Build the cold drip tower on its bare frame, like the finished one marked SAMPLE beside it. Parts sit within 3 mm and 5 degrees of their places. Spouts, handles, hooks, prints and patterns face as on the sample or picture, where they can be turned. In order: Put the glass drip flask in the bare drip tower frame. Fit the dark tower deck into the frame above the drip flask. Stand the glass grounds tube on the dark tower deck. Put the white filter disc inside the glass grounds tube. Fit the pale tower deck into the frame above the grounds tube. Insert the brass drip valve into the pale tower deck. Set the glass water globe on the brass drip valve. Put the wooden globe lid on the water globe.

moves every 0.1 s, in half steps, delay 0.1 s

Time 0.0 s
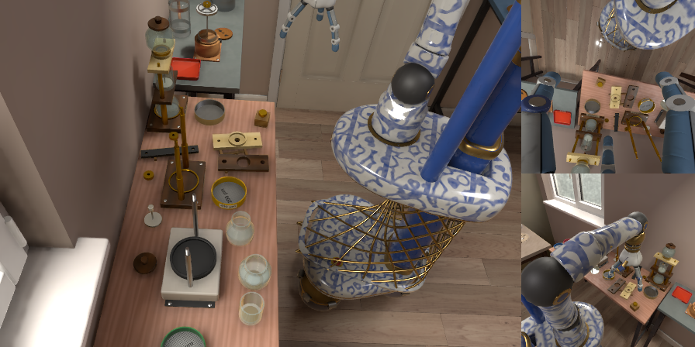C551 R549673516499600501469500405142t500418647i571541647m429541647e631614518

hold
B500503500
B501509500
B502518500
B503527500
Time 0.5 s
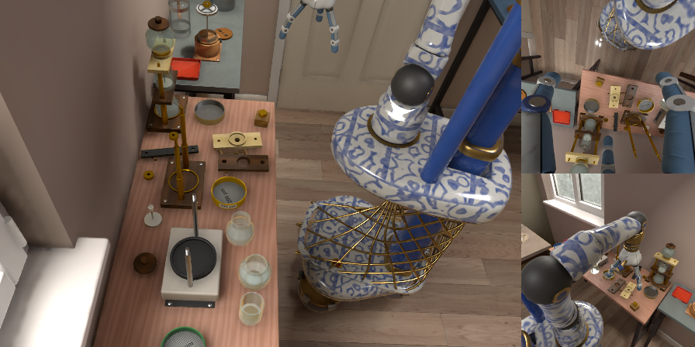C551 R548673513499600501469500405142t500418647i571541647m429541647e630614517

B503535500
B504542500
B505548500
B505551500
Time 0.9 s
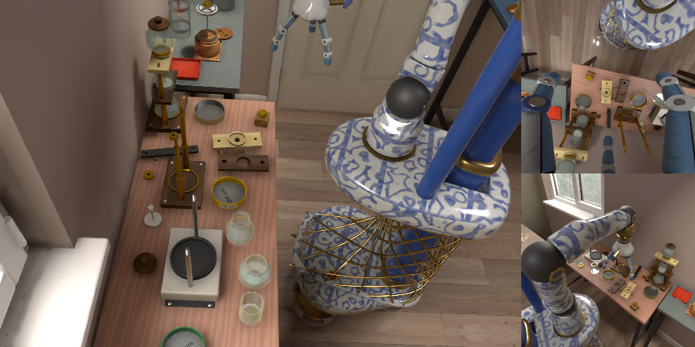C551 R542673498499600501469500405142t500418647i571541647m429541647e625614503

B505552501
B505552501
B505551500
B505549500
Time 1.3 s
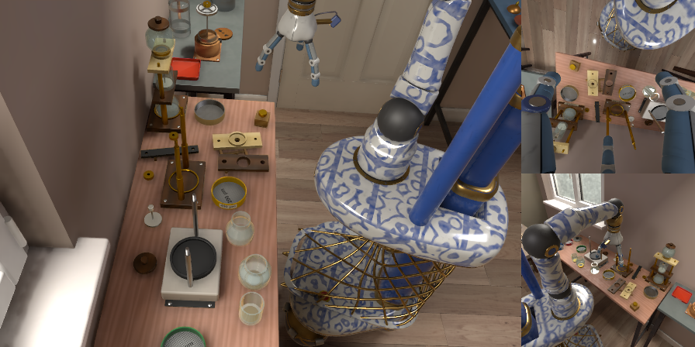C551 R532673476500600501469501405142t500418647i571541647m429541647e615614482

B505545500
B504538500
B503531500
B502523500
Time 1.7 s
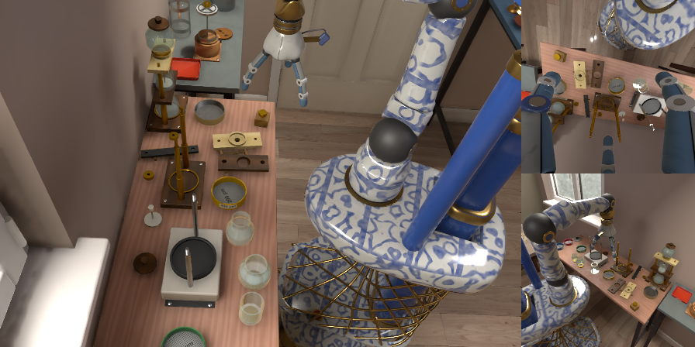C551 R524673459500600501469501405142t500418647i571541647m429541647e607614463

B501514500
hold
hold
hold
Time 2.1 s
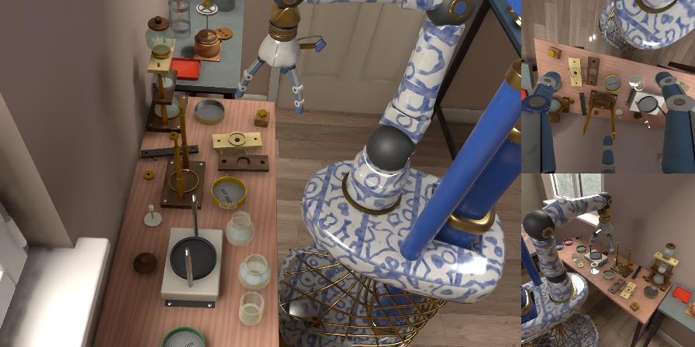C551 R523673454500600501469501405142t500418647i571541647m429541647e605614457

hold
hold
hold
R498514490500504500500t500503500i497499500m503499500
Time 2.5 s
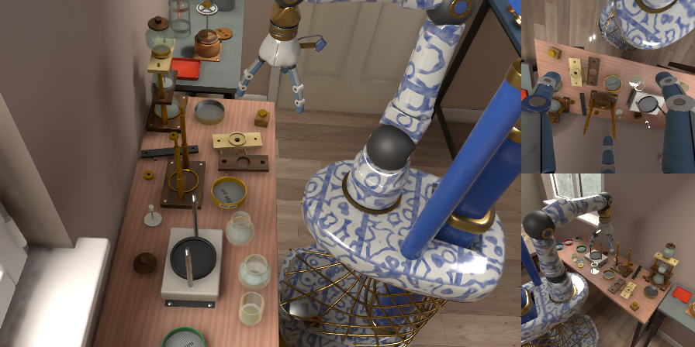C551 R523673455499600501469501405142t500418647i571541647m429541647e605614457

R492530479500508500500t500509500i493496500m507496500
R485550465500514500500t500512500i490494500m510494500
R481566454500518500500t500510500i491494500m509494500
R480576447500520500500t500507500i491495500m509495500
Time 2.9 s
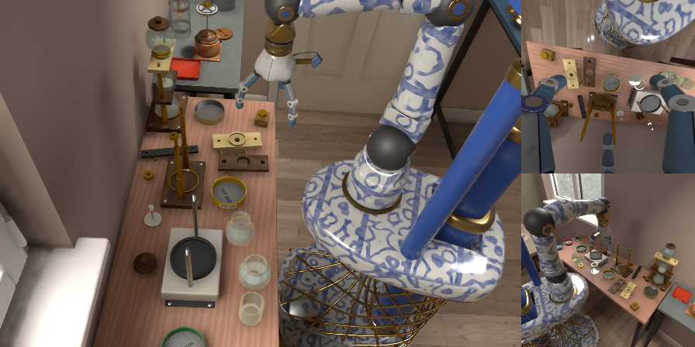C551 R520682449500600501462501408127t500429647i562536647m438536647e603613454

R482580443499522502500t500506500i491495500m509495500
R480582443499522502500t500505500i491495500m509495500
R479580444497522501500t500506500i491495500m509495500
R477582444497522501500t500507500i491495500m509495500
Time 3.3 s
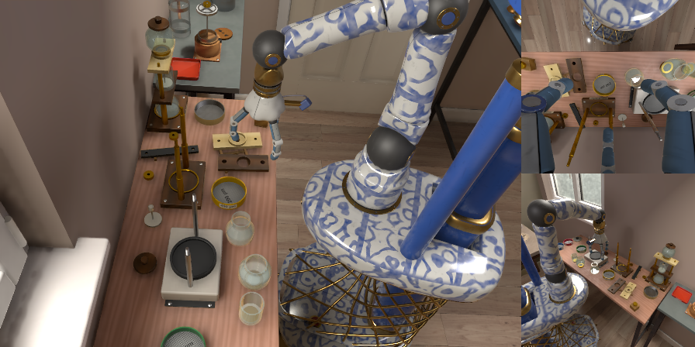C551 R515702435500600501446501416103t500437647i550529647m450529647e591610440

R479582444499522502500t500508500i491494500m509495500
R478582442499524502500t500508500i490494500m510494500
R478578442499524502500t500508500i490494500m510494500
R477574444499522502500t500508500i496498500m504498500e445522418
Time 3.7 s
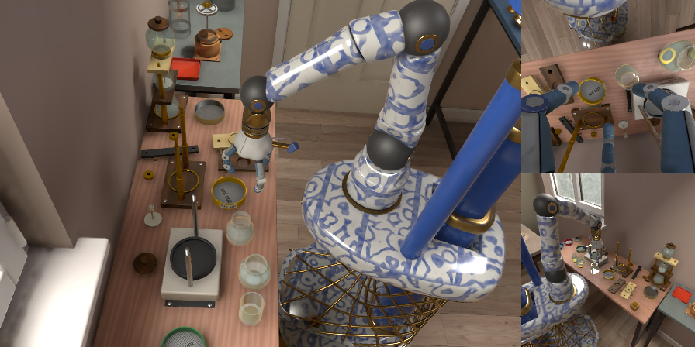C551 R511718424500600501433501425082t500446647i540523647m460523647e581611427

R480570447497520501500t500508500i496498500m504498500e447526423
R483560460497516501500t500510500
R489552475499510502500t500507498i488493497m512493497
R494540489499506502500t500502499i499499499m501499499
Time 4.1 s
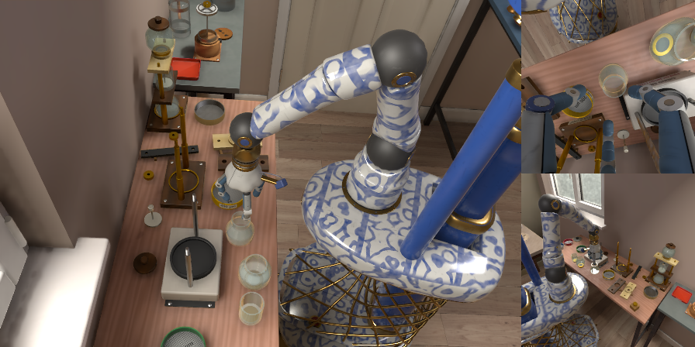C551 R507733414500600500424501435067t500457647i535520647m465521647e569616410

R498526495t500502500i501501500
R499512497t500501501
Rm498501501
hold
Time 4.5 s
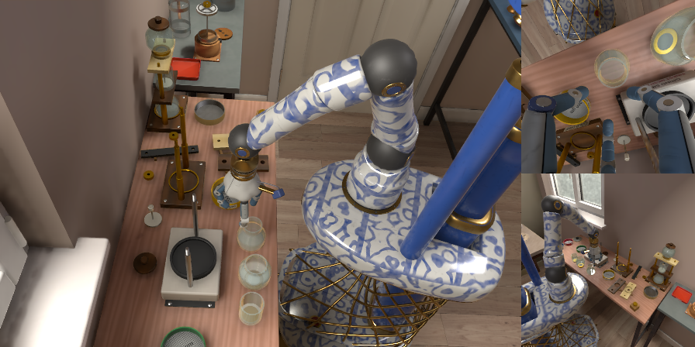C551 R507738412500600500423500436063t500460647i534520646m466520646e565619407

hold
hold
R511500494500492500500
R524500486500482500500
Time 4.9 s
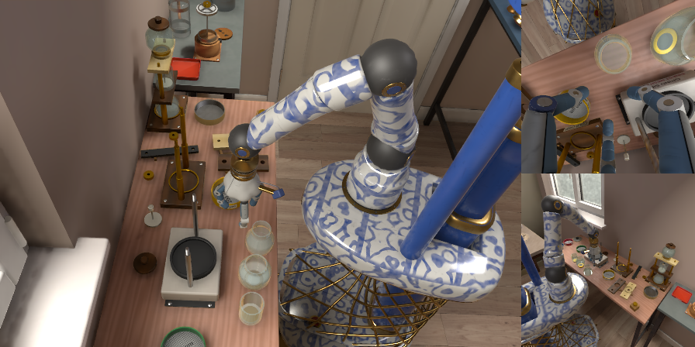C551 R507738412500600500423500436063t500460647i534520647m465520647e565619407

R529500484500476500500
R530500483500472500500
R528500482500470500500
R530500483500472500500
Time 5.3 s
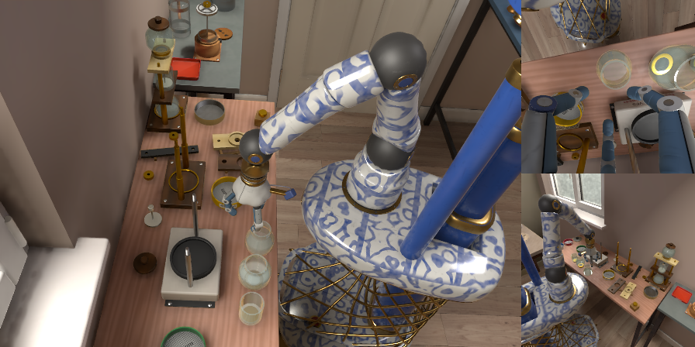C551 R514739408500600500439500421063t500460647i534520647m465520647e570616410

R524500485500478500500
R518500490500486500500
R509500495
R503500497498498499500
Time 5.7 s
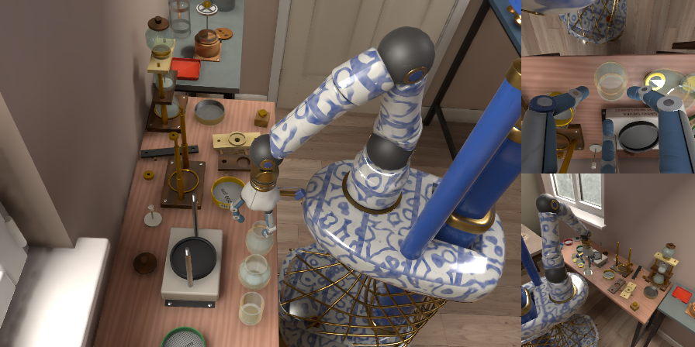C551 R518739406499600500449500414063t500460647i534520647m465520647e572615411

hold
hold
hold
R511510496
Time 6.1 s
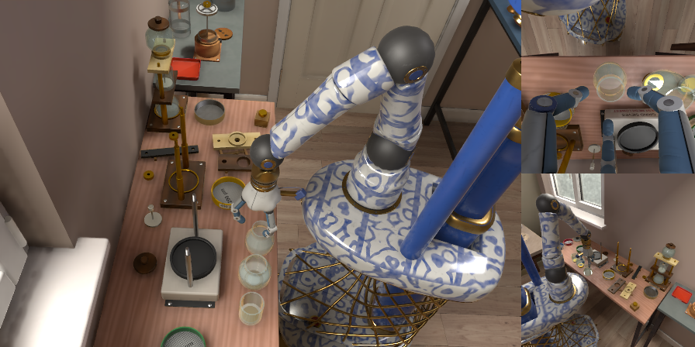C551 R518739405500600499449499414063t500460647i534520647m465520647e572615411

R519524493
R513534495503500499500
R505538498
R501532498500500500500
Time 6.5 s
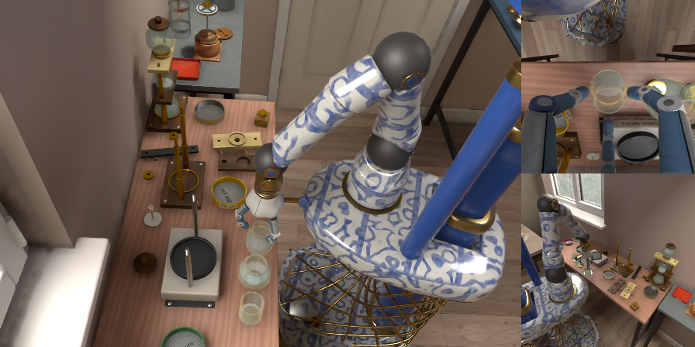C551 R521745404500600501449501414063t500460647i534520647m465520647e571616409

R502522501e485512485
R502512501
hold
hold
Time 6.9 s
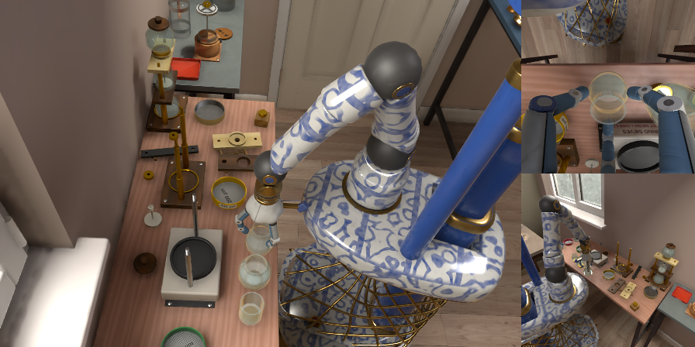C551 R521749404500600500449500414063t500460647i534520647m465520647e567619405

hold
Rt500505500i496497500m505497500
hold
Rt500505500i496497500m505497500
Rt500505500i496498500m505497500
Rt500505500i496498500m505497500
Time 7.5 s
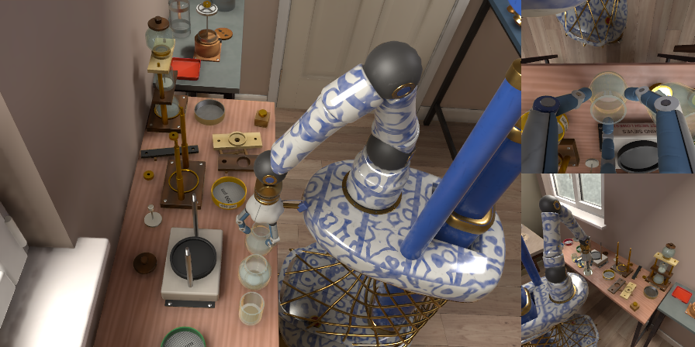C551 R521749404500600500449500414054t500465647i531517647m470517647e567618405

Rt500505500i496498500m505497500
Rt500505500i496498500m501500500
Rt500501500i499500500m502499500
Rt500507497i491495497m510494496
Rt500513495i483490493m519489492
Rt500518492i478487489m524486488
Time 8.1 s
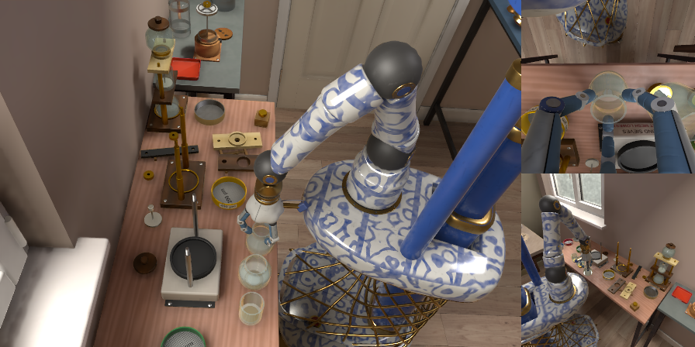C551 R521749404500600500449500414043t500471646i526515646m474515647e567618405

Rt500517493m523487489
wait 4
R498496499
hold
hold
hold
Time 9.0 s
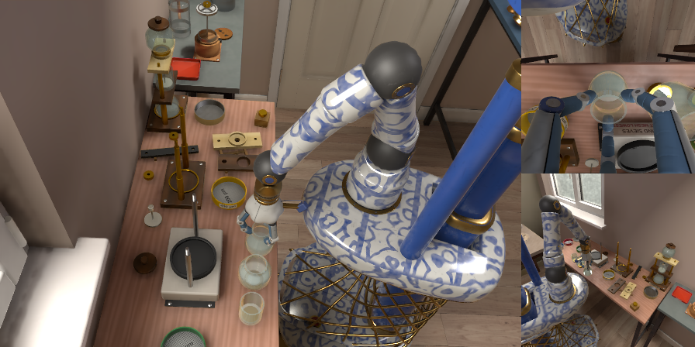C551 R521749404500600500449500414042t500472646i526515646m475514646e567619405

R500480500
R498460504
R490446522
R476436544
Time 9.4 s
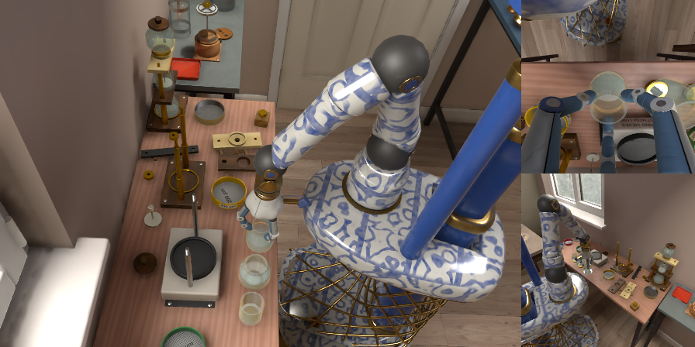C551 R520743405500600500449500414042t500472646i526515646m475514646e570617407

R464438565
R457450577
R448470586500500500500i478489490
R445490589
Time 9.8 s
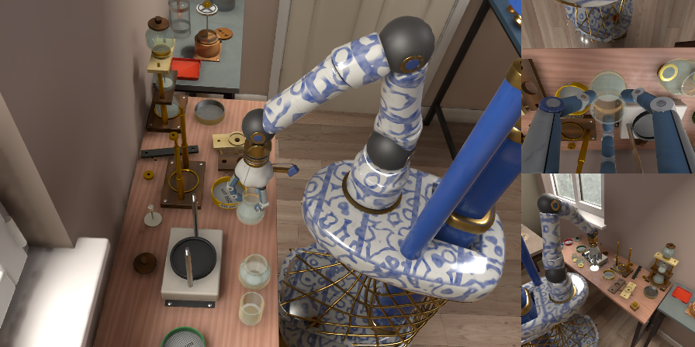C551 R512731420500600500449500414042t500472646i526515646m475514646e573613417

R442498590
R442496590e440524497
R447494588
R452496582
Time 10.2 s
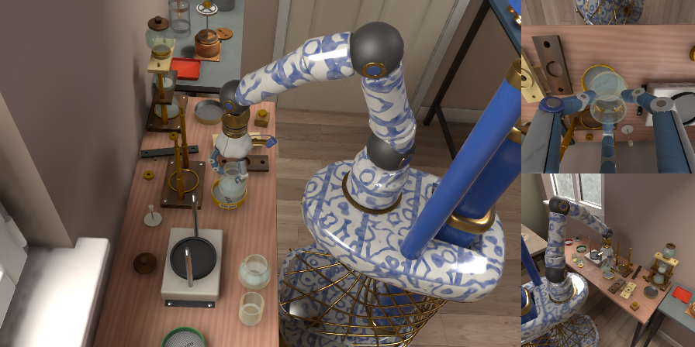C551 R499731440501600500449500414042t500472646i525515646m475514646e561617417

R451502559
R448506533
R457506513
R472504505
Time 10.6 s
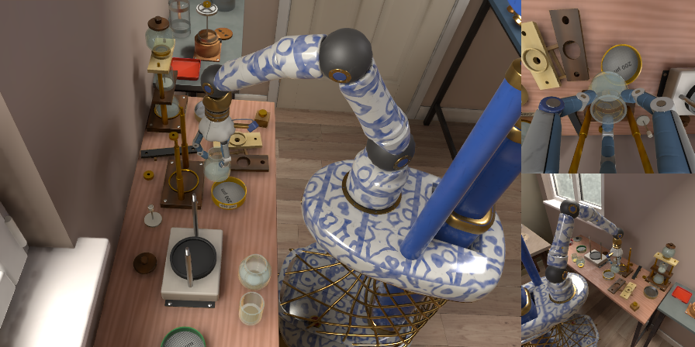C551 R488732451501600500449500414042t500472646i525515646m475514646e549623420

R487500501
hold
Rt500516494m523489489
R500498500
hold
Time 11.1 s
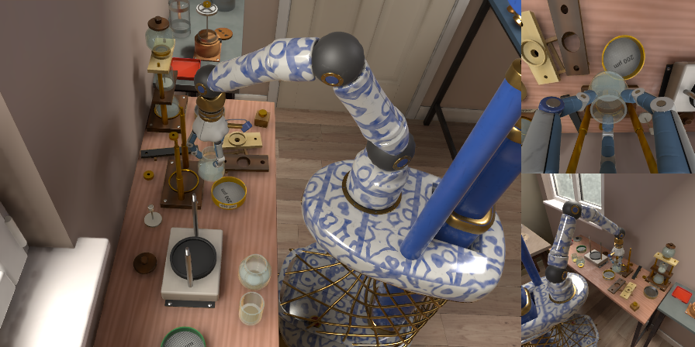C551 R485732451500600500449500414042t500472646i526515646m475514646e546625420

hold
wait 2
R484502497
R463508494502500501500
R447514496
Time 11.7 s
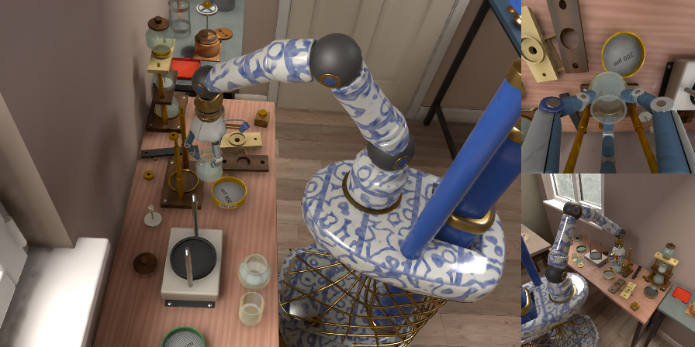C551 R483733451500600500449500414042t500472646i526515646m475515646e545626420

R440512497
R439512499e456540496
R445512501
R462516501
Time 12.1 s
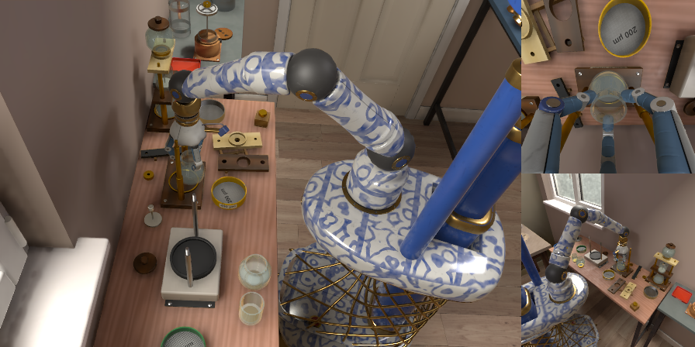C551 R470737450501600501449501414042t500472646i526515646m475515646e536634419

R482516501
R495508502
R497502501
hold
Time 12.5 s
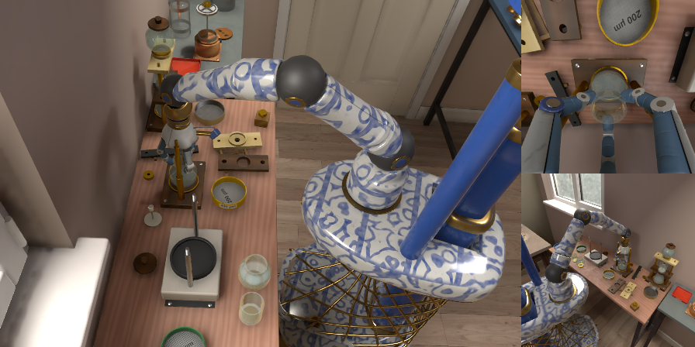C551 R466740451500600500449500414042t500472646i526515646m475515646e531639419

hold
hold
R501506498
R502516496
R501518498
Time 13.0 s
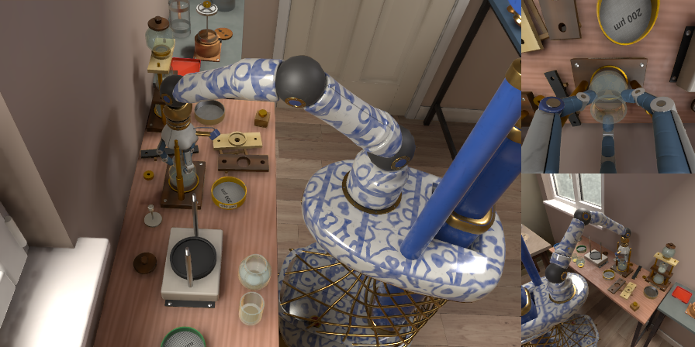C551 R466741450500600500449500414042t500472646i526515646m475515646e531640419

R503516499
R502510501
hold
hold
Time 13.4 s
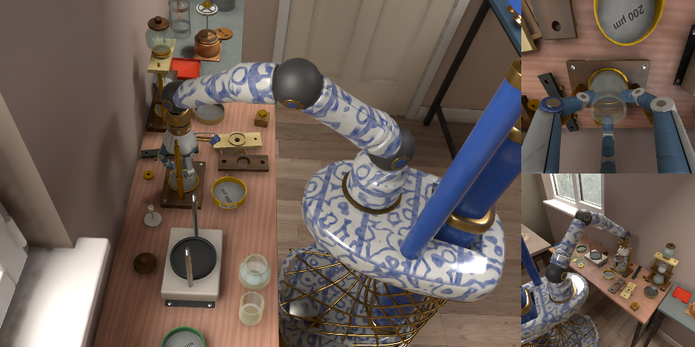C551 R466745450500600500449500414042t500472646i526515646m475515646e530640419

R500500500t500512496i483492493m518491492
Rt500504499i494497498m506497498
Rt500499500i501500500m499500500
Rt500499500i501501500m499501500
Rt500498500i501501500m499501500
Rt500498500i502501500m499501500
Rt500494500i505503500m495503500
hold
Ri503501500
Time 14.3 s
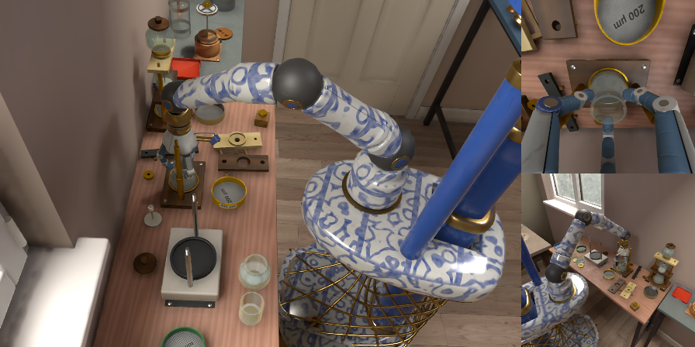C551 R466745450500600500449500414050t500467646i529517646m471516647e530641419

hold
R500498500t500499500
R500490500
R500478500
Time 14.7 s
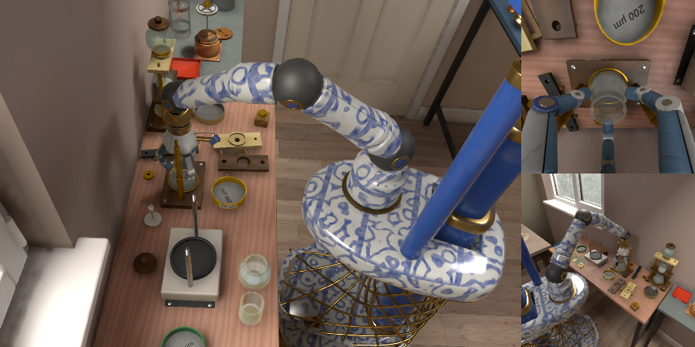C551 R466744450500600500449500414058t500463646i532518646m468519647e530641419

R500468500
R500464500
R502474501
hold
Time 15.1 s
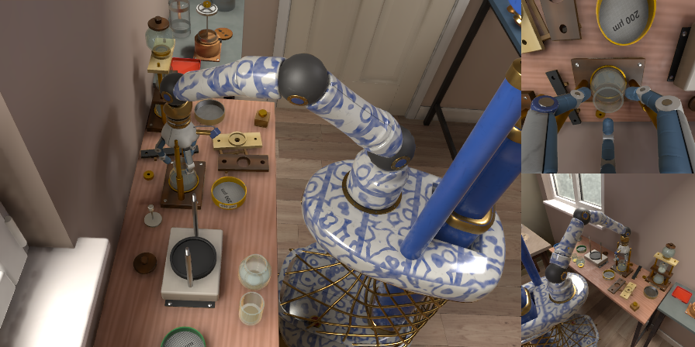C551 R466738450500600501449500414058t500463646i532518646m468519647e532638419

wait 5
R500500500
hold
hold
R513490499t500494500i505503500m495503500
R531480499t500489500i510506500m490506500
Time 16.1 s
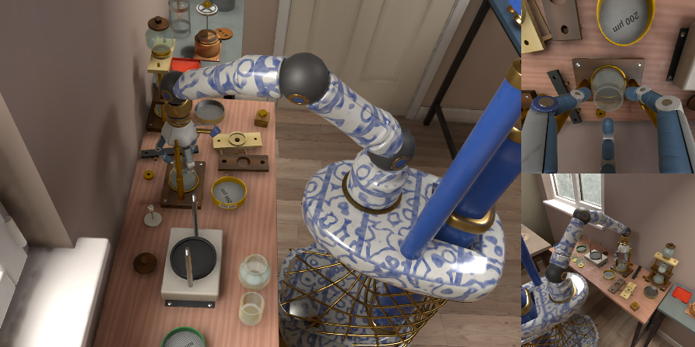C551 R466737450500600500449500414058t500463646i532518646m468519647e533637419

R557478499t500484500i514509500m486508500e543462491
R575484499500500500500e554456492
R574490501500504500500i506504500e552458497
R565494503500508500500e542468499
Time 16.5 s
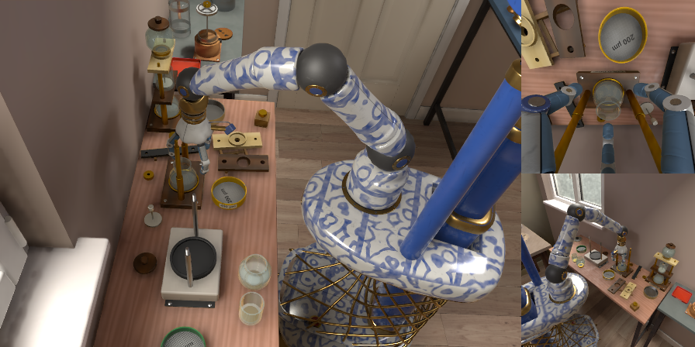C551 R477733450499600501449500414087t500448647i544526647m456526647e541629418

R548502506499518497500
R532510512499530497500
R519512515501534498500
R512512517501536498500
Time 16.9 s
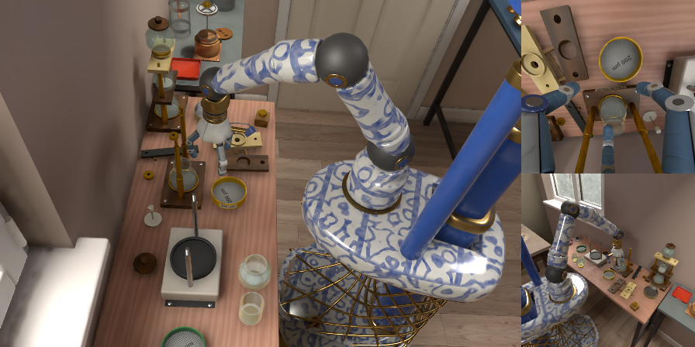C551 R489734452499600500435500424091t500446646i546527647m453527647e548625418

R511514514500536500500
R513514515500534500500
R517512516500534500500
R518512514500536500500
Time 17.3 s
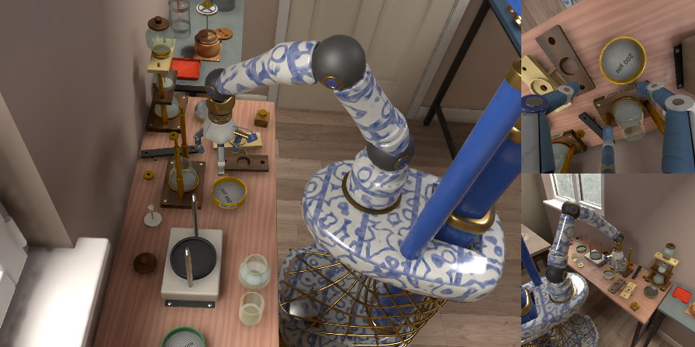C551 R491737455499600501419500441091t500446646i546527647m453527647e547626418

R520512513500536500500
R519510515500534500500e495506491
R521512516501534498500
R520514513501534498500
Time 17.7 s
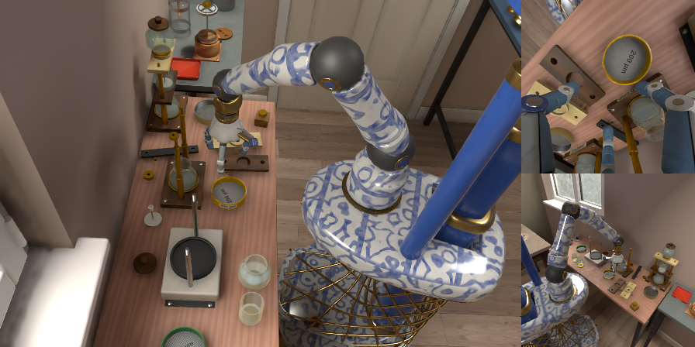C551 R495739458499600501406500466091t500446646i546527647m453527647e546626417

R520514513500534500500
R519514515500536500500
R518512514500536500500
R518510514500534500500
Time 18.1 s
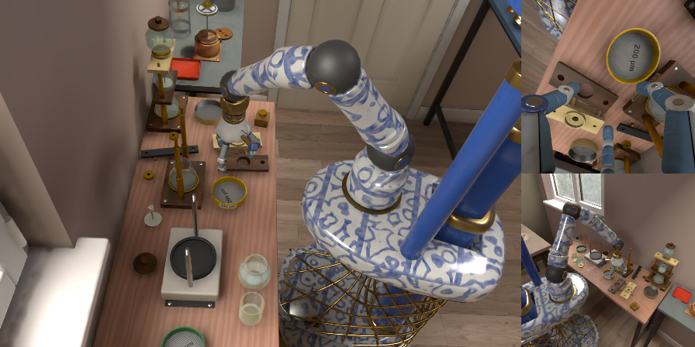C551 R500742462500600501400500492091t500446646i546527647m453527647e544628416

R519506515500534500500
R520506513500536500500
R520504513500536500500e493506492
R518504514500534500500
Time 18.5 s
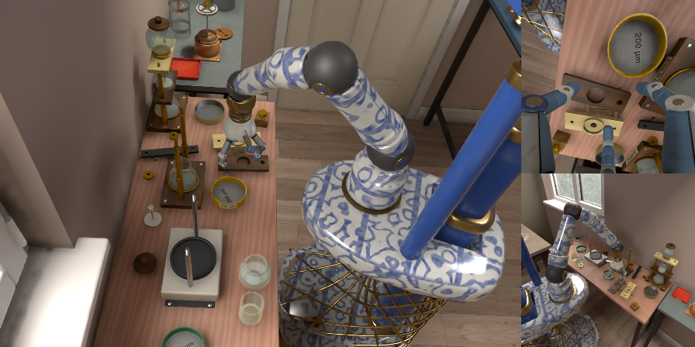C551 R504744465500600501402500519091t500446646i546527647m453527647e543628417

R518514514500532500500
R516524514500530500500
R509528509501520498500
R505524502501508498500
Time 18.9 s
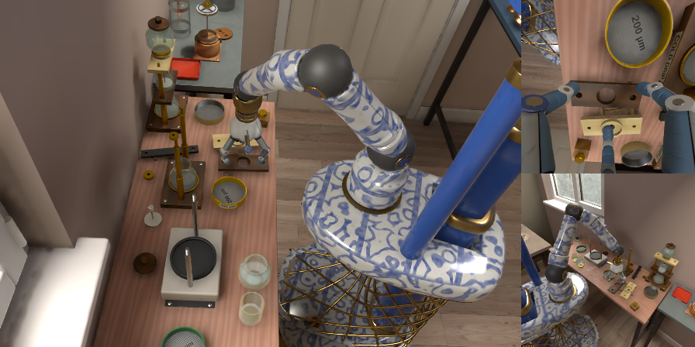C551 R508747468500600500410500543091t500446646i546527647m453527647e541630416

R502514501500502500500
hold
hold
hold
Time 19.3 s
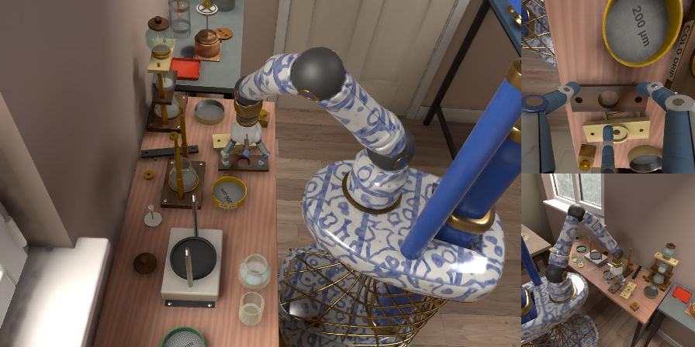C551 R508751468501600501412500547091t500446646i546527647m453527647e538632417

hold
R500514500
R502530501499498502500
R501536503
R499536502
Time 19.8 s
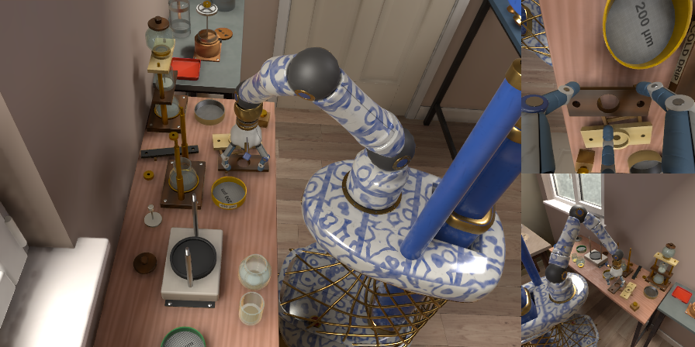C551 R508755468500600500411500546091t500446646i546527647m453527647e537633418

R498530499
R500520500
R502510501
hold
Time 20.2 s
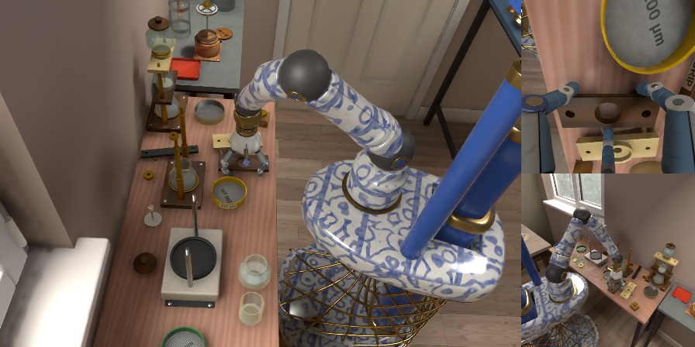C551 R508761469500600500411500546091t500446646i546527647m453527647e533637421

R500500500
Re499504493
hold
hold
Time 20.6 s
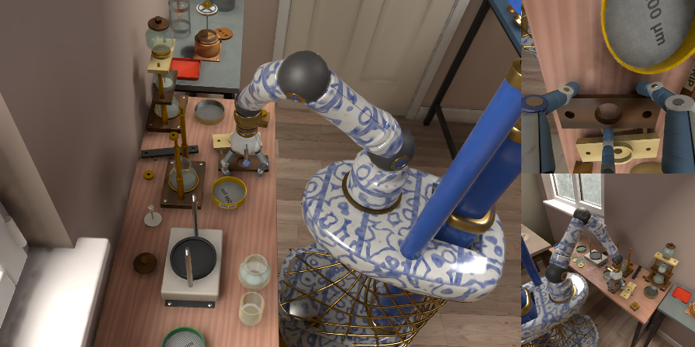C551 R508762469500600500411500546091t500446646i546527647m453527647e533637420

Rt500503500i498498500m502499500
Rt500505500i496497500m504498500
Rt500505500
Rt500505500i495498500m504498500
Rt500505500i495498500m504497500
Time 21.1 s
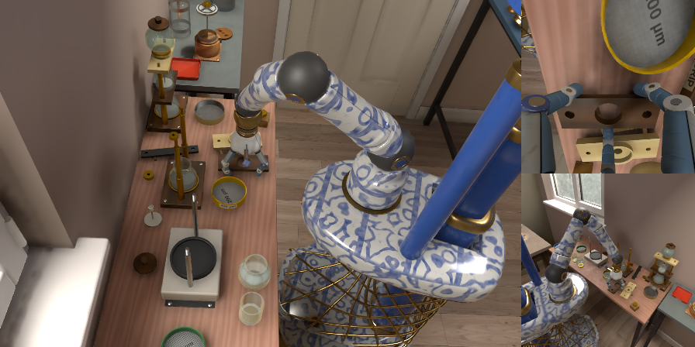C551 R508762469500600500411500546083t500451646i543524647m456525647e533637420

Rt500505500i496498500m504497500
Rt500505500i496497500m500500499
Rt500499500i496498500
Ri495498500
Ri495498500
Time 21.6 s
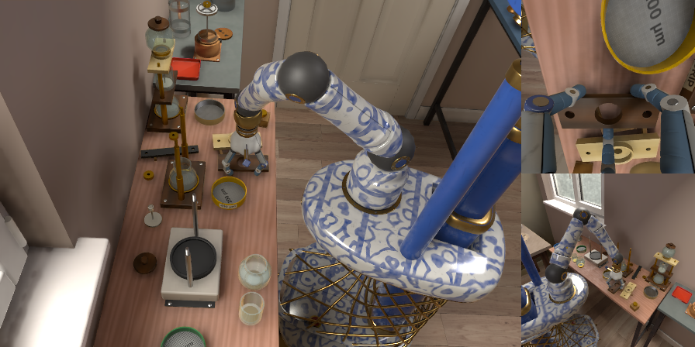C551 R508762469500600500411500546077t500455647i539522647m457525646e533637420

Ri499500500m500500501
Rt500504500i496498499m505497500
Rt500508499i492496498m510495499
Rt500508499m510495499
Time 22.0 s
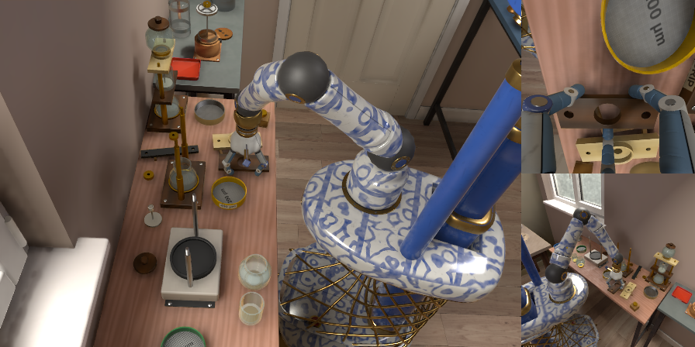C551 R508762469500600500411500546076t500454647i537521647m456525647e533637420

Rt500507499i491496498m510495499
hold
Rm511494499
hold
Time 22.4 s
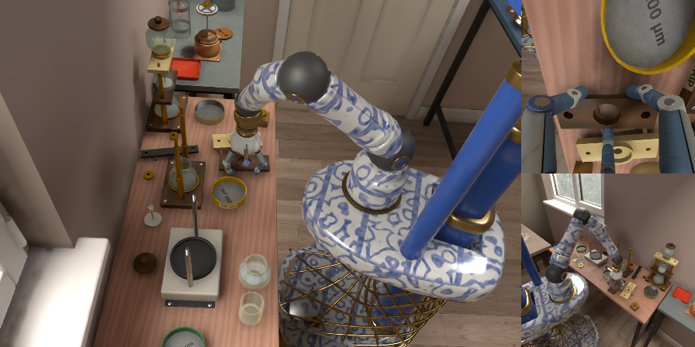C551 R508762469500600500411500546070t500459646i535518646m457524646e533637420

Ri492499499m510495499
R500496500
R500482500
R498464499500498500500i492500499
R494446495500488500500
R486434492500476500500
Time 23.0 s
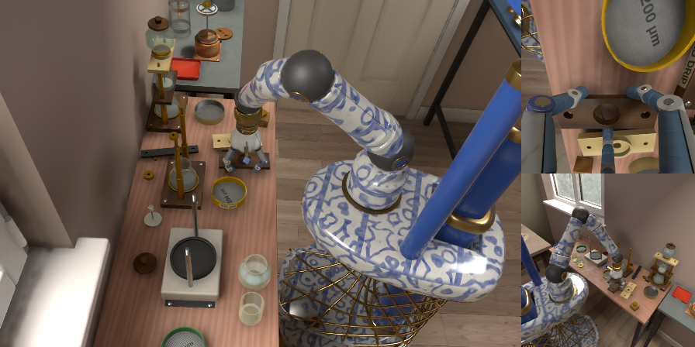C551 R508757469500600500411500545070t500459646i534518646m457524646e535635419

R481436489500468500500
R478444486501466498500e531478485
R476446485501464498500e526482485
R476446485500464500500e527480493
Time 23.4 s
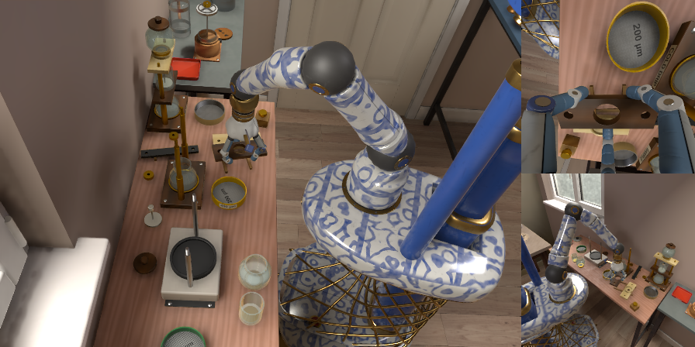C551 R504744466500600501403500525070t500459646i534518646m457524646e543628417

R477444488500464500500
R477444488500464500500
R475444487500466500500
R475442487500466500500
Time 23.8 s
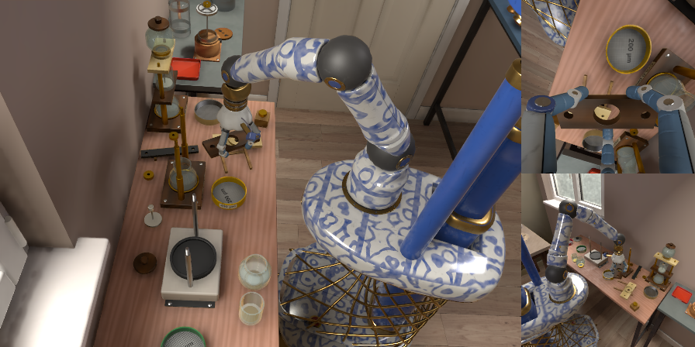C551 R499731463500600501400500497070t500459646i534518646m457524646e550624416

R477442488500464500500
R477440488500464500500t500503500i492500499m511495499
R478440490500464500500e516492503
R478440490500464500500
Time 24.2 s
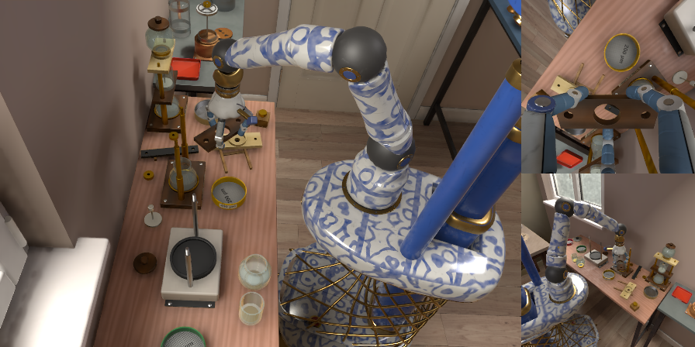C551 R494718460499600501405500470070t500459646i534518646m457524646e555620418

R474442489500464500500t500503499
R471446487500466500500i492500499
R463452485500466500500
R457456483500464500500
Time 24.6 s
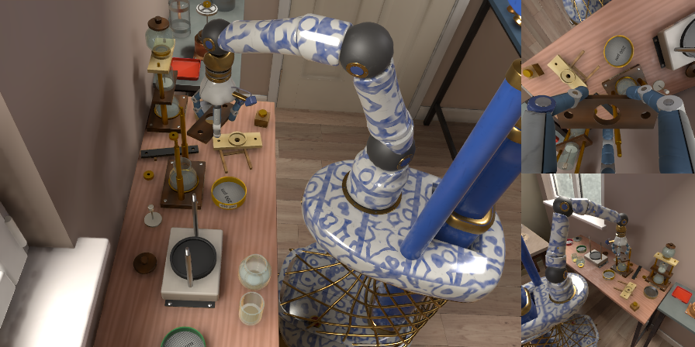C551 R488705457499600501416500445070t500459646i534519646m457524646e557619419

R452462480500464500500
R446466478500466500500
R446476478500466500500
R451488478499468502500t500502500
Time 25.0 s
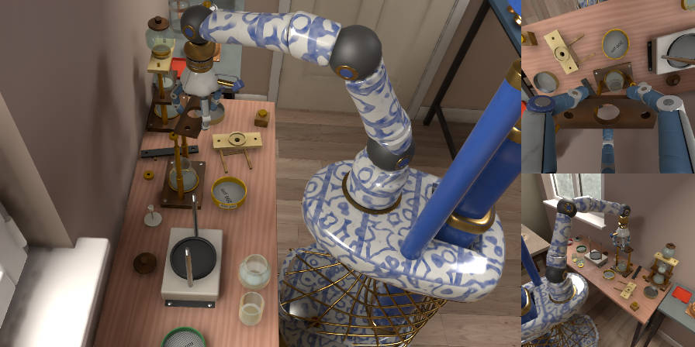C551 R477696453500600501434501425070t500459646i534519646m457524647e552622419

R465504484499480502500i492500499
R482514492500490500500
R495510498
R500504500
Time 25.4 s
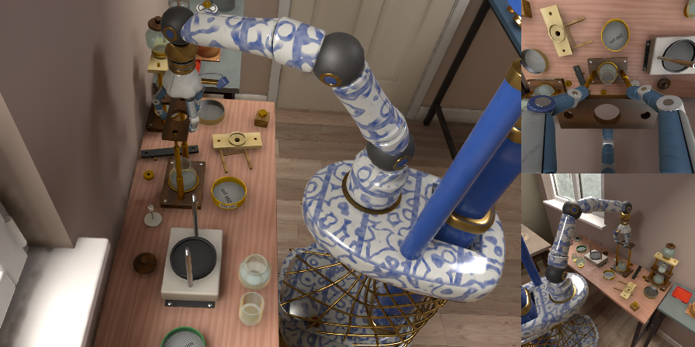C551 R470697449500600501448501415070t500459646i534519646m457524647e546626420

R500500500501500503500
hold
hold
R503510503499498506500
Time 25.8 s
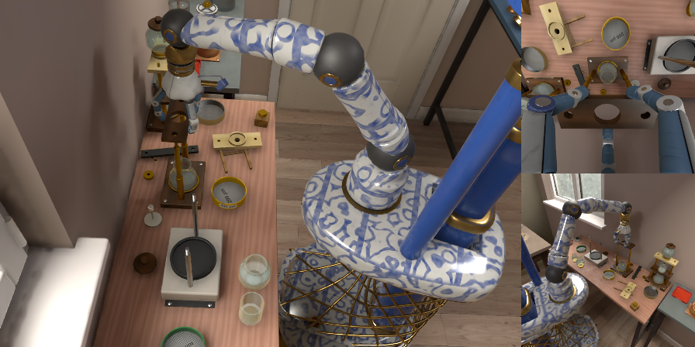C551 R469697449499600501448501414070t500459646i534519646m457524647e546625419

R505520502501498512500
R506524501501498512500e519488491
R504528500500498511500
R502526501500500509500
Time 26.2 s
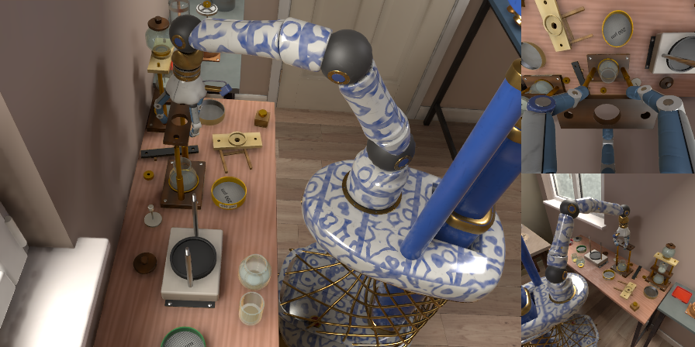C551 R470701449492600502450498414070t500459646i534519646m457524647e550623419

R502520501
R503516499501500503500
R500512500m512495499
R497506501
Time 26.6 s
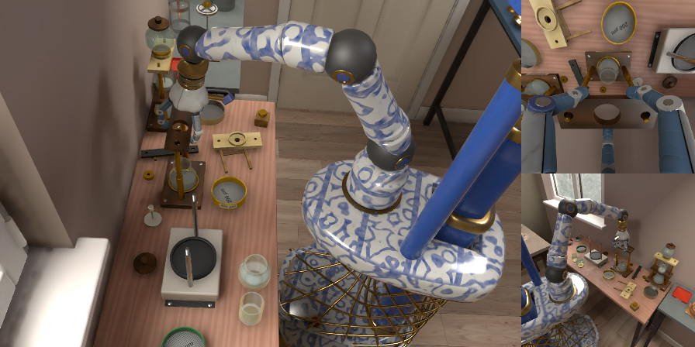C551 R470706449488599502450496413070t500459646i534519646m457524647e551622418

R493504501
R493502501500500496500t500504499i493497498m511494499
R496500500500500491500
R497502501499500487500
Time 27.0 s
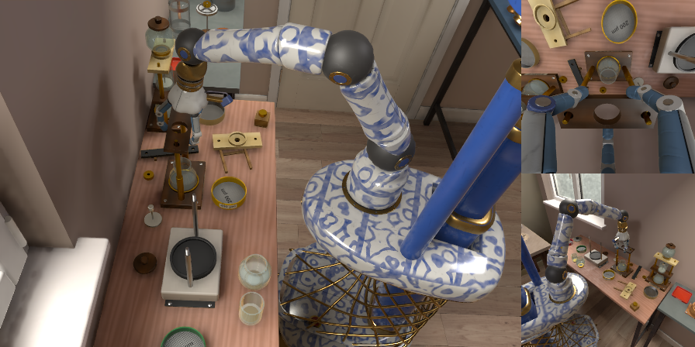C551 R469707449489599502450496414070t500459646i534518646m457524647e549624418

R500504500499500487500i492499499m510495499
R500502500500500491500
R500500500
hold
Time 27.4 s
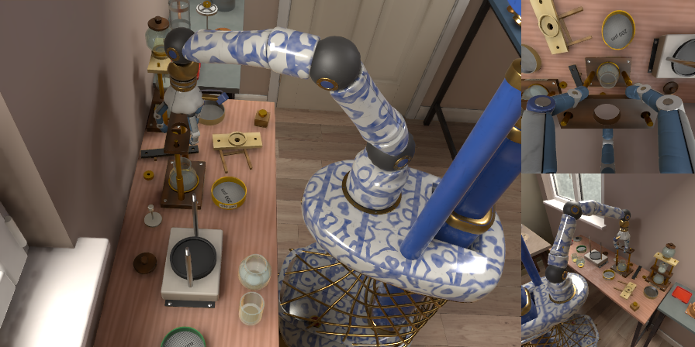C551 R469708449498600502450500414069t500459646i534517646m457524647e545627418

hold
hold
R500514500
R500532500498502499500
R500552500
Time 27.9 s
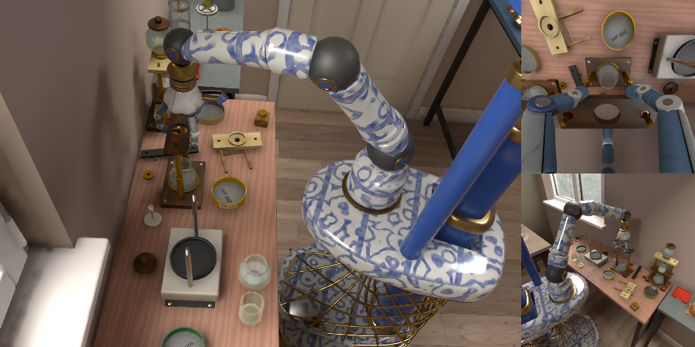C551 R469709449498600502450500414069t500459646i534517646m457524647e544627418

R502564501497502501500i492500499e481516494
R500568500m510494499
R500568500
R502562501i492501499
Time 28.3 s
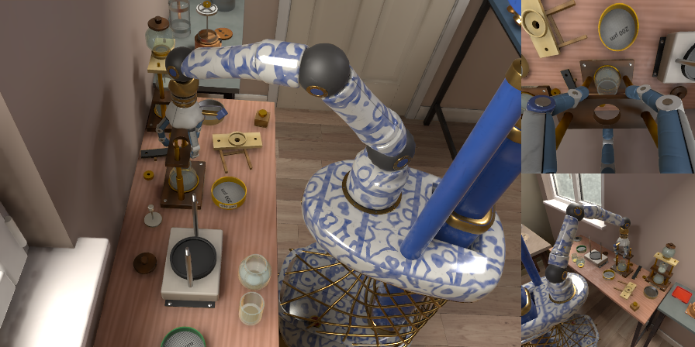C551 R469722449498600500448499414069t500460646i534517646m457524647e540631417

R500550500
R500536500
R500520500t500503500
R500510500i492501498
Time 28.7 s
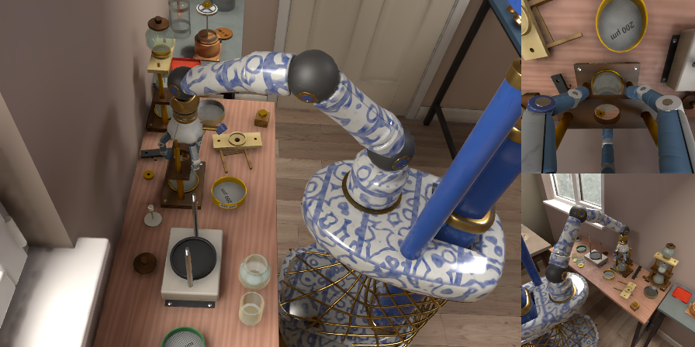C551 R469734450498600500449499414069t500460646i534518646m457524647e536634417

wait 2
Rt500502499i494500499m508496499
Rt500501500i498500500m503499500
Rt500499500i501500500m499500500
Rt500499500i501501500m499500500
Rt500498500i502502500m499501500
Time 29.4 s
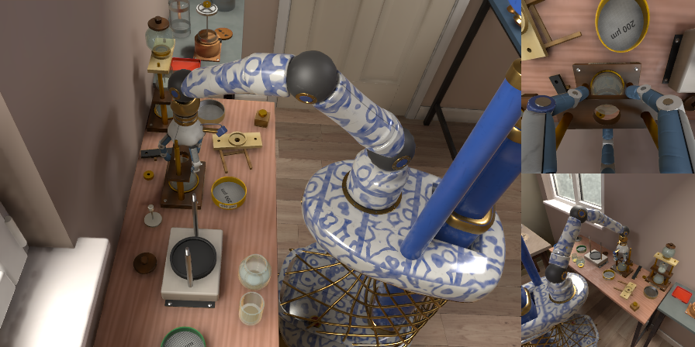C551 R469735449498600500448499414071t500459646i535517646m455525647e536635417

Rt500497500i502502500m498501500
Rt500492500i506505500m495503500
Rt500490500i511508500m494504500
Ri508507501m497502500
Ri505504500m500500499
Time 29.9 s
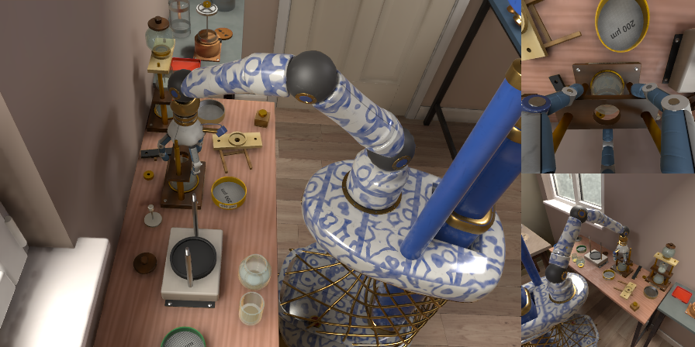C551 R469736449498600500448499414088t500450646i543523646m450528647e536635417

R500498500m503499500
R500490500m503499500
R502482501m504498500
R502474501
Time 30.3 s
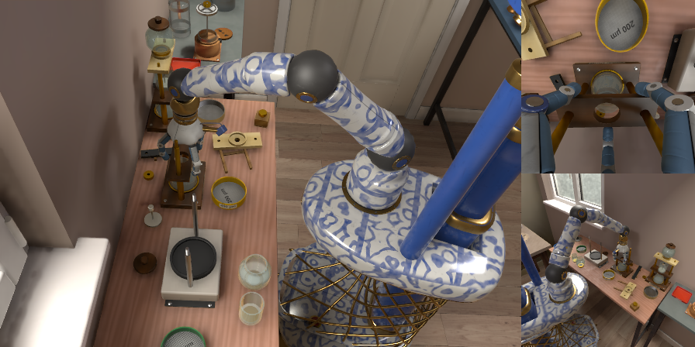C551 R469734450498600500448499414090t500448646i545526646m453527647e536634417

R500470500
R500480500
hold
hold
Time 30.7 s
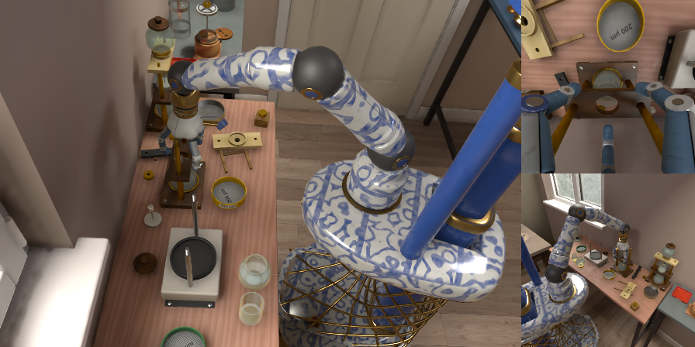C551 R470729450498600500448499414088t500448646i545526646m455526646e538632418

hold
R500498500
hold
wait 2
R513490499t500505500i495498500m504497500e510494492
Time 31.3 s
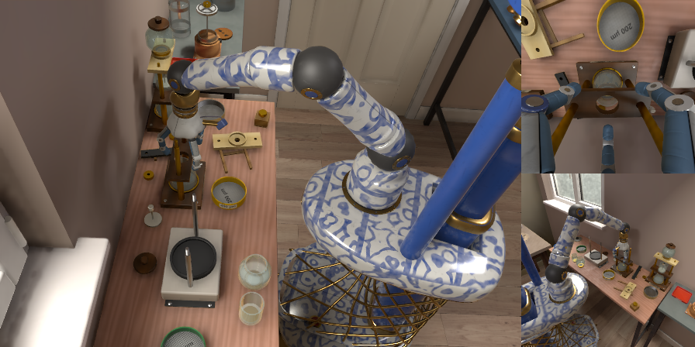C551 R469729450498600500448499414088t500448646i545526646m455526646e538632418

R531480499
R555478499t500505500i495498500m505498500
R575482499t500505500i496497500m505498500
R577490489t500501500i498499500m502499500
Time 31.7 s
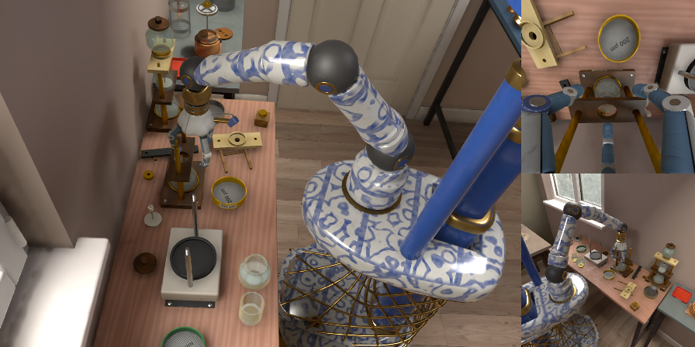C551 R478726449498600500448499414078t500453646i541524646m459523646e544628417

R570496477499502497500t500505500i494496499m506496499
R553502451499506497500t500500501i499500500m501499500
R539506423501510498500t500504500i495497500m505497500e543484473
R533510407501510498500t500501500i500500501m499501500e537490466
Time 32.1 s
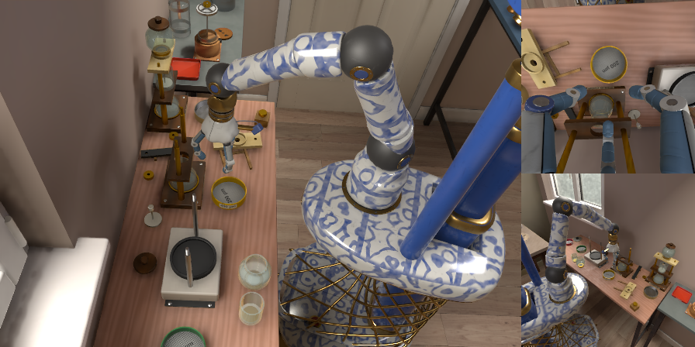C551 R492725441498600500446498416070t500456647i537522646m463521646e557620417

R531512402499510497500t500501500m499501500
R530510404499510497500
R532510405499510497500
R535510404499510497500i501500500
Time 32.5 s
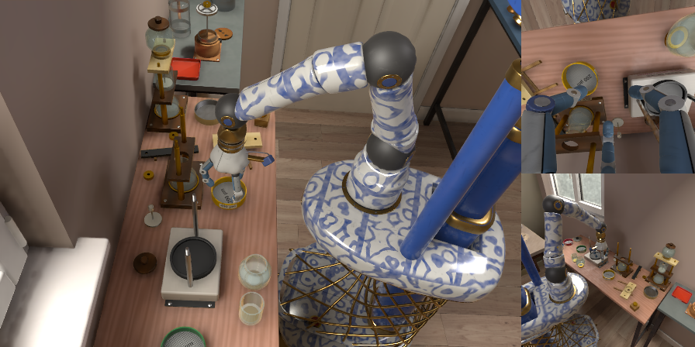C551 R499727420499600500439499421069t500457647i536521647m463522646e565617411

R532510405500510500500e528500471
R530510404500510500500e525504465
R526510402498510499500e518508464
R522510402498510499500e515510463
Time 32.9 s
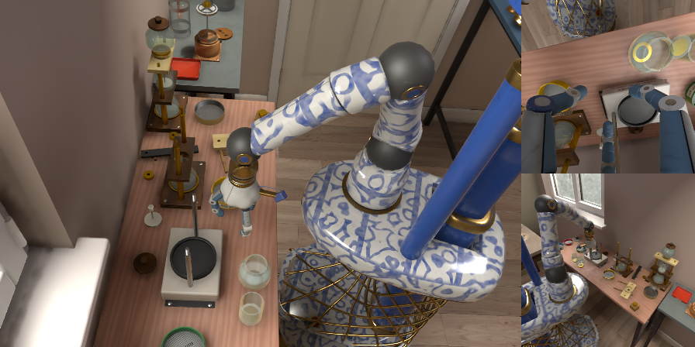C551 R506730398499600501433500426069t500457647i537521647m463522646e572617404

R520508402498510499500e514514460
R519508399498510499500
R518506401498510499500
R518506405498510499500
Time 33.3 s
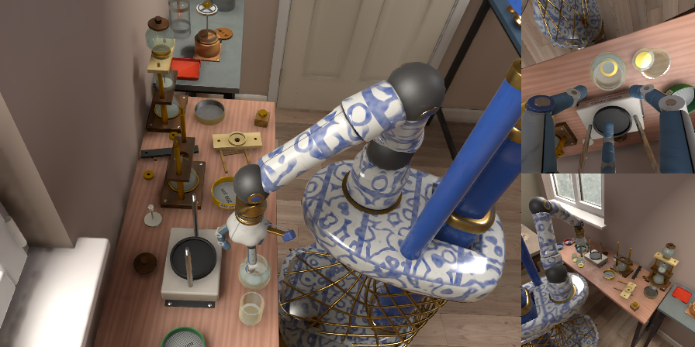C551 R511732376499600501427500431069t500457647i537521647m463522646e575621395

R517510413498508499500
R513518431500506500500
R510526449498504499500e503524464
R504526471
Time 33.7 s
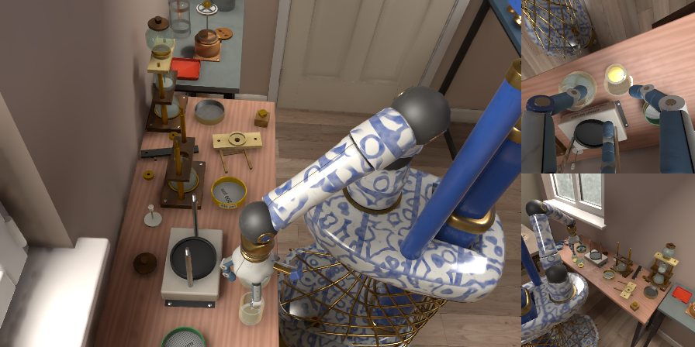C551 R515735358500600501423501436070t500457647i537521647m463522646e577625386

R501520487
R501512498
R500504500500502500500
R500500500
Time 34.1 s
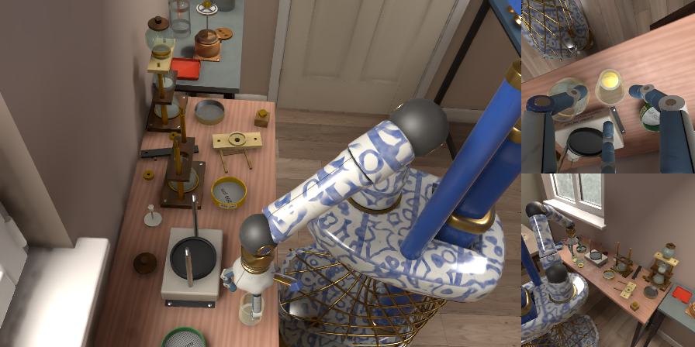C551 R515739356500600500423500436070t500457647i537521647m463522646e576629382

hold
hold
R504512495
R509526489
R506536492
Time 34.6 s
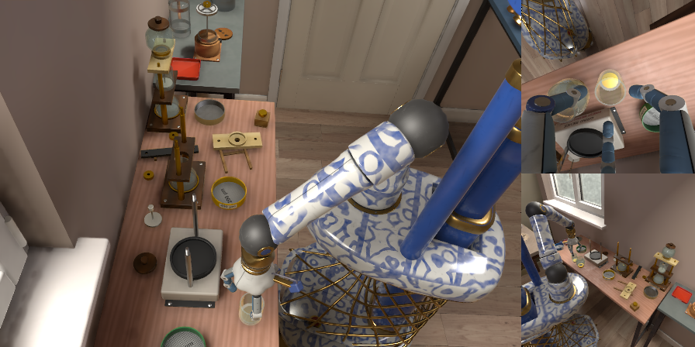C551 R515740355500600500422500437070t500457647i537521647m463522646e576629381

R502538496
R500532500
R500522500499498502500
R502510501
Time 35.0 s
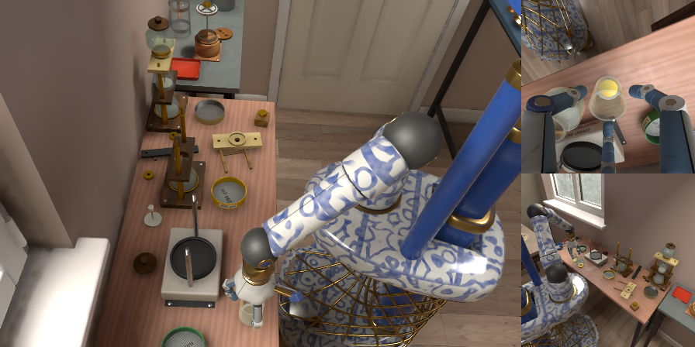C551 R516748354500600500422501437070t500457647i537521647m463522646e574633378

hold
hold
Rt500503500i497499500m502499501
Rt500505500i495498500m504498501
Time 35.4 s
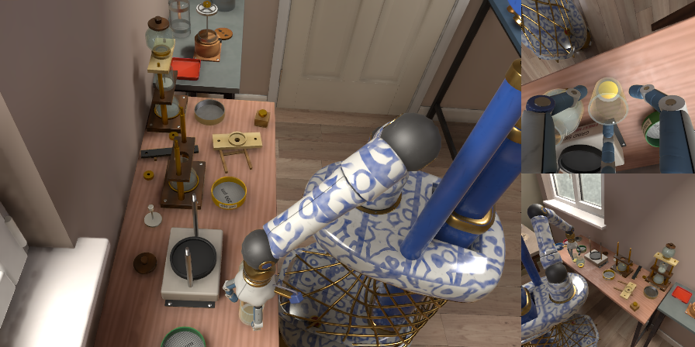C551 R516749354500600500423500436069t500457647i537521647m463522646e574633377

Rt500505500
R500500500t500505500i495497500m505497500
Rt500505500i495497500m505497500
Rt500505500i495497500m505497500
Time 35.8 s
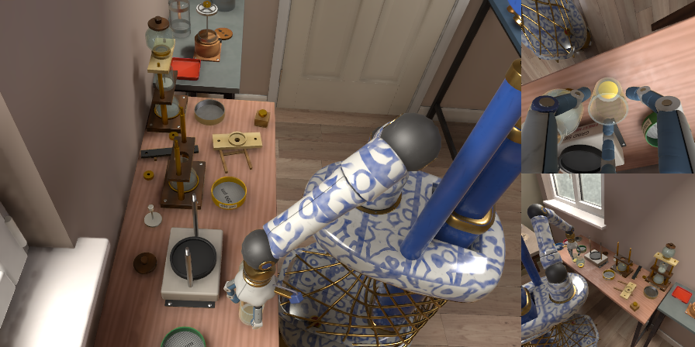C551 R516750354500600500423500436058t500464647i532519647m467519647e574633377

Rt500505500i495497500m505497500
Rt500501499i499499499m502499499
Rt500507498i491494497m510494497
Rt500514496i482490493m518489493
Rt500519494i477487490m523486490
hold
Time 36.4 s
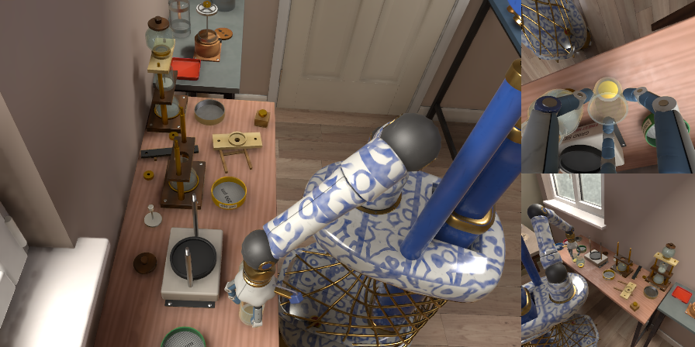C551 R516750354500600500423500436050t500467647i528516647m471517647e574633377

hold
R500482500
R497462501
R488442508500498500500
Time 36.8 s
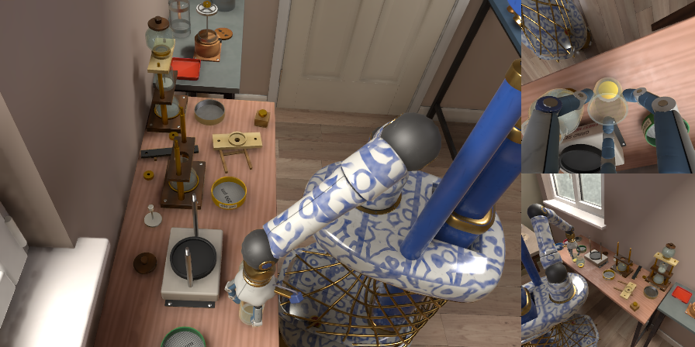C551 R516748354500600500423500436049t500468646i528516646m471517647e574632378

R473426516500496500500e506476527
R459420528500494500500e498478528
R454422539500492500500
R460432559501492498500
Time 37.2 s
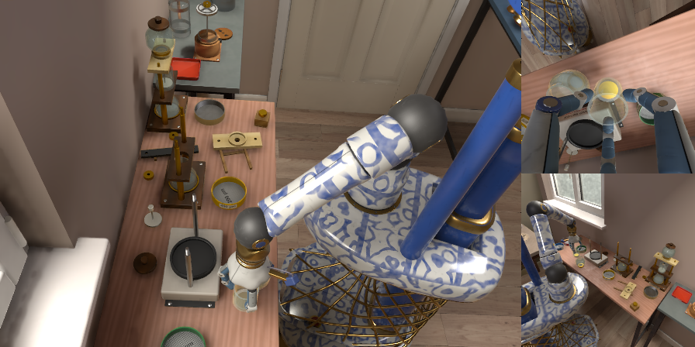C551 R511733357499600500425499434049t500468646i528516646m471517647e575627384

R472442577501492498500
R484456589500492500500
R492466595502492501500
R495472599502492501500e508476550
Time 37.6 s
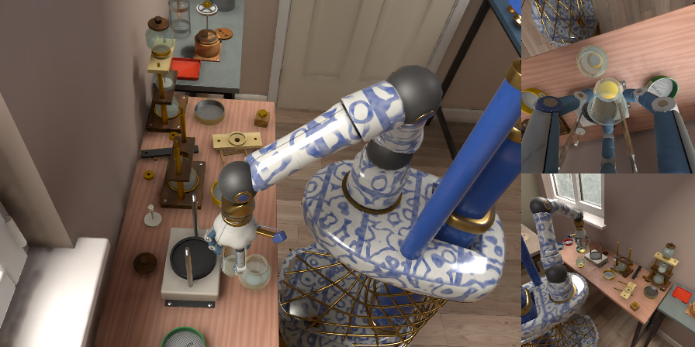C551 R504720373500600499429500429049t500468646i527516646m471517647e574620395

R495476599501494498500
R493480598501494498500
R488482600502494501500
R485484601502494501500
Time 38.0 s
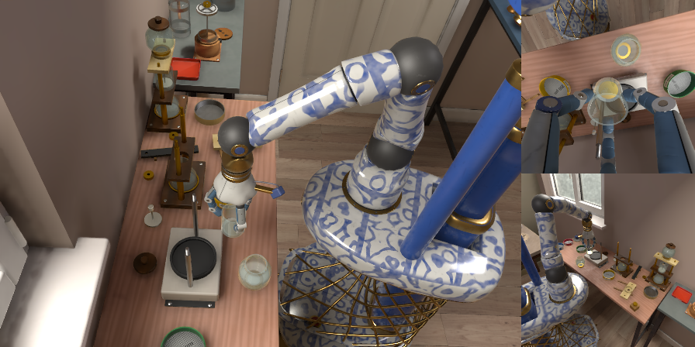C551 R502715395500600500433500426049t500468646i527516646m471517647e575615407

R482484599
R476486597503496499500
R468488595502494501500e472508505
R459490591502494501500e458514496
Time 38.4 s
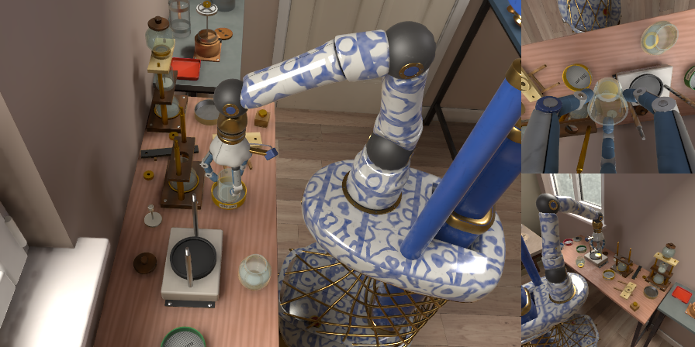C551 R498711417500600500436500423049t500468646i527516646m471517647e572614414

R450490587502492501500e446520498
R437490581502490501500e433528498
R427490570502490501500
R422496557502490501500
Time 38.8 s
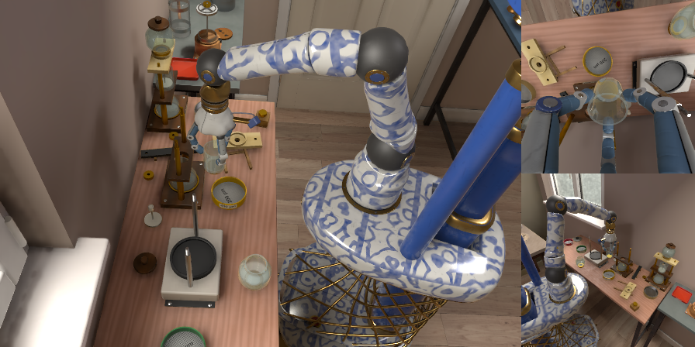C551 R487709437500600500441501419049t500468646i527516646m471517647e560619414

R422500546501490503500
R433506536501492503500
R450512528501494503500
R468518517499496502500
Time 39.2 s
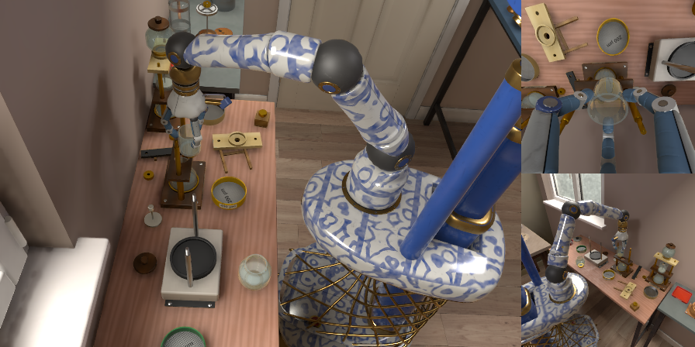C551 R471709448501600501447501415049t500468646i527516646m471517647e544628416

R484518506
R495510502
hold
hold
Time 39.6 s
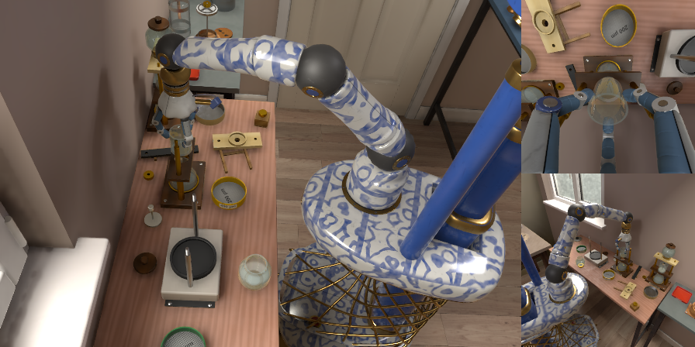C551 R466713450500600500449501414049t500468646i527516646m471517647e539631418

hold
hold
R498508499
R498516499502498501500
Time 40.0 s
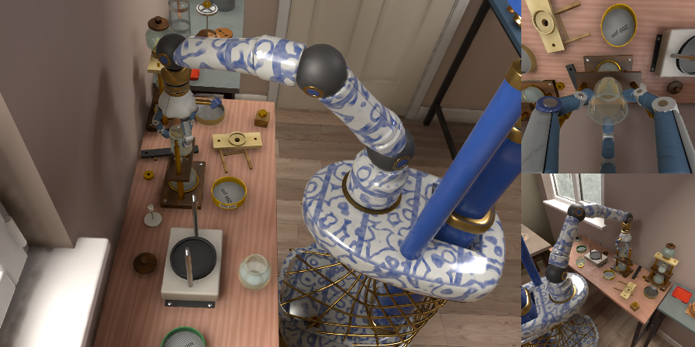C551 R466713450500600500449500414049t500468646i527516646m471517647e539631418

R498518499e493508490
R500516500500500500500
R500518500
R500520500
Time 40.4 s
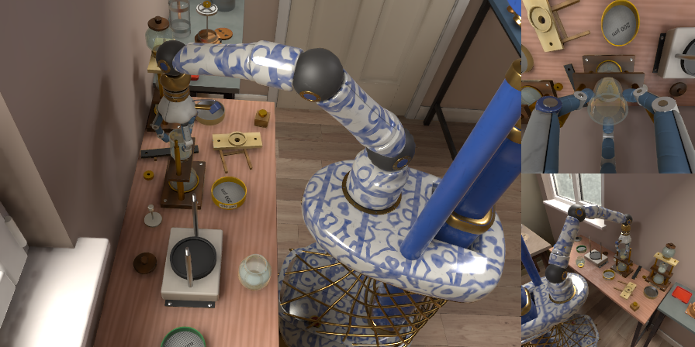C551 R466717450500600501449501414049t500468646i527516646m471517647e538633417

R501518498
R501516498
R500510500
hold
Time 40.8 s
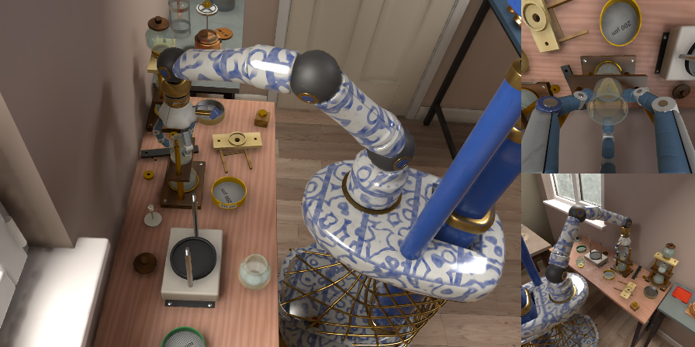C551 R466721450500600501449501414049t500468646i527516646m471517647e537634417

hold
Rt500514495i484490494m517489493
Rt500505499i495497499m506496499
Rt500499500i501500500m499500500
Rt500499500i501501500m499501500
Rt500498500i501501500m499501500
Rt500498500i501501500m499501500
Rt500495500i505503500m496502500
hold
Ri504502500
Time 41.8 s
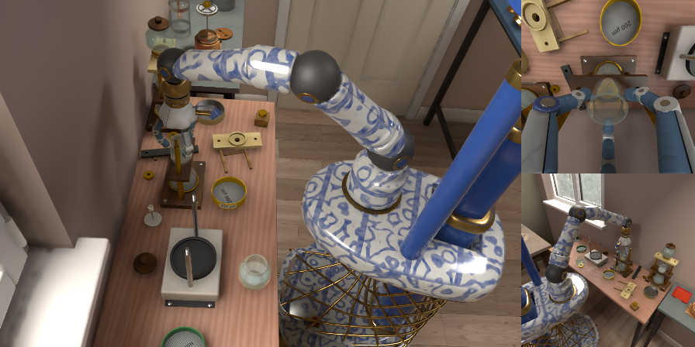C551 R466721450500600501449501414057t500463647i531518647m468519647e537634417

hold
R500498500
R500488500
R502478501
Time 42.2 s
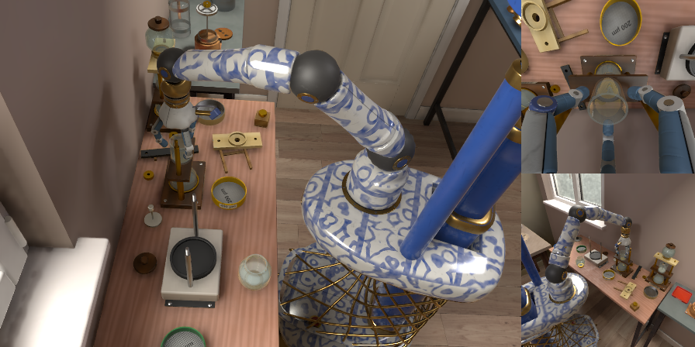C551 R466721450500600501449501414064t500460647i534520647m465520647e537634417

R502468501
R500462500
R500474500
hold
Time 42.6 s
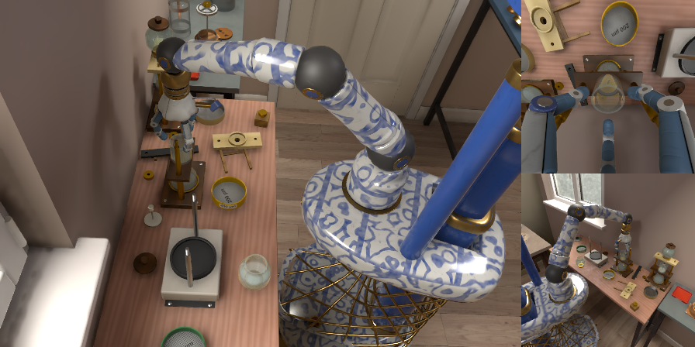C551 R466714450499600501449501414064t500460647i534520647m465520647e539632417

R500498500
hold
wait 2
R500482500t500506500i495497500m505497500
R503458499500498500500t500512500i490494500m510494500
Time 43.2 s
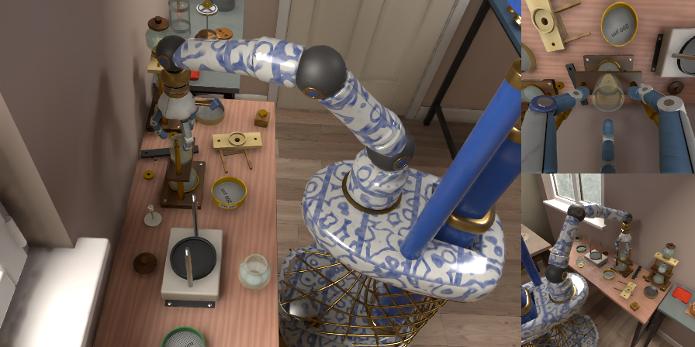C551 R466714450500600501449501414064t500460647i534520647m465520647e539632418

R504434495500494500500t500512500i490494500m511493500
R503424488500490500500t500513500i489494500m511493500e515486500
R483432475498488499500t500503499i497498499m504498499
R462454459498488499500t500508497i490494496m510494496
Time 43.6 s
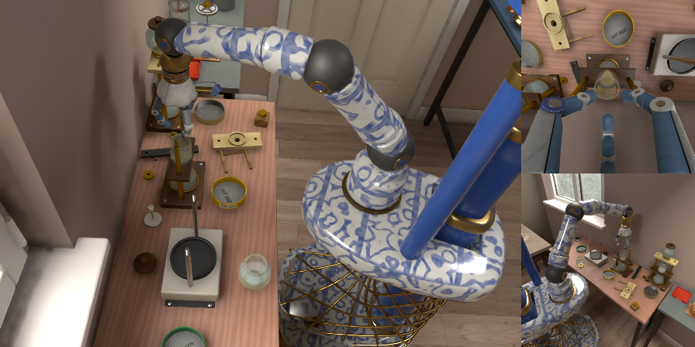C551 R466701449499600501453501412038t500474647i524514647m476514647e543628418

R448490446500488500500t500503500i497498500m504498500
R446524434500488500500t500503499i496498499m505497498
R460556434500490500500t500508497i490494496m510494495
R473580438500490500500t500499501i501501501m499501501
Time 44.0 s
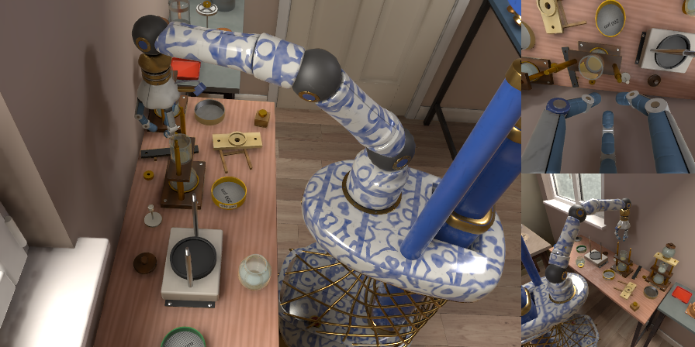C551 R455699435500600501462501407024t500480645i518511645m483509645e535636415

R482590443497490501500t500503500i496497499m504498499e482532466
R483594451497492501500t500496502i505502503m494503503
R482594461499492502500m496502502
R484590473499492502500t500497501
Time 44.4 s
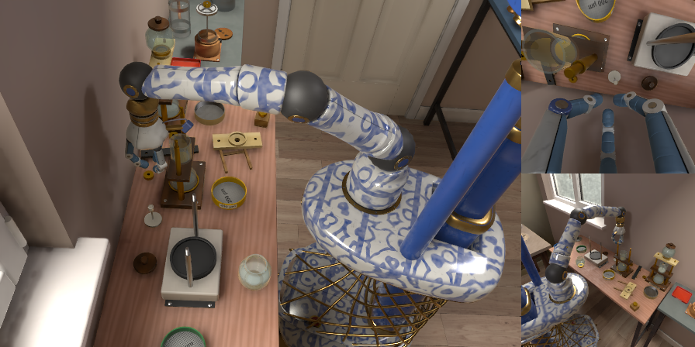C551 R452717424500600500468500405018t500482645i515508645m486508644e531642410

R487580481500494500500
R491566487500496500500
R496546494
R500530500
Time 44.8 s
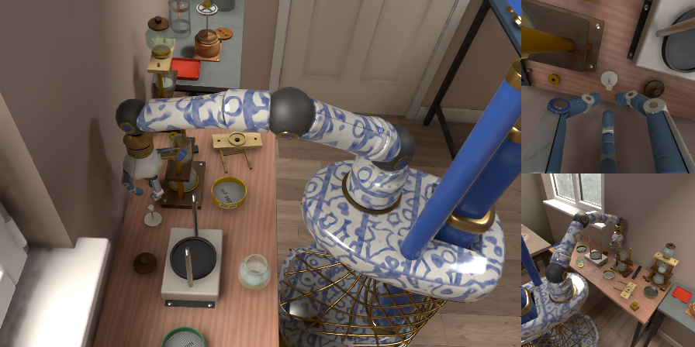C551 R449735419501600500473500404025t500479646i518510646m482510646e526650408

R500514500
hold
hold
hold
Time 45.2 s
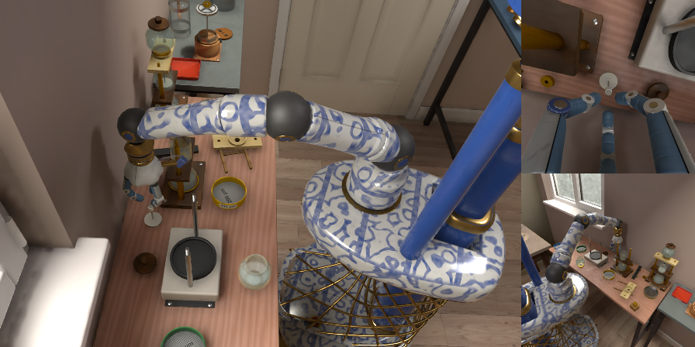C551 R449739419500600500473500404025t500479646i518510646m482510646e526651408

hold
R502514501
R502530501
R502538501500498500500e493516490
R501538498
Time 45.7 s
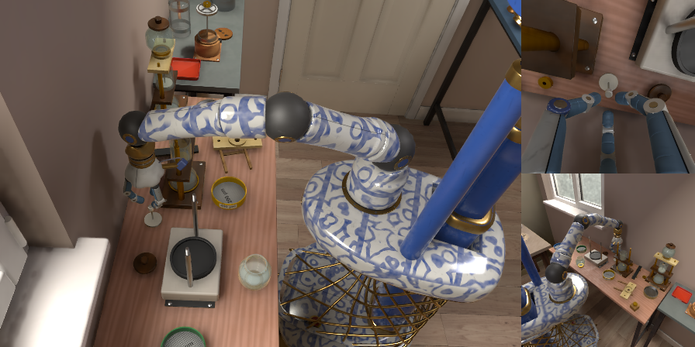C551 R449742419500600500473500404025t500479646i518510646m482510646e525652407

R501530498
R500524500
R499512502
hold
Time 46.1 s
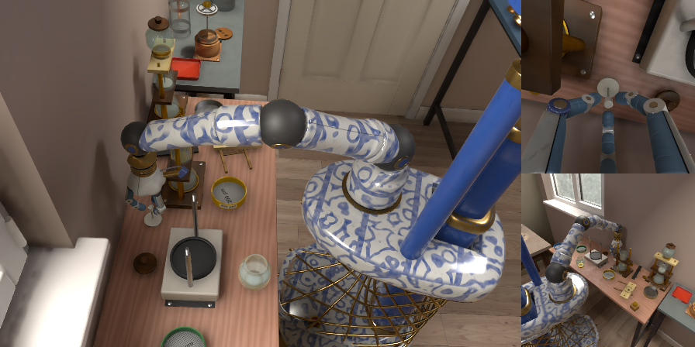C551 R449750419500600500474500404025t500479646i518510646m482510646e523655406

hold
hold
Rt500504500i496498500m504498500
hold
Rt500504500i496498500m504498500
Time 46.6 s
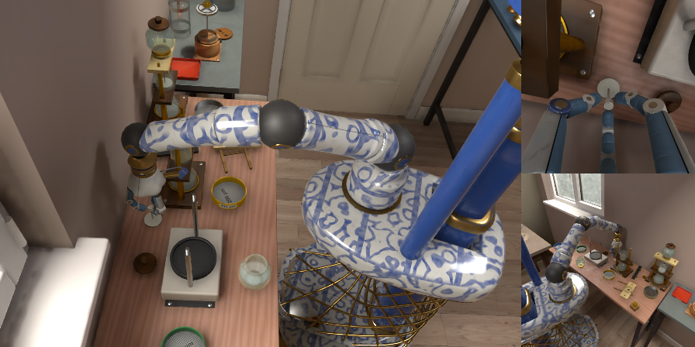C551 R449750419500600500474500404022t500481646i517509647m483509647e523656406

Rt500504500i496498500m504498500
Rt500504500i496498500m504498500
Rt500504500i496498500m504498500
Rt500504500i495498500m505497500
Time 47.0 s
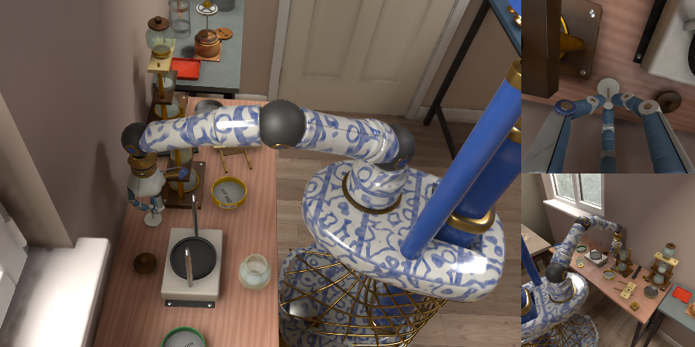C551 R449750419500600500474500404012t500486646i513507647m487507647e523656406

Rt500501500i498499499m502499499
Rt500504498i493496496m507496496
Rt500508495i488493492m512493492
Rt500510494i486492491m514492491
Ri486493492
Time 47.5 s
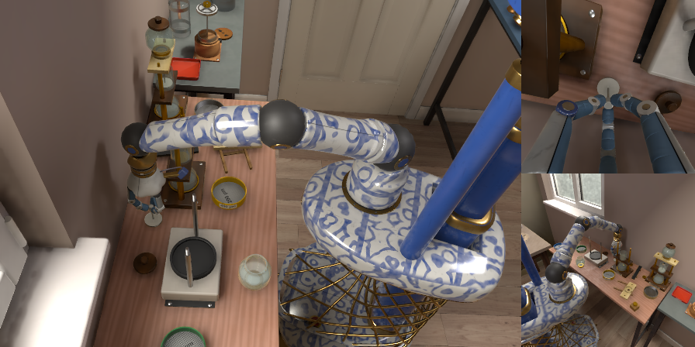C551 R449750419500600500474500404009t500488646i511506646m489506647e523656406

hold
hold
R500482500t500509496
R500464500
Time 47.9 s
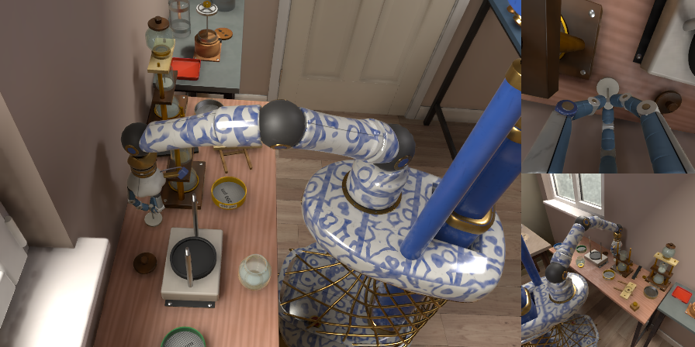C551 R449750419500600500474500404008t500488646i511505646m489506646e523656406

R503442499500504500500
R504422502500508500500
R503408508500510500500
R502406516500512500500e516472507
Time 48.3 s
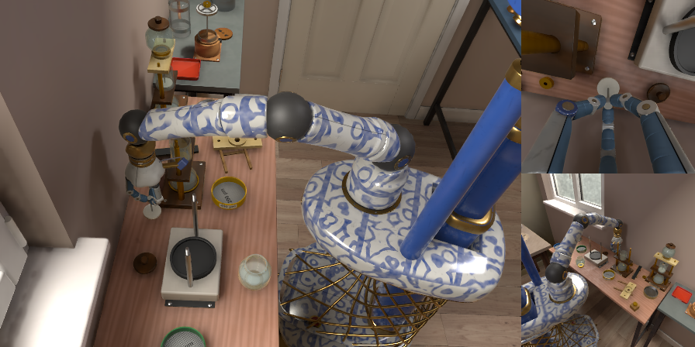C551 R449738419500600500471500404008t500488646i511505646m489506646e526650407

R499408530500512500500
R499412541501512498500
R501414551501512498500
R508420556500512500500
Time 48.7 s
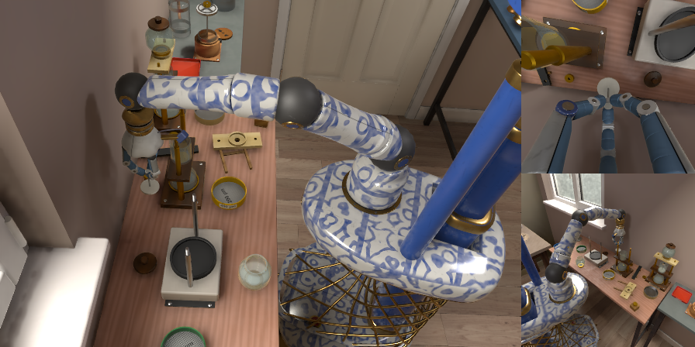C551 R449715427500600500461500408008t500488646i511505646m489506646e530643413

R521428560500510500500
R536438562500510500500
R549452557500510500500e535460509
R557466554501508498500
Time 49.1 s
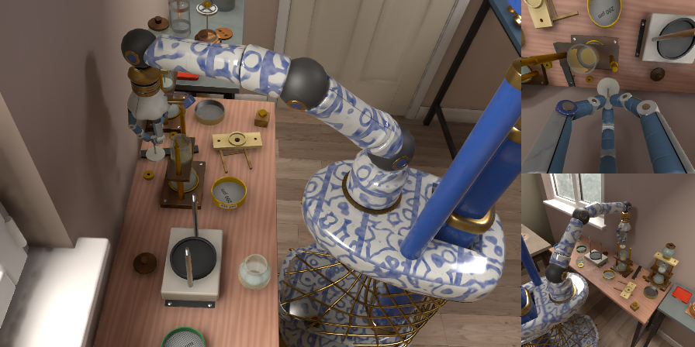C551 R453701438499600500454500411008t500488646i511505646m489506646e533637418

R553484543501506498500
R544500535501504498500i486495493m512492493
R526510520
R511514509
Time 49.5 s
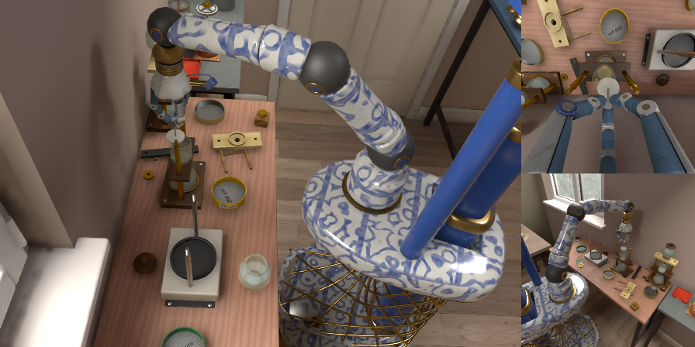C551 R464697448500600500450500413008t500488646i511505646m489506646e541629419

R503510503502502501500
R502504501
hold
hold
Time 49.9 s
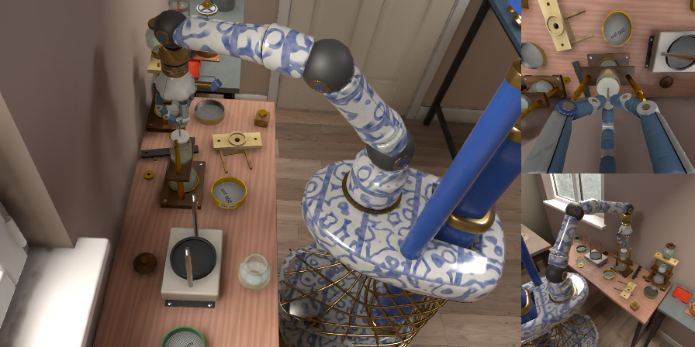C551 R466699450499600501449501414008t500488646i511506646m489506646e542629419

hold
R497508501499500497500
R496516500
R497522501
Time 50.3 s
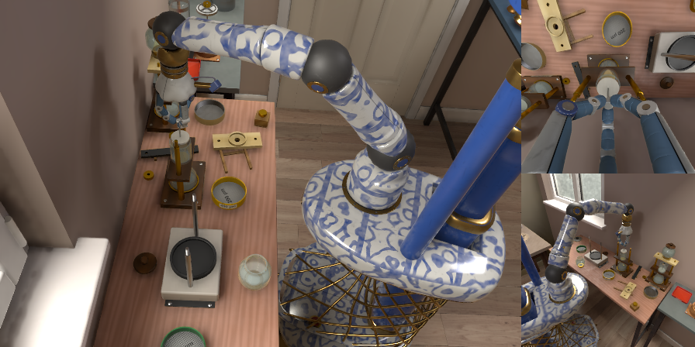C551 R466700450501600501449501414008t500488646i511506646m489506646e541629419

R501524503498500499500
R499534502
R500544500
R501546498
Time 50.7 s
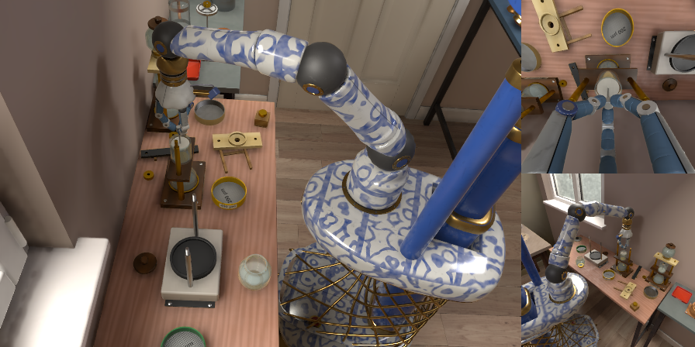C551 R465707450501600500449501414008t500488646i511506646m489506646e539631419

R500542500e492512490
R500534500
R502524501
hold
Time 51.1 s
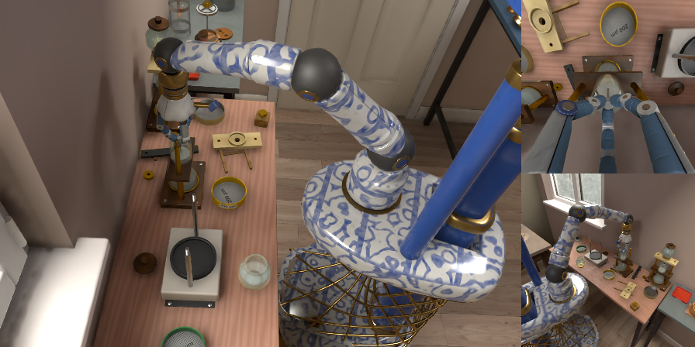C551 R465716450501600500449501414008t500488646i511506646m489506646e537633418

hold
hold
R500500500t500505498i493497497m507496497
Rt500499500i499500500m501500500
Ri501500500m499500500
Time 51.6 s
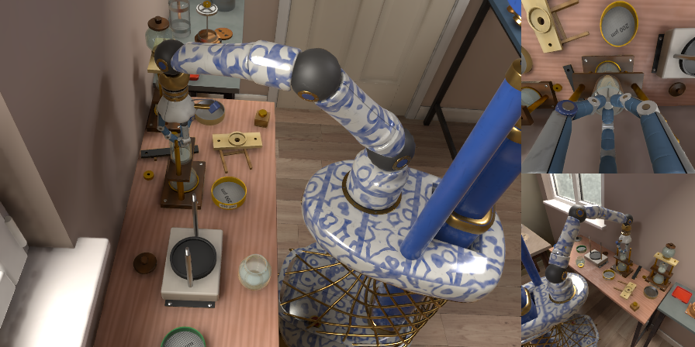C551 R466717450501600500449500414009t500488646i511506647m489506647e537633417

Rt500498500i501501500m499501500
Ri502501499m498501499
Rt500498499i502501499
Rt500499500
Rt500499500i501501500m499501500
R500496500t500499501
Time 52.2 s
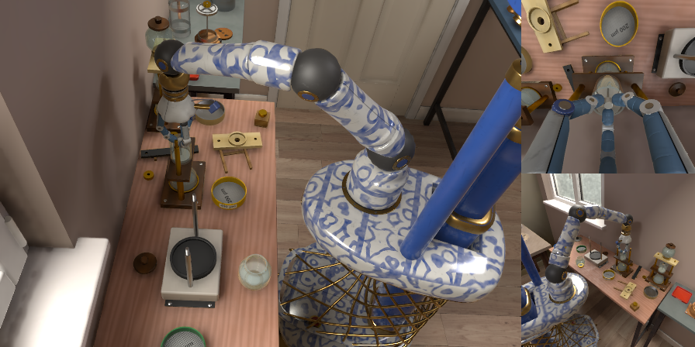C551 R466717450501600500449500414015t500484646i514507646m486507646e537633417

R500488500t500499500m499501500
R500480500t500499500
R500472500t500499500
R500476500
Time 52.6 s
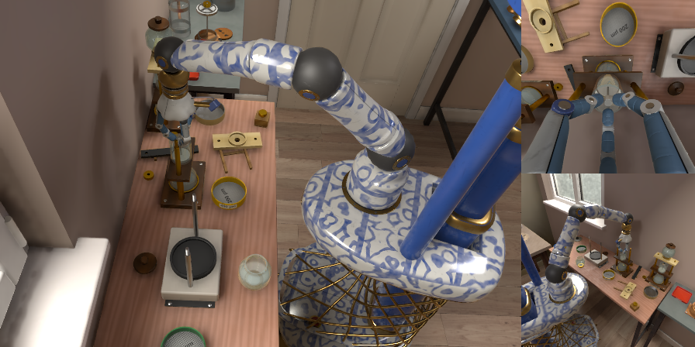C551 R466714450501600500449500414017t500483646i514508646m485508646e538633418

hold
R500498500
hold
hold
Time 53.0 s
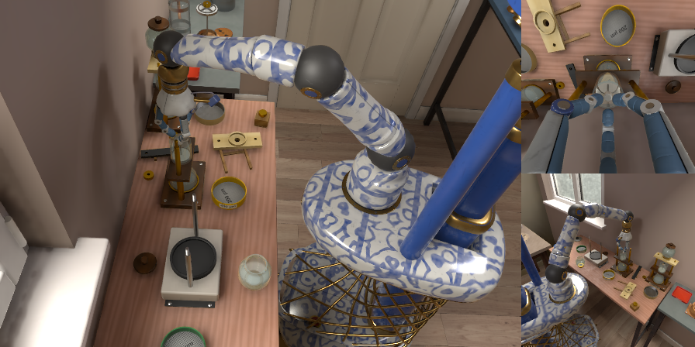C551 R466711450501600500449501414017t500483646i514508646m485508646e539632418

hold
R505488513500506500500t500494500i506504500m495503500
R510480526500514500500t500488500i511507500m490506500
R516486547500524500500t500484500i515509500m486508500
R523498561500530500500t500483500i516509500m484509500
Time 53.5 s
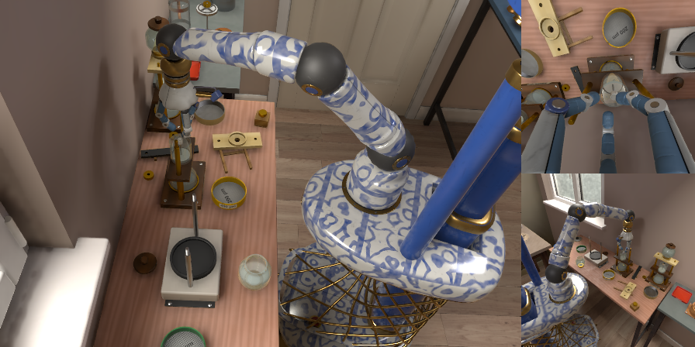C551 R467709454501600500443500418033t500475646i521512646m479512646e539631419

R527508567500536500500t500482500i516509500m484510500e496500514
R529514561500536500500t500482500i516509500m483510500
R532522550502536501500t500485500i514508500m486508500
R538528543503536499500
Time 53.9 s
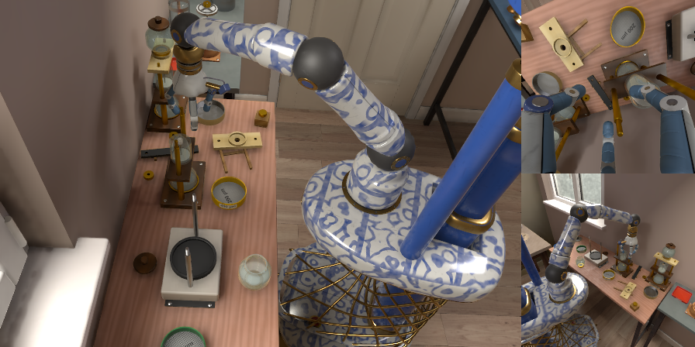C551 R473711468501600500423500436077t500452647i540523646m460523646e539631423

R540532533501536498500
R540538527500536500500
R539542524500536500500
R538544524500536500500e494508495
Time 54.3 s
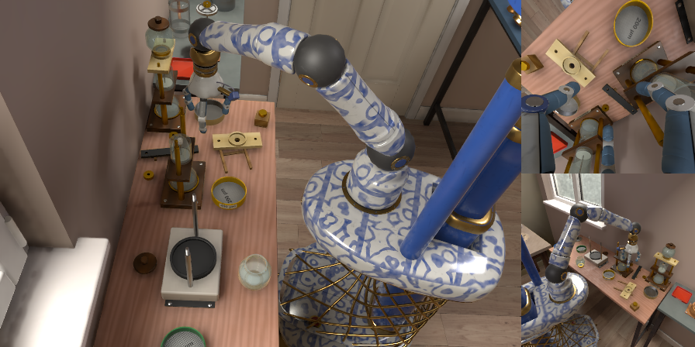C551 R482719475501600500408500460091t500446646i546527646m454527646e539630424

R535546525502536501500
R534546522503536499500
R533544524501536498500
R531542525500534500500
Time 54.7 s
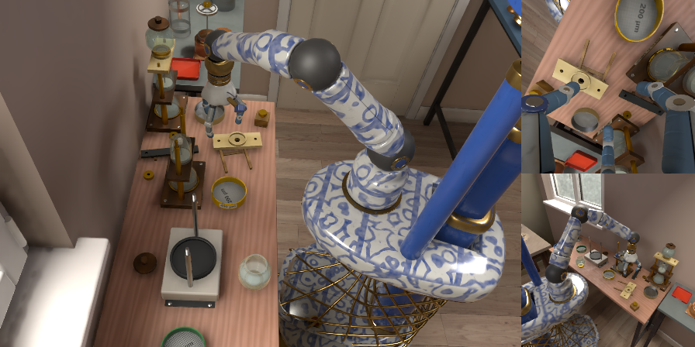C551 R490729481501600500401501487091t500446646i547527646m453527646e537632423

R532540526500536500500
R533538524500536500500
R533538524500536500500
R533538524502534501500e482518505
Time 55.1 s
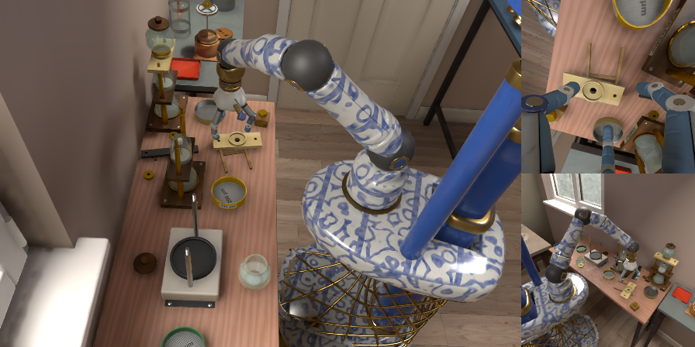C551 R497738486501600500401501515091t500446646i547527646m453527646e534635426

R529542519502530501500
R523546517500526500500
R515538511501516498500
R507526503
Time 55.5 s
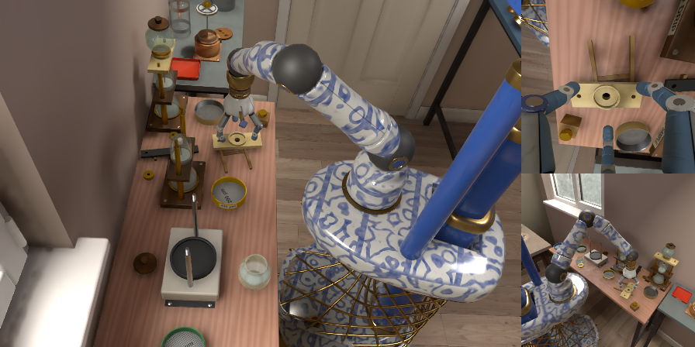C551 R503748491500600500407501536091t500446646i547527646m453527646e530639428

R503514499500502500500
hold
hold
hold
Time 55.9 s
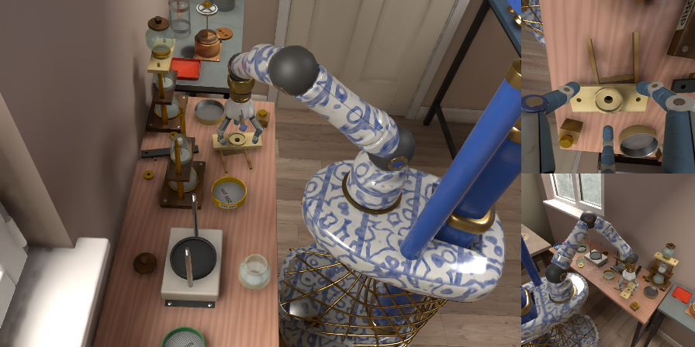C551 R503751491501600500407501537091t500446646i547527646m453527646e529641429

R500500500
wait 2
R500514500
R499530502500498500500
R499538502
R502536501
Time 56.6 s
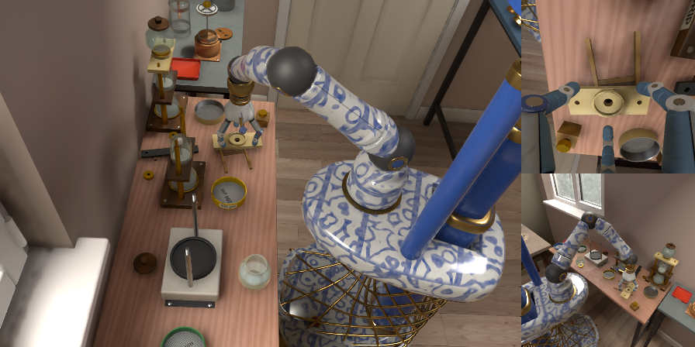C551 R503754491501600500407501537091t500446646i547527646m453527646e527642430

R502530501e487518505
R500522500
R500512500
hold
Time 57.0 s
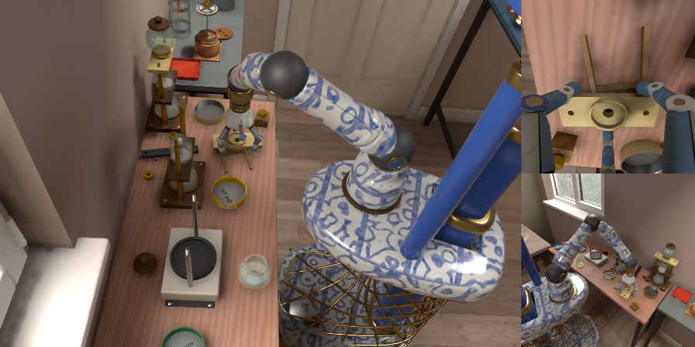C551 R503761491501600500407501537091t500446646i546526646m453527646e525646432

Ri500500501
hold
Rt500503500i496498501m503498500
Rt500505500i494497501m505497500
Rt500505500
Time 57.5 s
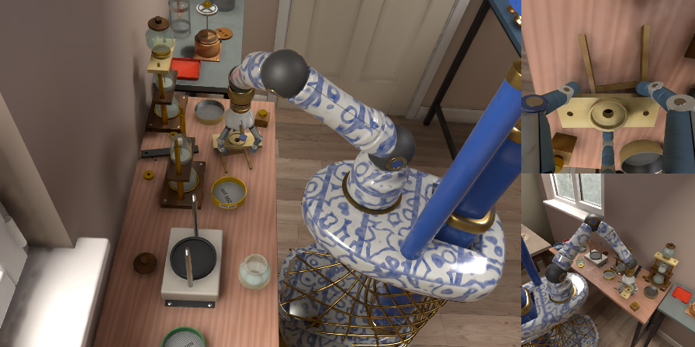C551 R503761491500600499407500537091t500446647i546526646m454527646e525646433

Rt500505500m505497500
Rt500505500m504498500
Rt500505500m504498500
Rt500501500i497499501m502499500
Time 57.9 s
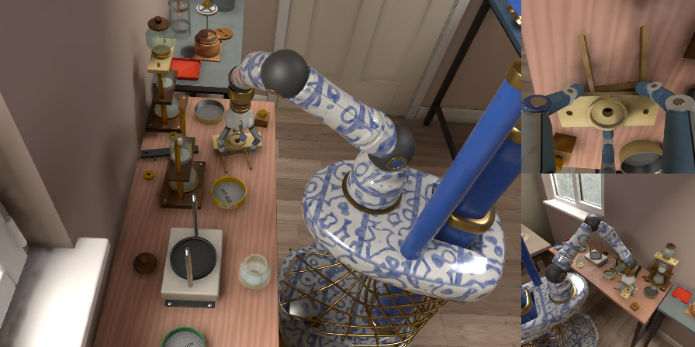C551 R503761491499600499407500536082t500453647i546526646m459524646e525646433

Rt500503499i493496500m506496499
Rt500506499i489494500m509494499
hold
Rt500507500i489494500m509493499
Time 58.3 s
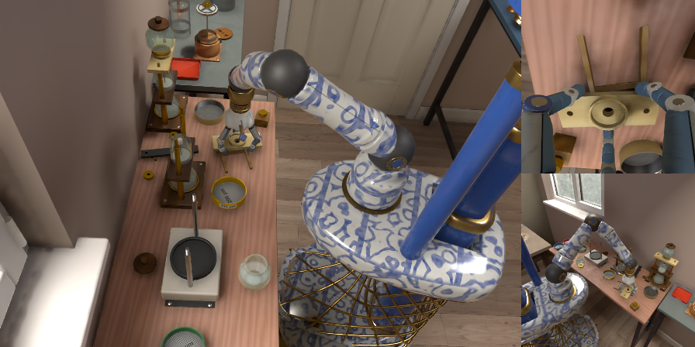C551 R503761491499600499407500537079t500454646i545525646m460524646e525646433

Rm510493499
Rt500506499i491497500
Rm509493499
hold
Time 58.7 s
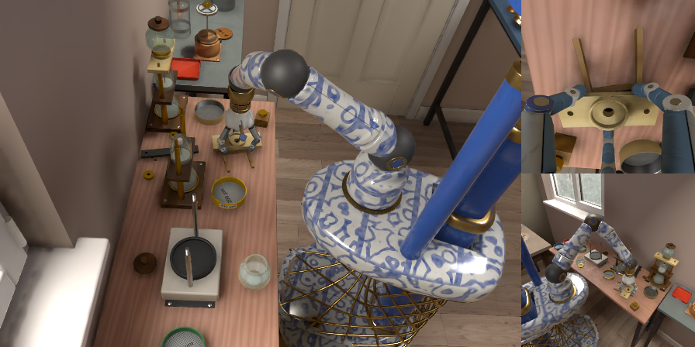C551 R503761491499600499407500537076t500456646i542523646m460524647e525646433

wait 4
R502486501i492499500m509492498
R501464498501496498500
R495440487501486498500
R491426476501476498500e532460468
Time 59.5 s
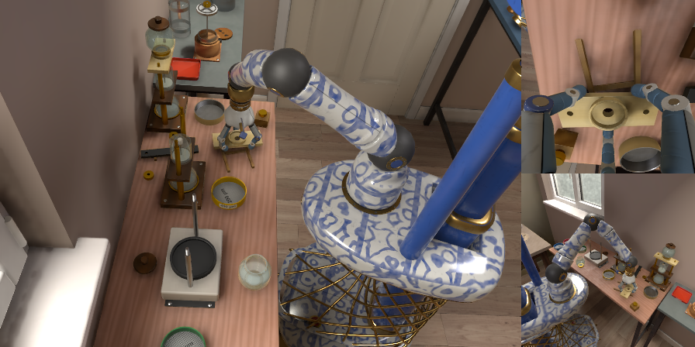C551 R503757491500600500406500535075t500456646i540523646m459523647e526643431

R487426470500468500500e536460468
R486432467500464500500
R485432465500464500500
R485434465498464499500i495500499m510492498
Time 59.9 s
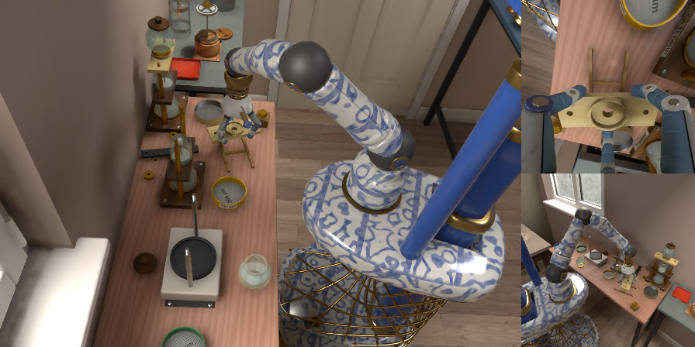C551 R500741485500600500401500513075t500456646i539523646m459523647e535634425

R483434464498462499500
R481434463500464500500e537472481
R482432461500464500500e537474481
R482432461500464500500
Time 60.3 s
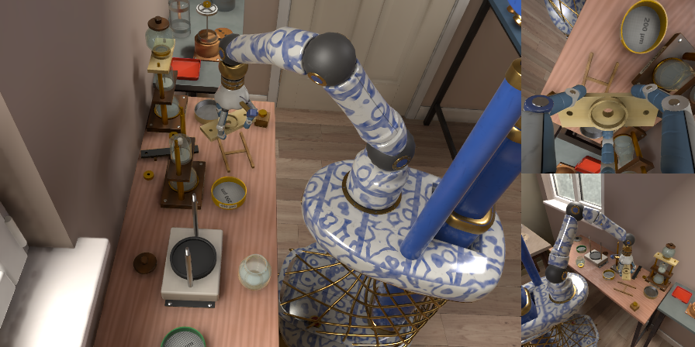C551 R497726476500600500401500485075t500456646i539523646m459523647e544627421

R482434461498464499500
R479434460498462499500
R478438457500462500500i495501500
R473442457500464500500
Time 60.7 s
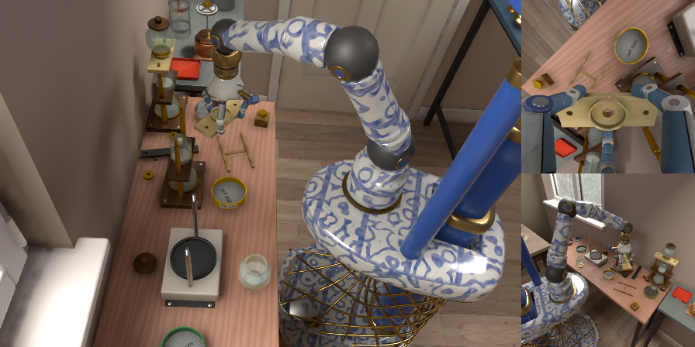C551 R492711468500600500409500458075t500456646i539523646m459523647e553621419

R463446459500464500500i494496500m511494499
R454452462500464500500e490508493
R444458464498464499500e475516493
R439464466497464501500e464522497
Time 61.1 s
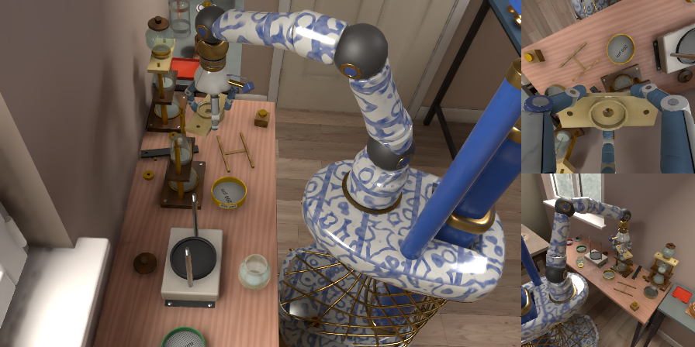C551 R485699458500600501425501434074t500456646i539521646m459524647e555620419

R437476469499466502500i494500499m510493498
R443488475499472502500
R462502483499482502500
R482514492500490500500
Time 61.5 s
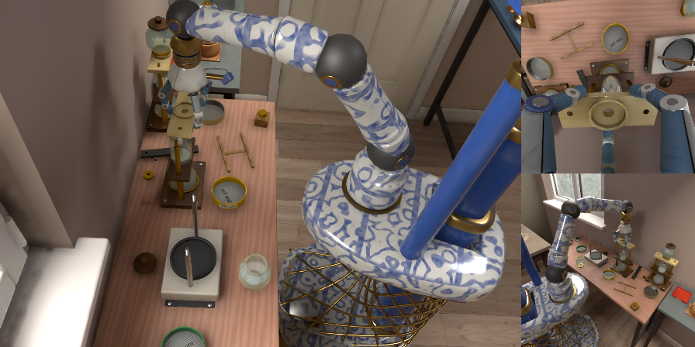C551 R471694451500600500444500417074t500456646i539521646m459524647e546626418

R495510498
R498504499499498502500i494501499m510492498
hold
hold
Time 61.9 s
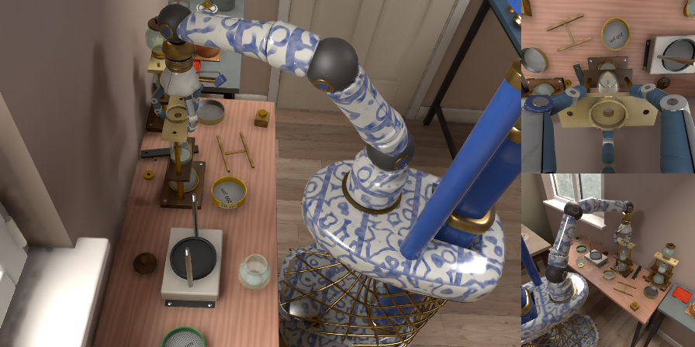C551 R469696450500600500448500415074t500456646i539521646m459524647e544627418

hold
R506512501499498513500i496498500m511494499
R511524500499496522500
R511520500500498515500
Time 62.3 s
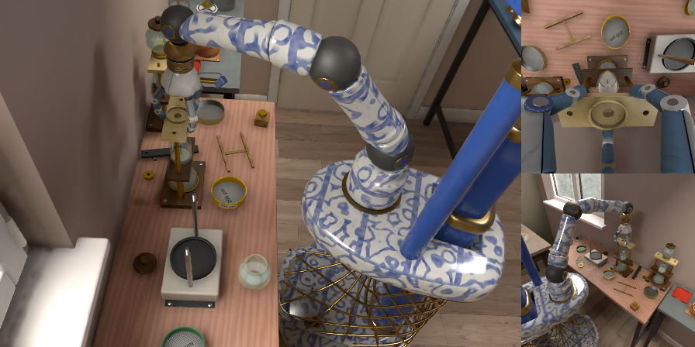C551 R469697450496600499449497414074t500456646i538521646m459523647e546626418

R502512501
R493506501i494499499m510493498
R491502500
R494502499500500496500
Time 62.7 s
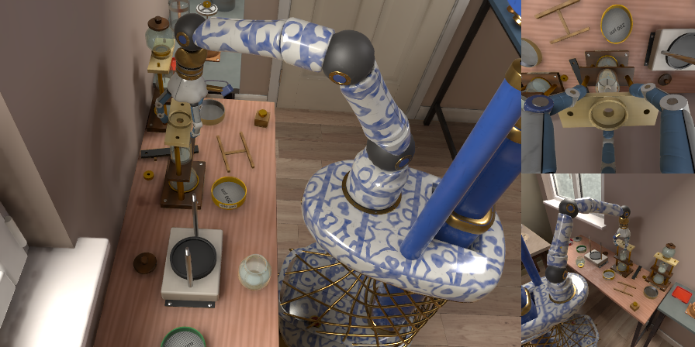C551 R469700450489599499450494414074t500456646i539520646m460524647e550623418

R496502500500500491500i494501499
R498504499499500487500
R500504500499500487500
R500504500500500491500
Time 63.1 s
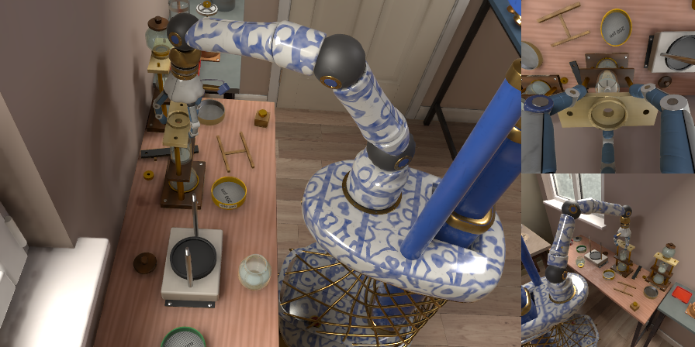C551 R469701450496600499449497414074t500456646i538521646m459523647e546626418

hold
hold
hold
R502506501
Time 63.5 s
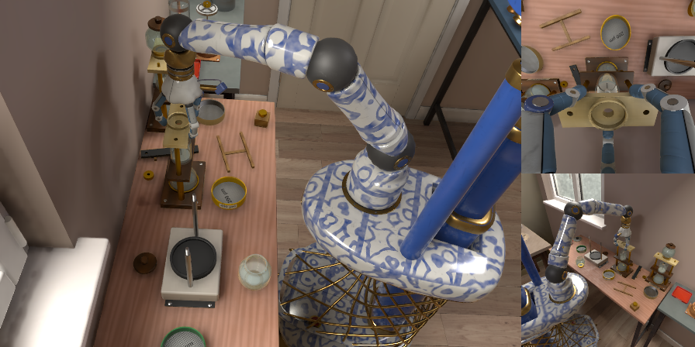C551 R469702450500600499449499414074t500456646i538521646m459524647e544628418

R500516500502500501500
R500518500i494501500m510492499
R500514500
hold
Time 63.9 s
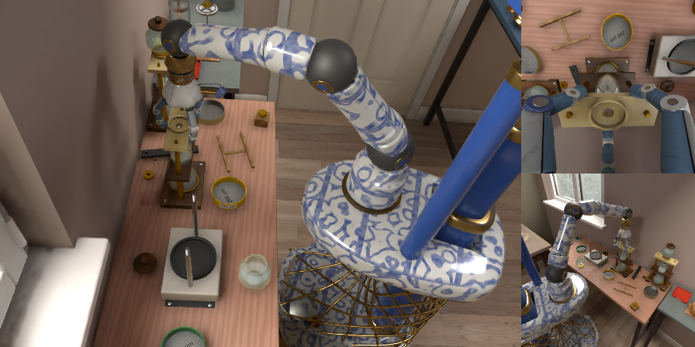C551 R469705450499600500449499414074t500456646i538521646m459523647e543628418

R500502500
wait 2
Rt500504500i496500500m508494499
Rt500501500i499500500m503498500
Rt500499500i501500500m499500500
Rt500499500i501501500m499501500
Rt500498500i502502500m499501500
Rt500497500i502502500m498501500
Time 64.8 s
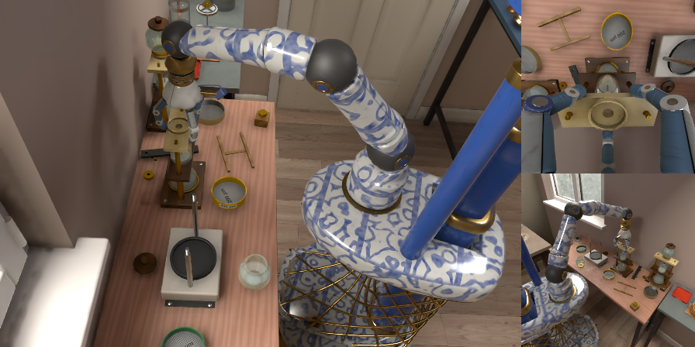C551 R469705450499600499449499414077t500455646i539521646m457525647e543628418

Rt500493500i506505500m495503500
Rm496502500
Rm499501500
Rm502499499
R500498500
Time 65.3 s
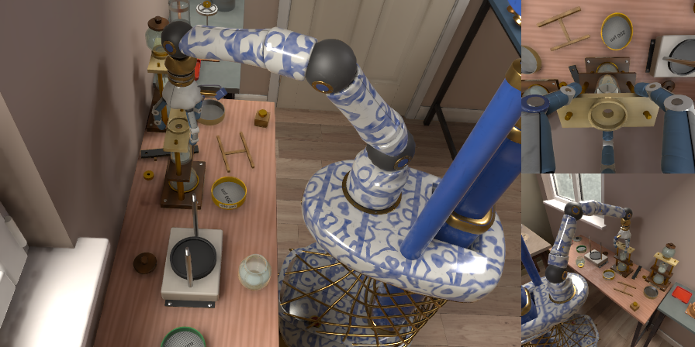C551 R469705450499600500449499414088t500448646i545526646m454526647e543628418

R500488500m501500500
R500478500
R502466501
R502460501e505496498
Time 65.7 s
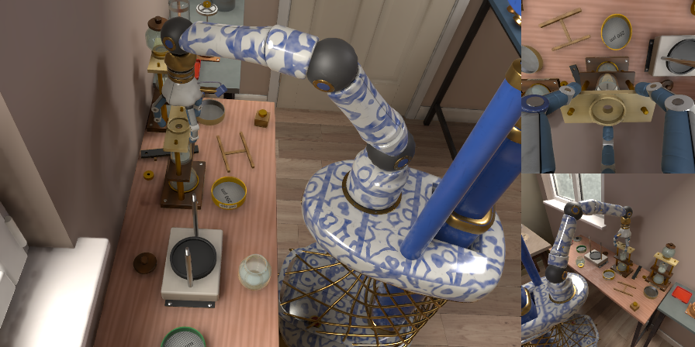C551 R469702450499600500449499414088t500448646i545526646m455526647e544628418

R500474500
R498490499
hold
hold
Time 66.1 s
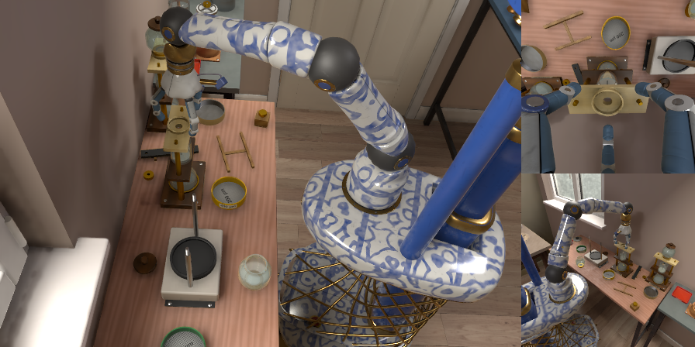C551 R469697450499600500449499414088t500448646i545526646m455526647e544627418

hold
R509490509t500503500i497498500m502499500
R523480521t500509500i492496500m507496500
R546484540t500512500i489494500m510494500
R562496557t500512500i490494500m510494500
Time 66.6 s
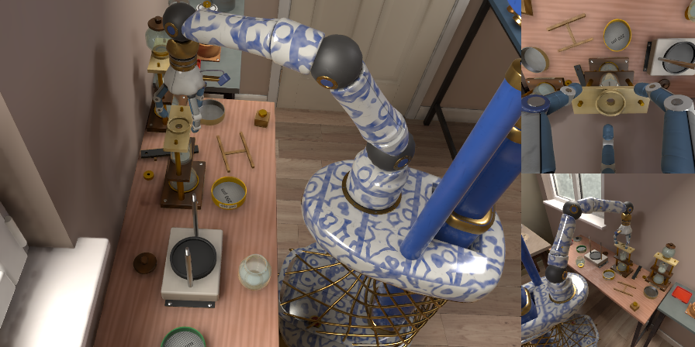C551 R471695452499600500449499414082t500451646i542524646m457525647e546625419

R570510569t500512500i490494500m510494500
R570522573t500512500i490494500m511494500
R564536573t500504500i497498500m505497500e517490521
R558548572t500504499i495497499m506497498e501498518
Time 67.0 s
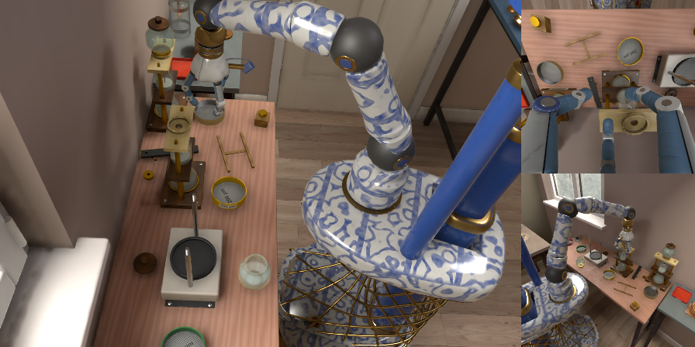C551 R486697467499600499449499414053t500467646i530517646m469518647e555619425

R550556573t500502500i499499500m502499500e490502522
R549560572t500503500i496498500m504498500e484506526
R547560571t500501500i498499500m502499500e481510529
R547560571t500505499i493496498m507496498e477514531
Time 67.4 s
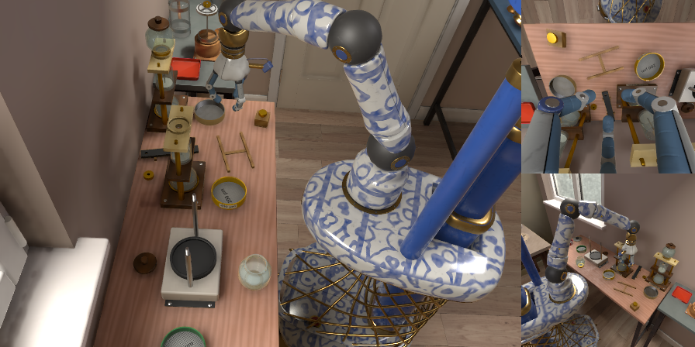C551 R497709483499600499449499414044t500471646i526515646m474515646e554620430

R549560572t500499500i500500501m500499500e475516535
R549558572t500503499i497498499m504498499
R548554574503500499500t500499501i502501501m498501501
R548552574
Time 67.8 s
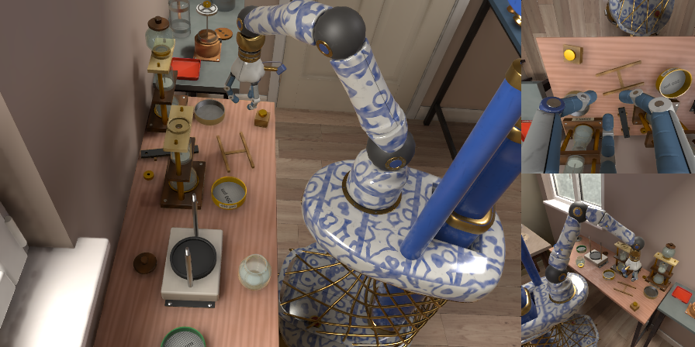C551 R508723499499600499449499414038t500473646i523513646m477513646e548623438

R547550571
R545550566e478528549
R534548551
R523544537
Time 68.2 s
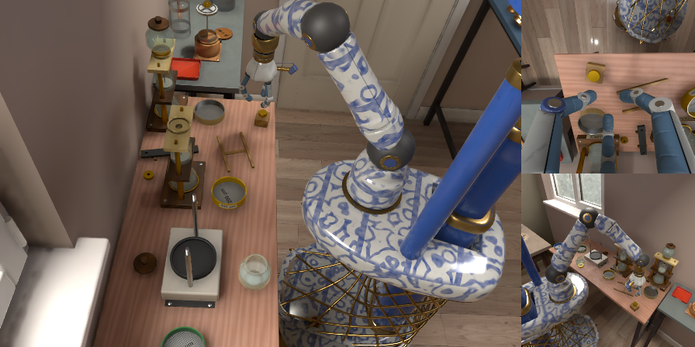C551 R518735515500600499449499414039t500472647i524514646m476514646e543629450

R514534522
R507524510
R501514503
hold
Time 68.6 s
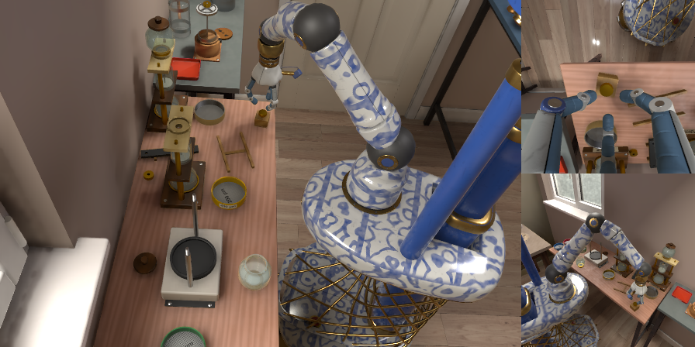C551 R522743521500600499449500414039t500472647i524514646m476514646e540633456

hold
hold
hold
R502514501
R503530503
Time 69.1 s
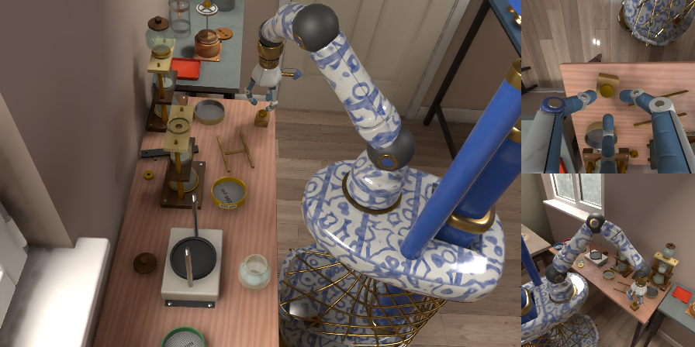C551 R522743521500600500449500414039t500472647i524514646m476514646e540633456

R502538505
R501536503
R500530500
R500522500
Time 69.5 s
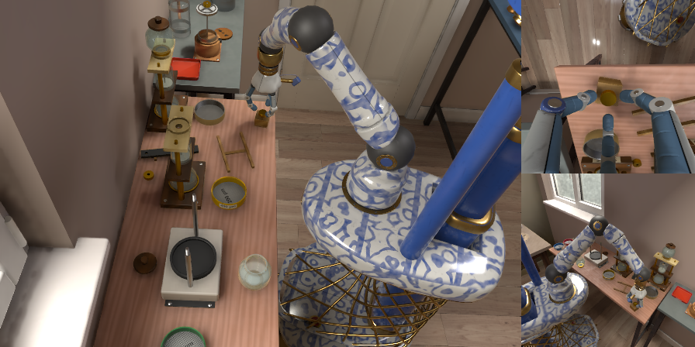C551 R522751521500600500449500414039t500472647i524514646m476514646e538637460

R500512500
hold
hold
hold
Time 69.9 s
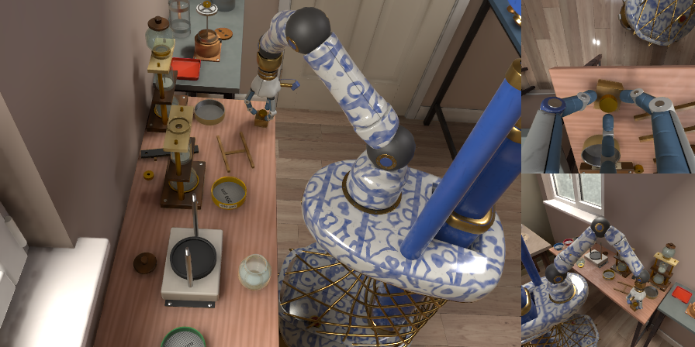C551 R522754521500600500449500414039t500472647i524514646m476514646e537638461

Rt500505500i496498500m504498500
hold
Rt500505500i496498500m504498500
Rt500505500i496498500m504498500
Rt500505500i496498500m504498500
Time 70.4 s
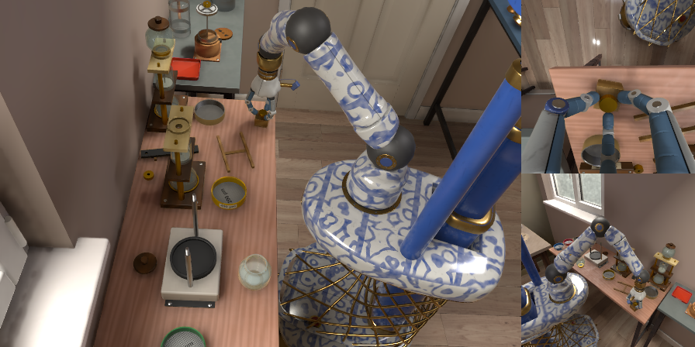C551 R522754521500600500449500414031t500477647i521512646m479512646e537638461

Rt500505500i496498500m504498500
Rt500501500i496497500m500499500
Rt500504498i496497498m505497498
Rt500508496i491494495m510494495
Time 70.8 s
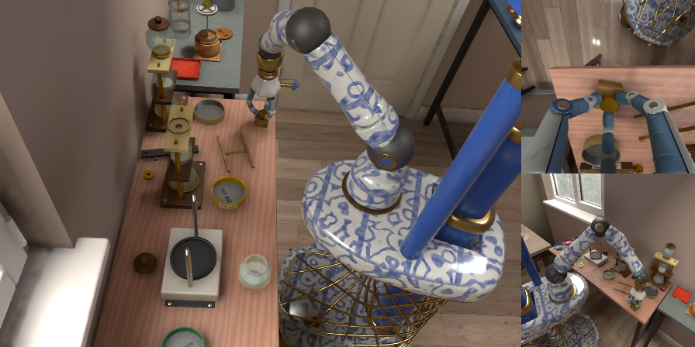C551 R522754521500600500449500414025t500481647i518511647m481511647e537638461

Rt500510495i489494494m513493494
Rm512493494
hold
Ri489493494
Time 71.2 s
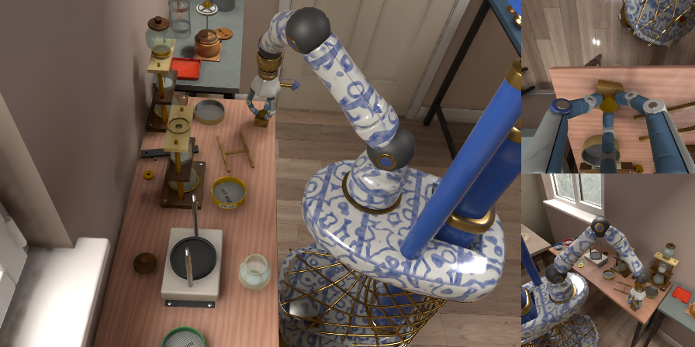C551 R522754521500600500449500414023t500482646i517510646m482510646e537638461

Rm512493494
hold
R502490501t500510496i488493494m513493494e497498492
R502476501
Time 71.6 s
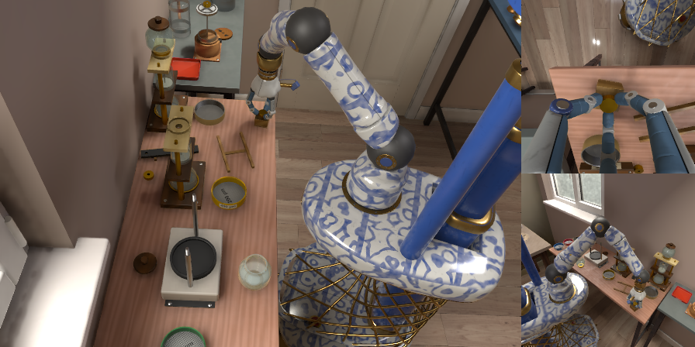C551 R522754521500600500449500414023t500482646i517510646m482510646e537638461

R500464500m513492493
R500456500
R492448490
R478440470
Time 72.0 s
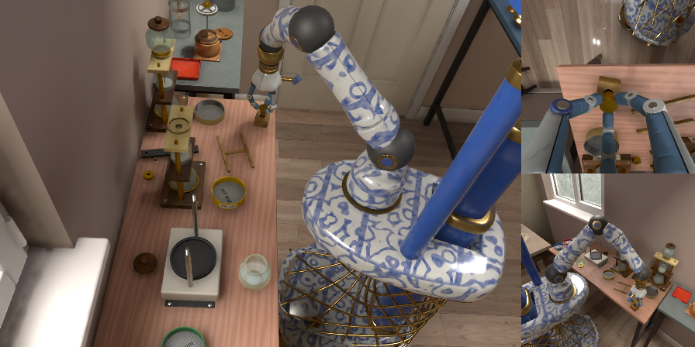C551 R522747521500600500449500414022t500482646i517510646m482510646e539635458

R467438452
R458442437e514472439
R452446432e513476438
R449444429e516478444
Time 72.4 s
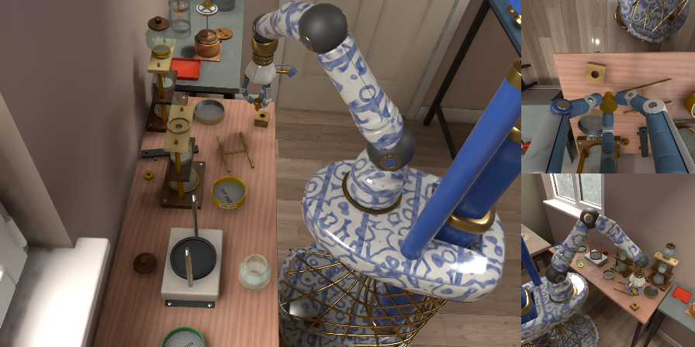C551 R516734512500600500449500414022t500482646i517510646m482510646e543628447

R450442431
R450442431
R452442432
R452440432
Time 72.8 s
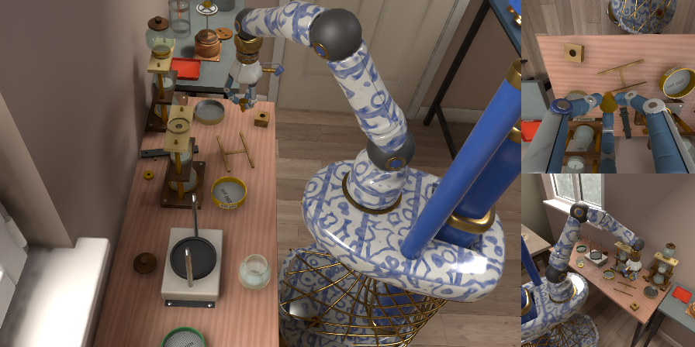C551 R504721496500600501449500414022t500482646i517510646m482510646e548623436

R453438433500500500500
R453438433e513494466
R452440432
R449442433
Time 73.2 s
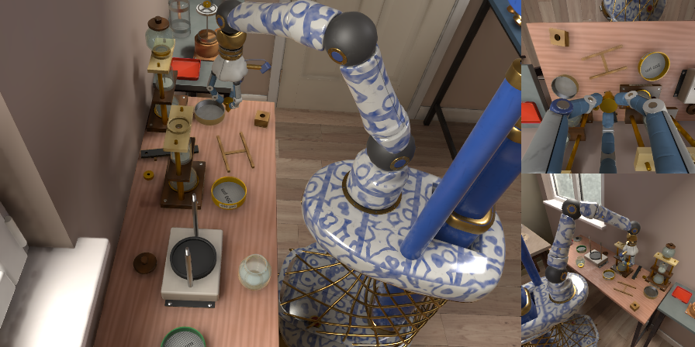C551 R494707481500600501449501414022t500482646i517510646m483510646e552620428

R446444434
R440448434
R438454437
R439460440e467524481
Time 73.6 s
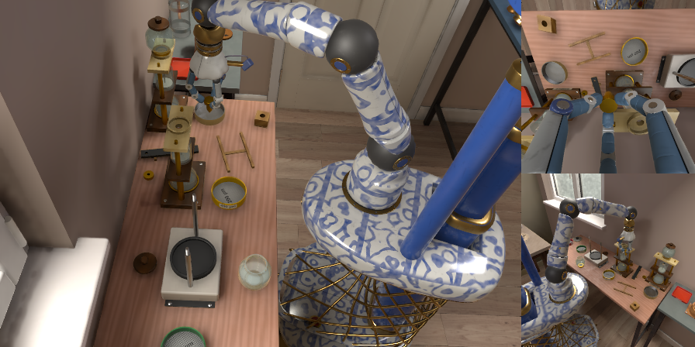C551 R482695465500600501449501414022t500482646i517510646m482510646e551621423

R443468446
R451480454
R464494468
R480508482
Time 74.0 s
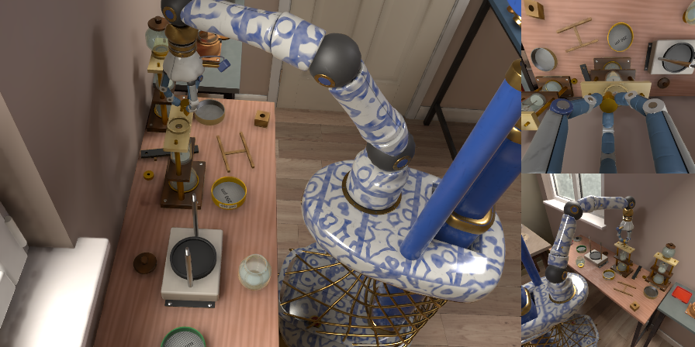C551 R469688453500600501449501414022t500482646i517510646m483510646e544627420

R491512491
hold
R500500500
hold
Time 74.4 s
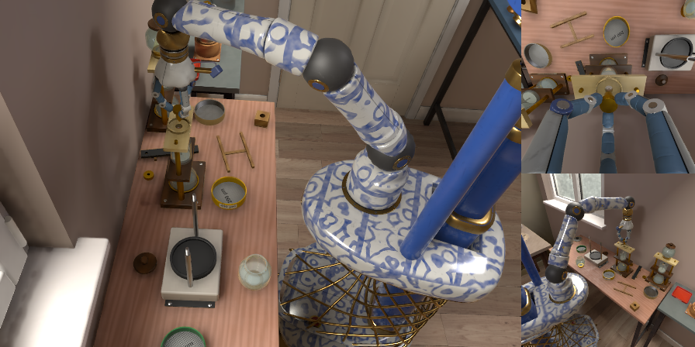C551 R466690450500600501449501414022t500482646i517510646m483510646e542628419

hold
R500500500
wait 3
R498506499501500503500
R498516499500500504500
R500520500
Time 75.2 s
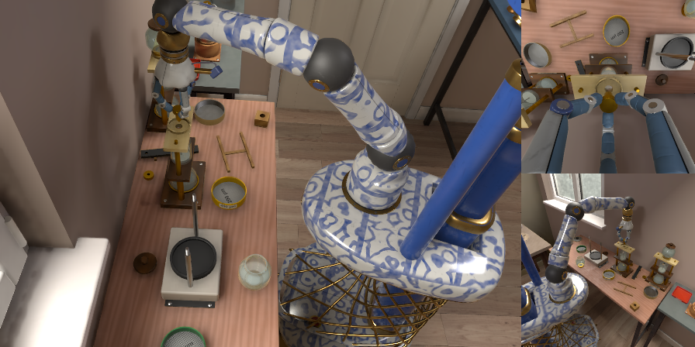C551 R466691450499600501449500414022t500482646i517510646m482510646e543628419

R499520502499500502500
R500526500
R500532500
R500530500m513494493
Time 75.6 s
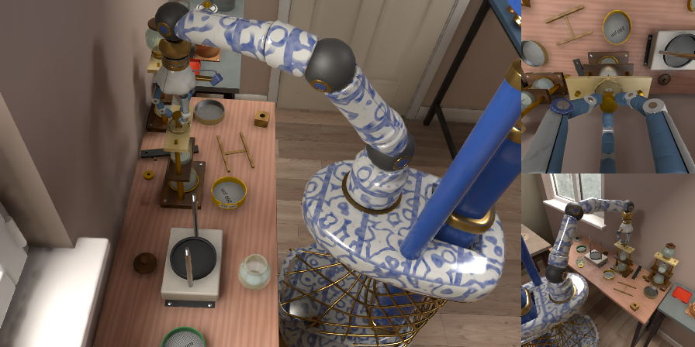C551 R466696450497600500449499414022t500482646i517510646m482510646e543628419

R500522500
R500510500
hold
hold
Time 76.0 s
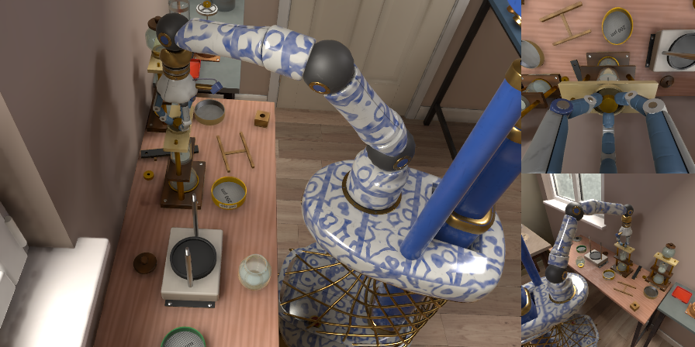C551 R466701450498600500449499414022t500482646i517510646m483510646e542629418

Rt500508497i490495496m509494496
Rt500503499i497498499m503498499
Rt500499500i501500500m499500500
Rt500499500i501501500m499501500
Rt500498500i501501500m499501500
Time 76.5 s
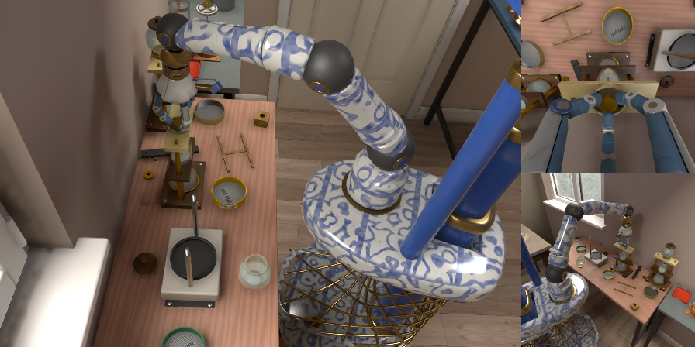C551 R466701450497600500449499414025t500480647i518510647m482511646e542629418

Rt500498500i502501500m498501500
Rt500497500i503502500
hold
Rt500497500m499501500
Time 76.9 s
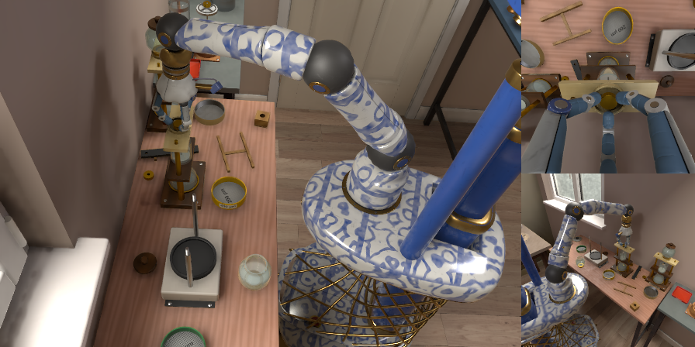C551 R466701450497600500449499414028t500479646i520511646m480512646e542629418

Rm499501500
Rt500497500i502501500m498501499
R500494500i503502500m499501499
R502486501m499500500
R502476501t500498501i500500501m501500501
R500472500t500499500
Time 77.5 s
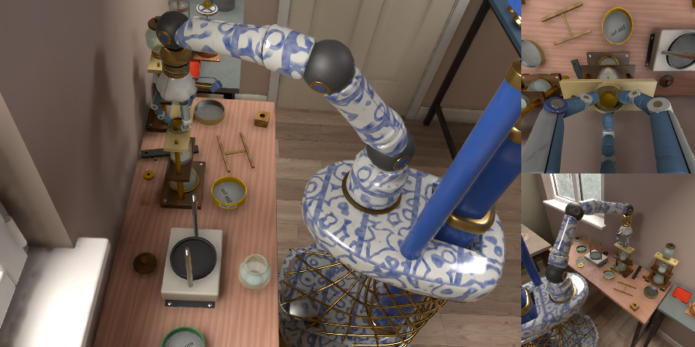C551 R466699450497600500449499414033t500476646i522513646m479513645e543628418

R500482500m500500501
R500494500
hold
hold
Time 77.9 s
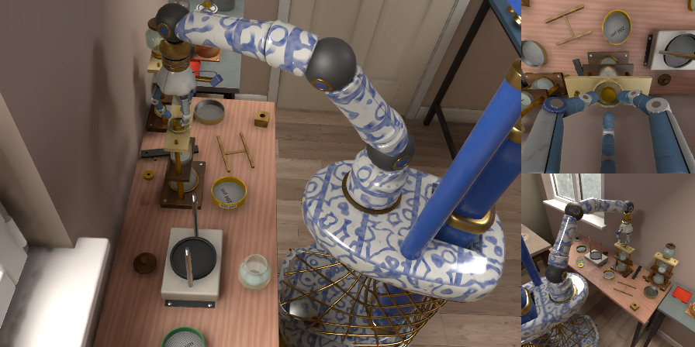C551 R466695450497600500449499414033t500475646i521512647m479513647e543628419

hold
R509490491t500494501i505503500m494503500e509494489
R521482479t500489501i510506500m489505500e523486484
R539488458t500485500i513508500m486507500
R555500441i510506500
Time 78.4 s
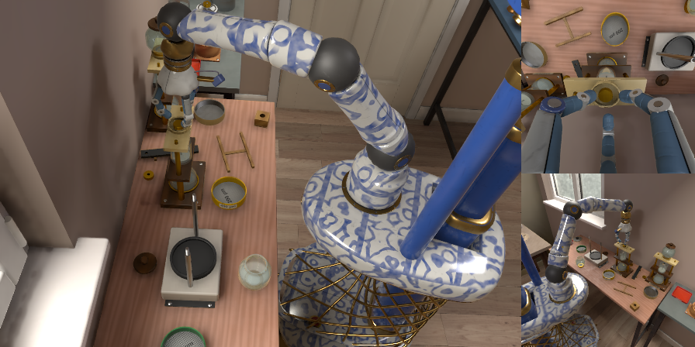C551 R468694448497600500449499414043t500470647i525514647m474515647e545626417

R565510428
R569520426
R566528427e568472491
R563534428
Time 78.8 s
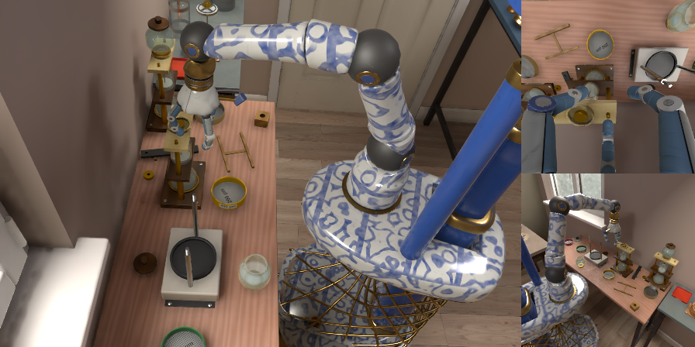C551 R481696433496600501449499414065t500459646i535520647m464520647e562618414

R561540429499500497500
R558546430
R554548428499500497500
R553548427
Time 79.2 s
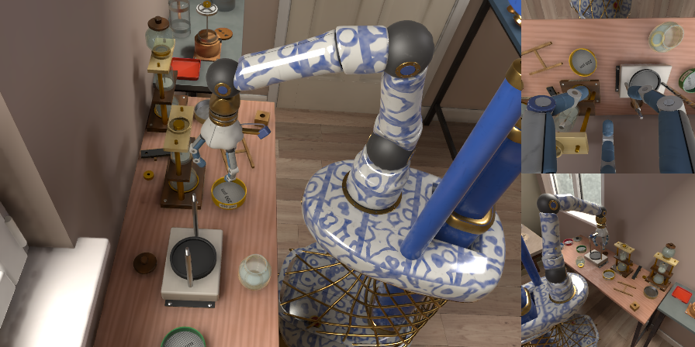C551 R495704417497600501449499414066t500459646i535520647m464520647e574614415

R549548425499500497500
R548548423e513504475
R544546421499500497500
R542542420
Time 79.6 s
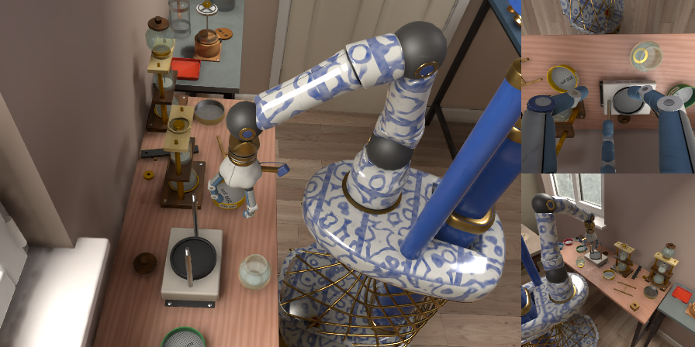C551 R506715401498600501449499414066t500459646i535520647m464520647e578613412

R537540422
R532540429499500497500
R525540443
R515540461
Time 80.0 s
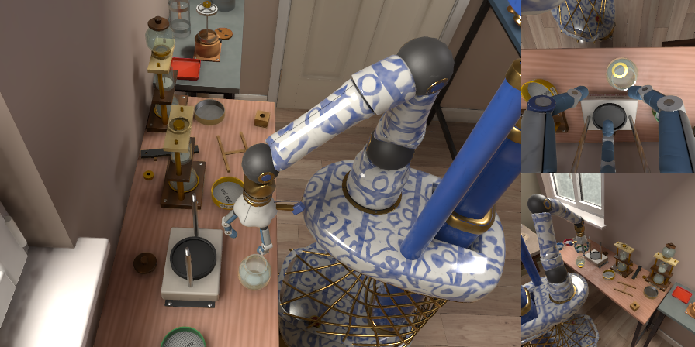C551 R515725383500600501449500414066t500459646i535520647m464520647e579616404

R509534480
R503524493
R501512498
hold
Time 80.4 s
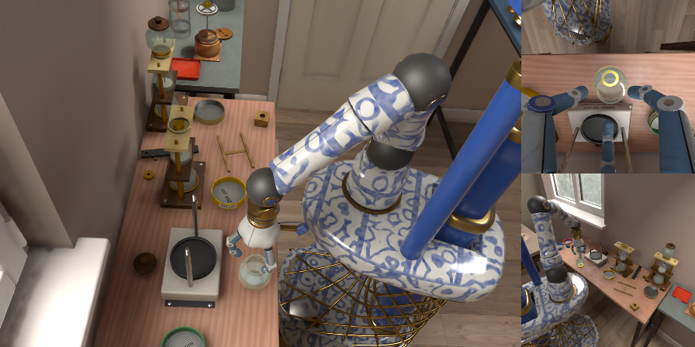C551 R517733378500600500449500414066t500459646i535520647m464520647e577618398

hold
hold
hold
R503514499
R504528495
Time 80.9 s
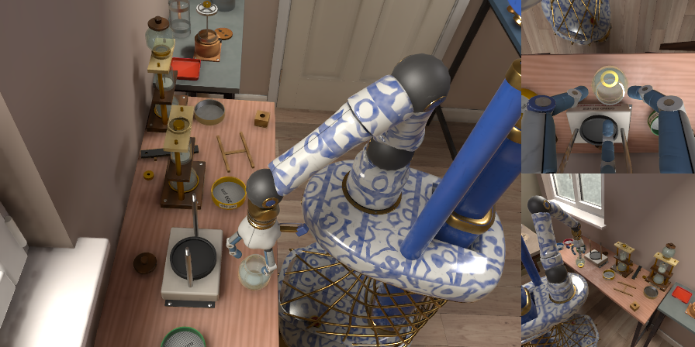C551 R517734377500600500449500414066t500459646i535520647m464520647e577619398

R502534496
R501534498
R500530500e492514479
R503522499e495510482
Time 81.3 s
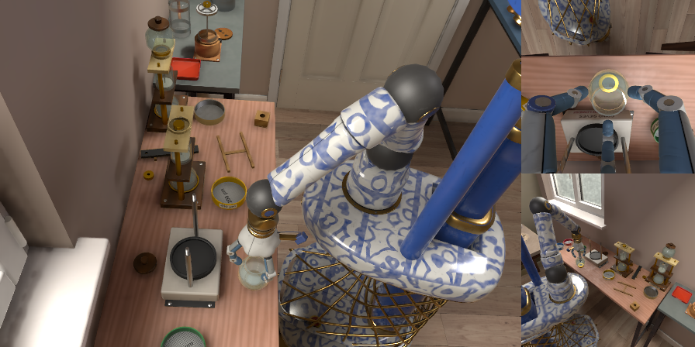C551 R518741377500600500449500414066t500459646i535520647m464520647e574621394

R503510499
R499502502
hold
hold
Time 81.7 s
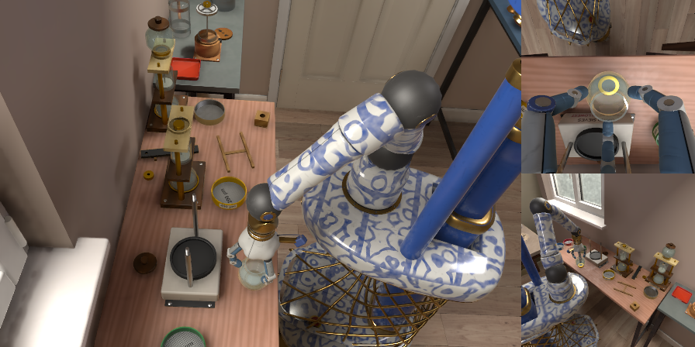C551 R518743377500600500449500414066t500459646i535520647m464520647e573623392

Rt500502500i497498500m503499500
Rt500505500i495497500m505498500
hold
Rt500505500i495497500m505497500
Rt500505500i495497500m505497500
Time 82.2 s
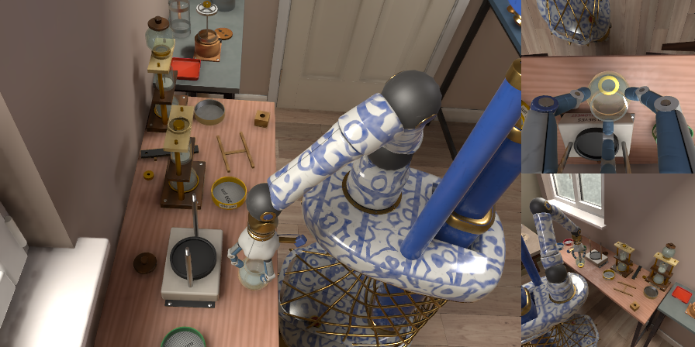C551 R518743377500600500449500414057t500463646i531518647m468518647e573623392

Rt500505500i495497500m505497500
Rt500505500i499500499m500500499
Rt500502500i500500499m500500499
Rt500505498i490494496m509495497
Rt500511496i482489493m518490494
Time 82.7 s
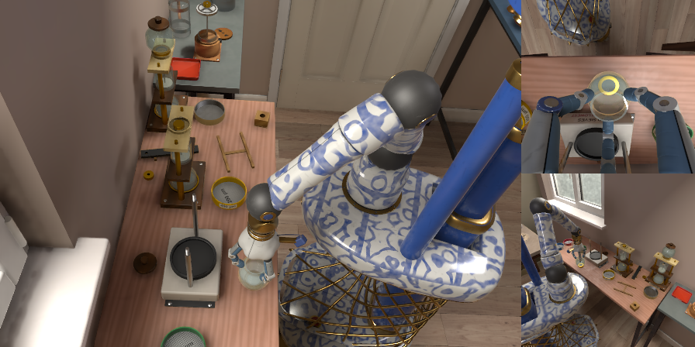C551 R518743377500600500449500414051t500468647i530517647m470517646e573622392

Rt500516494i476486490m523487490
Ri477488491m522488491
hold
hold
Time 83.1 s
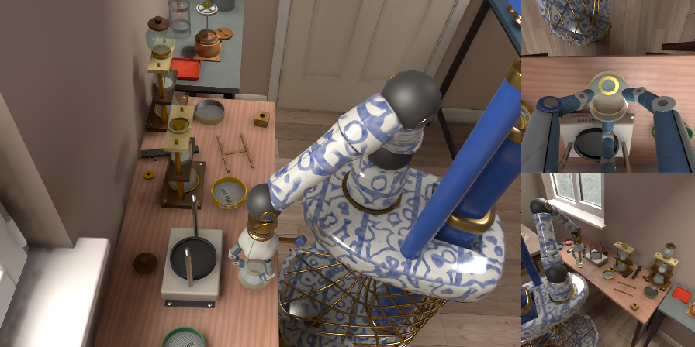C551 R518744377500600500449500414047t500469646i528515646m472516646e573623392

R500480500
R498460504
R491442520
R477428540
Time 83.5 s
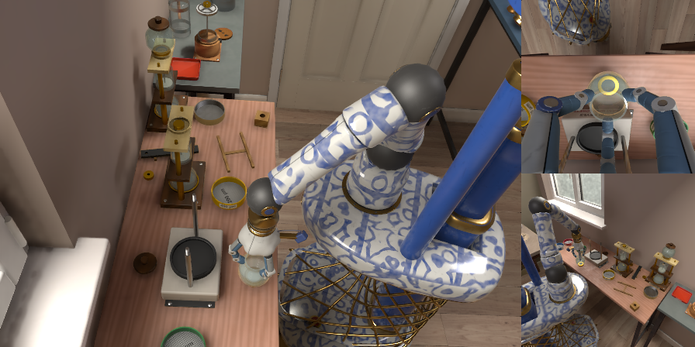C551 R517738378500600500449500414047t500469646i528515646m472516646e575621394

R467424558
R461426568
R460430570
R458430569e501490531
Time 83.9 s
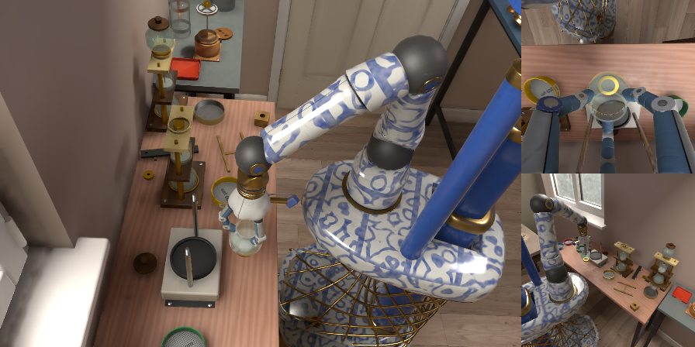C551 R510721391500600500449500414047t500469646i528515646m472515646e577615406

R458428569
R458426569
R460426570
R460426570
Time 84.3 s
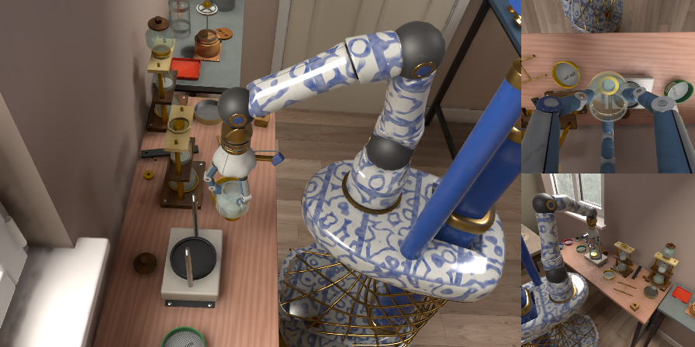C551 R501705406500600500449500414047t500469646i528515646m472515646e577613413

R459426567502500501500m523490491
R459426567
R458428569
R454430569
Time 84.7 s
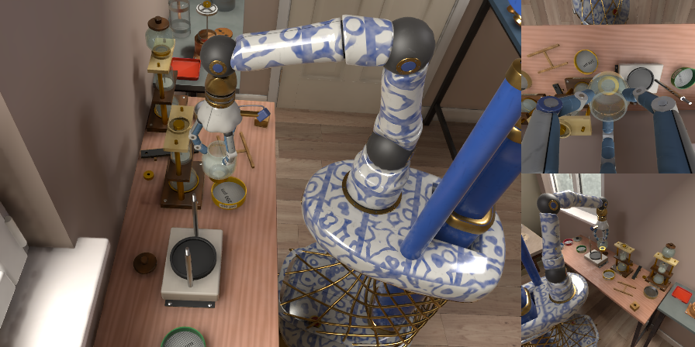C551 R492689421500600500449500414047t500469646i528515647m472516646e573613416

R446438570e440524488
R439448571
R436458570
R437466568
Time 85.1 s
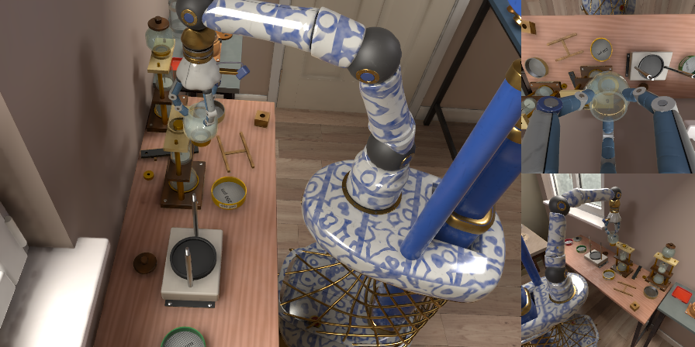C551 R477675439501600500449501414047t500469646i528515647m472516646e555621416

R443480558501500503500
R453492547i477490490
R471504531
R486512516
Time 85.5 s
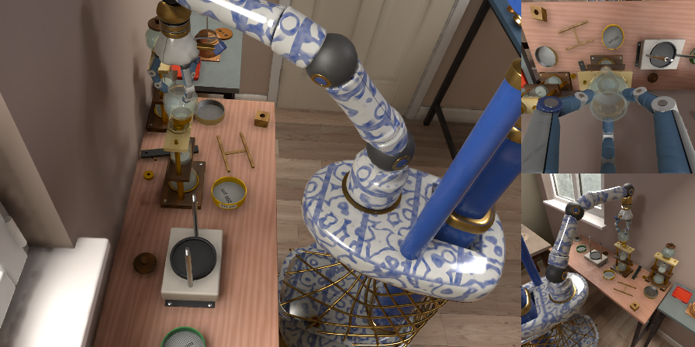C551 R468673449500600501449501414047t500469646i528516647m472516646e544627421

R496508505
R497502501
hold
hold
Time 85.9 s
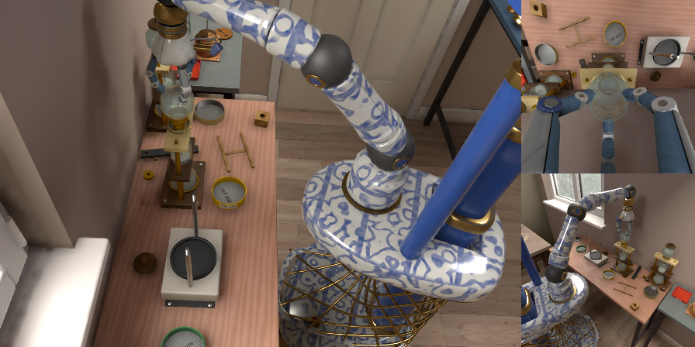C551 R466675450500600501449501414047t500470646i528516647m472516646e542628422

hold
R500506500
R500512500
R500514500
R500516500
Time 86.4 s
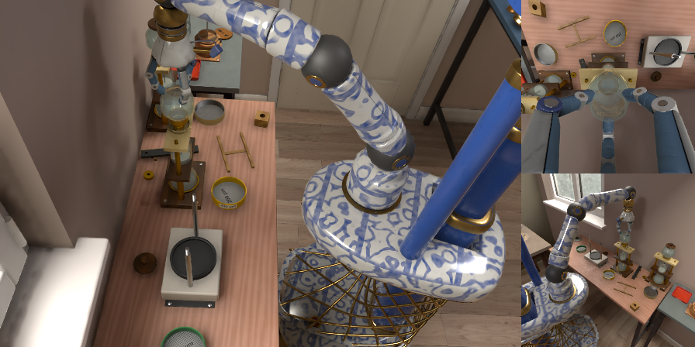C551 R466677450500600501449500414047t500470646i528516647m472516646e542628422

R500516500
R500514500
R500514500
R501512498
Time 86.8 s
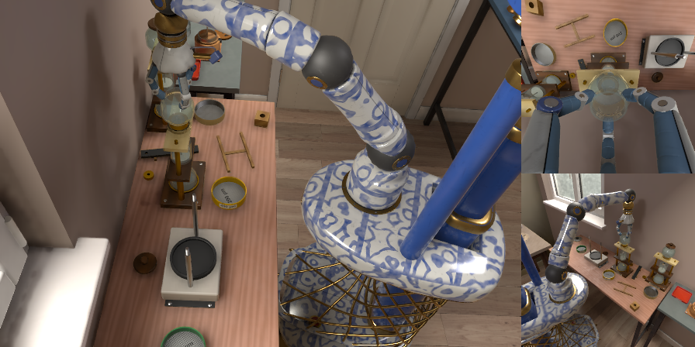C551 R466681450500600501449500414047t500470646i528516647m472516646e542628421

R501508498e498502490
hold
R500498500
hold
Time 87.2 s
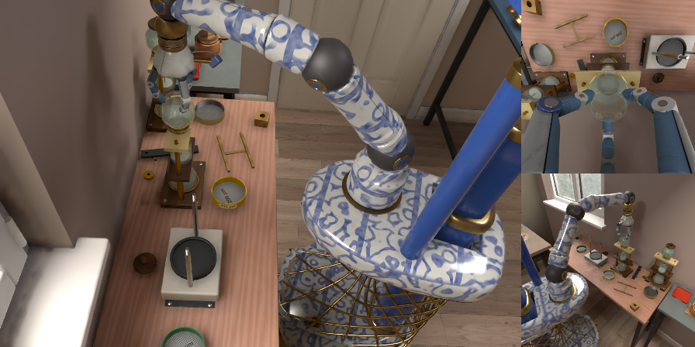C551 R466683450500600501449501414047t500470646i528516646m472516646e542629419

R500500500t500512496i482492494m517492494
Rt500504499i494497499m506497499
Rt500499500i501500500m499500500
Rt500499500i501500500m499501500
Rt500498500i501501500m499501500
Rt500498500i502501500m499501500
Rt500496500i503502500m497502500
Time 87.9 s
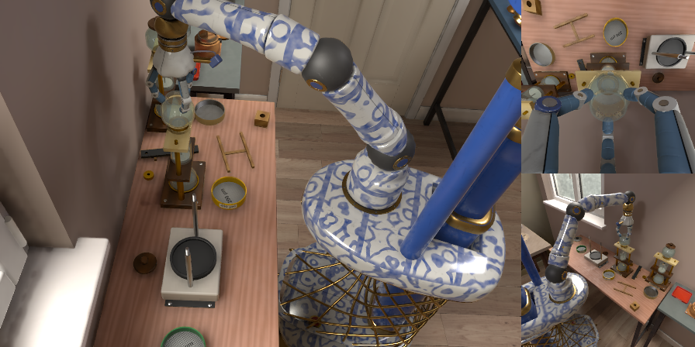C551 R466683450500600501449500414052t500467646i530517647m469517647e542629419

Rt500497500
Rm499501500
Rt500499500
Rt500499500
R502492501t500499500
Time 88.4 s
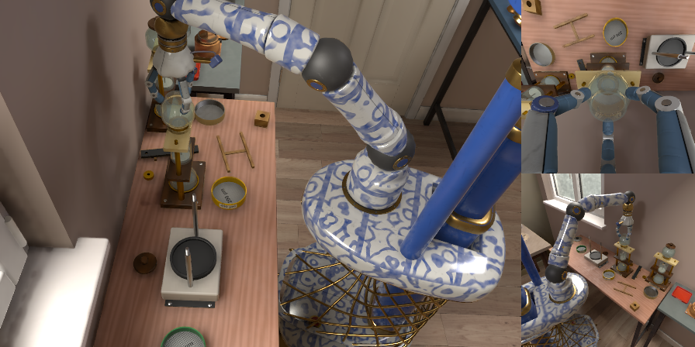C551 R466683450500600501449500414058t500463646i532519647m467519647e542629419

R502482501
R500472500
R500470500
R499480502
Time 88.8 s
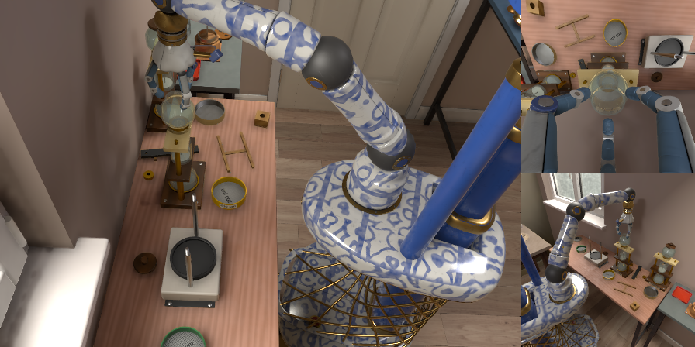C551 R466678450500600501449501414059t500463646i532519647m467519647e542628420

hold
hold
hold
hold
R499486487t500505501i495497500m505497500
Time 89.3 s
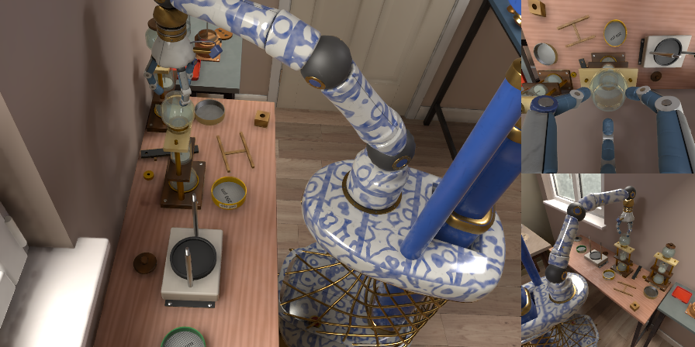C551 R466677450500600501449501414059t500463646i532519647m467519647e542629421

R496478470t500511501i490494500m510494500
R494486440t500512500i489494500m511494500
R489500416t500503499i496498499m503498499
R486524408t500508497i490494496m510494496
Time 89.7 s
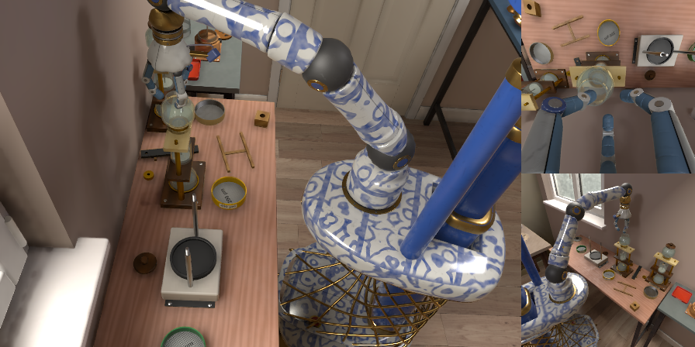C551 R465674440500600501449501414038t500473647i523513647m476513647e542629419

R484550414t500504500i497498500m503498500e501514454
R483572426t500506499i493496498m507496498
R481584439t500509497i488493495m512494495
R483590446t500501500i499500500m501500500
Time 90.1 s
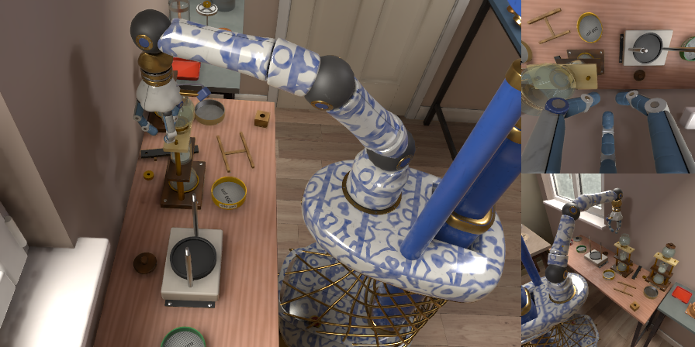C551 R461686422500600501449501414024t500479645i517510645m482510645e542631410

R482590448t500496502i505503503m495503503
R482590443e484532462
R483588444t500497501
R482586442
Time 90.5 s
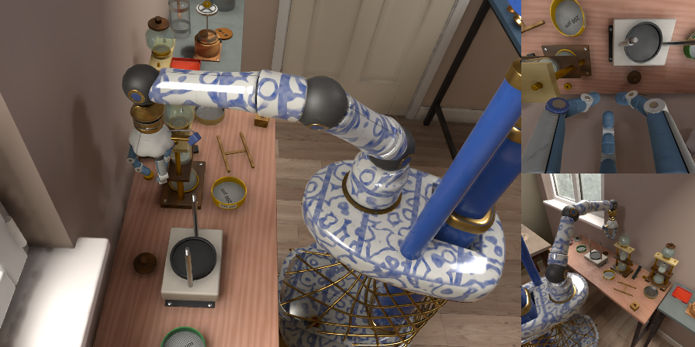C551 R457707410500600501449501414028t500477647i519511647m481511646e539637402

R481584441
R479584440
R479586440
R481584445e477556472
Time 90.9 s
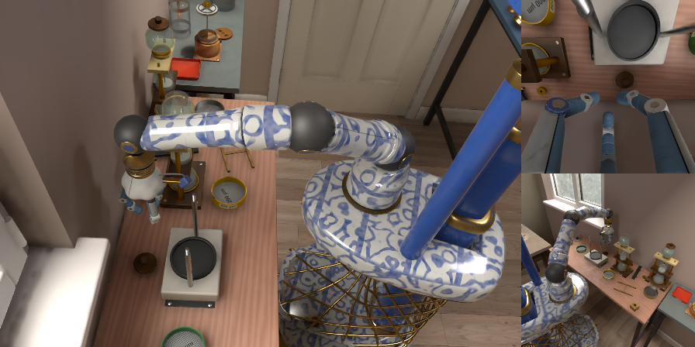C551 R453726397500600501449501414029t500477646i519511647m480512647e534646396

R481580450e478558475
R484568462e481548483
R489558475
R495542487
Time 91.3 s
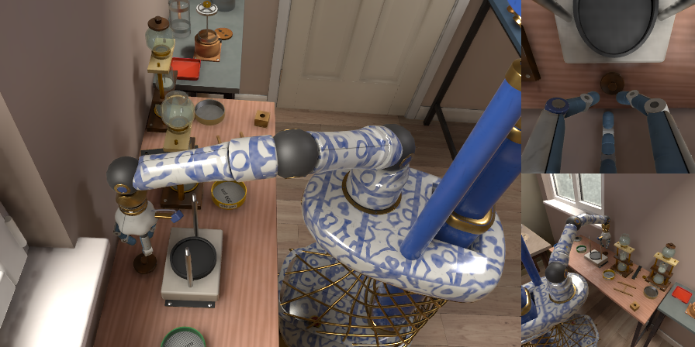C551 R450745386500600501449501414030t500477646i519511647m480512647e528661390

R498528495
R501514498
hold
hold
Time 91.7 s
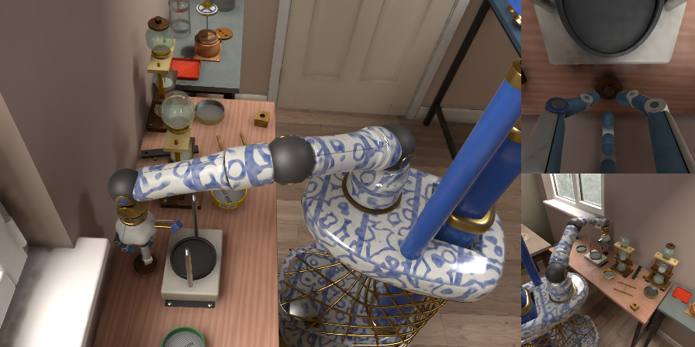C551 R449749385500600500449500414030t500477646i519511647m480512647e528663390

hold
hold
R500514500
R501530498
R503538499
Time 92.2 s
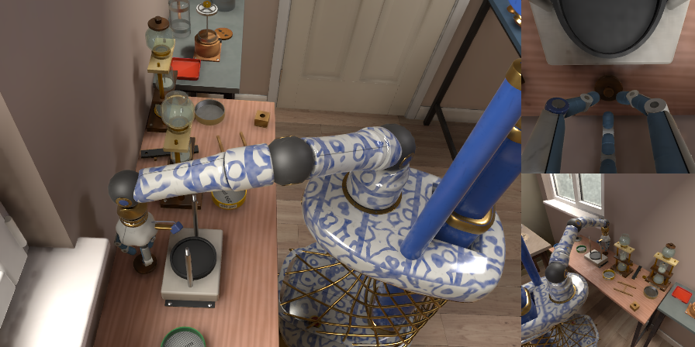C551 R449751385500600500449500414030t500477646i519511647m480512647e528663390

R502536501
R500530500
R500524500
hold
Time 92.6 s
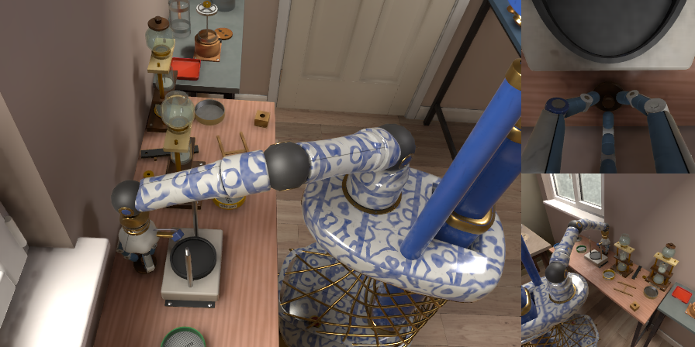C551 R450758385500600500449500414030t500477646i519511647m480512647e526667389

hold
R500500500
R500500500
Rt500502500i497498500m502498500
Rt500505500i495497500m504497500
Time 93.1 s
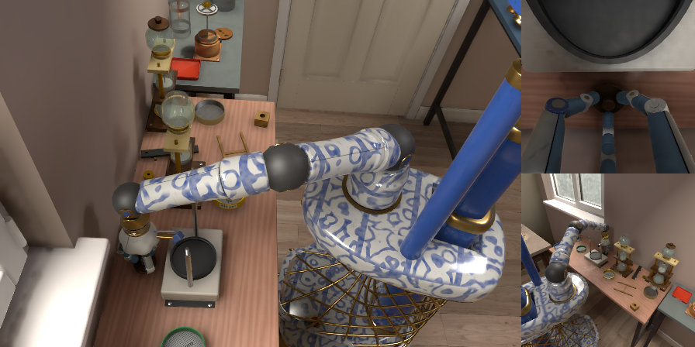C551 R450759385500600500449500414029t500477646i519511647m480512647e526667389

Rm505497500
Rt500505500i495497500m505498500
Rt500505500i495497500m505498500
Rt500505500i495497500m505497500
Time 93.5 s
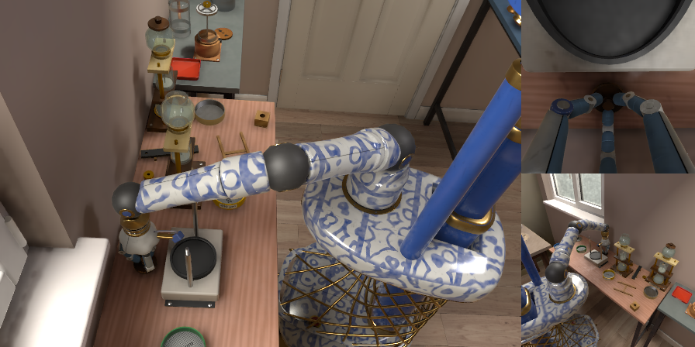C551 R450759385500600500449500414018t500483646i515508647m485509647e526667389

Rt500501500i497499499m502499499
Rt500503498i493496496m507496496
Rt500507496i489494493m511494494
Rt500509495i488493492m512494493
Ri489494494
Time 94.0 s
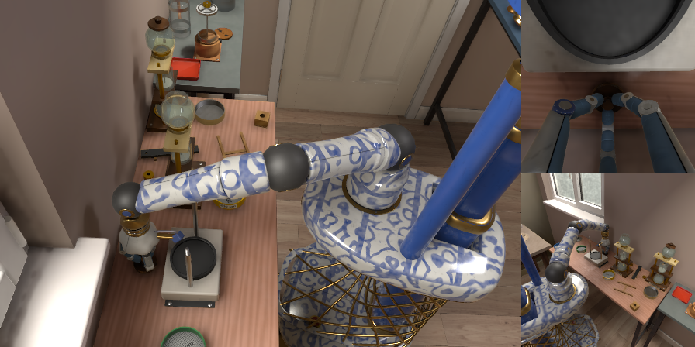C551 R450759385500600500449500414015t500484646i513507647m486508647e526667389

Rt500508496
hold
hold
R500480500
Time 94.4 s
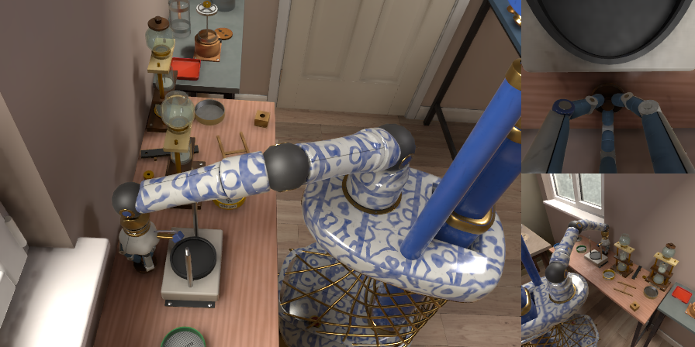C551 R450759385500600500449500414014t500485646i513507647m486508646e526667389

R501460503
R502434514
R504418526e516456509
R507408538e516452514
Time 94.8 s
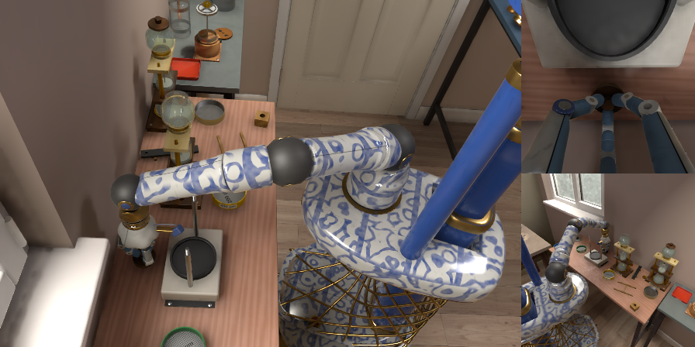C551 R450751386499600500449500414014t500485646i513507647m486508646e528662390

R508406545e514450522
R507404552e515452526
R509406552
R513408554
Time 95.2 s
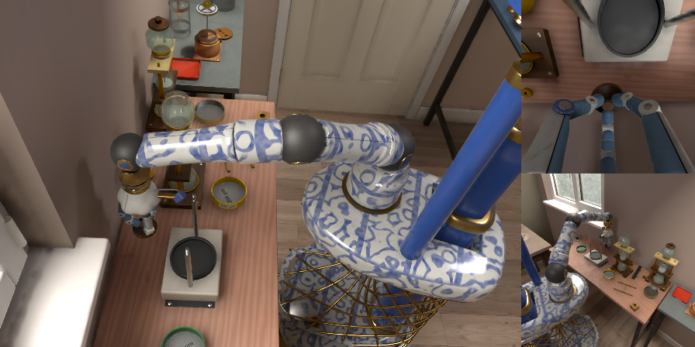C551 R451730396499600500449500414014t500485646i513507647m486508646e532651395

R514408557
R516410558
R517412556
R516410553e512474527
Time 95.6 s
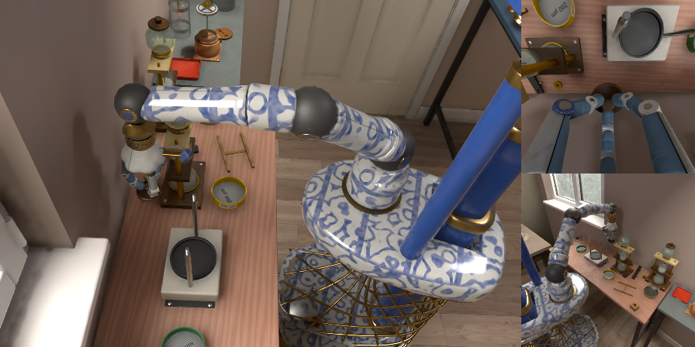C551 R454709408499600500449500414014t500485646i513507647m486508646e536641402

R516408553e507478527
R515408550e505482533
R516406553
R519414561
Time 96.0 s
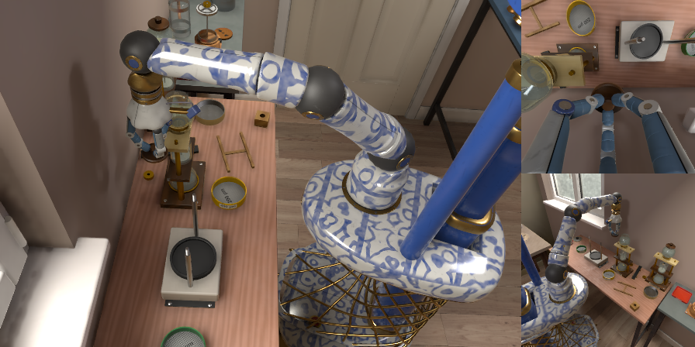C551 R457689420499600501449500414014t500485646i513507647m486508646e538635409

R522426569
R524444579
R527460582
R524476574
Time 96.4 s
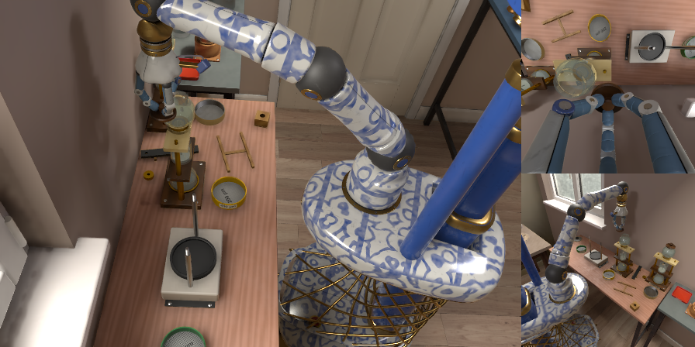C551 R462672435499600501449500414014t500485646i513507647m486508646e539631418

R520492562
R513508539
R507514519e502498495
R501512507
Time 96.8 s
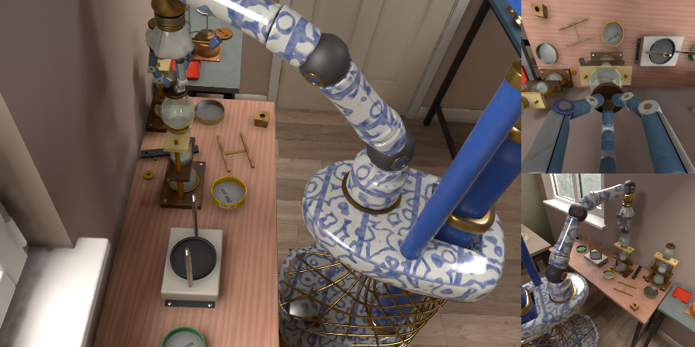C551 R466670449500600500449500414014t500485646i513507647m486508646e541629423

hold
hold
hold
hold
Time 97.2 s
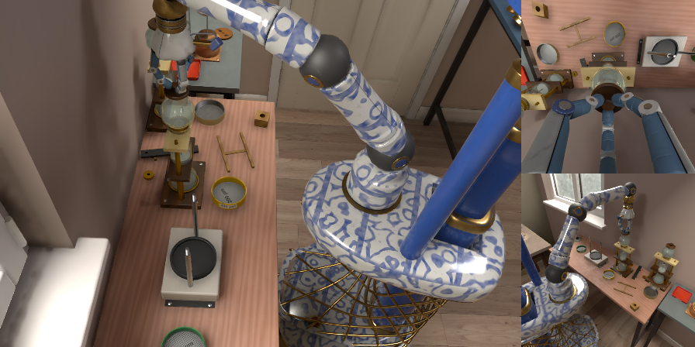C551 R466672450500600501449500414014t500485646i513507647m486508646e541629422

R500508500
R500516500
R500518500
R502518501
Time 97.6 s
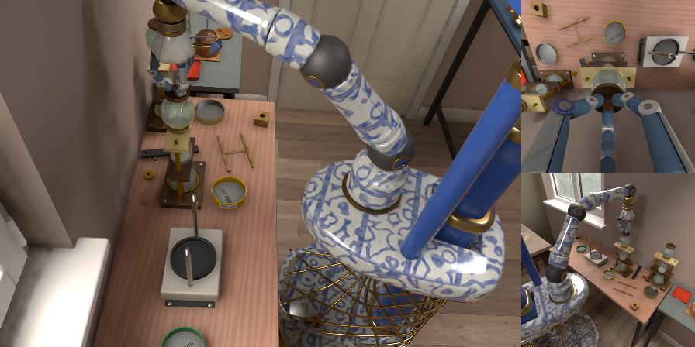C551 R466674450500600501449500414014t500485646i513507647m486508646e541629422

hold
R500502500
R500500500
hold
Rt500506497i491496496m508496496
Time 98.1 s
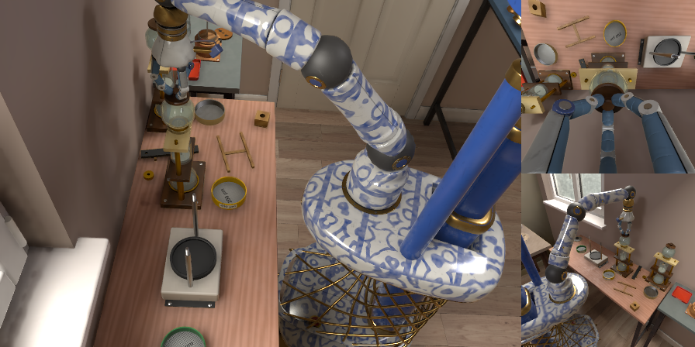C551 R466676450500600501449500414014t500485646i513507647m486508646e542629421

Rt500502499i497499499m503498499
Rt500499500i501500500m499500500
Rt500499500i501500500m499501500
Rt500498500i502501500m499501500
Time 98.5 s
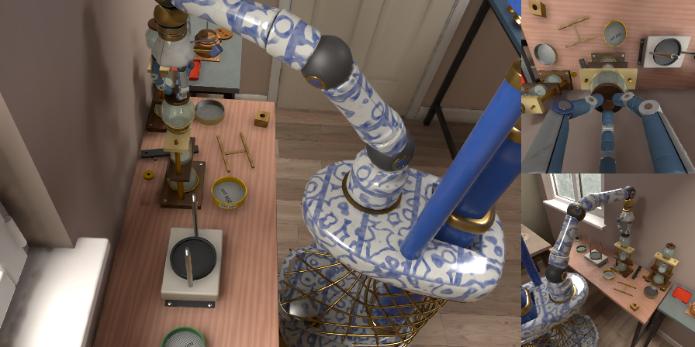C551 R466676450500600501449500414017t500483646i514508647m484508647e542628421

Rt500498500m499501500
hold
hold
R500498500i502501500
R500492500
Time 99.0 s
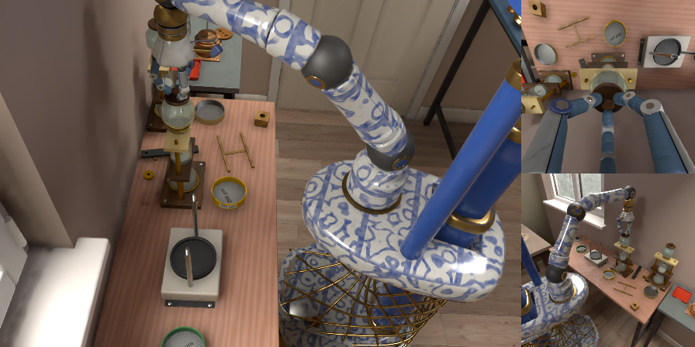C551 R466676450500600501449500414021t500481646i515509647m483509647e542628421

R500486500
R500478500t500499501
R499472502
R500482500t500499500m499501500
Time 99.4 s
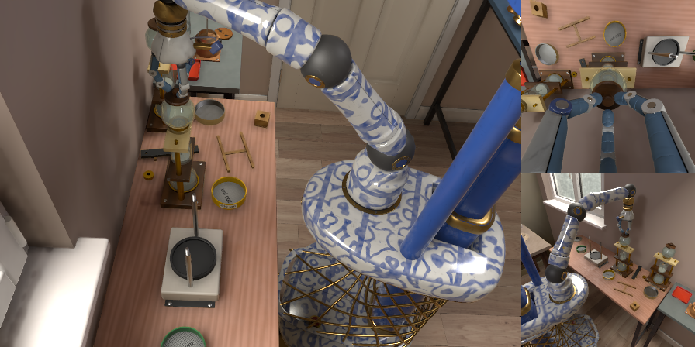C551 R466673450500600501449501414022t500481646i517510647m483509647e541629422

R500494500
hold
hold
hold
R515492500t500495500i505503500m496503500
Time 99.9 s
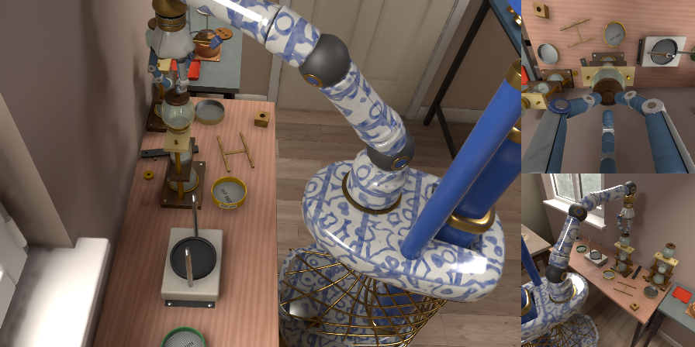C551 R466671450500600501449500414024t500480646i517510647m482510647e541629423

R531484499t500489500i510506500m491505500
R555484499t500488500i511506500m490506500
R572490500
R581494499e584454489
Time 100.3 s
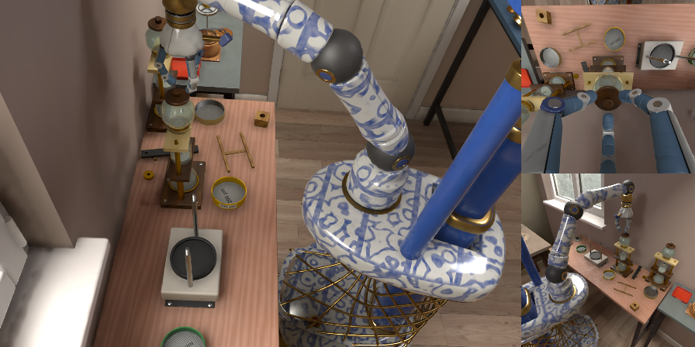C551 R473668450499600501449500414041t500470647i525514647m476514647e548624422

R582496498
R571498499
R556500501
R539500500
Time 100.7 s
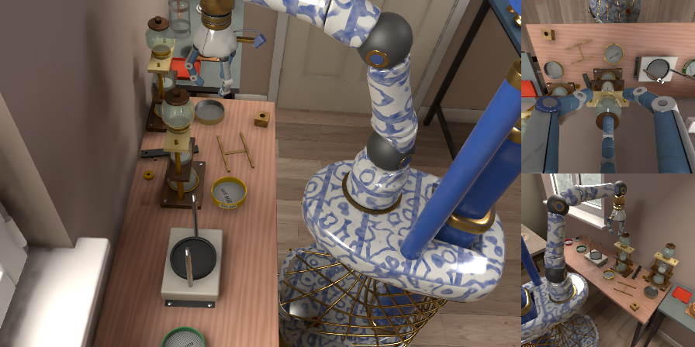C551 R490667449499600501449500414050t500467646i529516647m472516647e567614422

R525500498
R513500499
hold
hold
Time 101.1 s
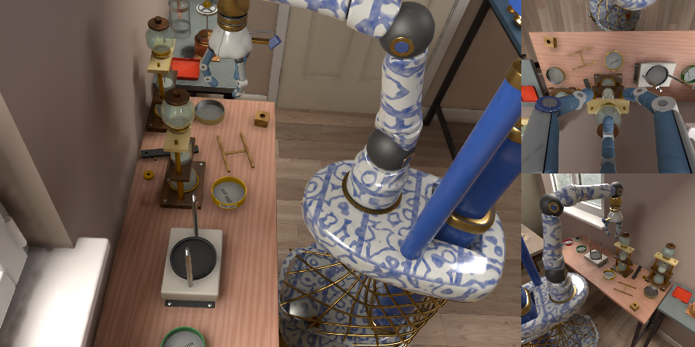C551 R496667450499600501449500414050t500467646i529516647m472516647e575612426

R500500500501500498500
hold
hold
hold
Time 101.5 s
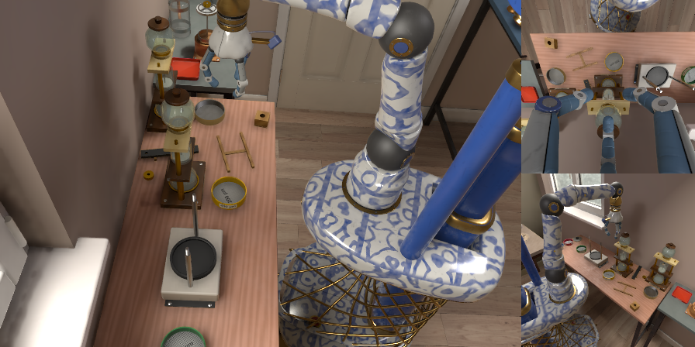C551 R496667449500600501449501414050t500467646i529516647m472516647e574612426

hold
hold
hold
hold
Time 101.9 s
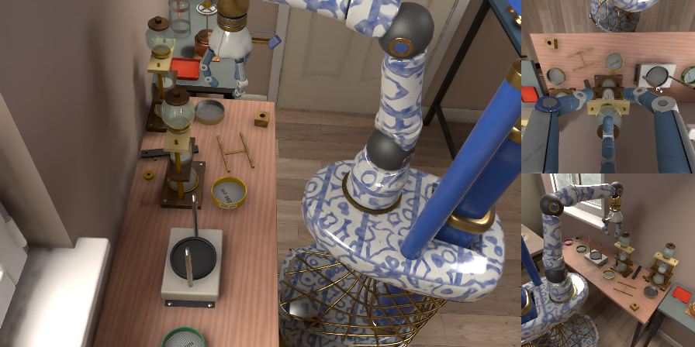C551 R496667449500600501449501414050t500467646i529516647m472516647e574612426

hold
hold
hold
hold
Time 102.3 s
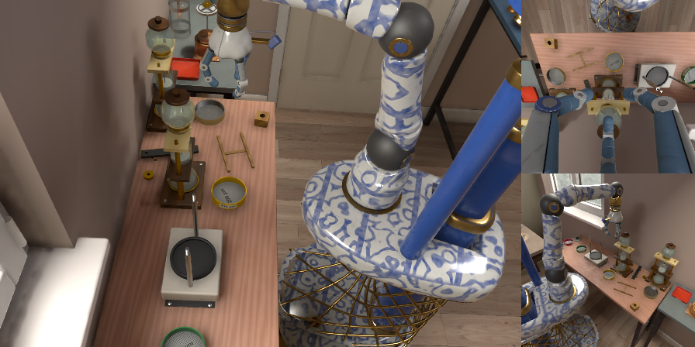C551 R496667450500600501449501414050t500467646i529516647m472516647e574612426

done
